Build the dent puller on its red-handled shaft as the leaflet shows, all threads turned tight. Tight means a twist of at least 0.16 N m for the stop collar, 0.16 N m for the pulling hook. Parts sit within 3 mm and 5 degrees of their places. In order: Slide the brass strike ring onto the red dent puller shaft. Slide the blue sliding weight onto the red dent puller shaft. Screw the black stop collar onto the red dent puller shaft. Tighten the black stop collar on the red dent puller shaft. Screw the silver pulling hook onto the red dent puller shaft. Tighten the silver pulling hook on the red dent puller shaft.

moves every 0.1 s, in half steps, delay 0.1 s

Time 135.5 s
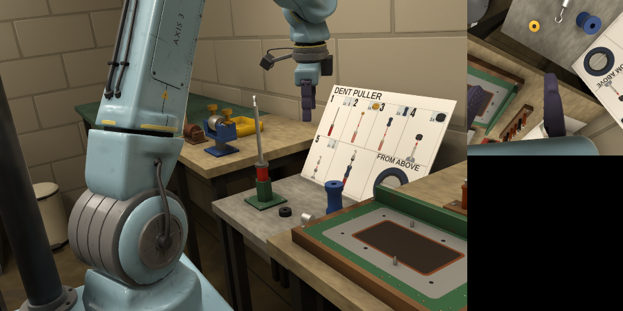C518 R535547463497600507528495596072e489465402

hold
B500505500
B500517500
B500533500
B500545500
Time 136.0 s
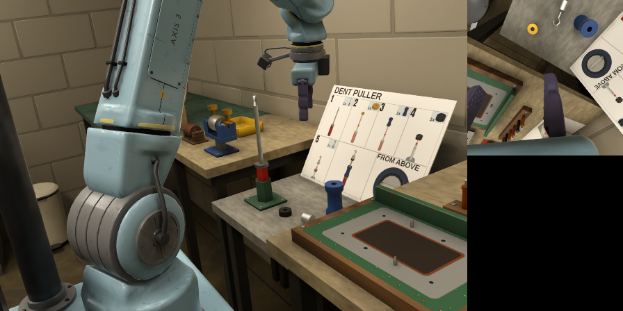C518 R533547467497600507528494596072e487465404

B500549500
B500545500
B500535500
B500520500
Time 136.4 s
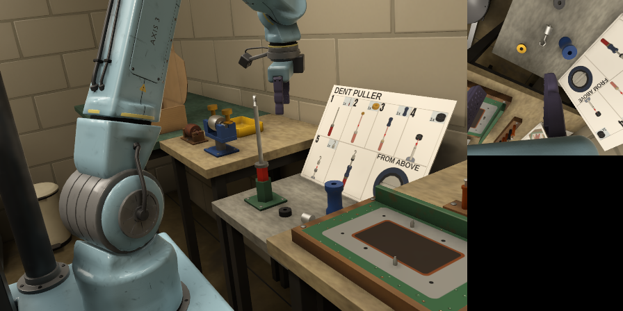C518 R523547485497600507528495596072e478465422

hold
hold
hold
hold
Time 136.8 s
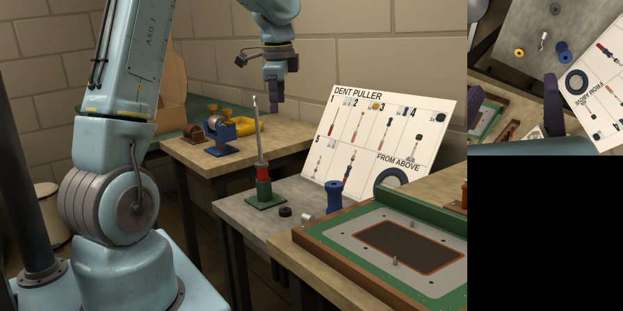C518 R522547488497600507528495596072e476465427

hold
hold
R490516478500466511500
R477534457501432519500
R476542447500420522500
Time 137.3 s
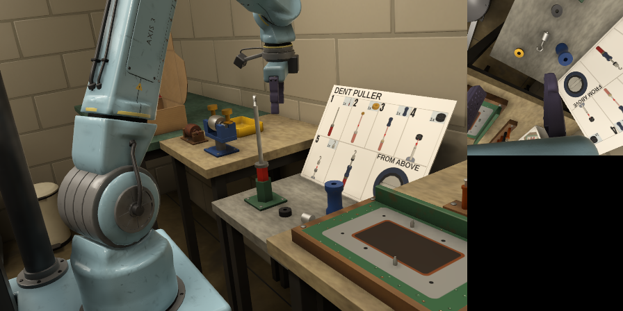C518 R521549486493600506518495598072e477465426

R474544443496414523500
R477548438490410525500
R481554432486402525500
R488558434480400520500
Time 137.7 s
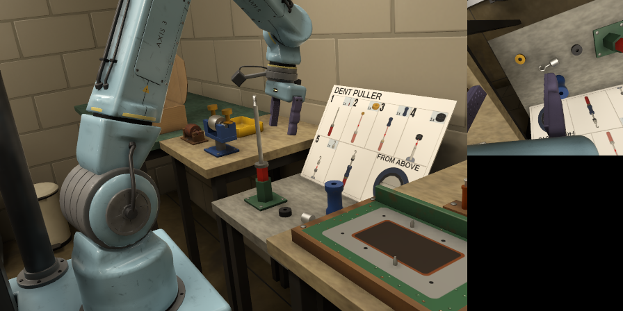C518 R515559473476597492455496589072e484466424

R497560435476402516500
R506562436475402512500
R513560444475408507500
R520560452475410503500
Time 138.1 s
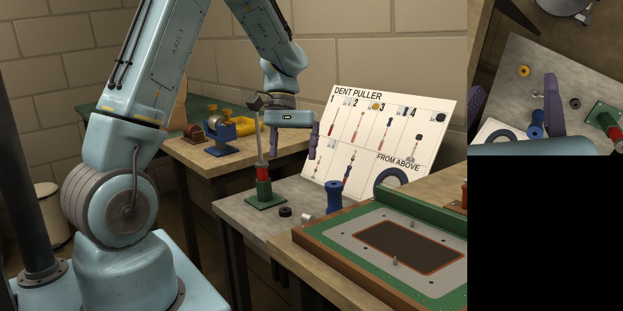C518 R514572459482589459407498536072e490472429

R527558460476414498500
R531554465479420495500
R534550472482424492500
R538548477483426489500
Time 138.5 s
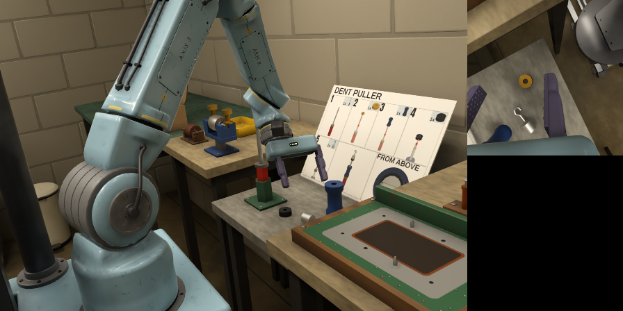C518 R520585449515580442404498473072e492477438

R540548481484430487500
R537544486488434485500
R535538491491440486500
R532532494493448488500
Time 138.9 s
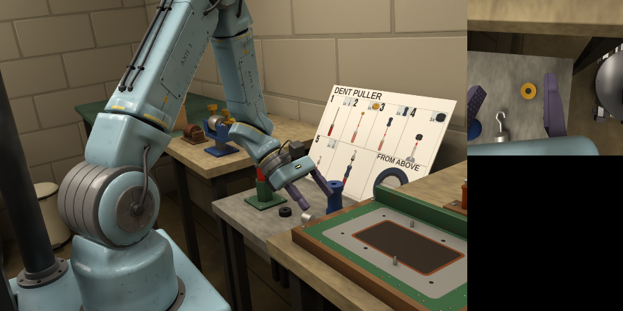C518 R528595445551570450431499427072e491482447

R532532494495452487500e498532539
R530528495497454486500e499536541
R525526499498458488500
R517518500498474494500
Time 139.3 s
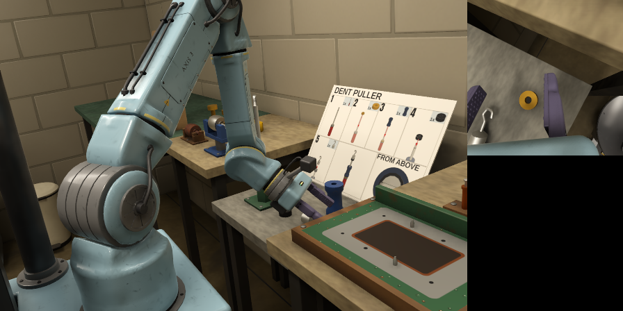C518 R535602443572562470462500407072e490489455

R506506500499490498500
R500500500
hold
R501502502500500500474
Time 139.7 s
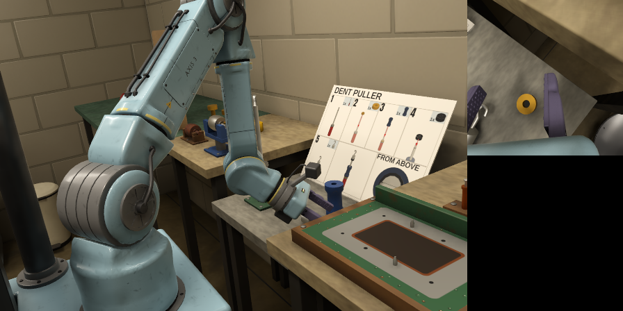C518 R537604443577560479474500404072e492492458

R496520512
R495542526
R493552533
R492554531
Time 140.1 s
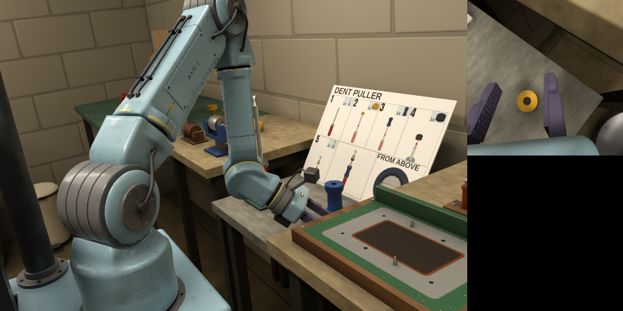C518 R536609446577560479474500404046e493497461

R494544524
R497534514
R500528506
R501526504
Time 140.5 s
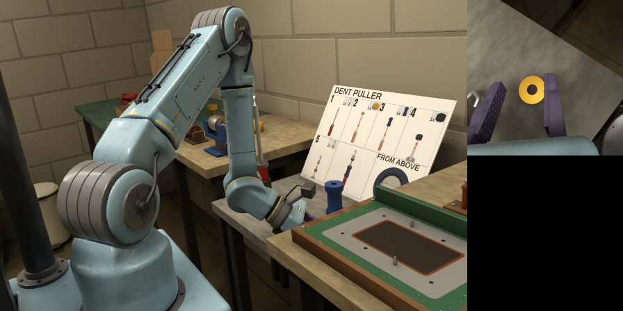C518 R535619451577560479473500404046e494507468

R501516502
hold
hold
R499500498500502500460
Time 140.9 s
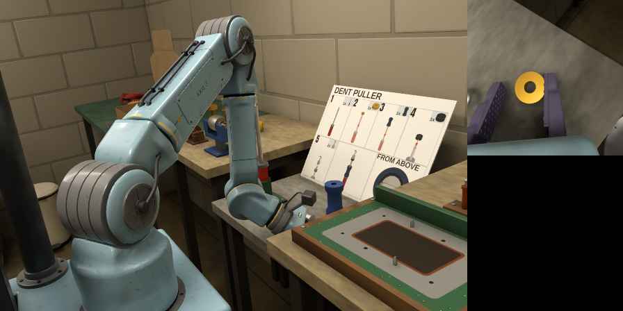C518 R535622452577560479474500404046e495511470

R499500498500502500460
R500500500500500500460
R500500500500500500467
hold
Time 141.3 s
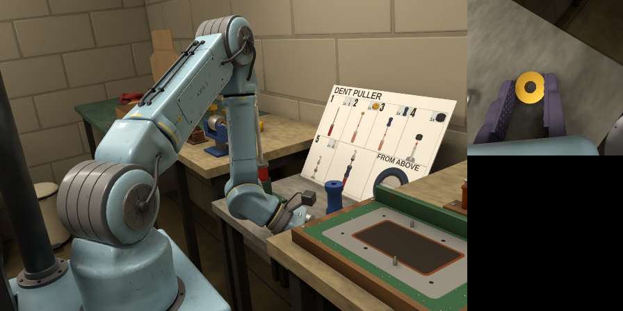C518 R535622452577560478473500404033e495511470

hold
R500496500
R501468502500496500500
R501434502500492500500
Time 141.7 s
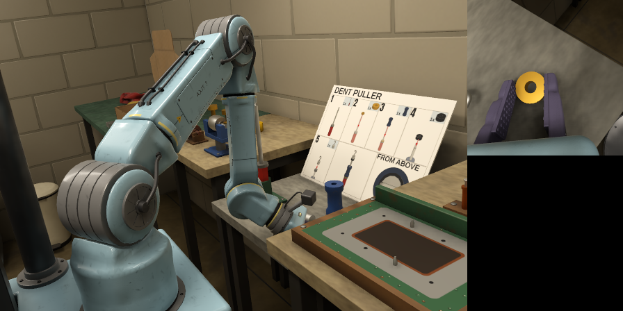C518 R535621452577560478473500404033e495510470

R498410507502488499500
R495400515500484500500
R491400523500480500500
R490400530500480500500
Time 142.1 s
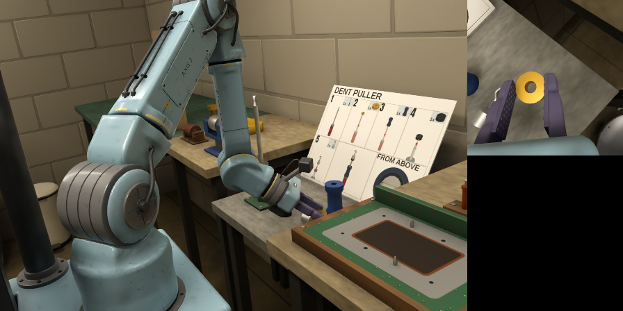C518 R534602454579560487484500401033e488493460

R488404530500482500500
R487404533500480500500
R484404538500480500500
R483408541500480500500
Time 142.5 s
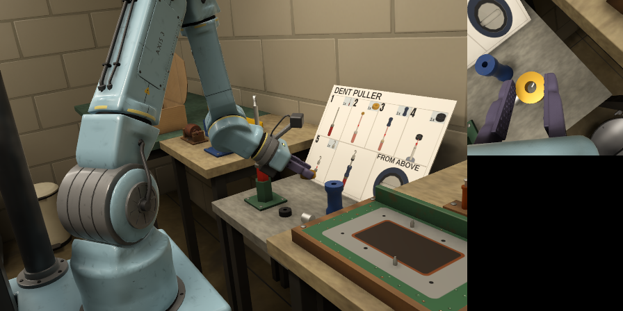C518 R532580461580560499499500400033e476474445

R480412548500480500500
R477414553500480500500
R473426564500480500500
R469432572500480500500
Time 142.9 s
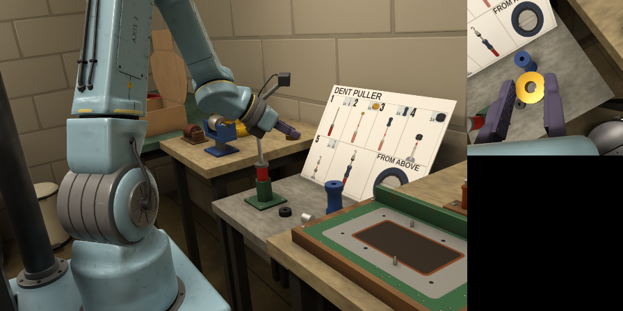C518 R527561472579560512514500401033e464463429

R465442577500480500500
R462452585500480500500
R459464590500480500500
R458474593500480500500
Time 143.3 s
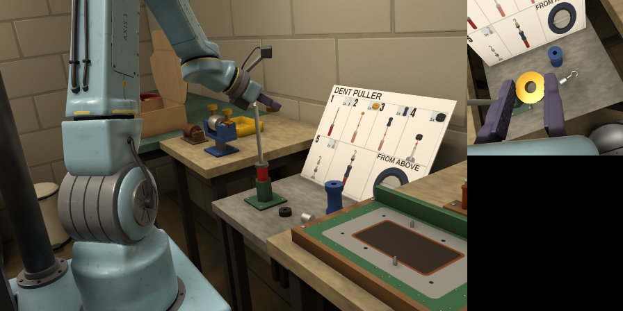C518 R519549490576560523529500404033e459460424

R456480594502478499500
R457484591502480499500
R462486581500482500500
R470490567500484500500
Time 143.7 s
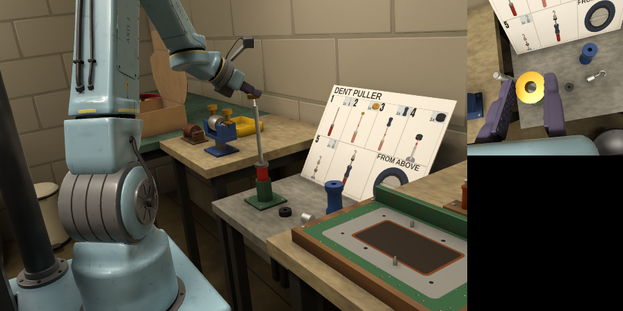C518 R511545507573560534542500409033e458462430

R483494539
R493498515
hold
hold
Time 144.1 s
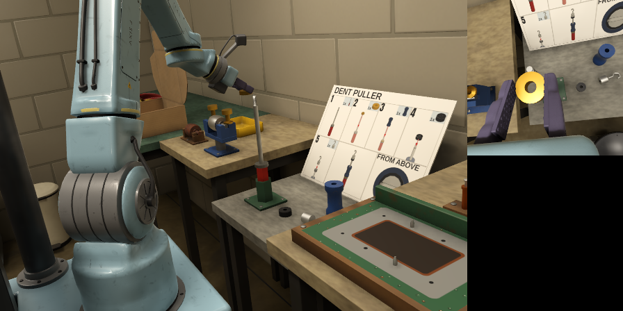C518 R506544517570560539548500412033e458464434

hold
hold
R501500497
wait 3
R510500509499500498500
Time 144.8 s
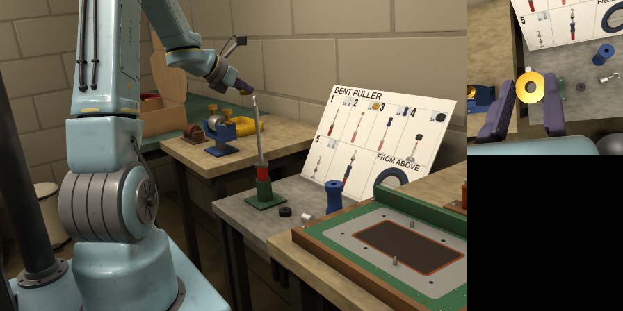C518 R506544517570560539548500412033e458464433

R520502518
R522504519
R518504514
R512504510
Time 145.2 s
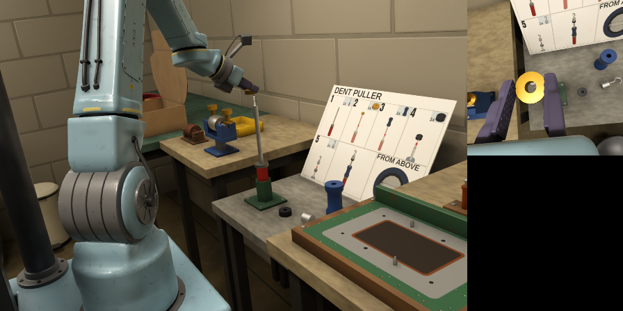C518 R510544520571560538548500412033e459465436

R507506506
R503512501
R500520500
R500526500
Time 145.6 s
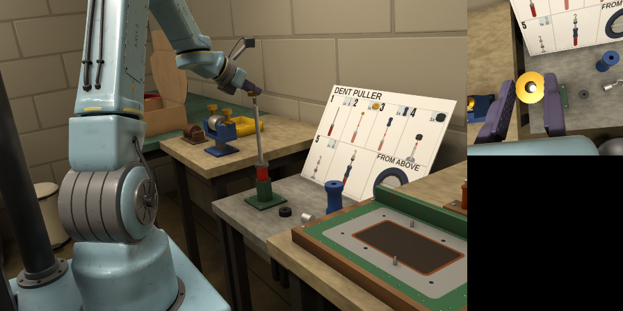C518 R512546521571560538548500412033e460466438

R500530500
R500534500
R498538501
R498554501
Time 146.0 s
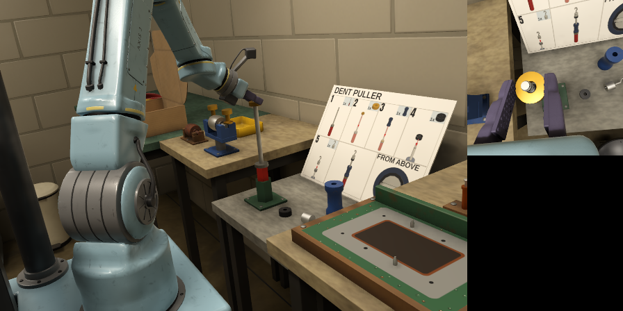C518 R512554521571560538548500412033e461468442

R500574500
R500592500499498498500
R500600500
R500604500
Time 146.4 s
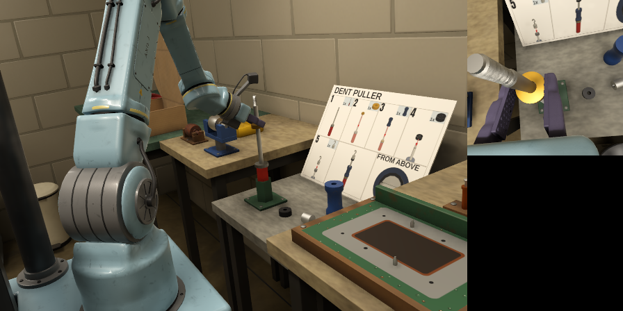C518 R512568521571559538548499412033e463475451

R500596500
R499572498
R499550498
R499536498
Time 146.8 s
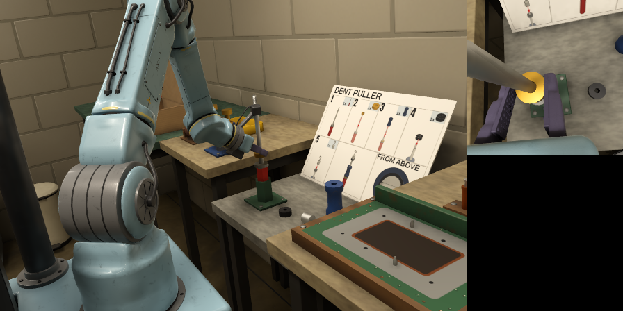C518 R512589521571559539548499413033e466486463

R500522500
R500510500
hold
hold
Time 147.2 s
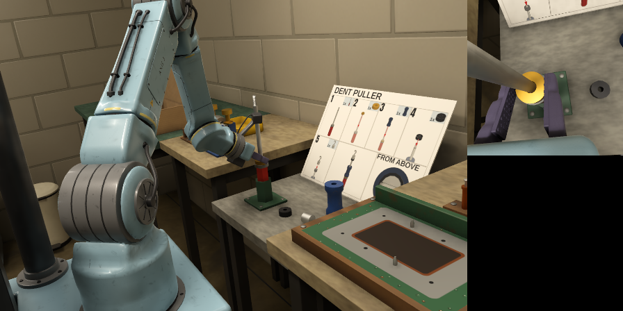C518 R511593521571559539548500413033e467490467

R500502500500500500511
hold
hold
hold
R497496497500500500528
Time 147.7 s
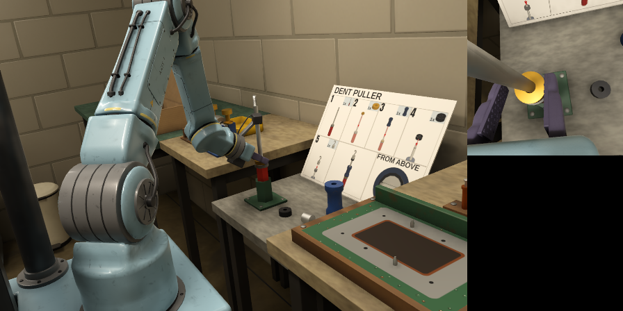C518 R511593521571559539548500413044e468490467

R478478481
R459460460500502500500
R468456433499512498500
R492466411499522498500
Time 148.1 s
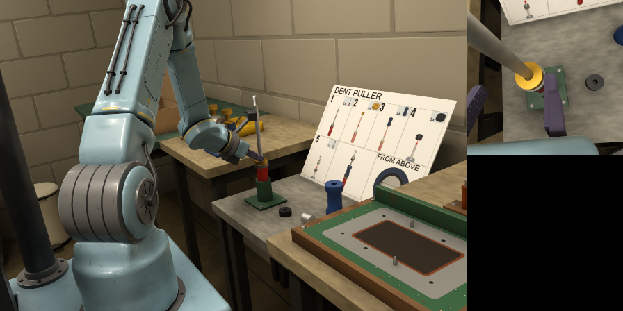C518 R507589517571559539548500412072e465485463

R520480400501528497500
R541492399501530497500
R563500412499528498500
R579506427499528498500
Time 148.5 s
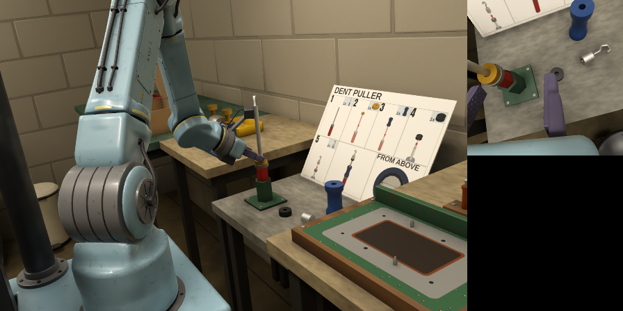C518 R510584496578558525531500405072e463478456

R592512444501528497500e541514506
R599518462501528497500e544524515
R602520481499528498500
R602522491499526498500
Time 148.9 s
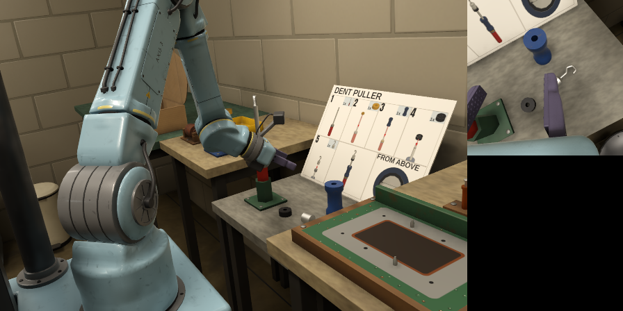C518 R529586484582556509511500401072e472481456

R593520497501524497500
R579518500501520497500
R546510502500512500500
R515502501500504500500
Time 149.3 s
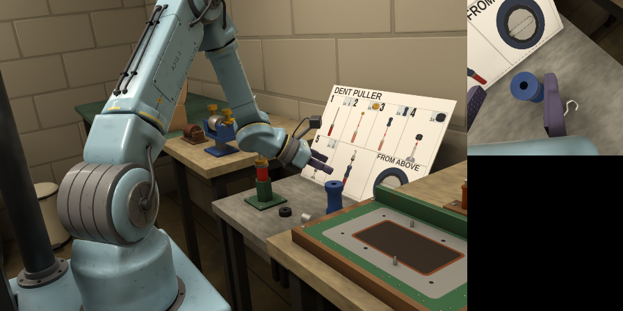C518 R549591482583555493492500400072e482489460

hold
R498500501
hold
hold
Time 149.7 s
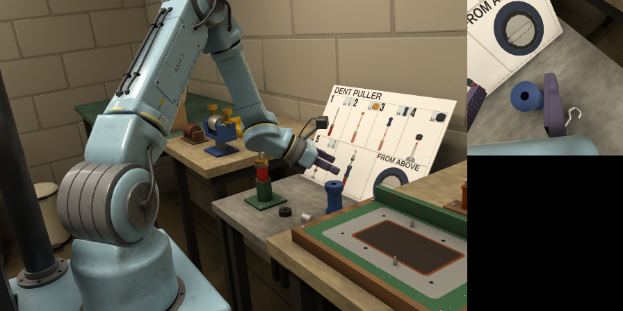C518 R551591483583555492490500400072e483490461

hold
R499500503
hold
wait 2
R500528511500500500487
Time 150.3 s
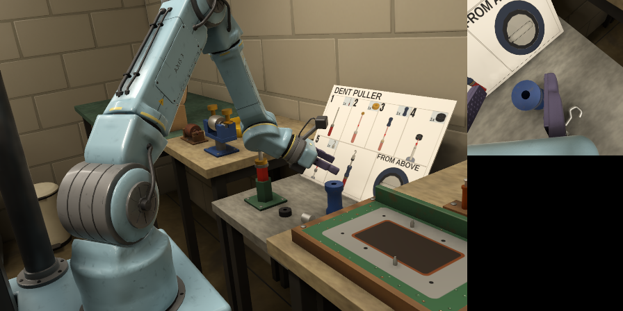C518 R551591483583555492490500400072e483490461

R501552521
R501554521
R500542511
R500536504
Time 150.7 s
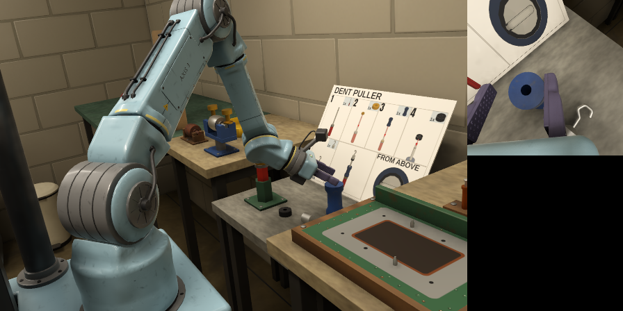C518 R551600486583555492490500400059e485497466

R501532502
R500518500
hold
hold
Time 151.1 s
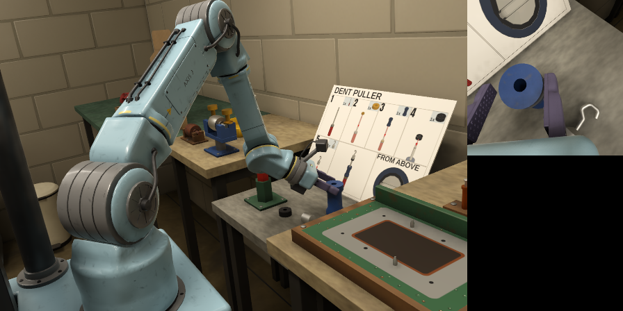C518 R551606487583555492490500400059e487502469

hold
hold
R502500499
hold
R502500499
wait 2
R500500500500500500460
R500500500500500500460
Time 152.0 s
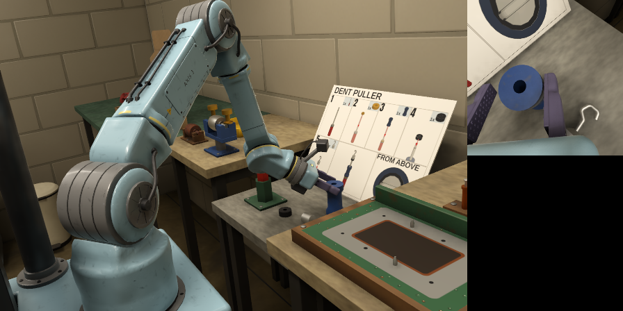C518 R551606487583555492490500400059e487502469

R500500500500500500460
R500500500500500500460
R500500500500500500490
R500500500500500500490
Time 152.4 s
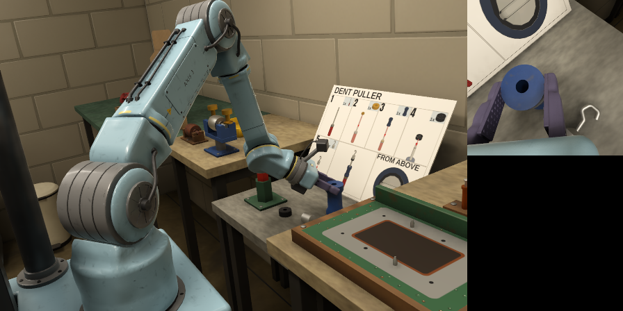C518 R551606487583555492490500400044e487502469

R499480498500500500490
R497448499500496500500
R489416500502492499500
R474402499502486499500
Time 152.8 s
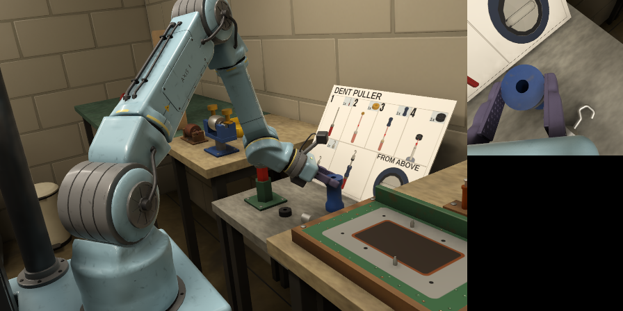C518 R551599486583556494493499400044e486498467

R456404497502484499500
R440412495502482499500
R432422496501482497500
R430424496501482497500
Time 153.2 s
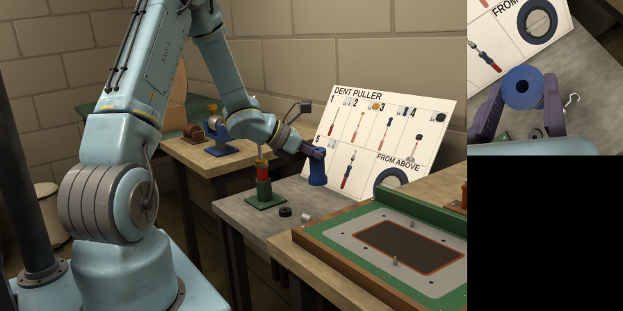C518 R540580486583556505506500400044e476481455

R431424498502482499500
R431424505500482500500
R432422513500482500500
R434422523502482499500
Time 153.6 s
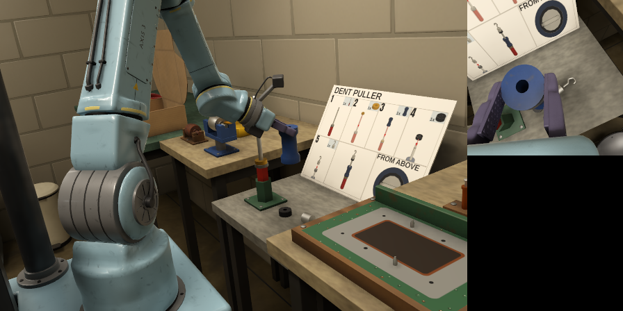C518 R525564486581556516519499402044e465468440

R440422533502482499500
R444422543502482499500
R448422554502482499500
R450424560502482499500
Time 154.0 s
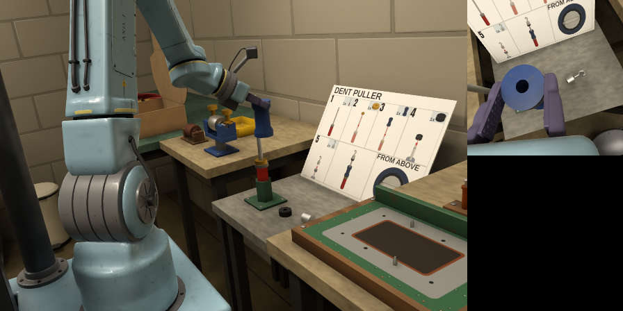C518 R514549492579556525531500405044e456461426

R456428566502482499500
R460430571502482499500
R466436568502482499500
R470446556502484499500
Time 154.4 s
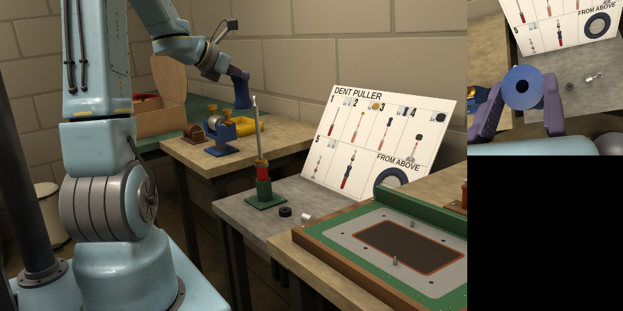C518 R503532508574556537545500411044e453459422

R479462540502490499500
R489482517
hold
hold
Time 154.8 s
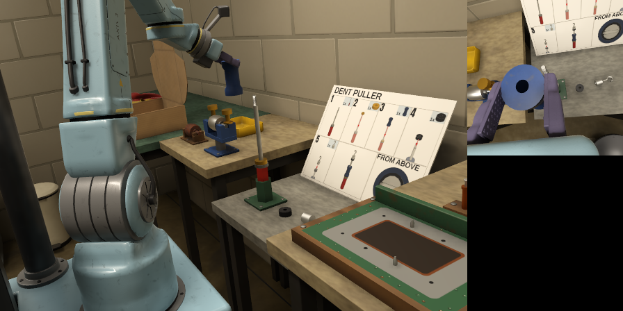C518 R500526515572556542550500414044e453459423

hold
R526498512502500499500
R551500521
R557504521502500499500
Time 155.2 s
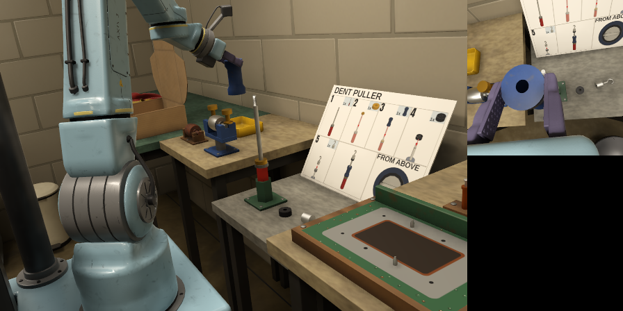C518 R503526517572555542550500414044e453459424

R542504516
R525504510
R515508505502500499500
R504510500
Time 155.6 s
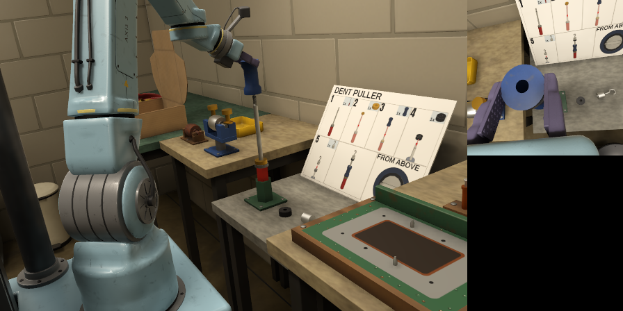C518 R512528520572555542551500414044e457461428

R500516500
R500522500
R497526499
R497530499
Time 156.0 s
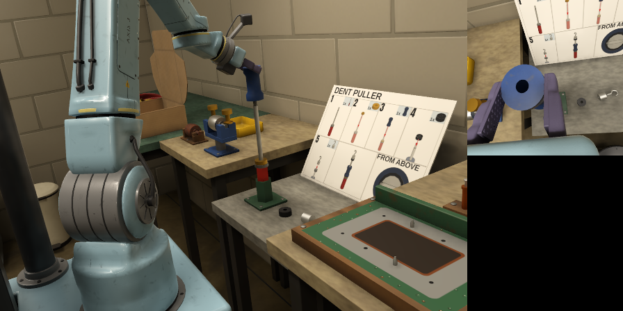C518 R513532520572555542551500414044e457463431

R497536499
R499550498
R499568498
R500584500
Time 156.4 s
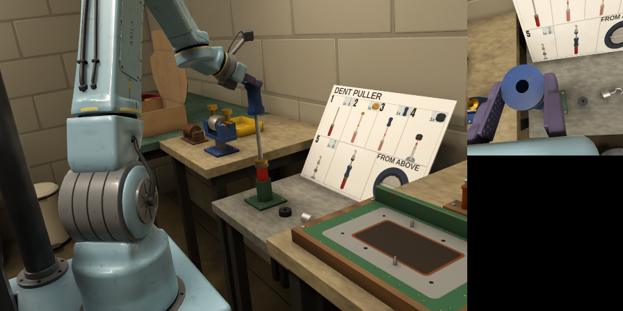C518 R512543520572555542551500414044e458465435

R499594498
R499592498
R497584499
R497566499
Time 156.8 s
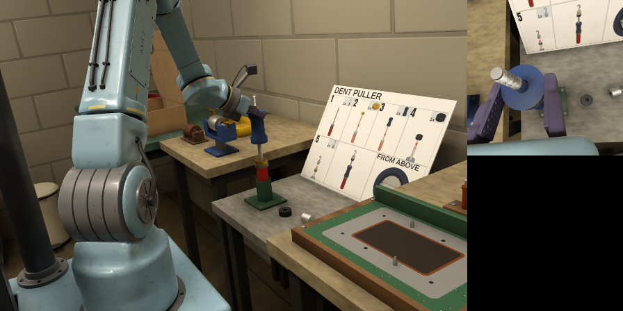C518 R512564520572555542551500414044e461472447

R499542498502500499500
R499526498
R499516498
R497506499
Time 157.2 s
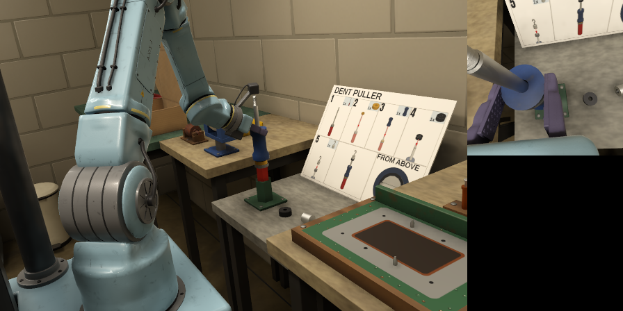C518 R513574520572554542551500414044e463478455

hold
hold
R500502500500500500513
hold
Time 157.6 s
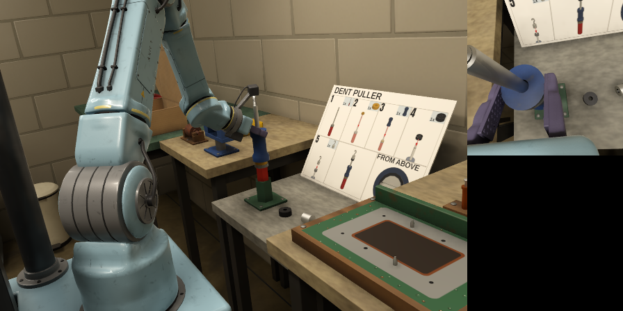C518 R512574520573554542551500414044e463478456

hold
hold
R497498497498500501515
R478482483
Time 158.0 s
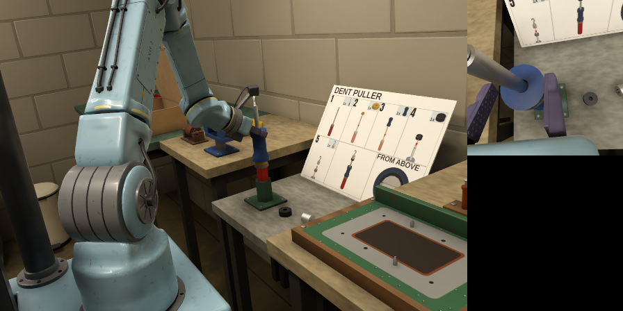C518 R512574520573554542551500414059e463478456

R459466466501502502500
R453462456498516507500e481464456
R460468455492530514500e497472458
R468474448491542521500e504476460
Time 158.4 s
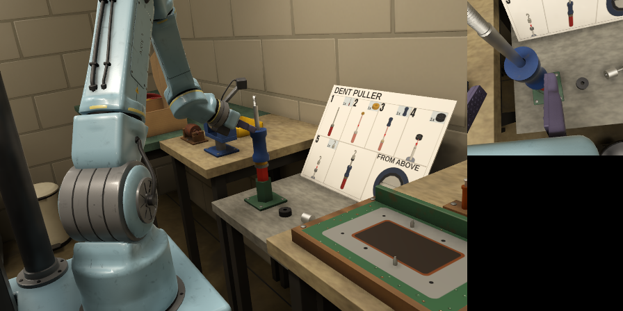C518 R504568512573558536544500410072e460472449

R476480430493552526500e504478460
R483486415494558530500e500478460
R489492408495560532500e502478461
R497512418500562534500
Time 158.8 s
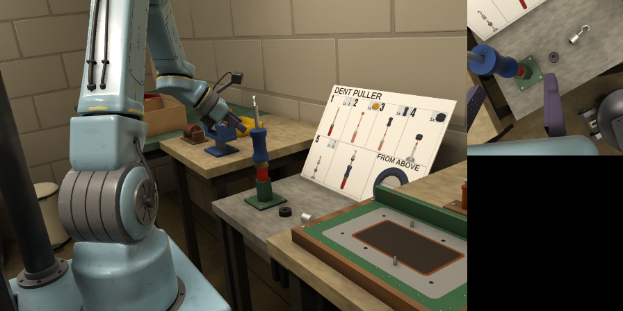C518 R499564497568573505507501400072e460467440

R510546436505568536500
R521574464507570536500
R526590495512572536500
R526594518518572532500
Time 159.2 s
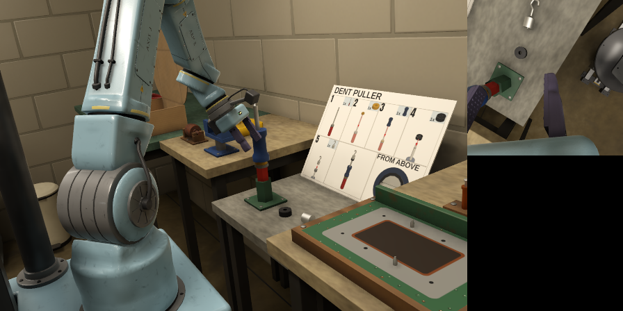C518 R501575486543588481458500409072e467468440

R527594531524572529500
R524590536527568526500
R526590539529568521500
R526586539530566517500
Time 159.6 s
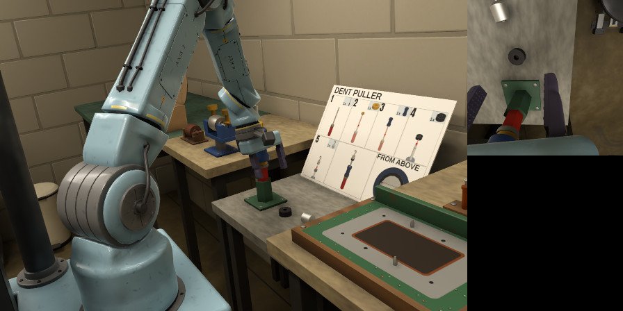C518 R507595492512598483417500444072e485481450

R527576537530558512500
R521554526524542508500
R509526514511520502500
hold
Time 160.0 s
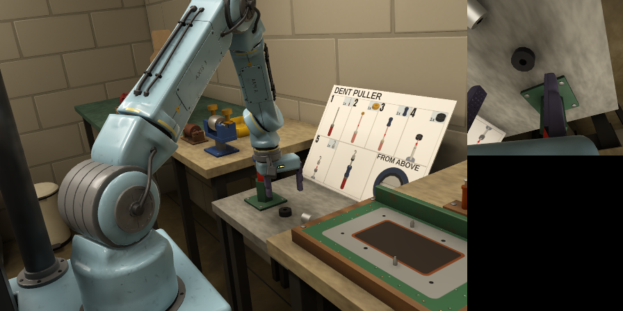C518 R512610499500600499402500479072e497492454

R498500501500500500500
hold
hold
R507524502502500499474
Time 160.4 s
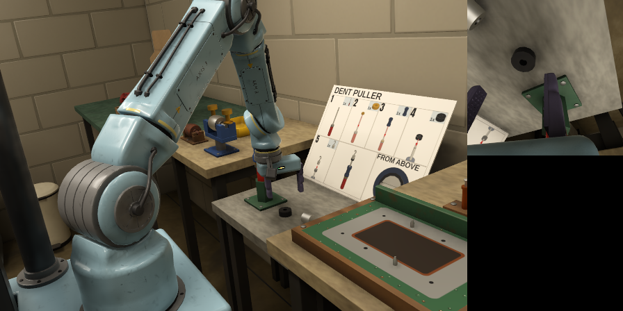C518 R512610499500600500402500480072e498493454

R516548503
R516552503
R509540501
R504534500
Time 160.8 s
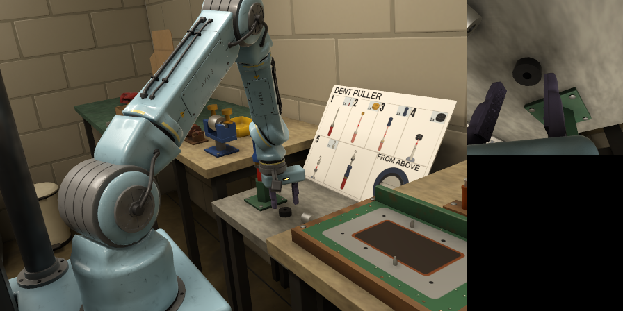C518 R515619500500600500402500480046e500498457

R503528501
R503516501
hold
hold
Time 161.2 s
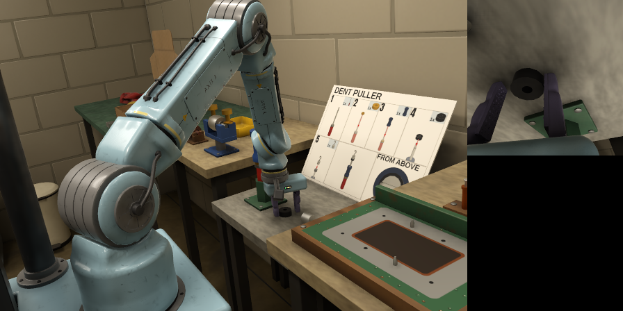C518 R515624500500600501402500480046e502503460

hold
R499500498500500500460
R499500498500500500460
R500500500500500500460
R500500500500500500465
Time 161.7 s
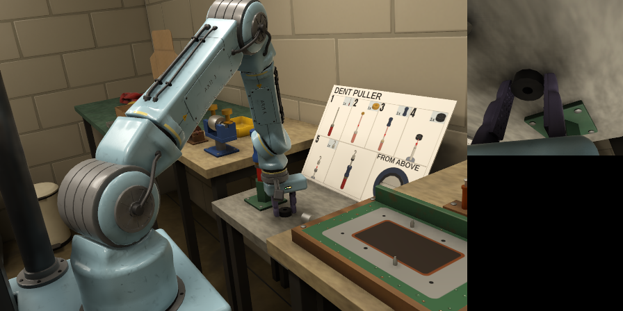C518 R515624500500600501402500480033e502503460

hold
hold
R500480500500494500500
R499442498500484500500
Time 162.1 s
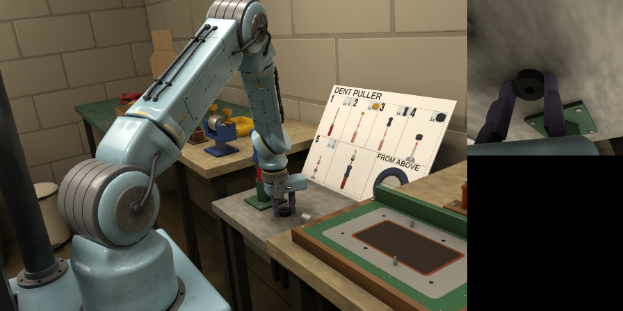C518 R515623500500600500402500479032e502503460

R501410497500470500500
R501394497500452500500
R501392497498442501500
R502388499498440501500
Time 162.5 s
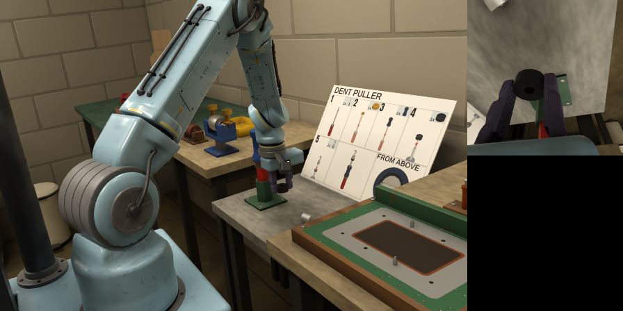C518 R515604499500600501412501453032e501492450

R503390501501438502500
R503390501501438502500
R503388503500438500500
R504388505500438500500
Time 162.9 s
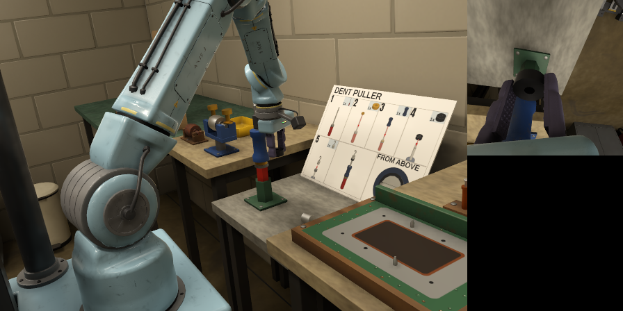C518 R516579499500600501442501418032e499481437

R504390505498438501500
R504390505499438503500
R503392507501438502500
R504390511500438500500
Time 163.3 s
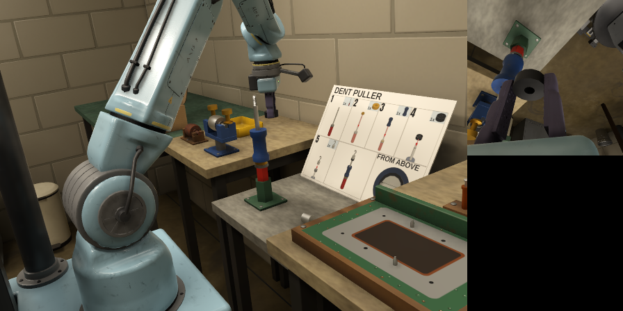C518 R517555500500600500486500401032e496474429

R501394519500440500500
R496398529500438500500
R486430548498438501500
R475482574498438501500
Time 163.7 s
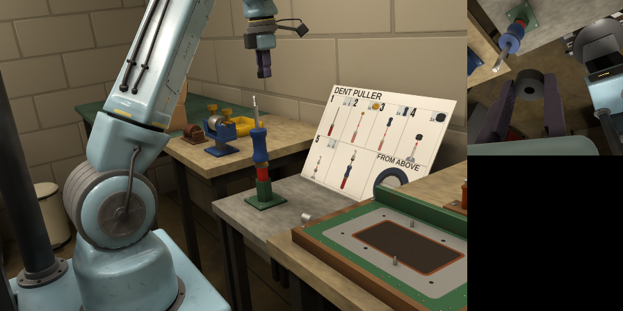C518 R516532505500600501532501405032e493472426

R472528579500442500500
R477548562500450500500
R484542538500466500500
R496522517500486500500
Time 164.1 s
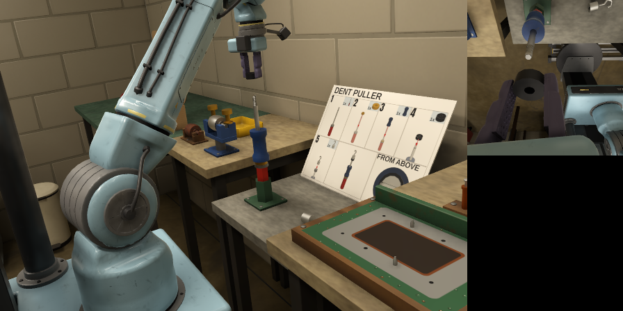C518 R511537520500600500566500425032e496480439

hold
hold
hold
R502518499
R502534499
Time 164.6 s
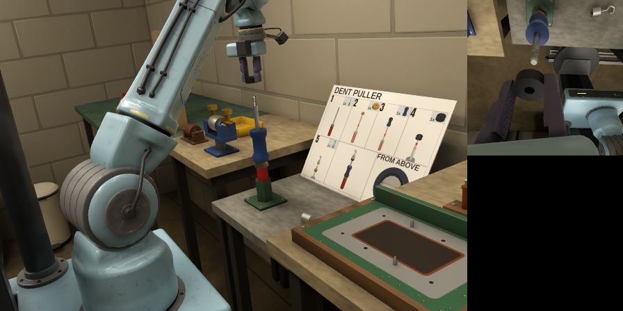C518 R511539521500600500569500427032e497481441

R503538501
R500528500
R500514500
hold
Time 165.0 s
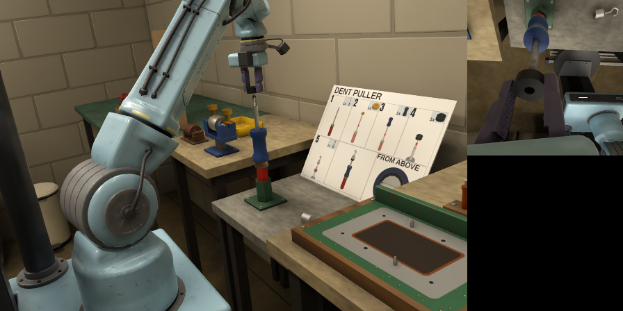C518 R511546521500600500569500427032e499483442

R500500500
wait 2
R502502499
R502504499
R500510500
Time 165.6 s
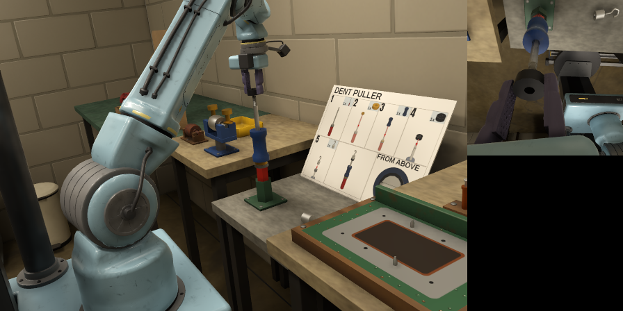C518 R511547521500600500569500427032e499483441

R500514500500498500500
R501518502500486500500
R503520503502476499500
R501518502
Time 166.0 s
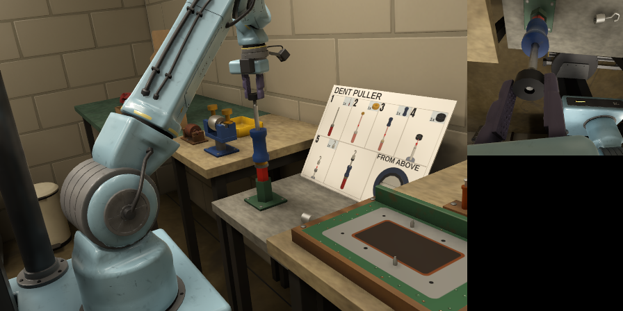C518 R512550521500600500574500432032e500484442

R500514500500494500500
hold
hold
hold
R496504495500542500500
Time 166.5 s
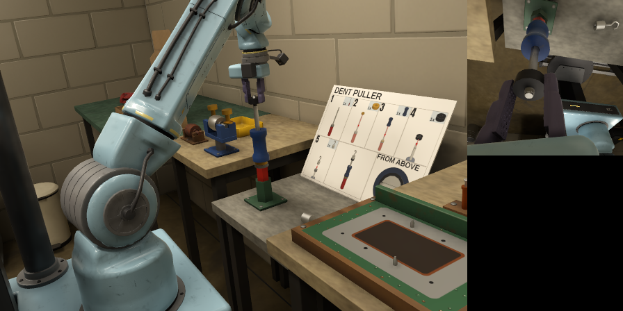C518 R512552521500600500577500436032e501485442

R493504492500584500500
R489504493500598500500
R487504494500600500500
R486504497500604500500
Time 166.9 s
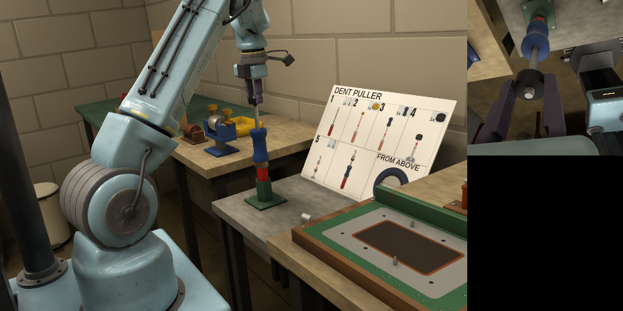C518 R510552520500600500539500408032e498483442

R485504501499602498500
R486504503499606498500
R487504505500606500500
R488504507500606500500
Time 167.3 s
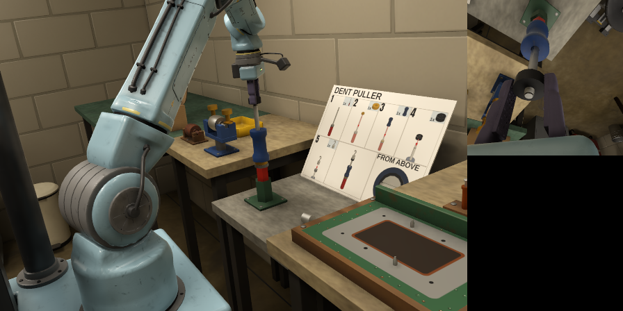C518 R507553520500600500463500407032e492480443

R491502510499606498500
R492502512499604498500
R495502515500606500500
R497502516500610500500e484506519
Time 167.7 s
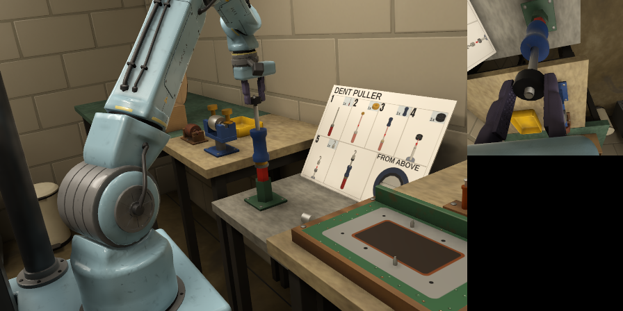C518 R505553522500600500408500461032e486479446

R501502515500610500500
R503502514500610500500
R508502514499612498500
R509502514499614498500
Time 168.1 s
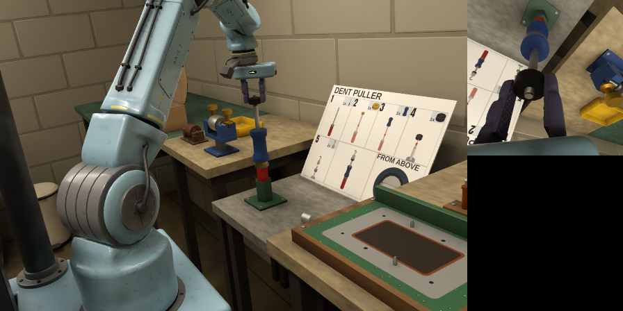C518 R505553525500600501409500541032e482480450

R512502510500614500500
R515502507500612500500
R517502504500614500500
R515502501498612501500
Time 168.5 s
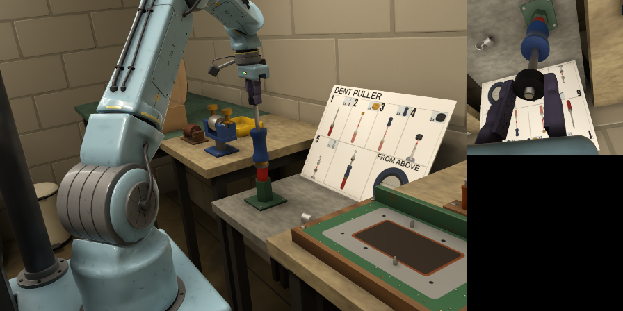C518 R507553528500600501472499596032e478481454

R516502496500616500500
R515502494499614498500
R514502491498614501500
R511502489500614500500
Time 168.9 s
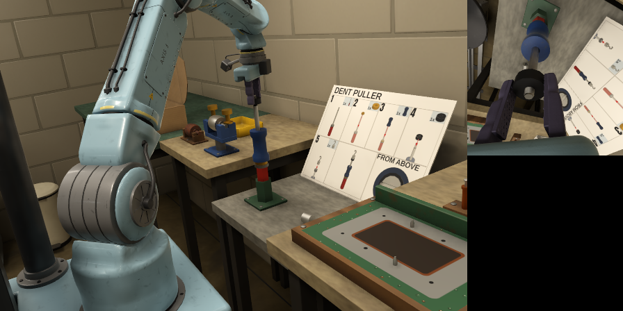C518 R510553527500600501555499584032e473482457

R508502486500612500500
R505502485500612500500
R503502484500614500500
R498502484500614500500
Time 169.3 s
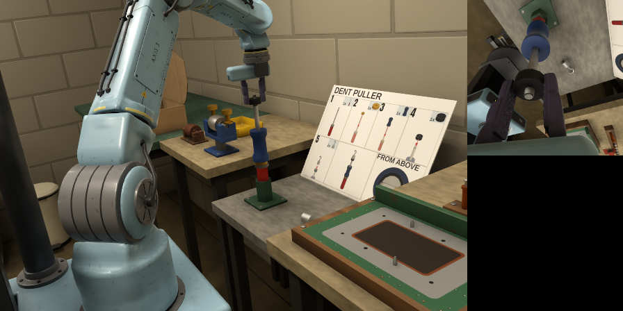C518 R512553524500600500599500513032e468482459

R496500484500614500500
R492500486500612500500
R492500490499586498500
R496500495499538498500
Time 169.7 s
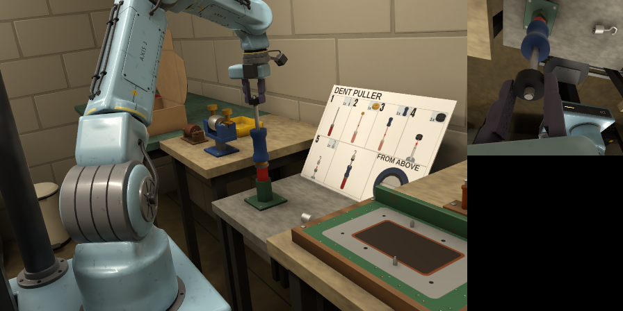C518 R512553522500600500581501442032e461482460

hold
hold
R500500500499500498510
hold
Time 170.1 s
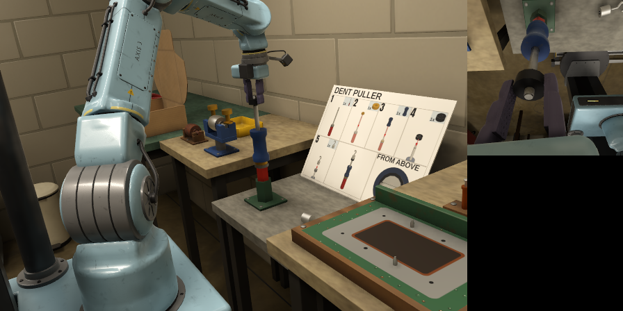C518 R511553521500600500562500421032e459482461

hold
hold
hold
R505502502499472503500
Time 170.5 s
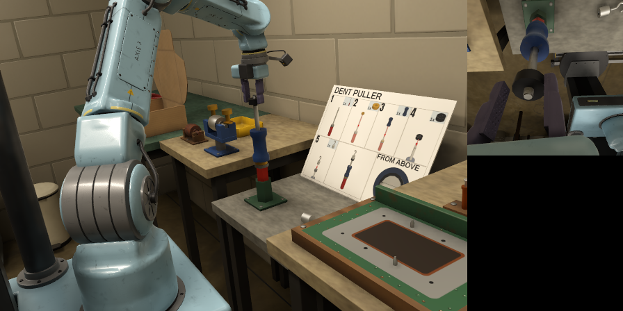C518 R511553521501600500562500421042e459482461

R513502506499428503500
R516500509500398500500
R509498514500388500500
R503500518500386500500
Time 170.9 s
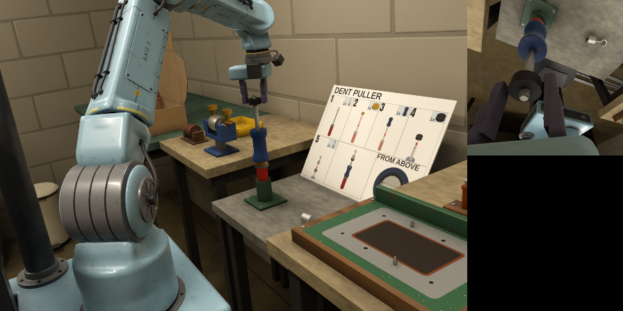C518 R513553522500600500594500467042e464482460

R500500522500386500500
R496500519500386500500
R491500516501390502500
R487500516499386503500
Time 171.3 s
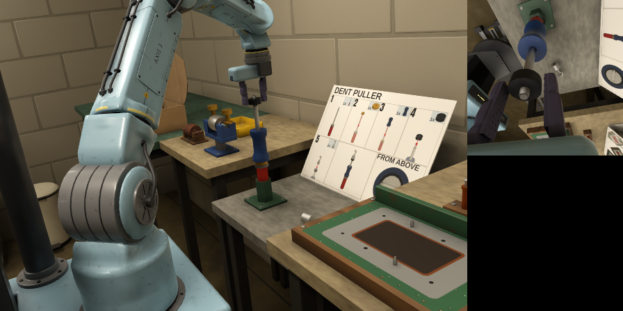C518 R513553526500600500587500549042e471483459

R486500514498386501500
R483500511500386500500
R482500505500388500500
R480498499500386500500
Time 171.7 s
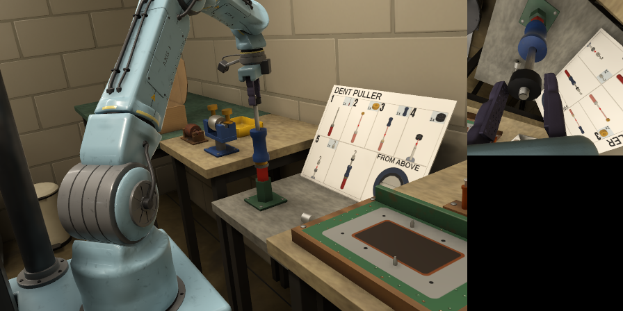C518 R510553529500600500519500598042e475483458

R480500497500386500500
R480500493500386500500
R485500489500388500500
R486500486498388501500
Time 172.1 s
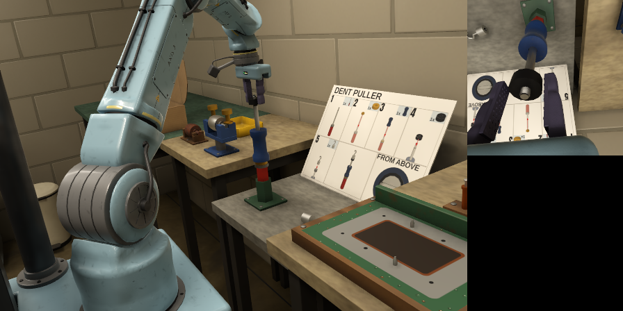C518 R505553528500600500438500578042e478481454

R490500485498392501500
R494500483501392502500
R499498479501390502500
R501498480500392500500e529494474
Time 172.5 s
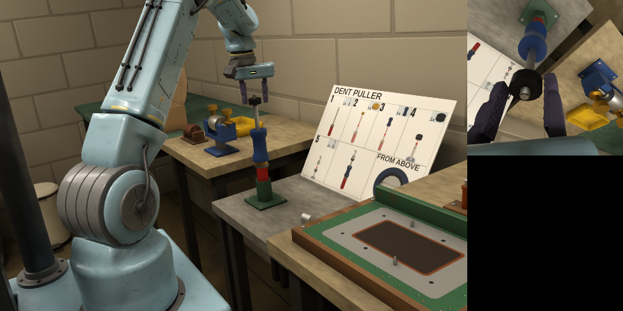C518 R504553524500600500400500507042e482479449

R504500481500392500500
R509500484500396500500
R512500487500398500500
R513500489500396500500
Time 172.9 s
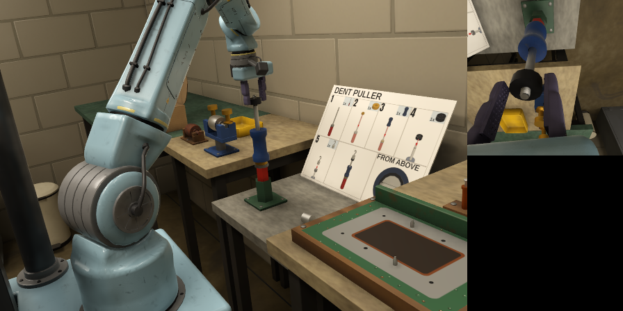C518 R505553520501600500426500433042e488478444

R516500492499398503500
R516500496499400503500
R517500500500400500500
R516500503500402500500
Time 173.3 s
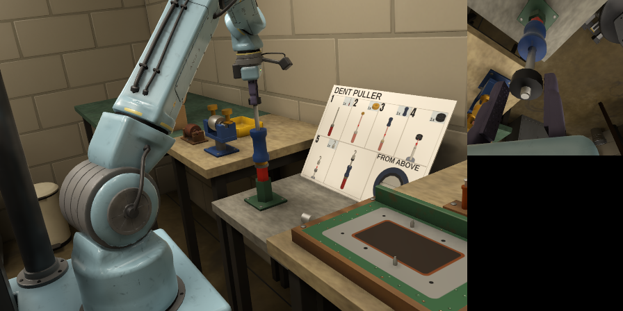C518 R508553519500600500495500400042e494480442

R514500508501402502500
R512502510501404502500e532524501
R507500508500438500500e525518499
R503500503500478500500
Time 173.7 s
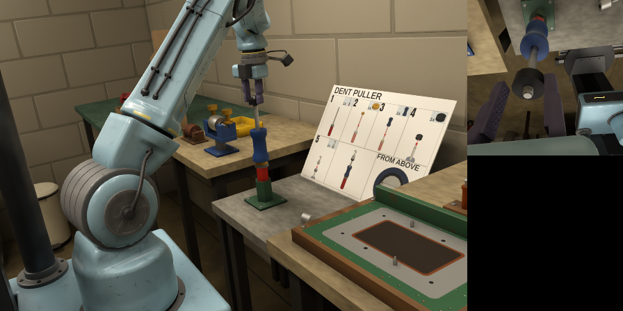C518 R511553520500600500560500420042e500484441

R500500500500496500500
hold
R500500500500500500460
R500500500500502500460
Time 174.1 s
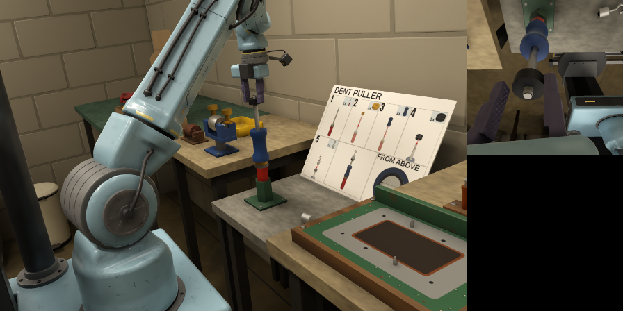C518 R511553521500600500564500423042e501485441

R500500500500502500460
R498500501500500500500
hold
hold
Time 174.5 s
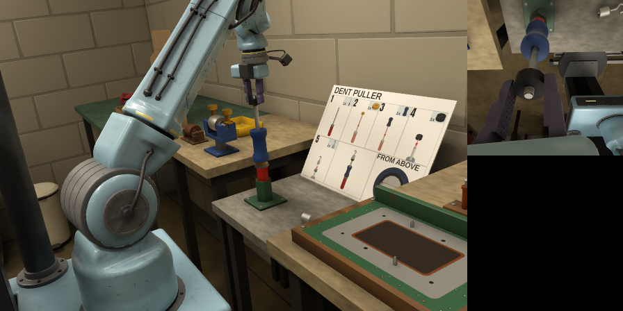C518 R511553521500600500563500423032e501485441

R499500498500504500500
R495500498500538500500
R490500495500576500500
R488500496500594500500
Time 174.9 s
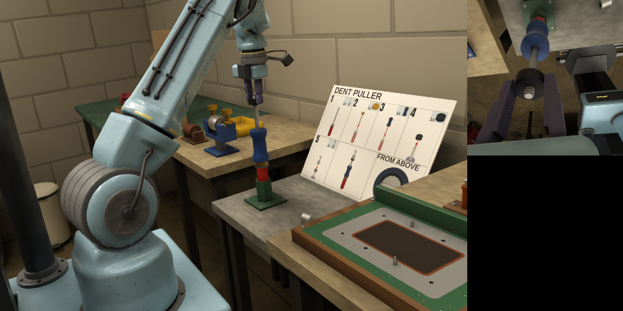C518 R510553520500600500546500411032e500484441

R487500499500598500500
R487500501500600500500
R486500503499600498500
R487500505499602498500
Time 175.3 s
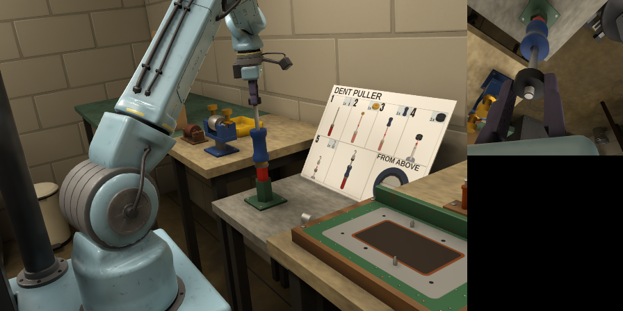C518 R508553520500600500474500403032e495481442

R488500507499604498500
R491500510500604500500
R492500512500606500500
R494500513499606498500
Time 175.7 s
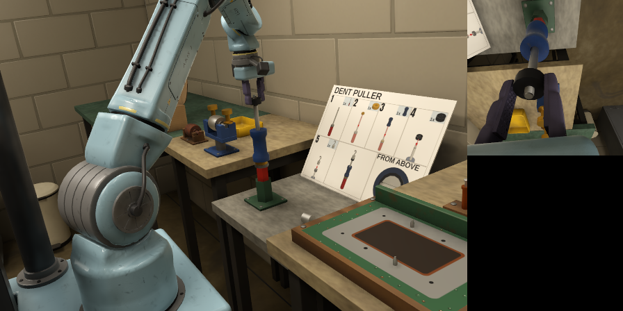C518 R505553522499600500414500449032e489479445

R497500514499608498500
R501500515499606498500e485506516
R504500516499608498500
R508500514499610498500
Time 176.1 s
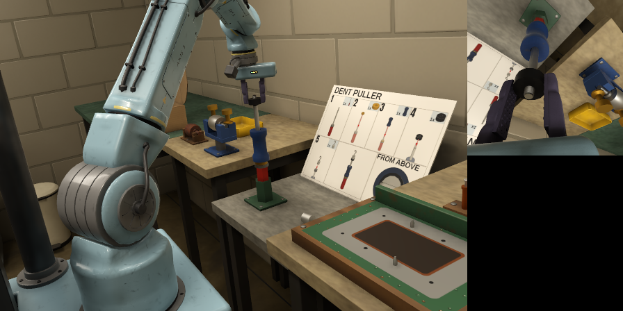C518 R505553525499600500404499528032e485480449

R509500512499610498500
R512498508499614498500
R514498508499612498500
R515498505499610498500
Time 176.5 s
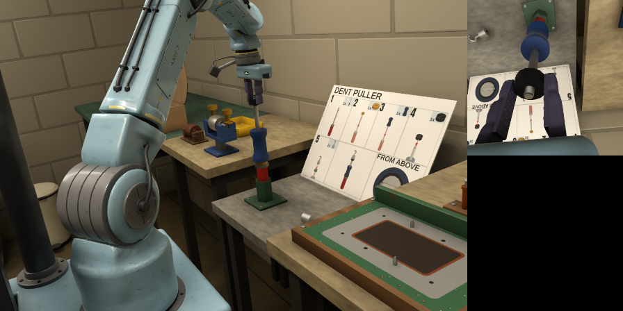C518 R507553527500600500459499591032e480481453

R515498501499612498500
R516498496500614500500
R515498494500612500500
R514498491500612500500
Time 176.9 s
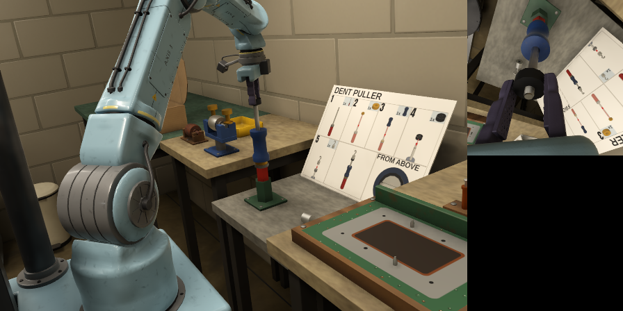C518 R510553527500600500542500591032e476482456

R511498489500612500500
R508498486500612500500
R505498485499612498500
R503498484499612498500
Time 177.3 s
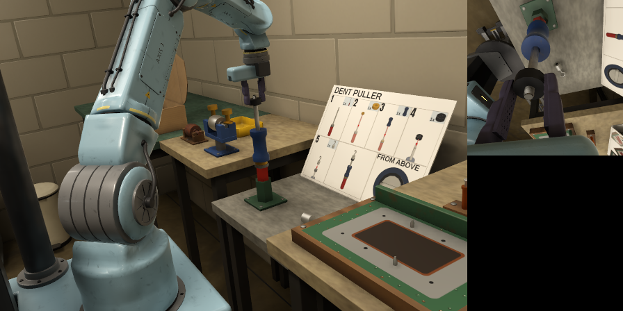C518 R512553525500600500596500529032e472482457

R500498483500614500500
R496498484500614500500
R492498486499614498500
R491498488499596498500
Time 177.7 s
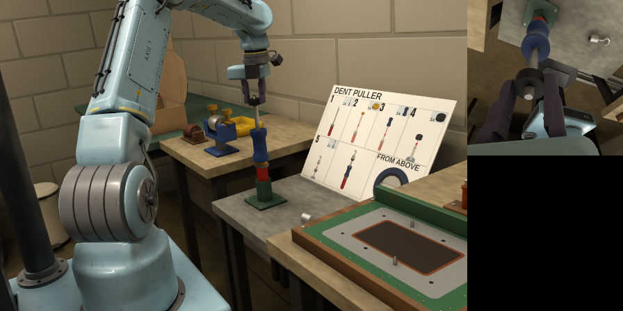C518 R512553522500600500584500446032e465481459

R495498493500552500500
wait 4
R500496500
hold
R499496498
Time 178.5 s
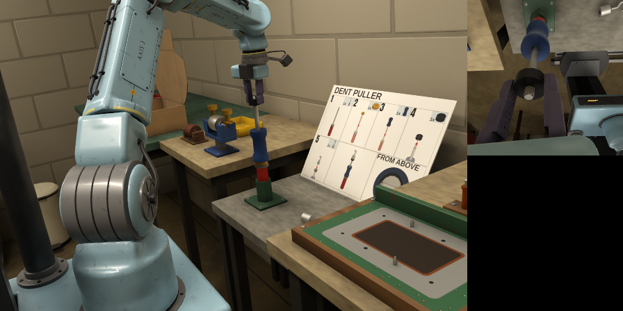C518 R511553521500600500562500422032e461481460

hold
hold
R500496500500500500511
hold
hold
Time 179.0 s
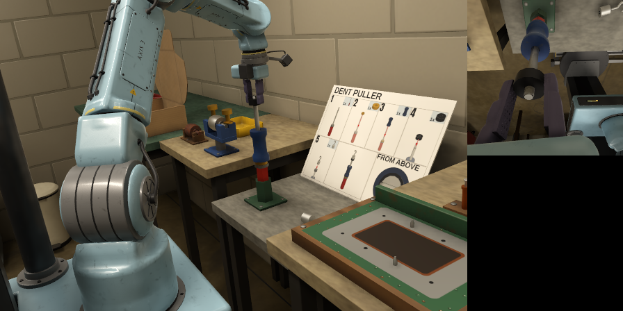C518 R511553521500600500562500422035e461481460

hold
R500502500500498500500
R505500502500464500500
R513500506500420500500
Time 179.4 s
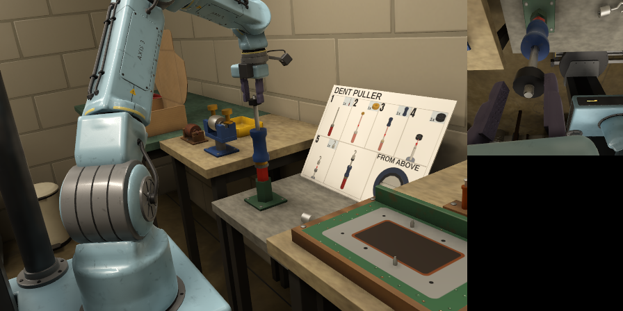C518 R511553521500600500566500425043e461481460

R514500510500398500500
R510500515500388500500
R503500518498388501500
R499502520498388501500
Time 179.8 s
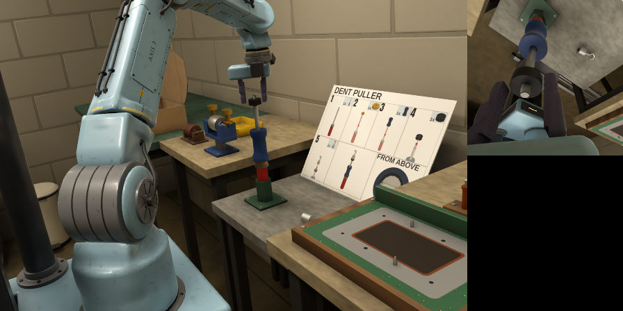C518 R513553523500600500600500493043e468481458

R494502519500388500500
R491500516500388500500
R489500515500386500500
R485500512498388501500e527502492
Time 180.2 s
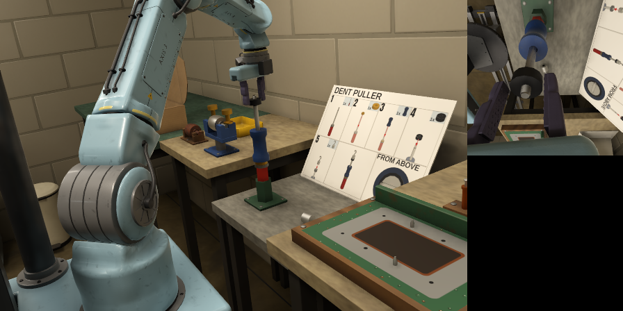C518 R512553527501600500571499570043e473483458

R481500507498388501500e524500491
R482500503501388502500
R479500501501386502500
R481500496500388500500
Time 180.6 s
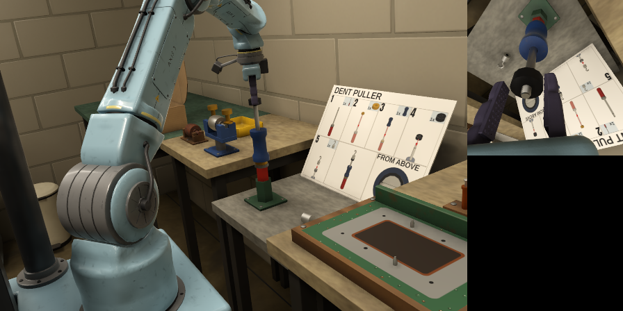C518 R508553529500600500494500600043e478482455

R482500492500386500500
R485500489500388500500
R488500485500390500500
R489500483500390500500
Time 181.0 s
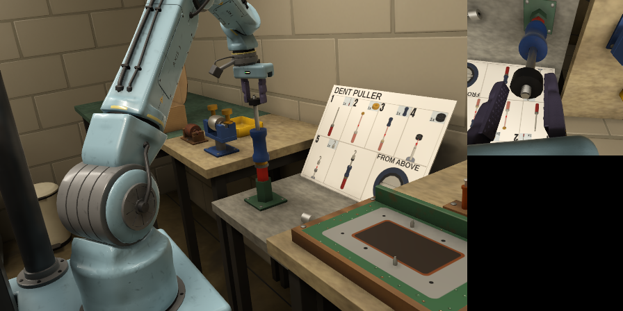C518 R505553527500600500420500560043e481481452

R493500481500392500500
R499500481498392501500
R504500481498390501500
R506500483501394502500
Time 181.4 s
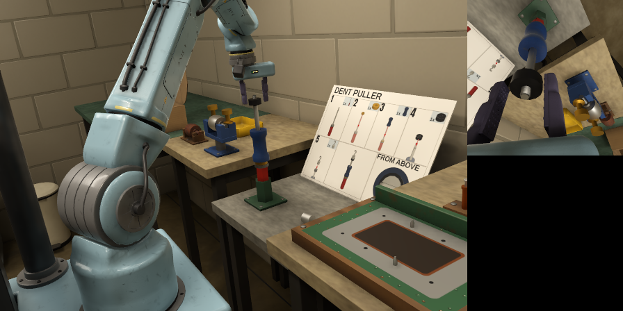C518 R504553523500600500402500482043e485479447

R509500484501396502500
R512500487500396500500
R514500491500396500500
R514500492501398502500
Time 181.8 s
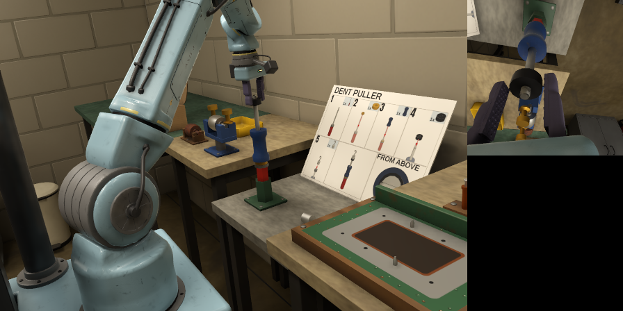C518 R506553520500600500444500417043e491479443

R516500496501400502500
R517502500500402500500
R517500504500402500500
R514500510500402500500e537526501
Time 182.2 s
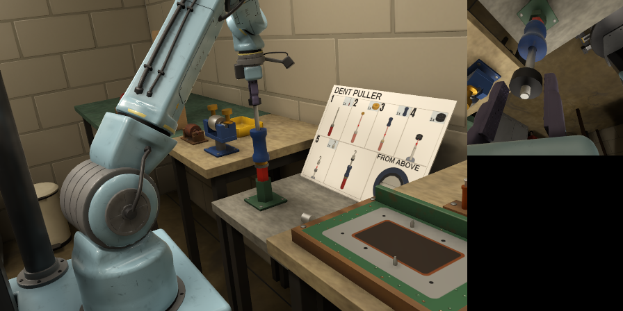C518 R509553519500600500517500401043e497481441

R511502511500410500500e551536498
R507502506500448500500e535526497
R503500501500484500500
hold
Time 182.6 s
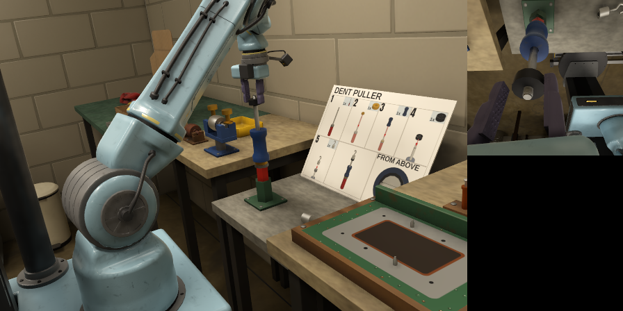C518 R511553521501600500563500423043e505487440

hold
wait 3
R500502500
hold
hold
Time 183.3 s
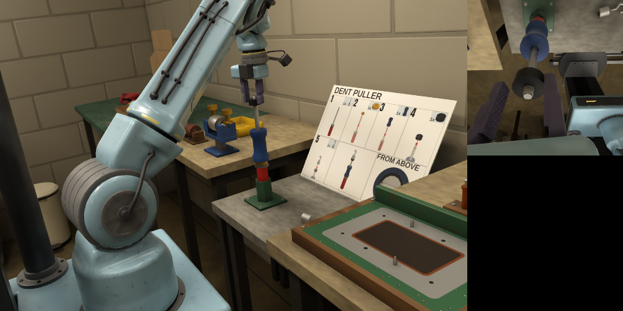C518 R511553520500600500563500422043e505487440

R500500500500500500460
R500500500500500500460
R500500500500500500460
R500500500500500500465
hold
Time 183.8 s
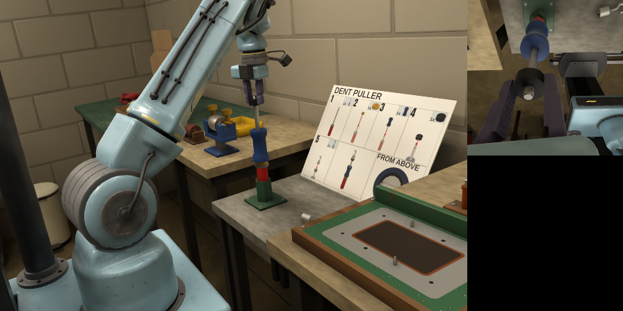C518 R511553521500600500563500423032e505487441

hold
R500500500
R496500500500526500500e486490503
R490500497500566500500e469478503
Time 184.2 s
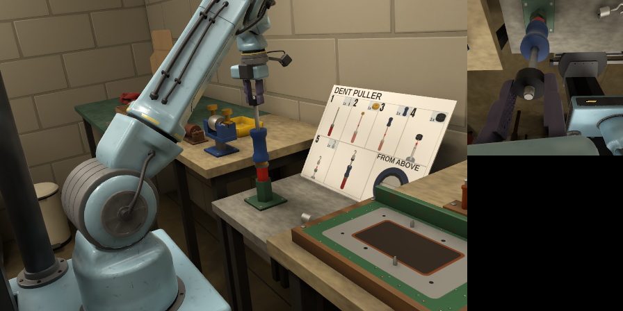C518 R511553521500600500563500423032e505487441

R488500496500590500500
R488500496500598500500
R487500499500598500500
R485500501500600500500
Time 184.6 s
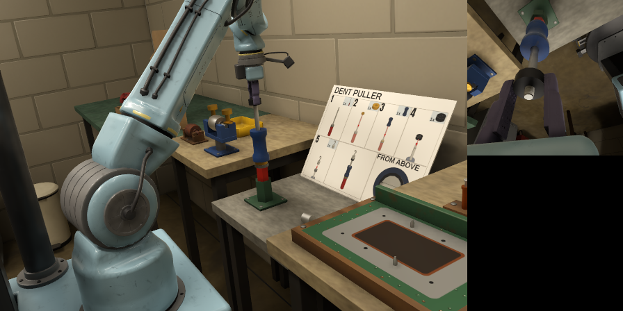C518 R509553520500600500508500400032e499483441

R487500505499602498500
R488500507499604498500
R489500511499606498500
R492500512499604498500
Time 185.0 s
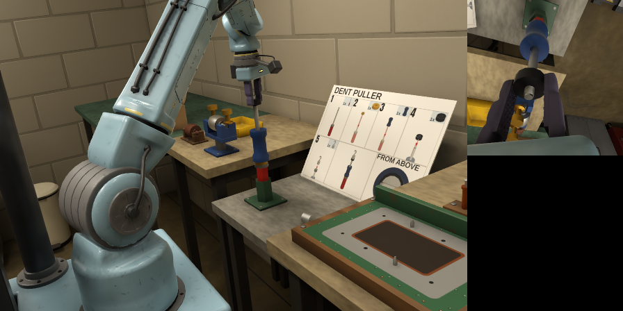C518 R506553521500600500444500417032e493481443

R494500513499606498500
R496500512499606498500
R501500513499606498500
R503500514499610498500
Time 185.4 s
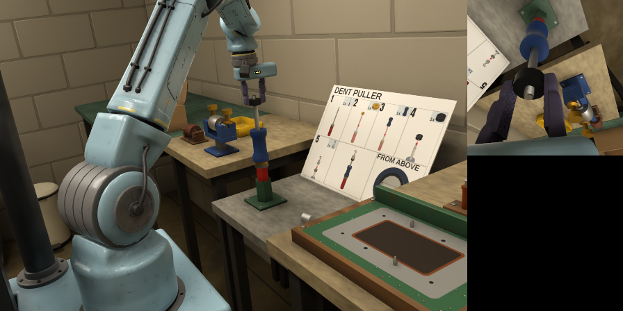C518 R504553523499600500400499491032e487480447

R506500515499610498500
R509500514499610498500e486508518
R512500510499612498500
R514500508499612498500
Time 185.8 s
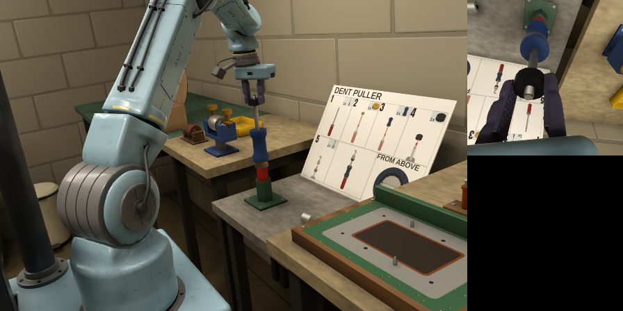C518 R505553527500600501427499568032e483481451

R512498504497612499500
R515498501497614499500
R516498496498612501500
R513498495498610501500
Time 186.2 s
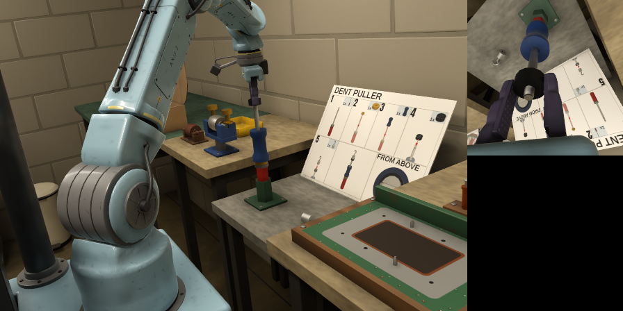C518 R509553528500600501505499600032e479482454

R512498491498612501500
R511498489498614501500
R508498486498614501500
R505498485500612500500
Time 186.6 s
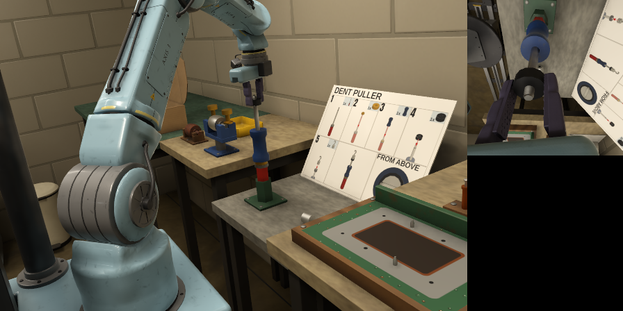C518 R512554526500600501578499562032e475482456

R503498484500614500500
R501498485500614500500
R496498484500614500500e475494501
R492498486500612500500
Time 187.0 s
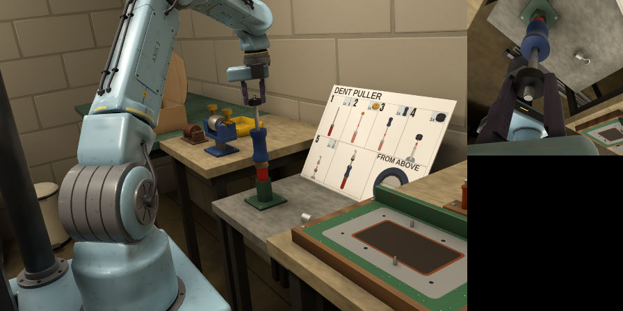C518 R512554524500600500600500493032e469481458

R491498488500604500500
R493498492500568500500
hold
hold
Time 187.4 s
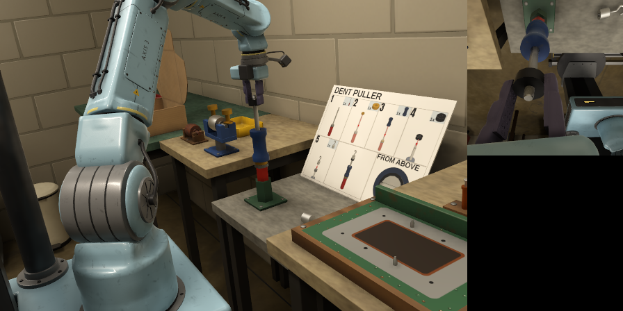C518 R511554521500600500563500422032e463480458

hold
R500498500500500500500
hold
R500498500500500500511
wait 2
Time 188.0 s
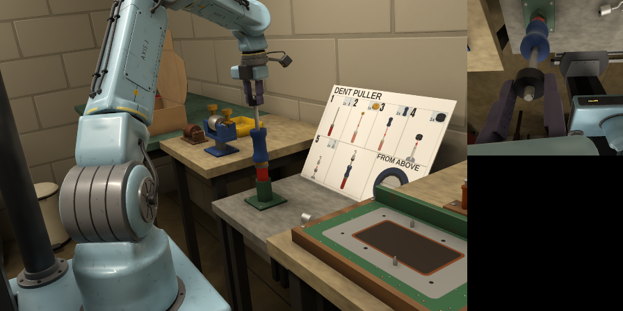C518 R511554521500600500562500421034e463480458

hold
R504500500500476500500
R510500505500432500500
R514500510500402500500
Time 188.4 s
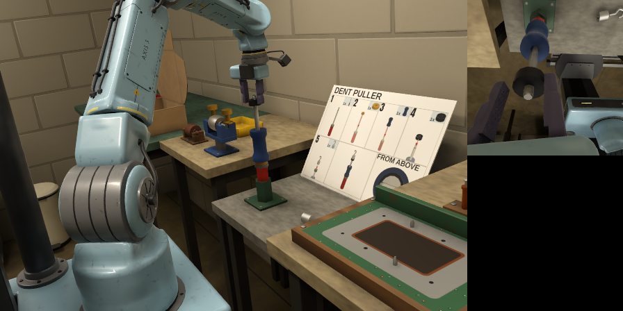C518 R511553521500600500572500431043e464480458

R512500515500388500500
R506500517498386501500
R501502519498388501500
R496502519501388502500
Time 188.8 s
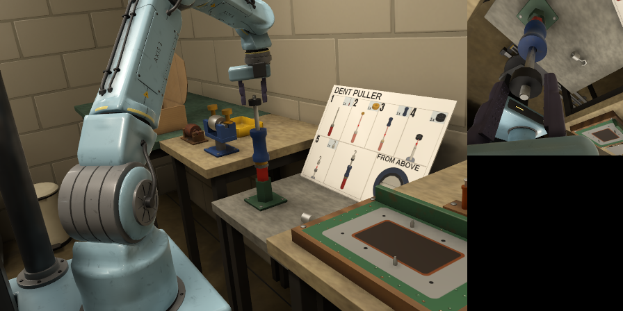C518 R514553524500600500600500507043e471481457

R492500518501386502500
R489500515500386500500
R484500515500386500500
R483500511500386500500
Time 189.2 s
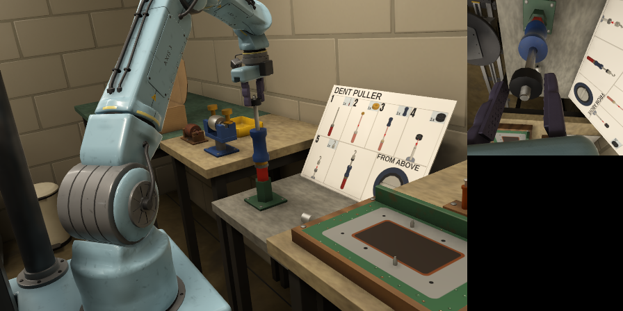C518 R511553528500600500560500580043e476483457

R482500505498388501500
R481500501498388501500
R480500497500388500500
R480500493500386500500
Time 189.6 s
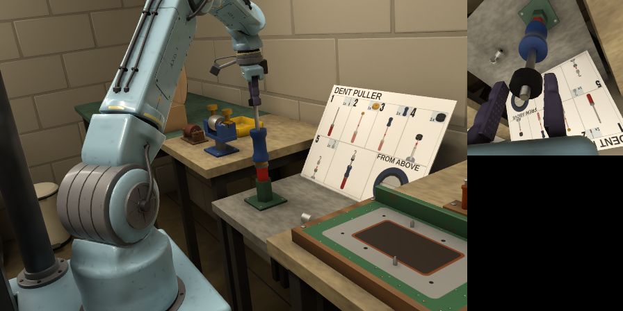C518 R508553529500600500490500599043e480483455

R483500489500388500500
R487500488500388500500e524492478
R492500484500390500500
R495500481500390500500
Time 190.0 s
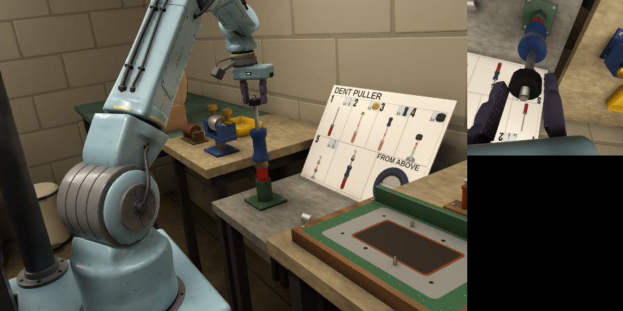C518 R504553526500600500412500548043e483481451

R497500482498392501500
R500500483498392501500
R504502481501392502500
R508500482501396502500
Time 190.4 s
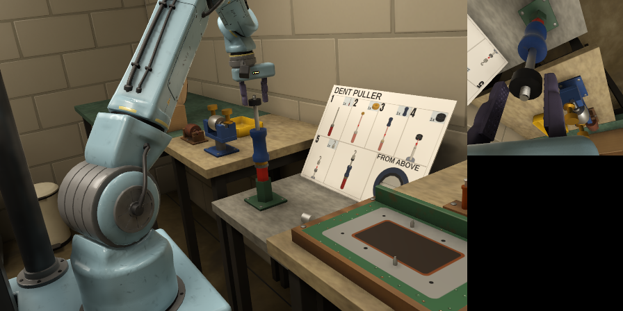C518 R504554522500600500405500468043e488480446

R511498485500398500500
R514500491500396500500
R516500492500396500500
R517502494499396503500
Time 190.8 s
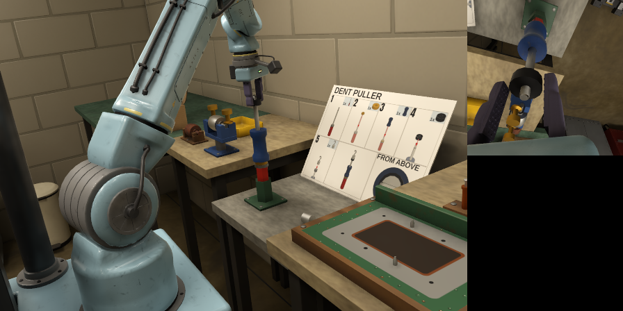C518 R506553519500600500456500410043e493480442

R516500498499402503500
R517500504500402500500
R514500508500402500500e542530497
R511502511500402500500e562546496
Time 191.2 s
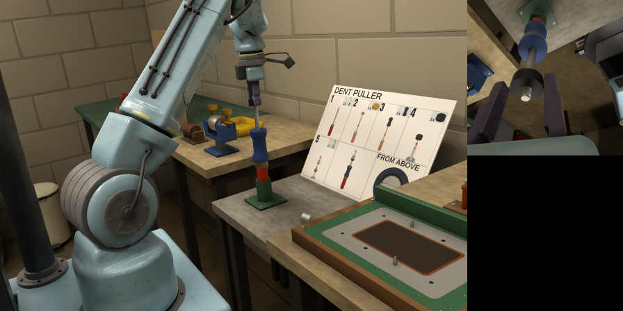C518 R510553519500600500530500405043e499483441

R511502507501436502500e548538497
R503500503501474502500e521516499
hold
hold
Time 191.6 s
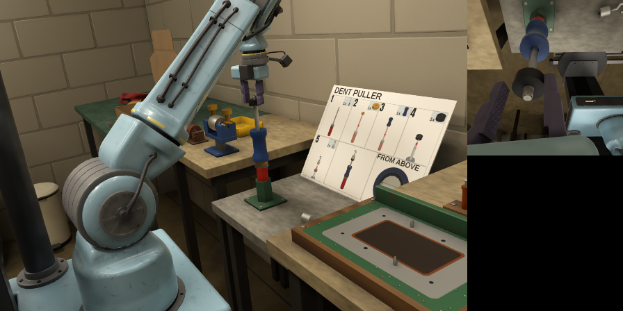C518 R511553521500600500564500423043e508490440

R500500500500502500460
R500500500500500500460
R500500500500500500460
hold
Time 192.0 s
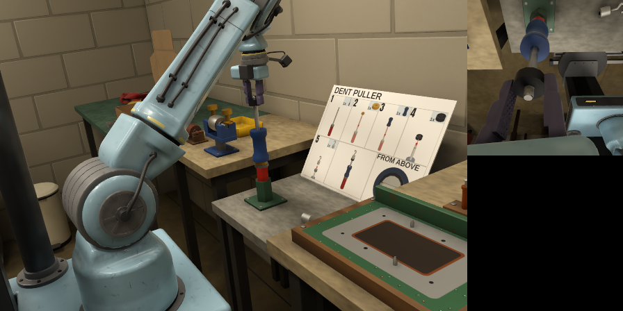C518 R511553521500600500564500423032e508490440

hold
hold
R500500500500502500500
R495500498499534498500e474480504
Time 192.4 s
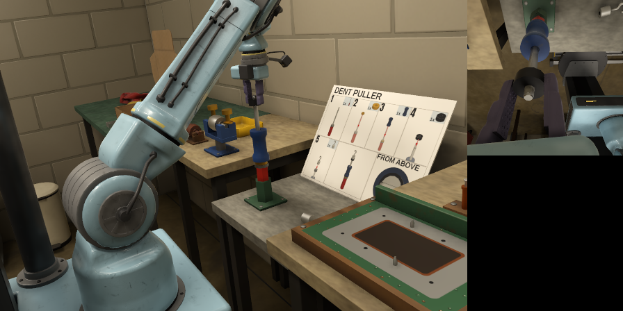C518 R511553521500600500563500423032e508490440

R490500495499574498500e453466505
R488500496499594498500e456470504
R489500498500596500500
R487500499499600498500
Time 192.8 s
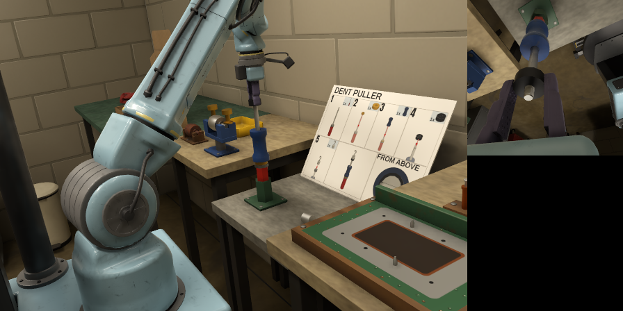C518 R509553520499600500515500401032e501485441

R486500503499602498500
R487500505499604498500
R489500506499604498500
R490500508499604498500
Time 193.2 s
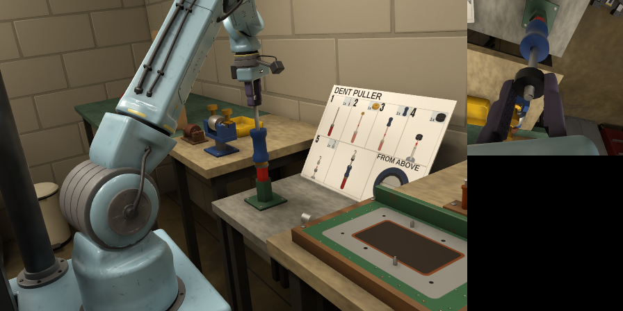C518 R506553521500600501441500420032e496482442

R493500511499604498500
R494500513497606499500
R497500514497606499500
R499500515499610498500
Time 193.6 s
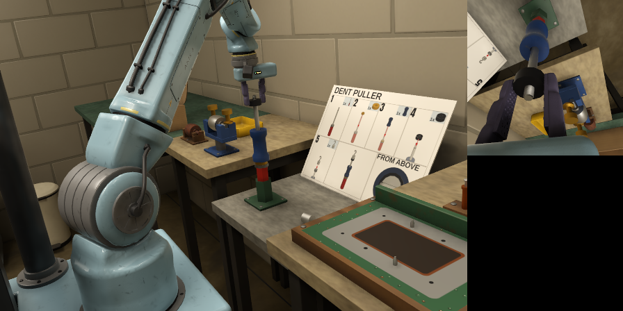C518 R505554523500600501401500485032e490480446

R503500514499608498500e484504519
R507500512497608499500
R509500512498610501500
R510500509499610498500
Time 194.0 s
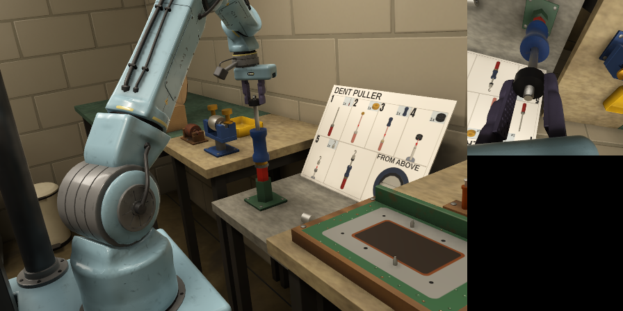C518 R505554526500600501422499563032e486481450

R511500507497610499500
R514500503498614501500
R515500501498612501500
R515500499498616501500
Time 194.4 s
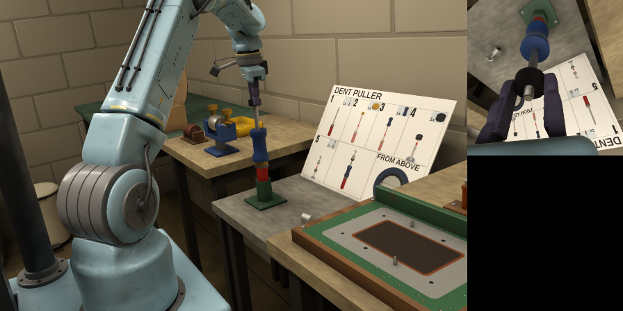C518 R508554528500600501494499600032e481482453

R513500495498616501500
R512500491500614500500
R511498489500612500500
R508498486498614501500
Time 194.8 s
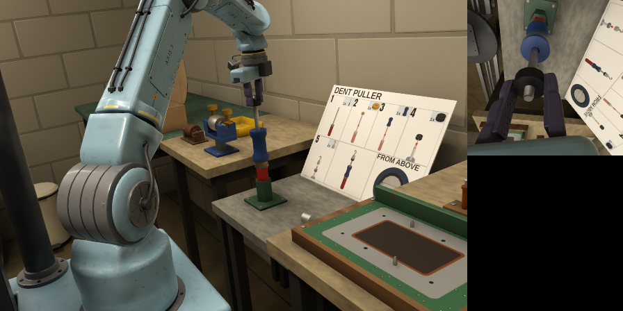C518 R511554527500600501572499569032e477482455

R505498485500614500500e483494500
R503498484500612500500
R501498485500608500500
R497498486500610500500
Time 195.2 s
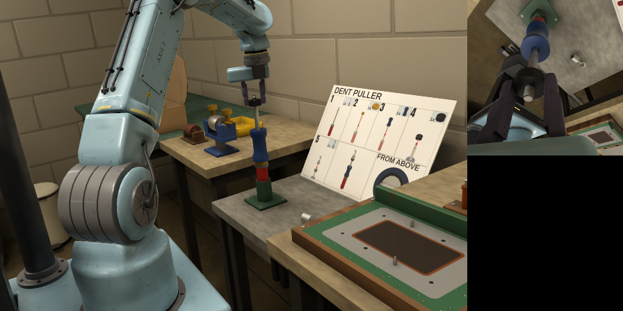C518 R512554524500600500600500491032e473481456

R492498486500610500500
R491498488500604500500
R493498492500578500500e467502510
R494500496500554500500e455512523
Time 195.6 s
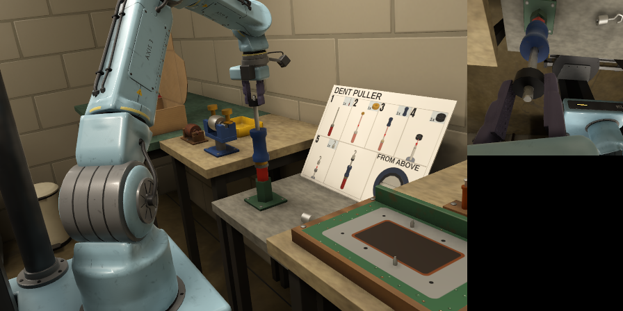C518 R511554521500600500571500430033e466480457

R495500498500540500500e443520535
R496498500500528500500e455518528
hold
hold
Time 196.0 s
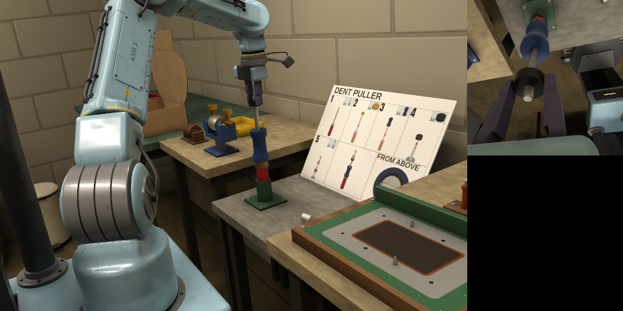C518 R510554520500600500546500411033e456483463

hold
hold
R500498500500500500511
hold
hold
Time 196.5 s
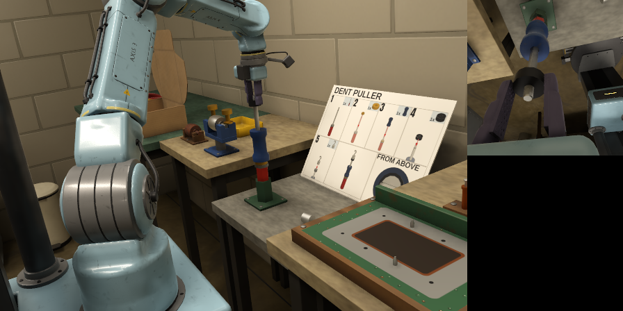C518 R510554520500600500546500411039e456483463

hold
R503490501500488500528
R509460501500452500500
R518434495500418500500
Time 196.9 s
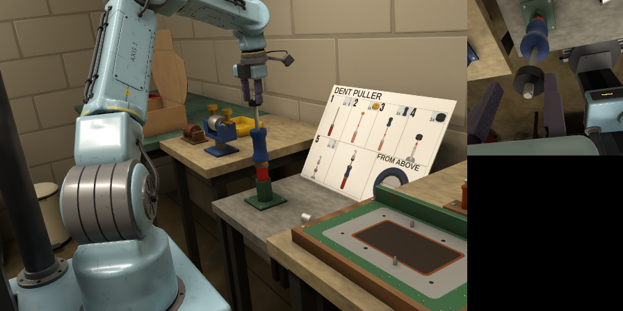C518 R511552520500600500553500415056e456483462

R527432481498408501500
R532442473496408501500
R535456463496406501500
R538466454496404501500
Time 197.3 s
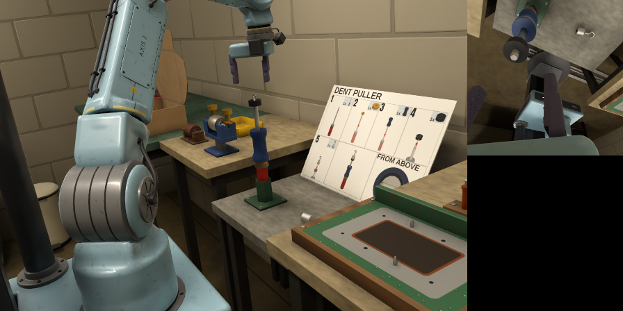C518 R517538516500600499595499469072e464478455

R540476448496402501500
R540486446496402501500
R534502444496398500500
R528528449495394498500
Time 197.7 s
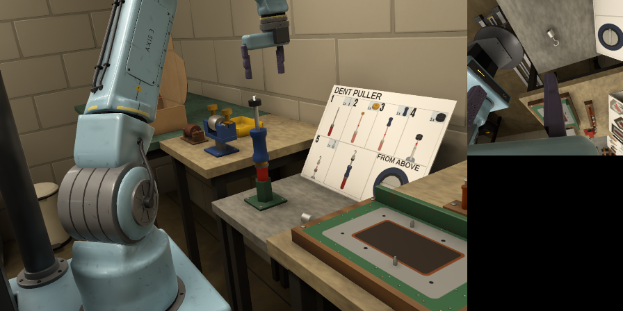C518 R525534505502600497591500541072e471473446

R520556456495388498500
R511576466497388497500
R502586476499390496500
R493590481499390496500
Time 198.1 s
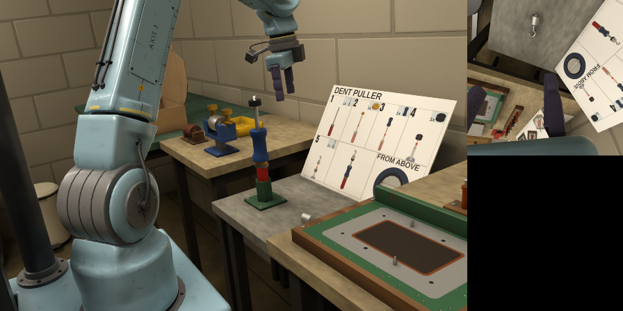C518 R529547496507600498530500595072e475470439

R490592485499390496500
R489594483501388497500
R490594480501388497500
R491594478503388497500
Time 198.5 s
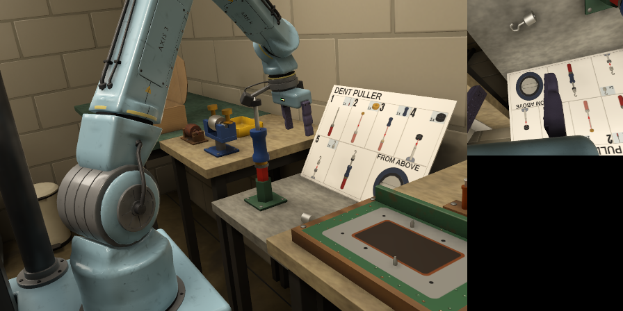C518 R527567492508599505449500586072e481470436

R493592475504390499500
R498592471504390499500
R501592470504390499500
R506592470504390500500
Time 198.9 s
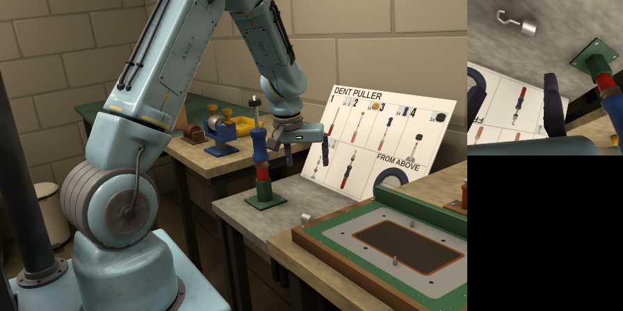C518 R525588486502599513402500518072e495476433

R510590470505394502500
R511586472505400502500
R511566479503420501500
R507536489502458499500
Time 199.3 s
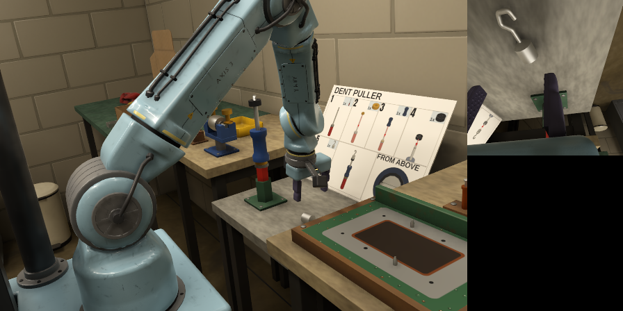C518 R527607480491599513417500444072e516490427

hold
R498498501500500500500
R500500500
hold
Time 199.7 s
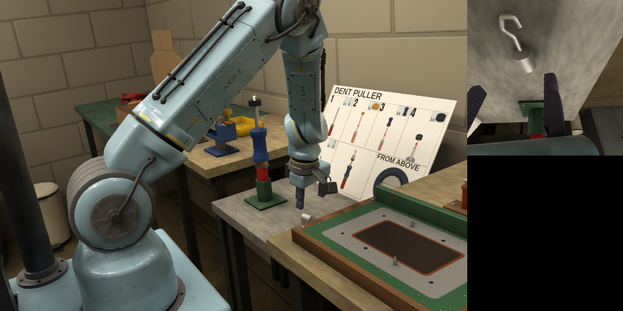C518 R528610480490599513424500435072e520494426

R503508501500500500465
R508530510500502500500
R510546515
R507546512501502502500
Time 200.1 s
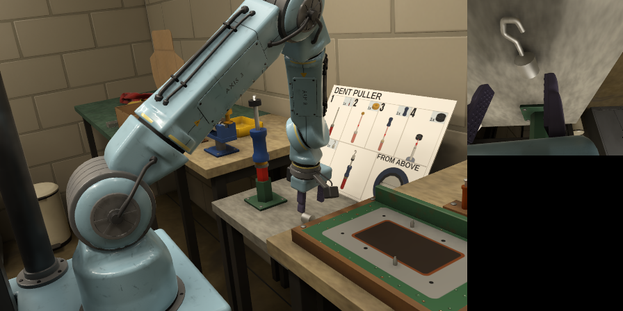C518 R529614481489599513424500435056e522496428

R501538508
R498532507
R498526505
R500514500
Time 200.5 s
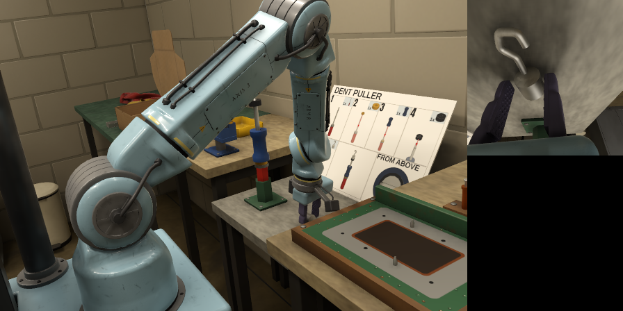C518 R529622483489598513423500436037e525503432

hold
hold
R500498500500500500463
hold
R500500500
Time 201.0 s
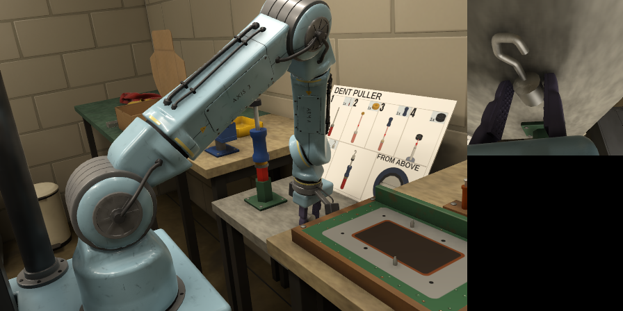C518 R529623483489598513423500436034e525504433

hold
hold
hold
R500498500
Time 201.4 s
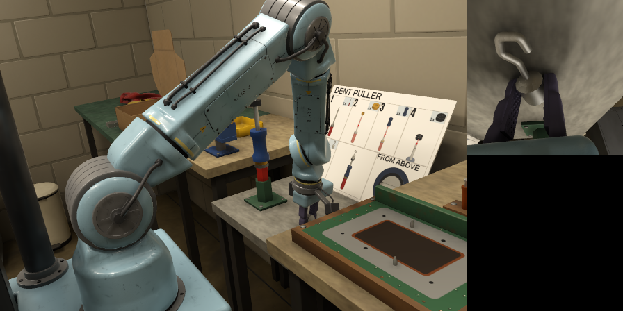C518 R529623483489598513423500436026e525504433

R503472497496498495500
R507436495490492491500
R507406495483486483500
R506398500474480478500
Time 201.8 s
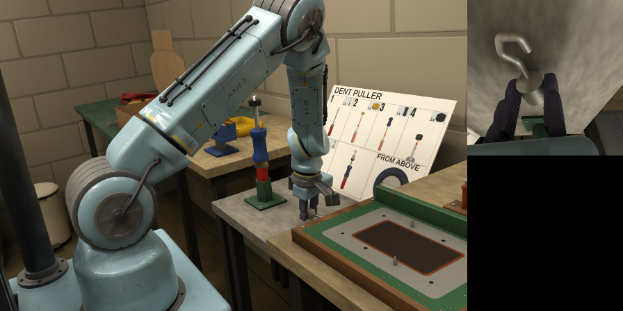C518 R530619482491599511424500435026e521499433

R502394506472476472500
R501390513471474468500
R499394513473474468500
R497394516475474467500
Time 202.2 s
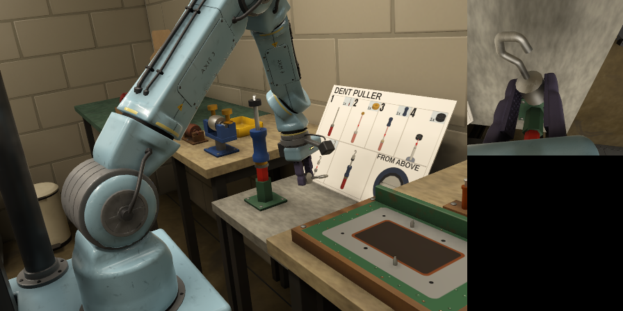C518 R530594483512599491437500422026e503483437

R496390519478474464500
R496392519480476463500
R495392521480476463500
R493392522481474462500
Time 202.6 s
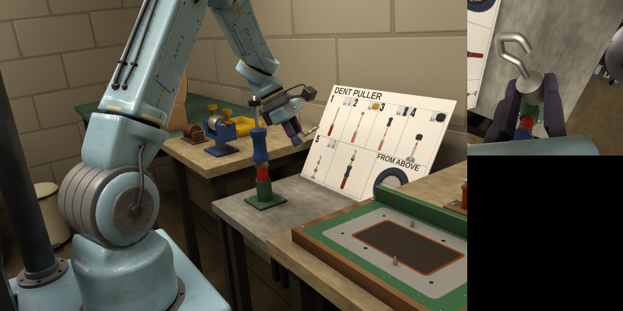C518 R530570487540589479453500412026e485474439

R489396532484474459500
R481400541486474458500
R471416558486474458500
R463434572489476459500
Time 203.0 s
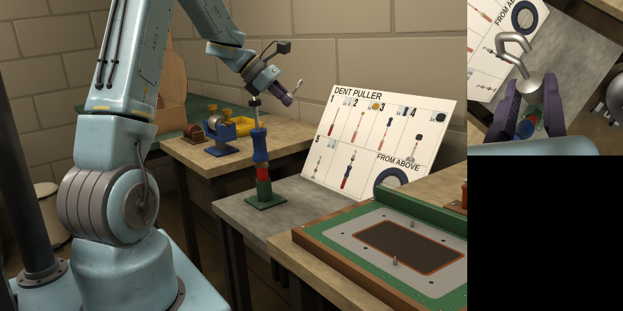C518 R527547494568570480471500404026e471468438

R457460585493476458500
R452482593494474457500
R449504596496474456500
R450518594497474458500e464548574
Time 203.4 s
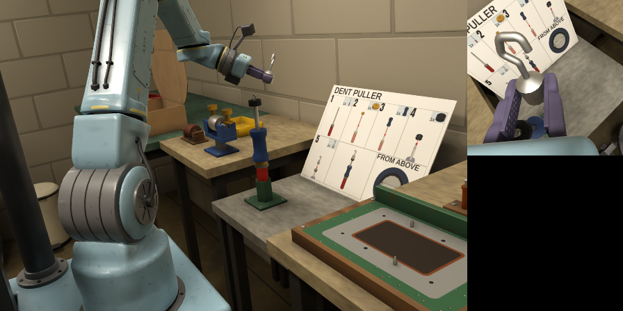C518 R518537511589545491489500401026e462472447

R454522582498476462500e467548564
R462520568501480468500
R475512542501486480500
R492504514
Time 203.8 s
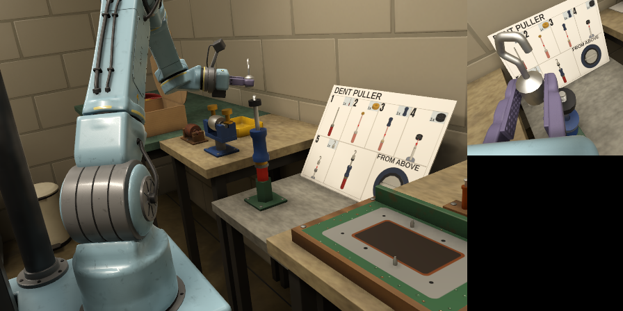C518 R508541529598517507507500400026e454482462

hold
hold
hold
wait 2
R502500499
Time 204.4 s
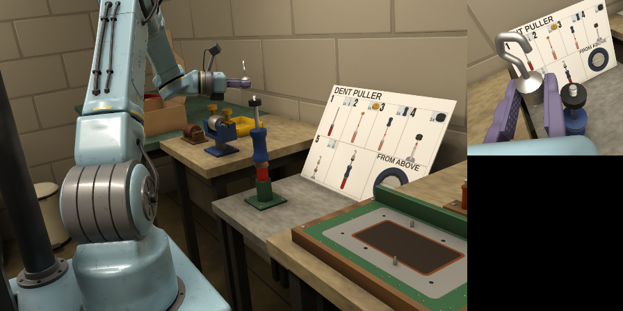C518 R507542531598515509509500400026e453483463

hold
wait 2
R510504475502500499500
R520508452
R521510449
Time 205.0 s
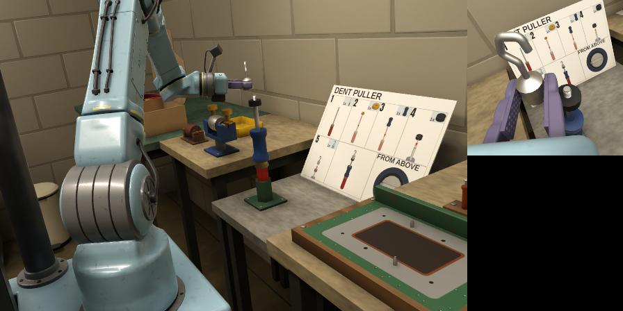C518 R509543527599514509509500400026e453482462

R513512465
R506510481
hold
hold
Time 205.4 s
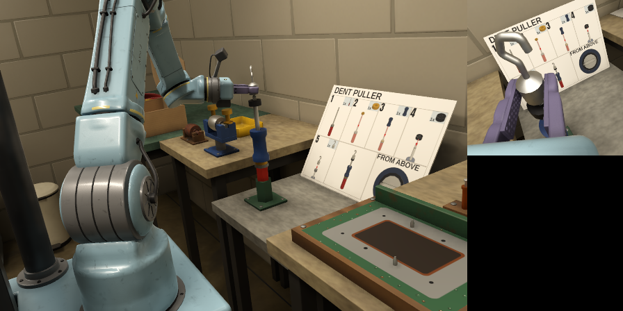C518 R511544521599514510510501400026e455479459

hold
hold
hold
R499500503
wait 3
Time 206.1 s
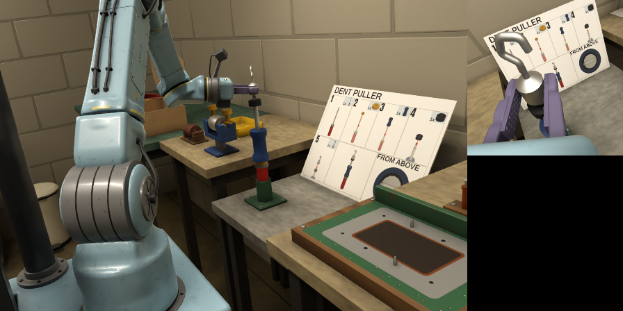C518 R511545521599514509509501400026e455480459

R499500498
hold
R499504498
R500510500
R500512500
R500508500
R500506500
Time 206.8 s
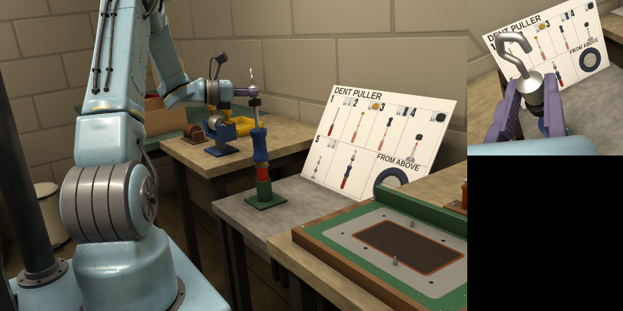C518 R511546521599514509509501400026e455480460

R500502500
hold
hold
R500502500500500500514
hold
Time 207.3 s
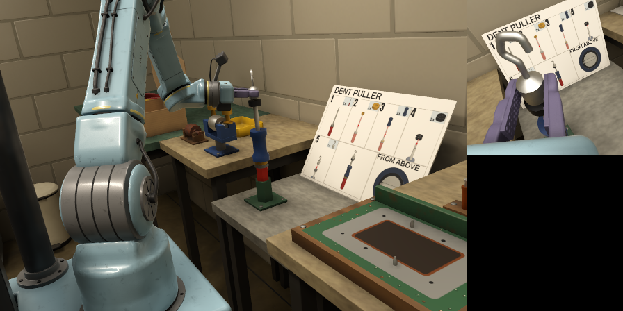C518 R511547521598514509509501400026e455481460

hold
hold
hold
hold
R492496497499498513500
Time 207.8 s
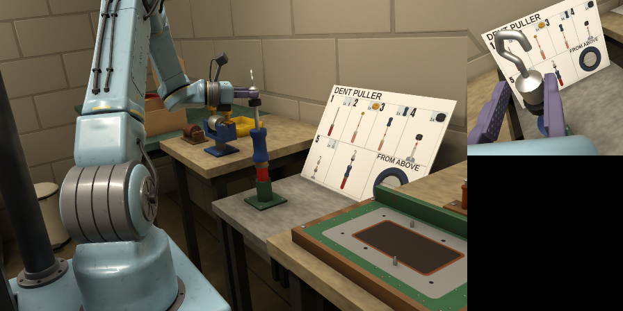C518 R511547521598515509509501400040e455481460

R478492487496496536500
R477490485493494550500
R489494493493488554500
R502498499491486555500
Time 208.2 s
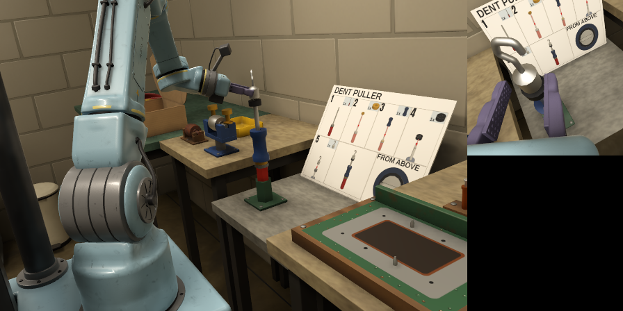C518 R507546519590541512513500401040e458474452

R506496500489486556500
R506496500489484556500
R507498502486480554500
R505498502484478553500
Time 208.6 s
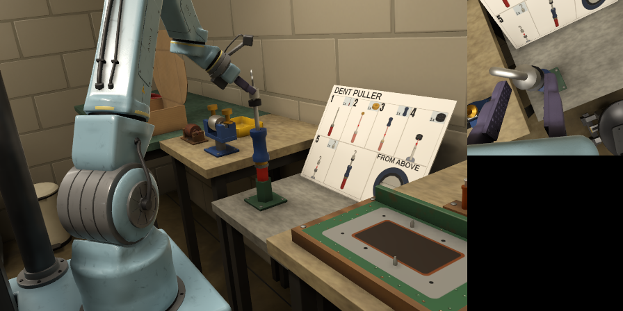C518 R508545519565574517525500403040e467468440

R508498503484478553500e568510483
R510500503479476553500
R510502503477472552500
R505506507475464546500
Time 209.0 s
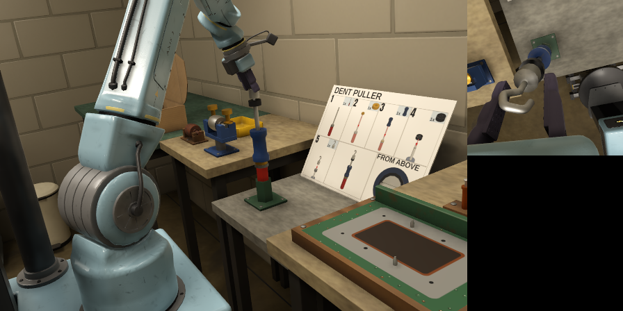C518 R510544519528595513543500410040e480470436

R505512509472452538500e583560528
R506516511477452530500e582566529
R506510504487474518500e547540516
hold
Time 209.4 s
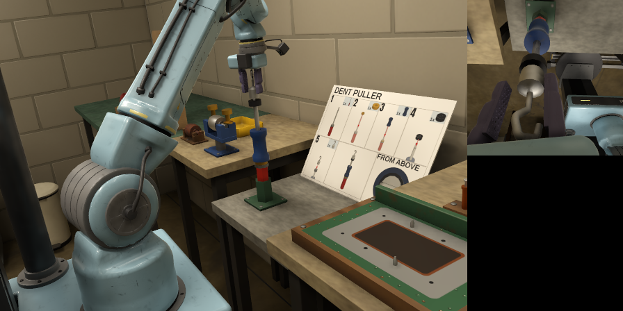C518 R511547521501600501569500427040e497481441

hold
R503504501500500500500
R501500502
R501496502
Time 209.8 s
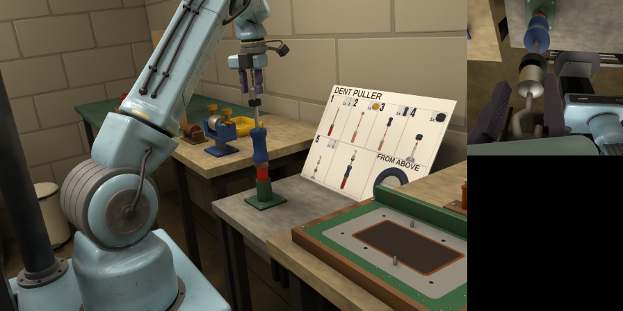C518 R511546521500600500570500428040e498483441

R501496502500500500460
hold
hold
hold
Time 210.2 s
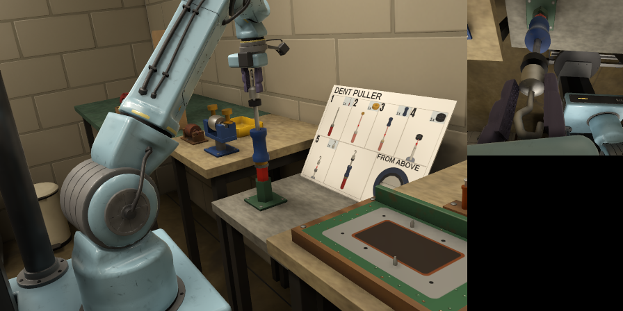C518 R511546521500600500570500428027e498483442

hold
hold
R500500500499516498500
R495500498499554498500
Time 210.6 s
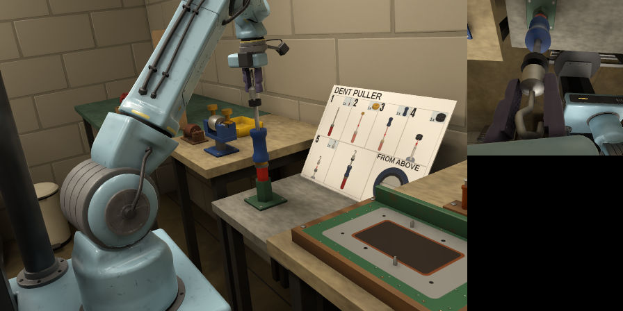C518 R511546521500600500569500427026e498483442

R492500495499586498500
R490500495499596498500
R490500497500598500500
R489500500500602500500
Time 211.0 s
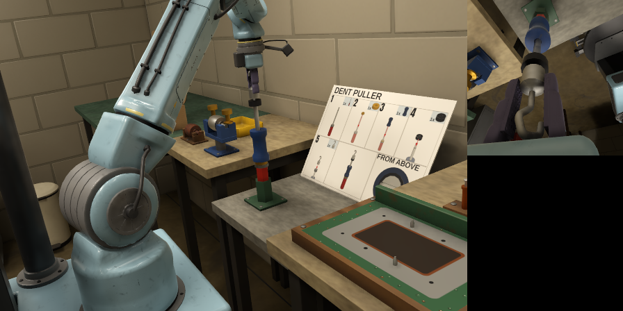C518 R509546521500600500512500401026e494481442

R488500502499602498500
R489500504499602498500
R492500507499604498500
R493500509500604500500
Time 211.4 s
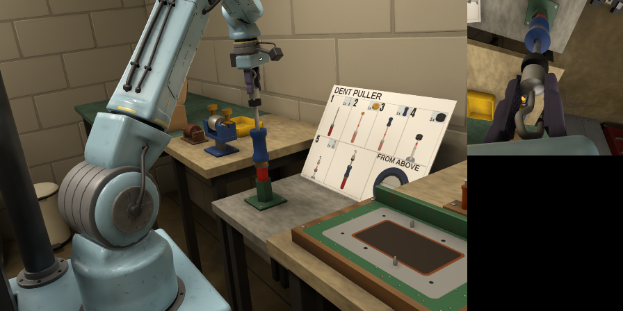C518 R507546521500600500439500421026e489478443

R495500510500604500500
R495500510499602498500
R498500511499604498500
R501500513499610498500
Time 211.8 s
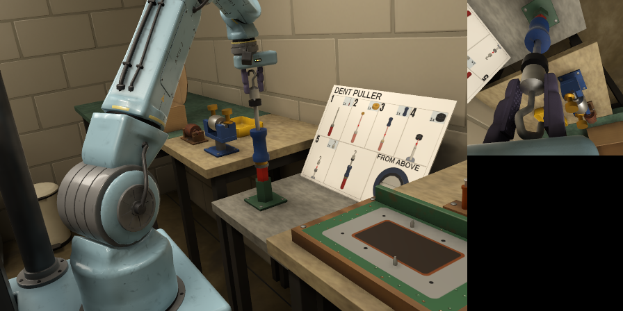C518 R505546523500600500401500487026e484478446

R504500511499610498500
R506500511499608498500
R508500510499606498500
R510500509499608498500
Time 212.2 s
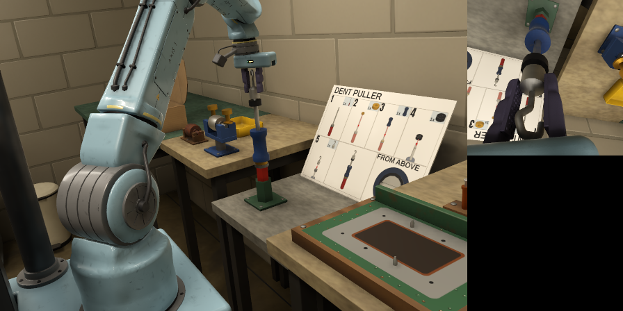C518 R506546526499600500424499565026e479479450

R513500506499608498500
R512500504499610498500e490506512
R513500501499608498500
R515500499499610498500
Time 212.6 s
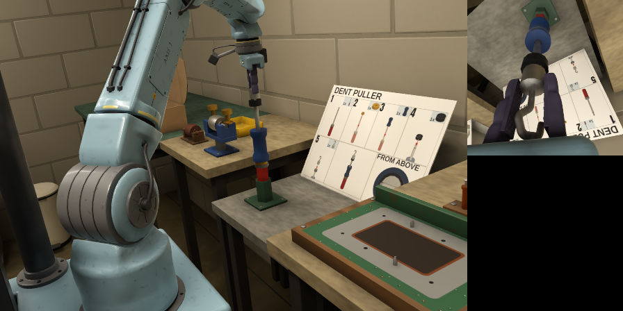C518 R508546527500600500495500600026e476480453

R511500496499606498500
R511500494500606500500
R510500492500608500500
R509500490500610500500
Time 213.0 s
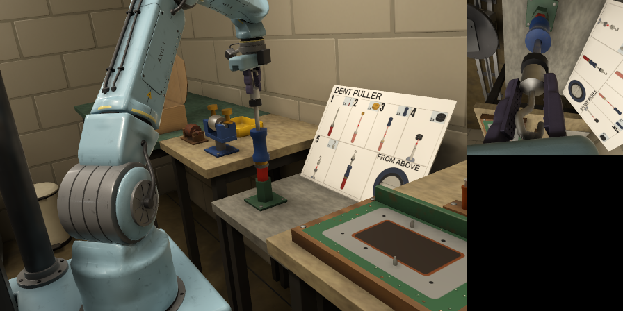C518 R511546526500600500570500571026e473481456

R507500489500608500500
R504500488499608498500
R499498487499610498500
R498498488501608497500
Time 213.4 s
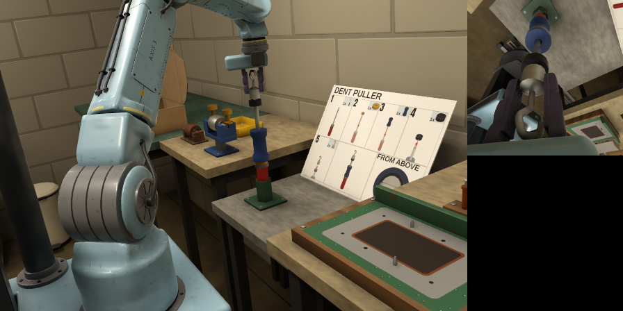C518 R512546524500600500600500498026e468481457

R496498489501610497500
R494498489500610500500
R495498491500600500500
R496498495499558498500
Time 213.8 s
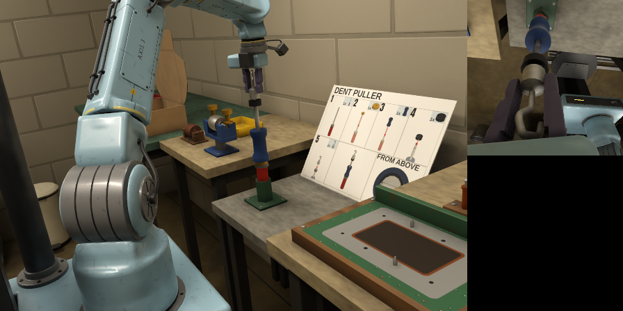C518 R511546522500600500566500425026e461480459

hold
R499498498500502500500
hold
R500498500
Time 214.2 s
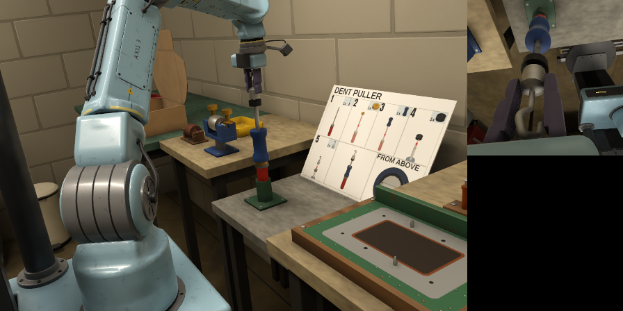C518 R510546521500600500553500415026e459481460

R500498500500500500511
hold
hold
hold
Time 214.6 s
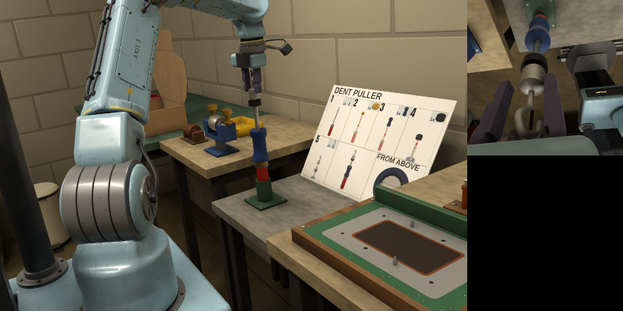C518 R510546521500600500553500415037e459480459

R503500501500488500500
R507500502500450500500
R514502503500412500500
R514502508500394500500
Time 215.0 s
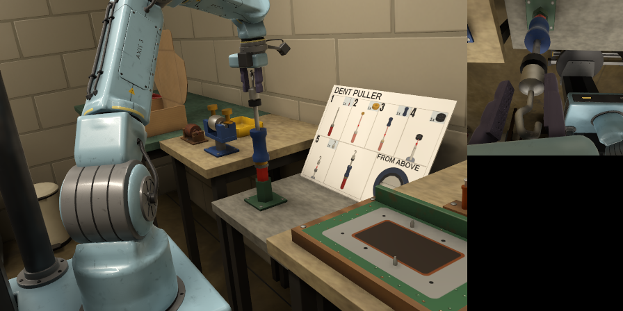C518 R511546521500600500573500431037e461480459

R508500514500388500500
R502500516500388500500
R500500517498386501500
R497500516498386501500
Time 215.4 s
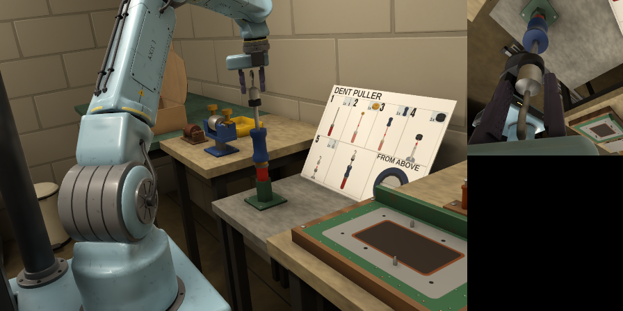C518 R513546524500600500600500509037e468480457

R493502515500386500500
R490500512500388500500
R487500511500388500500
R484500508500388500500
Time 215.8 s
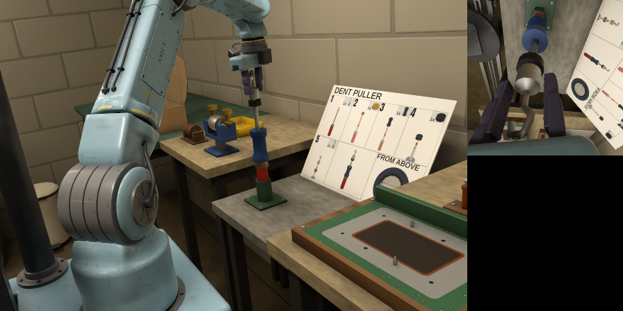C518 R511546527500600500558500582037e473481457

R484500504498390501500
R483500500498386501500
R484500497500386500500
R485500493500388500500
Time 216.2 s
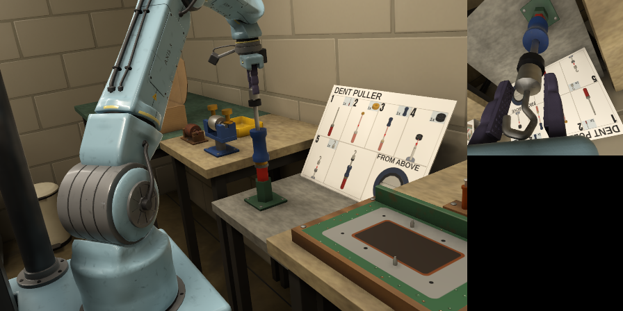C518 R508546528500600500477500597037e476481455

R486500490498386501500
R488500490499386503500
R491500486501390502500
R494500483500392500500
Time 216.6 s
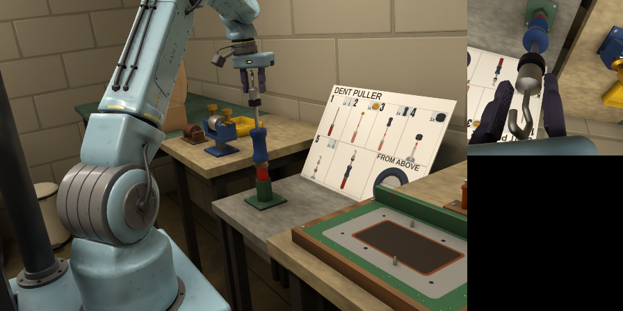C518 R505546526500600500411500546037e480479451

R498500484500392500500
R503500484500394500500
R505500485500394500500
R507500485501396502500
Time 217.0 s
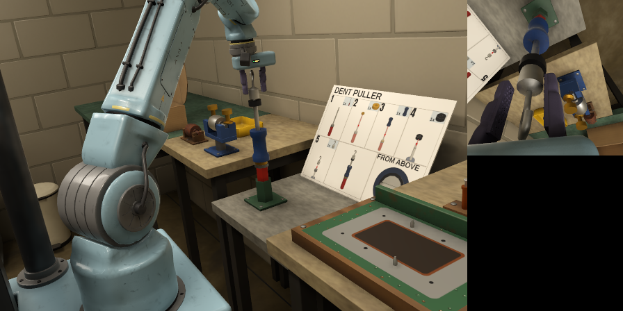C518 R505546522500600500406500467037e483478446

R510500488501398502500
R513500489500396500500
R512500493500396500500e532508488
R514502497500400500500
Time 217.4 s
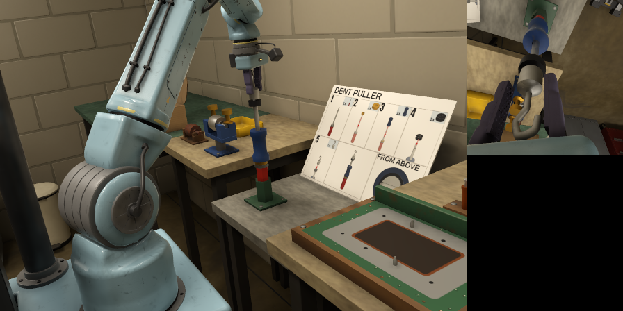C518 R507546520500600500448500414037e489478442

R515502501500400500500
R510500505500402500500
R512500508498402501500
R511500507498420501500
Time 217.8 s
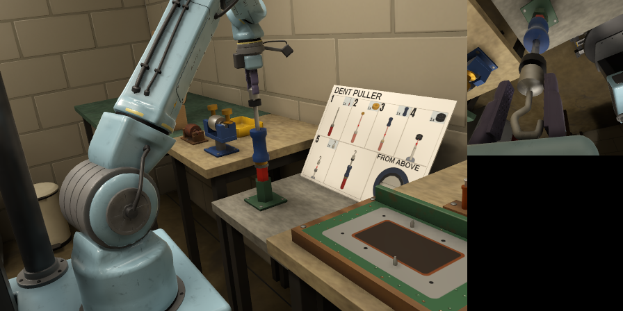C518 R510546520501600500530500405037e495480441

R505500502501458502500
hold
R500500500500500500500
hold
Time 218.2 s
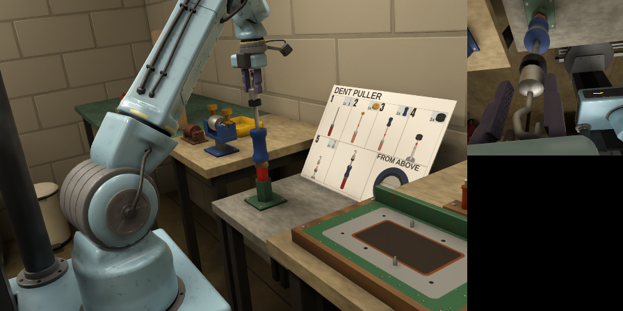C518 R511546521500600500555500417037e497482441

R500500500500502500463
R500500500
R500500500500500500500
hold
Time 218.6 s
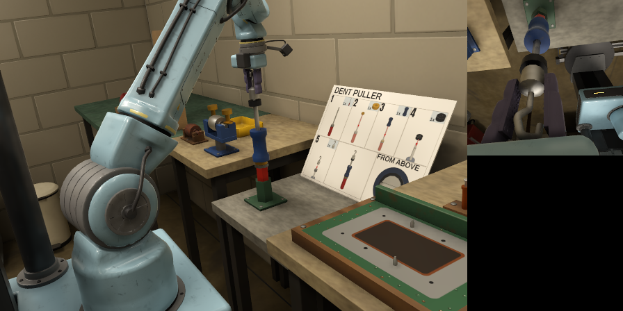C518 R511546521500600500555500416026e497482442

hold
hold
R498500501500518500500
R493500498500558500500
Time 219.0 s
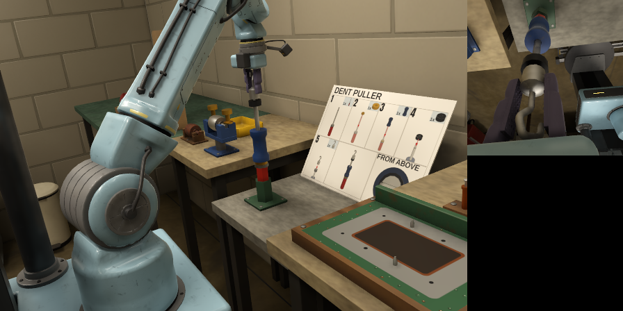C518 R511546521500600500553500415026e497482442

R490500497499588498500
R489500498499600498500
R489500500500604500500
R488500502500602500500
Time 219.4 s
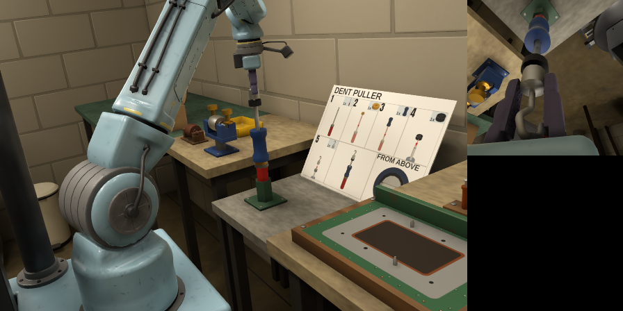C518 R508546521500600500490500400026e493480442

R489500504499602498500
R490500508499604498500
R493500509499602498500
R495500510501604497500
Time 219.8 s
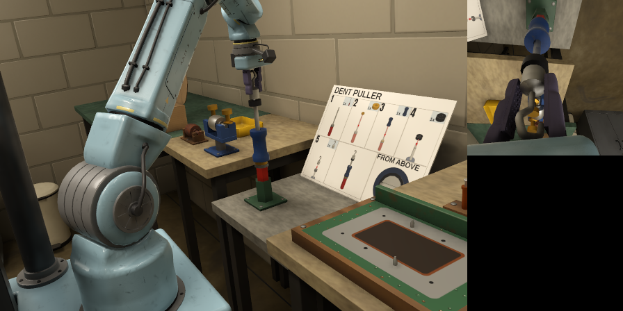C518 R506546522500600500423499436026e488478444

R498500511501604497500
R499500513499608498500
R501500513499608498500e484504515
R504500511499610498500
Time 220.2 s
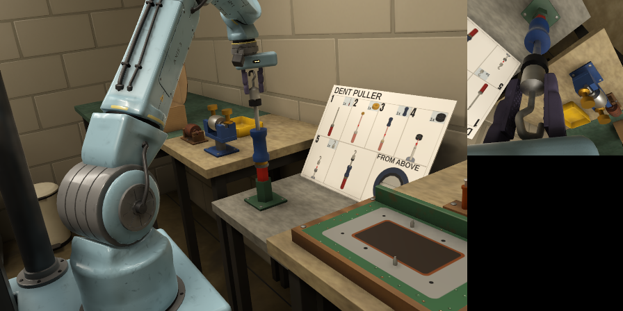C518 R505546524499600500400499510026e483478448

R506500511499610498500
R508500510499608498500
R509500507499608498500
R513498506499610498500
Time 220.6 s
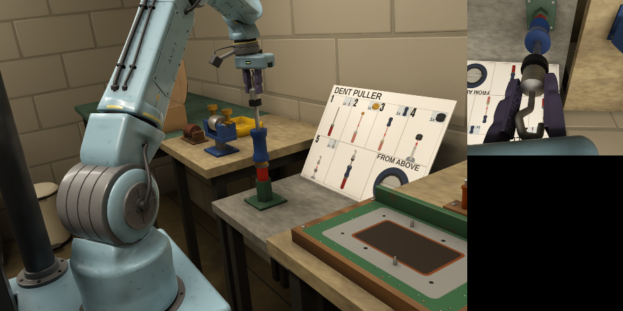C518 R507547526499600501440499580026e479479451

R512498504499614498500
R513498501499612498500
R514498497499612498500
R513498495500614500500
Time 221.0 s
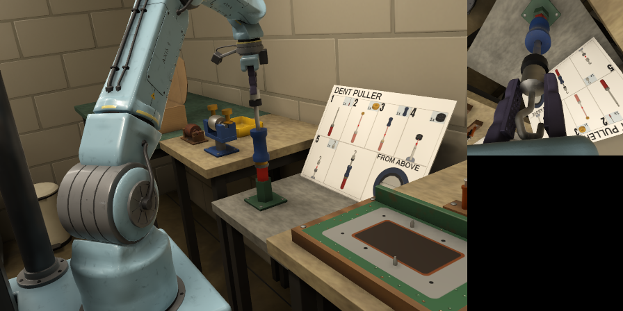C518 R509547527500600500521500598026e475480454

R511498494500612500500
R509498490500612500500
R507498489500612500500
R504498488499612498500
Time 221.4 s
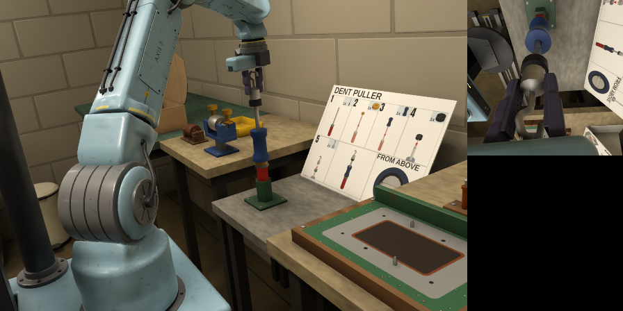C518 R511547525500600500587500549026e471481456

R501498487499614498500
R499498485500612500500
R498498488500614500500
R494498489499612498500
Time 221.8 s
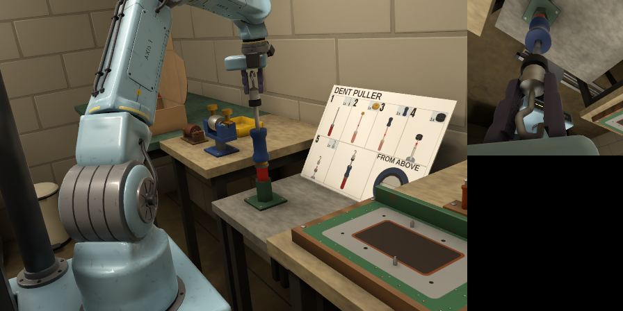C518 R512547523500600500594500466026e465480458

R492498490499612498500
R495496493500574500500
hold
R499496498499504498500
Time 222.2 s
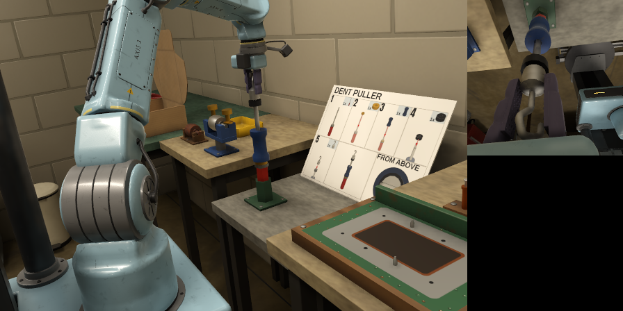C518 R511547521499600500553500415026e459481460

hold
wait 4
R501494497
hold
R499494498500500500500
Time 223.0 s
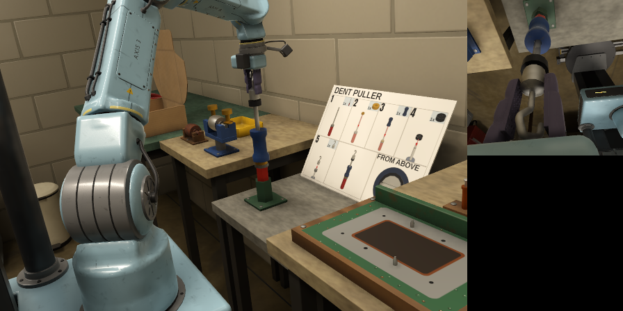C518 R510547521500600500553500415026e459481460

hold
hold
R500494500500500500511
hold
hold
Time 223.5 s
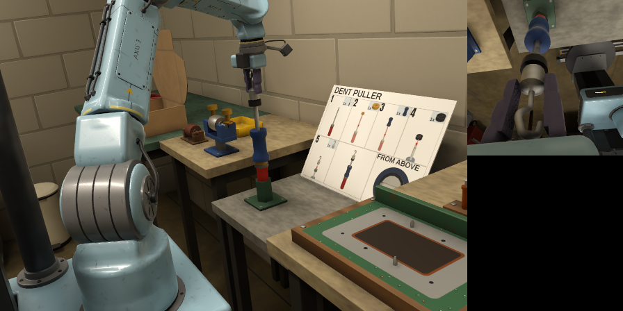C518 R510546521500600500553500415032e459481460

hold
R502502499500484500500
R509500501500442500500
R514500503500406500500
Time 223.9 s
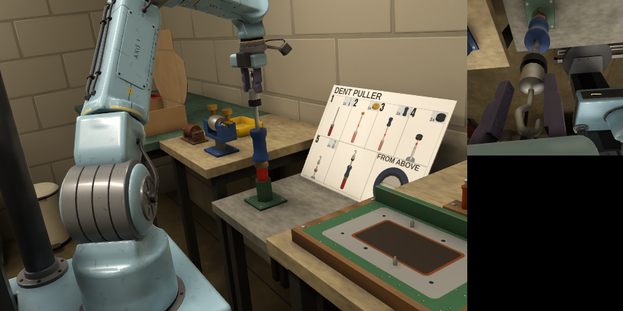C518 R511546521500600500562500421037e459480459

R512502510500392500500
R508502514498390501500
R502500516498392501500
R500500517500388500500
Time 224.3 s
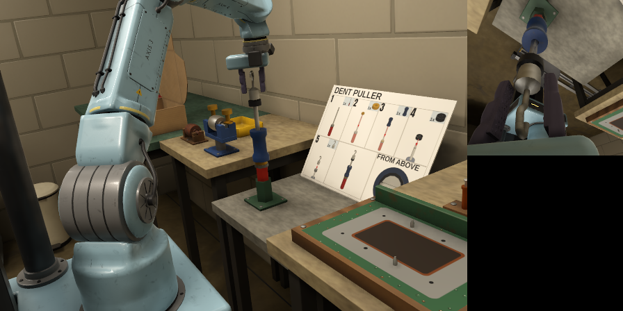C518 R513546523500600500599500490037e466480458

R496500517501386502500
R492500514498388501500
R490500512500390500500
R485500512500388500500
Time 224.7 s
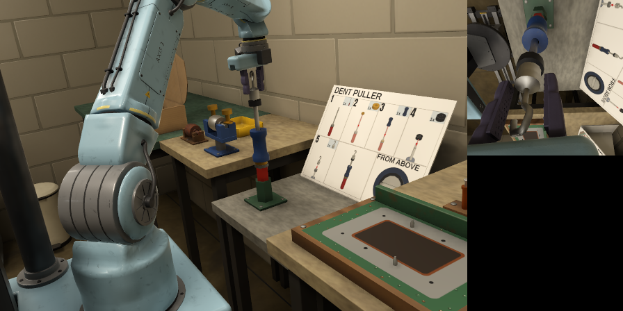C518 R512546527500600500573500569037e472481457

R486500508500386500500
R484500504498388501500
R483500500498388501500
R484502497500388500500
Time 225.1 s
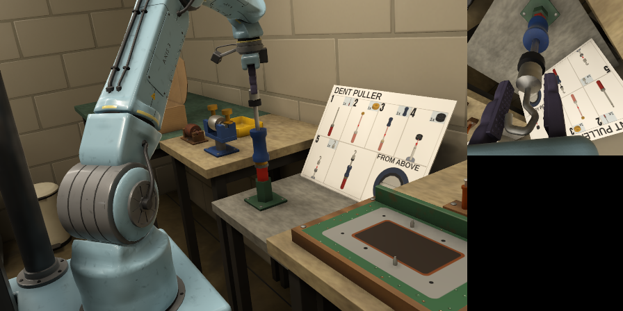C518 R509546528500600500496500600037e476481455

R485500493501386502500
R487500488500388500500
R489500487500390500500
R491500486500390500500e524494478
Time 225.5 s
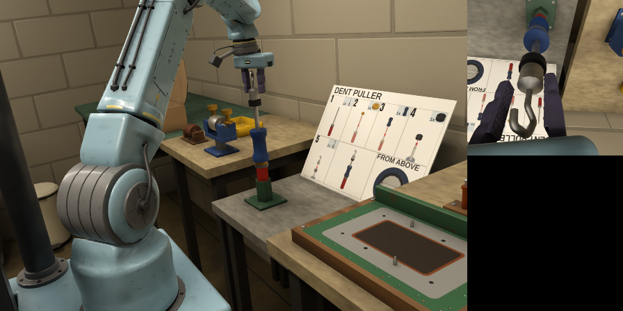C518 R505546526500600500422500562037e479479451

R494500485498392501500
R498500484498394501500
R501500485501394502500
R505500485501394502500
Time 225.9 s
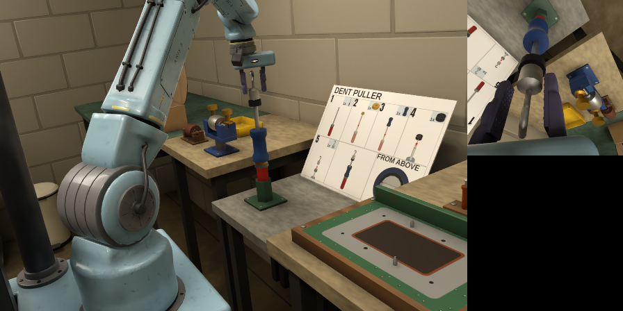C518 R504546523500600500401500485037e483478447

R507500485500394500500
R508500488500396500500
R514500491500398500500
R514500492500400500500
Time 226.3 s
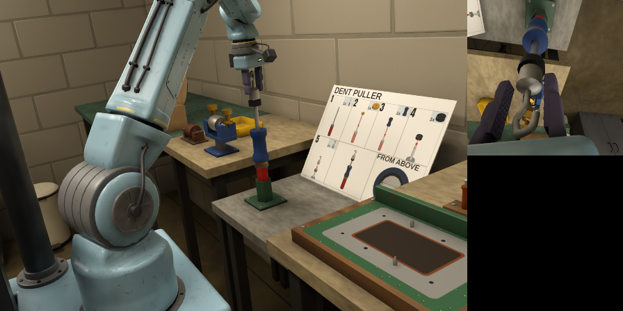C518 R506546520500600500442500419037e488478443

R514500497501400502500
R515500501501400502500
R513500506500402500500
R509500507500400500500
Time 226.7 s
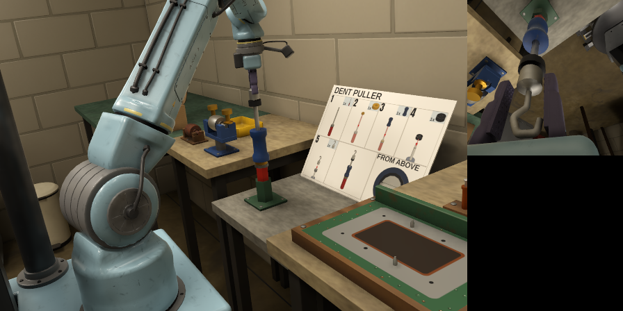C518 R509546520500600500504500400037e494480441

R509502507500422500500
R505500502500464500500
hold
R500500500500500500500
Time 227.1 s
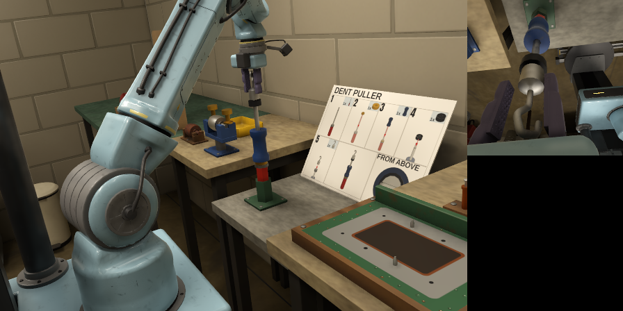C518 R511546521500600500555500416037e497482441

hold
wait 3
R501502502
hold
R500502500
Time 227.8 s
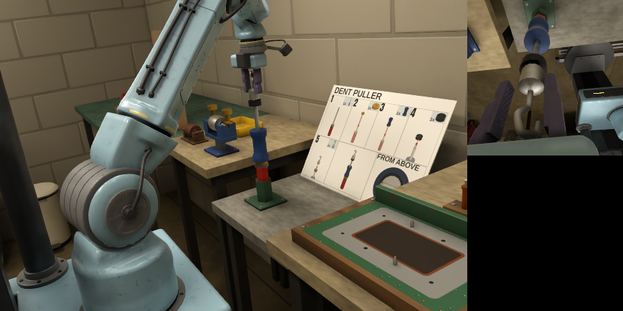C518 R511546521500600500555500416037e497482441

hold
hold
R500500500500500500463
hold
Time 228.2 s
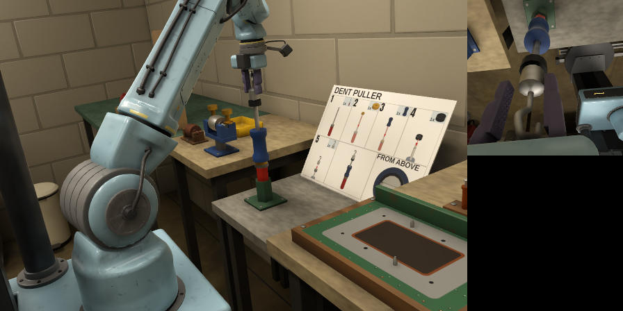C518 R511547521500600500555500416037e497482441

hold
hold
R500500500
hold
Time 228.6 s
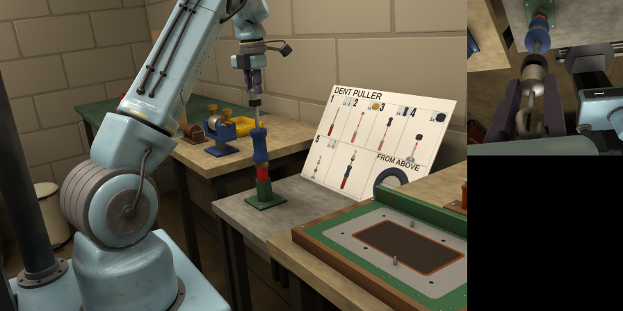C518 R511547521500600500555500416026e497482441

R500500500500506500500
R496500500500542500500
R490500497500580500500
R489500498500596500500
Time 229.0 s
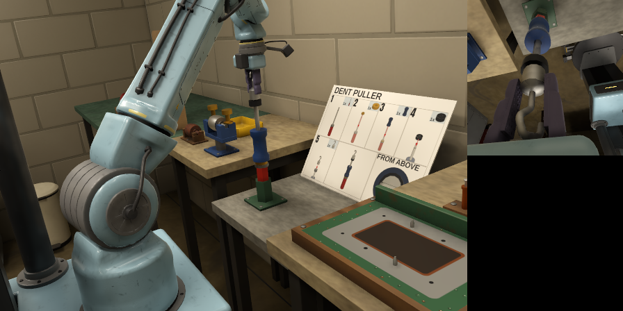C518 R510547521500600500535500406026e496482442

R489500500500602500500
R488500502500602500500
R489500504499604498500e481492505
R489500506499602498500e481494507
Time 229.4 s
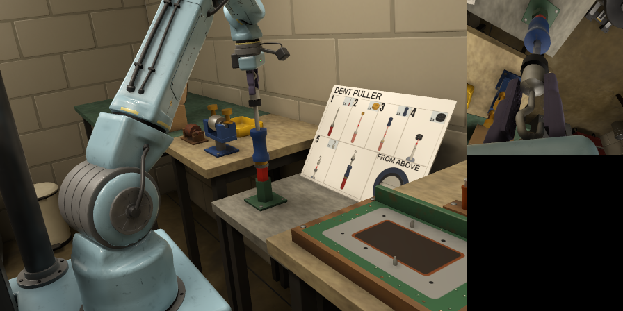C518 R507547521500600500460500408026e491479443

R492500507501602497500
R493500509501602497500
R496500512499606498500
R499500513499608498500
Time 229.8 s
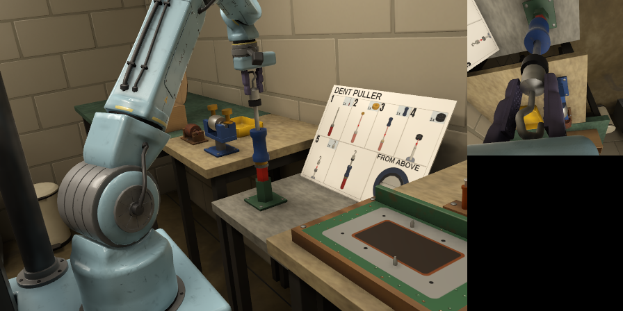C518 R506547523500600500407500463026e487478445

R501500513501606497500
R502500512501610497500
R506500511499610498500
R508500510499608498500
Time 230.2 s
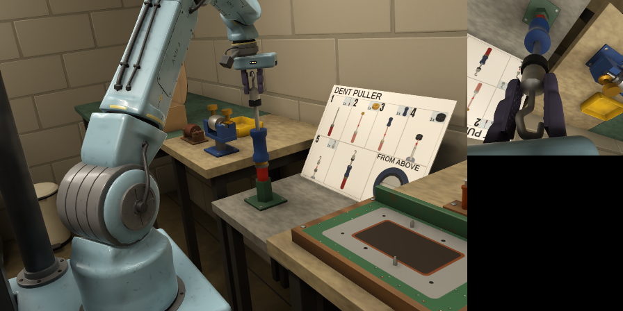C518 R506547525499600501410499543026e482479449

R510500509499606498500
R511500507499610498500
R512500504499612498500
R513500501499612498500
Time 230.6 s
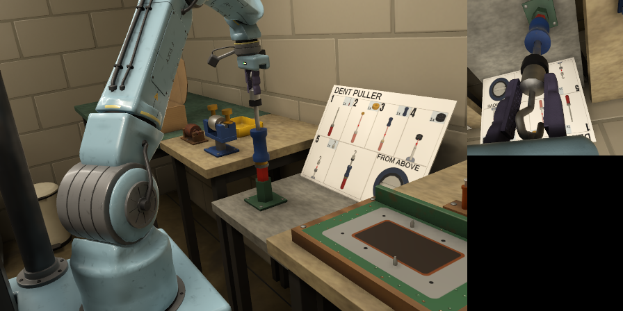C518 R508547527500600501470499595026e478480452

R513500499499612498500
R514500497500612500500
R512500493500614500500
R510498492500614500500
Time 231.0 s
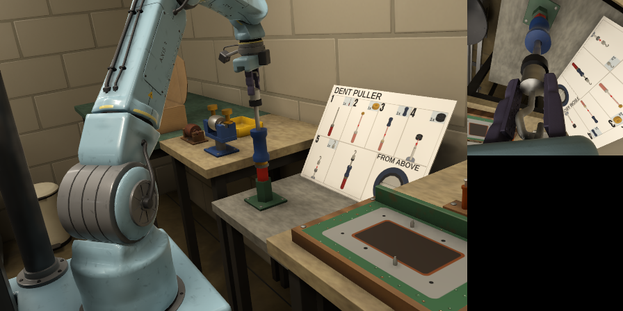C518 R510547527500600500553500585026e474480455

R507498491500612500500
R504498488500612500500
R503498486500612500500
R501498487500614500500
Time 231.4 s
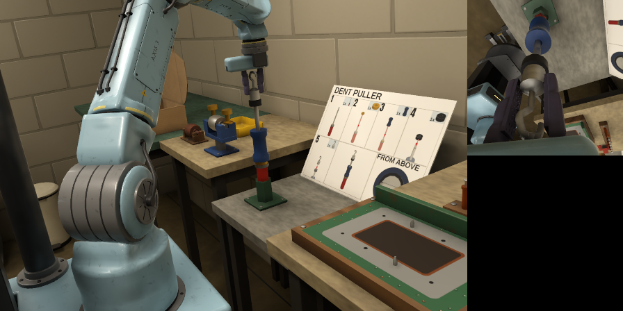C518 R512547524500600500599500515026e469481457

R498498488499612498500
R496498489499612498500e473498502
R493498488501612497500
R495498491501590497500
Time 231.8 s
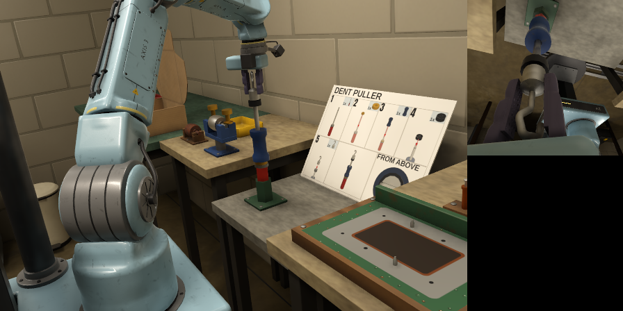C518 R511547522500600500577500436026e463480458

R494498496499546498500
R499498498500514500500
R502498499500502500500
hold
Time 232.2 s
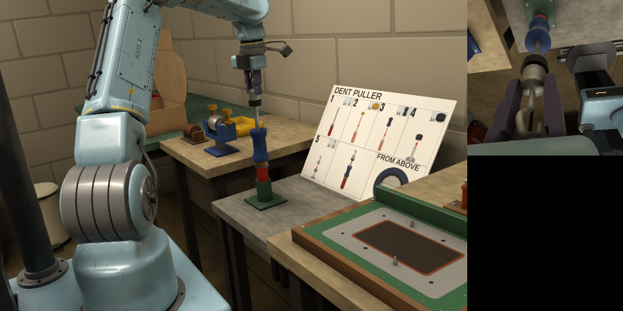C518 R510547521500600500553501415026e460480459

hold
hold
R500498500500500500511
hold
hold
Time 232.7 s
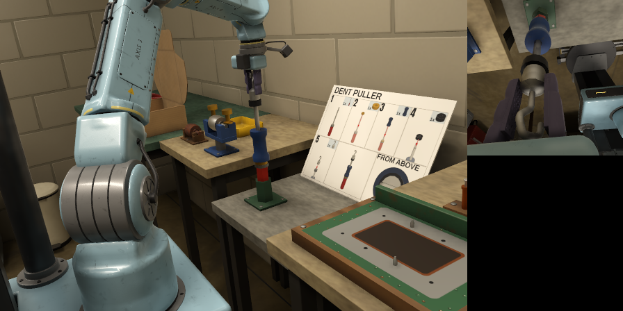C518 R510547521500600500553500415026e460480459

hold
R502500499500482500500
R509500501500442500500
R514500503500408500500
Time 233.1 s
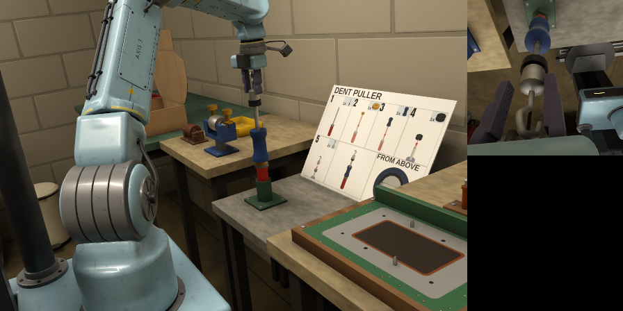C518 R511547521500600500558500418037e460480459

R512502510500392500500
R506502515500386500500
R502500516500386500500
R500500517498388501500
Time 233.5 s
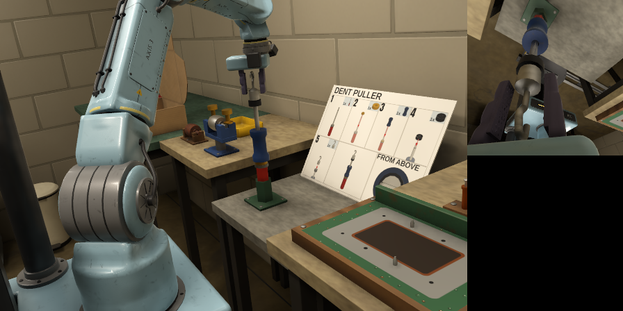C518 R513547523500600500598500481037e467480457

R496500517498386501500
R493502515500390500500
R490500512500390500500
R486500509500386500500
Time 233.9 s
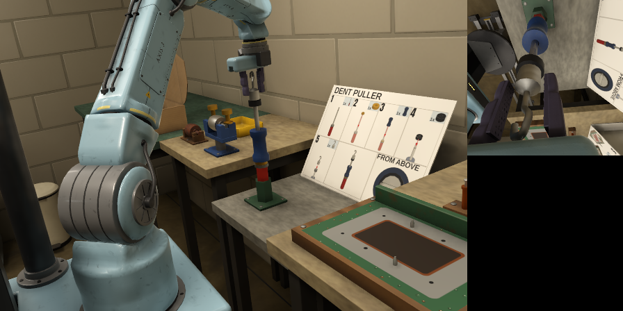C518 R512547527500600500579500561037e473481457

R484500508501388502500
R484498504498390501500
R483500500498388501500
R481502496500386500500
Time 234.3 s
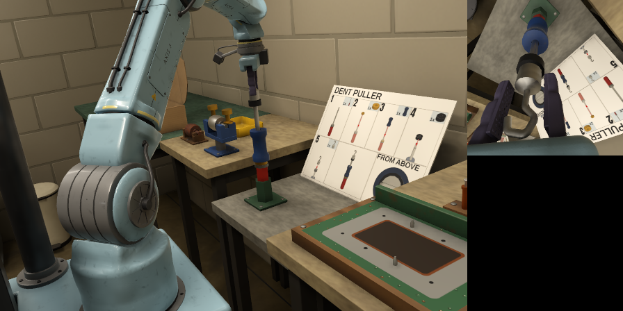C518 R509547528500600500506500600037e476481455

R485500493500388500500
R486500490500386500500
R489500487501388502500
R492500486500390500500
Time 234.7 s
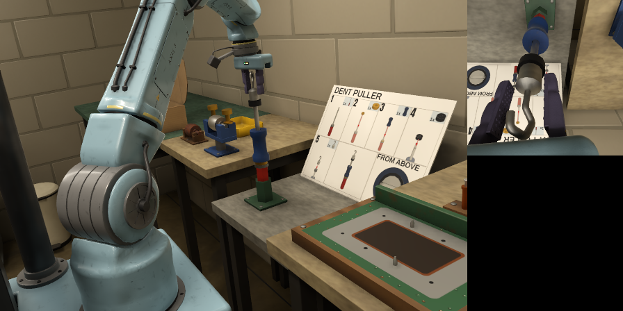C518 R505547527500600500428500569037e479480451

R496500484500392500500
R498500484498392501500
R503500484498392501500
R503500486500392500500
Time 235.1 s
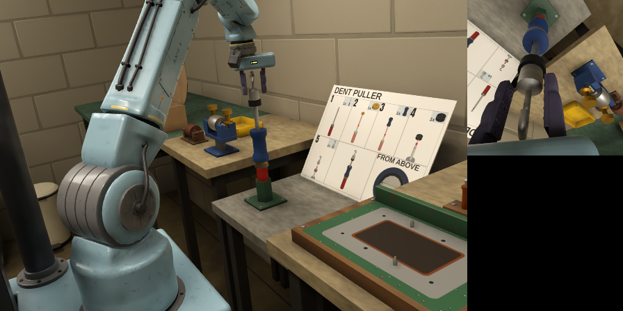C518 R504547523500600500400500494037e483478447

R507500485501396502500
R510500488501398502500
R514500491500398500500
R512500493500400500500
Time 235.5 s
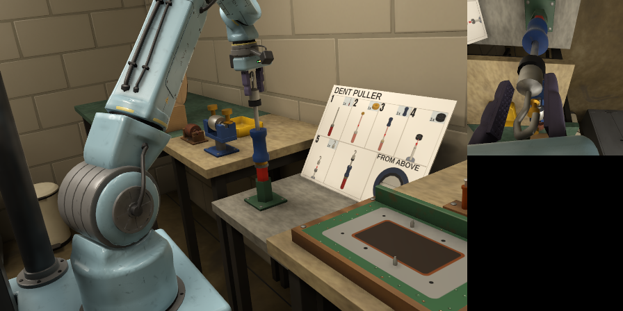C518 R506547521500600500435500424037e488478443

R514500497500400500500
R515502501500400500500
R514500503500402500500e531518497
R511500507499404503500
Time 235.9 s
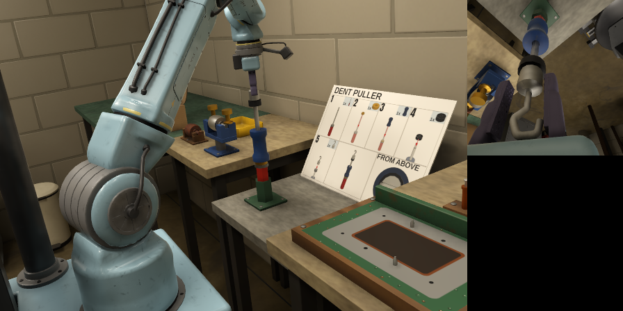C518 R509547520501600500506500400037e493480441

R510500509499410503500
R505500507500444500500
hold
R500500500500498500500
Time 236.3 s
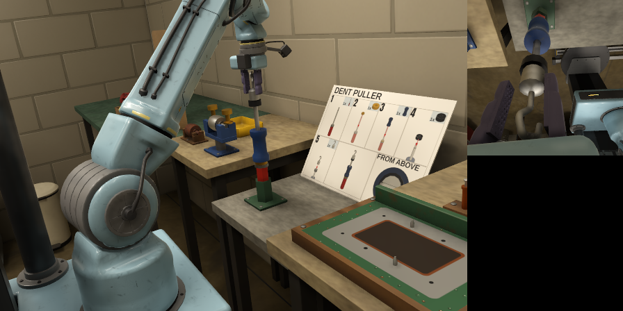C518 R511547521500600500561500421037e498483442

R500502500
R500502500500500500463
hold
hold
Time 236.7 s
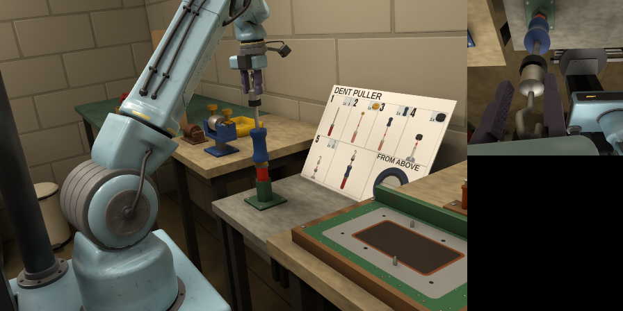C518 R511547521500600500562500422035e498483442

hold
hold
hold
R499500498500506500500
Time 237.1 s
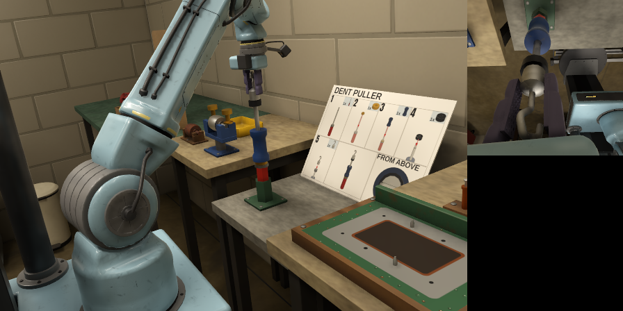C518 R511547521500600500562500422026e498483442

R495500498500542500500
R492500497500578500500
R489500498500596500500
R489500498500602500500
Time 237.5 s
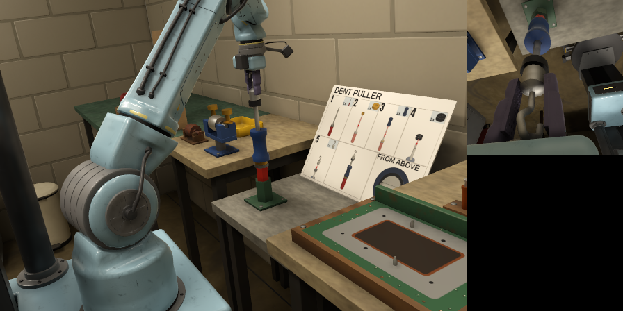C518 R510547521500600500536500407026e496482442

R489500500500602500500
R488500502501602497500
R489500506499604498500
R492500507499602498500
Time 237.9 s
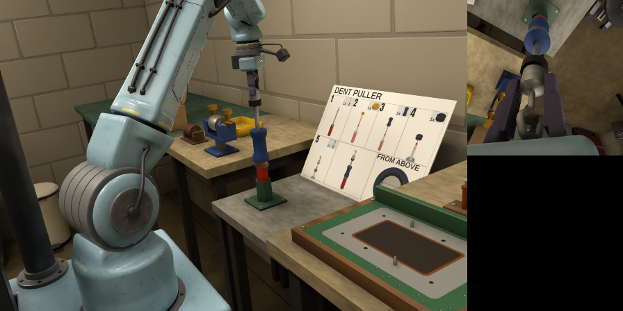C518 R507547521500600500460500408026e491479443

R493500509499604498500
R493500511501606497500
R496500512501608497500
R499498513501608497500
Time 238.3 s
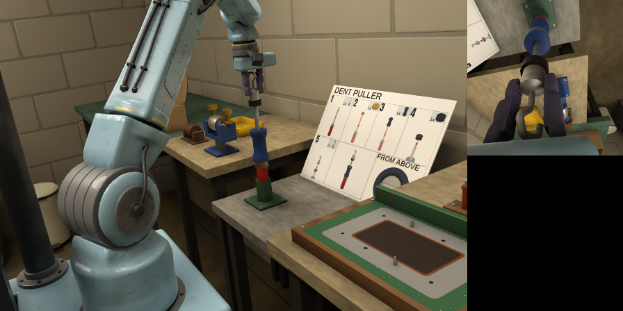C518 R506547523500600500407500463026e486479446

R502498512501610497500
R504498511499606498500
R506498511499606498500
R508498510499608498500
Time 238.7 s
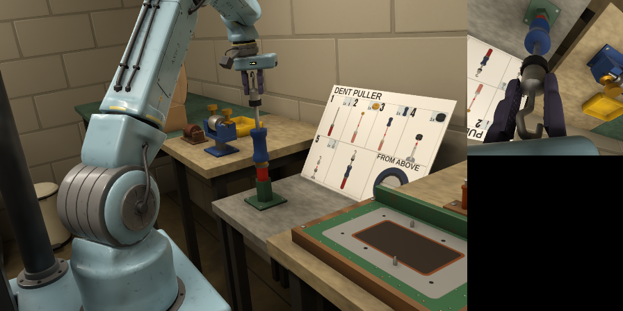C518 R506547525500600500406500534026e481479449

R512498508499608498500e490504512
R513498506499608498500
R514498503499610498500
R513498499499614498500
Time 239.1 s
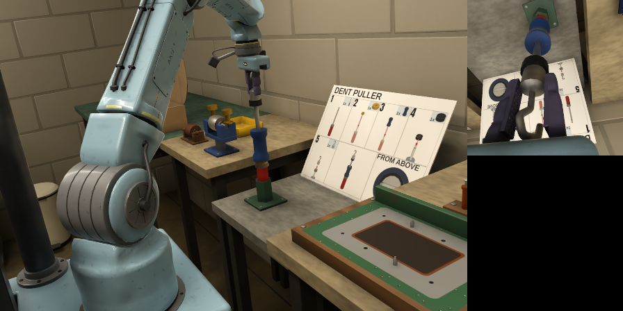C518 R508547527499600500470500595026e478480453

R514498497499614498500
R513498495499614498500
R510498492499612498500
R509498490499610498500
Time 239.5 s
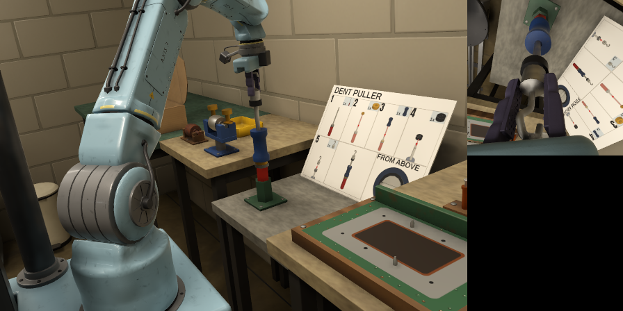C518 R510547527500600500553500585026e474481455

R507498489500614500500
R504498488500614500500
R501498487500616500500
R499498485501614497500
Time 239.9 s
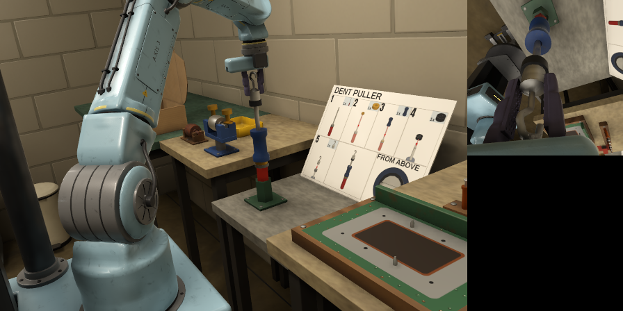C518 R512548524500600500599500516026e469481457

R497498486499612498500
R496498489500604500500
R495498491500588500500
R495498493499572498500
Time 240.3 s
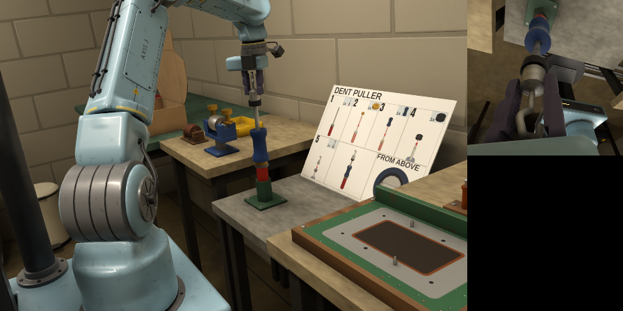C518 R511548522500600500579500439026e463480459

R496498495500554500500e470508511
R497498497500544500500e461516521
R497498497499530498500e465516520
R497498499499514498500
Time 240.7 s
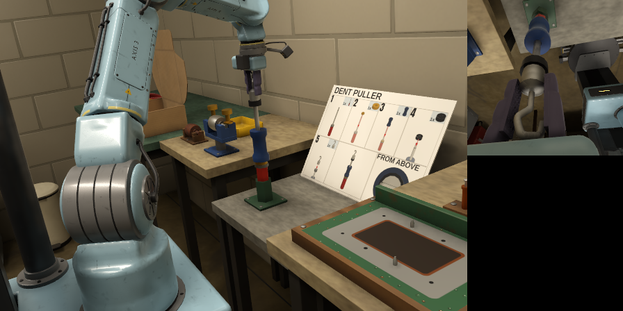C518 R510548521500600500547500411027e456482462

R500498500500506500500
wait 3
R499498498
R499496498
hold
hold
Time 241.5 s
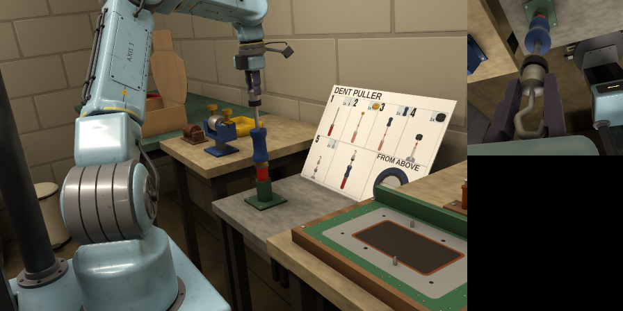C518 R510548521500600500541500409026e454483463

R499496498500502500512
hold
hold
hold
R500494500500498500534
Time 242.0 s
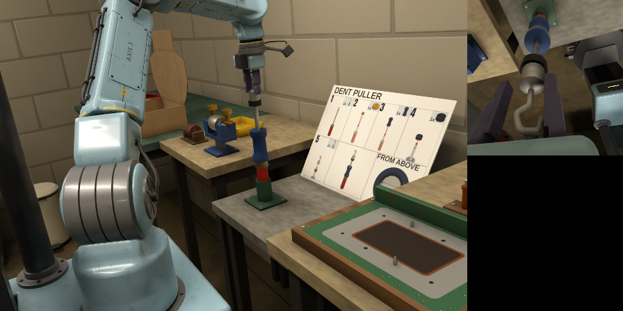C518 R510547521500600500541500409038e454483462

R503468497500490500500e492500501
R506440493500484500500e489500500
R503418497500478500500e500494494
R502412493500474500500
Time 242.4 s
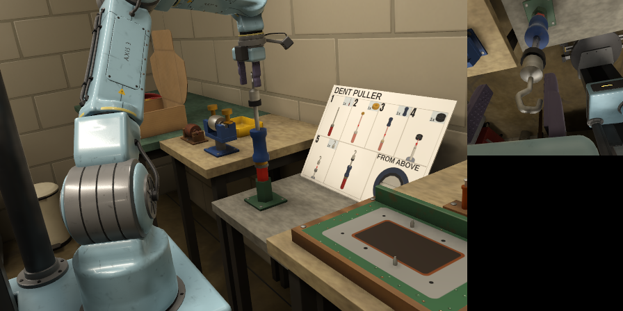C518 R511540520500600500546500411071e453483462

R494422479500474500500
R484438459500476500500
R470462439498474501500
R466486427498476501500
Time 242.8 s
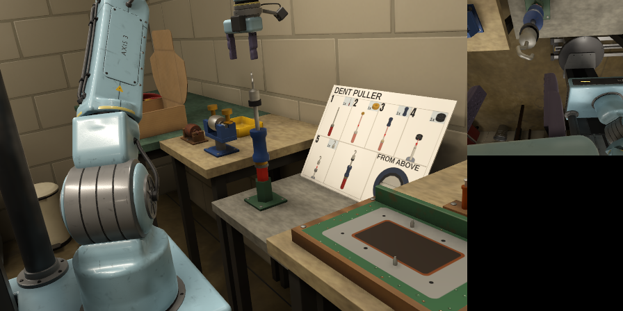C518 R509523515500600501563501422072e453476455

R468496433500480500500
R476496447500484500500
R487498471
R496500491498498501500
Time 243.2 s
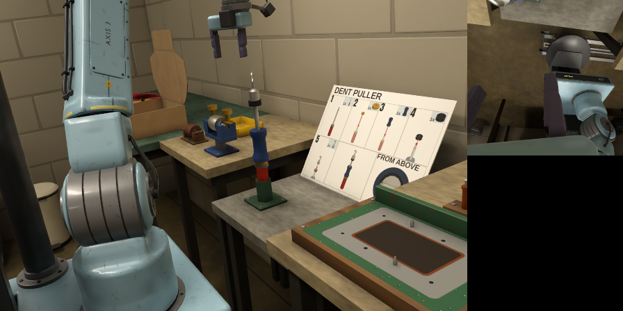C518 R502521501500600501575500433072e448466440

hold
R500500500500500500500
R500500500
hold
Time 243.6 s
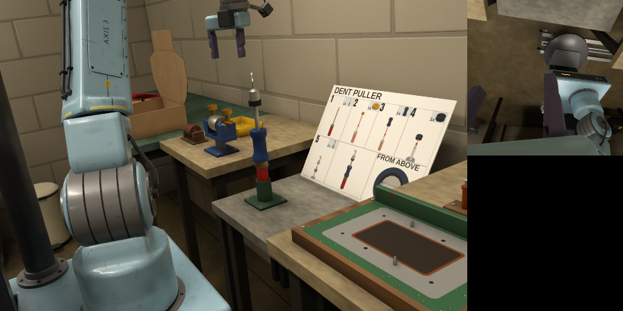C518 R502521500500600500575500434072e448466439

hold
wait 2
R501502502
hold
hold
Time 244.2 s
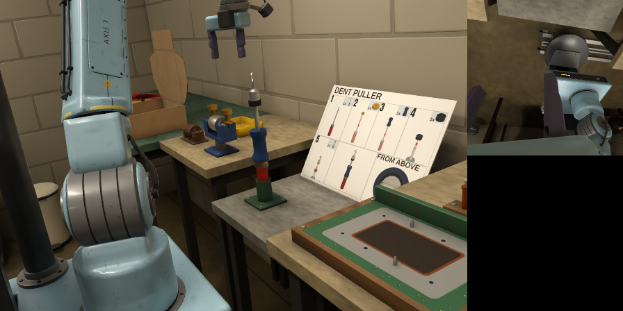C518 R502521500500600500575500434072e448466439

hold
hold
hold
hold
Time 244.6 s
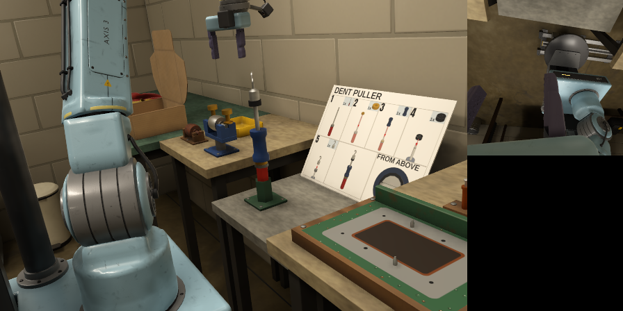C518 R502521500500600500575500434072e448466439

hold
hold
hold
hold
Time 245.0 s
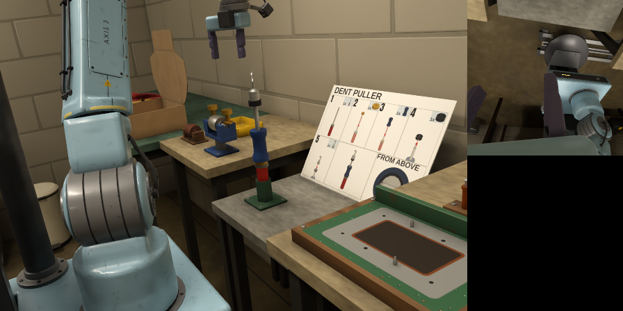C518 R502521500500600500575500434072e448466439

done
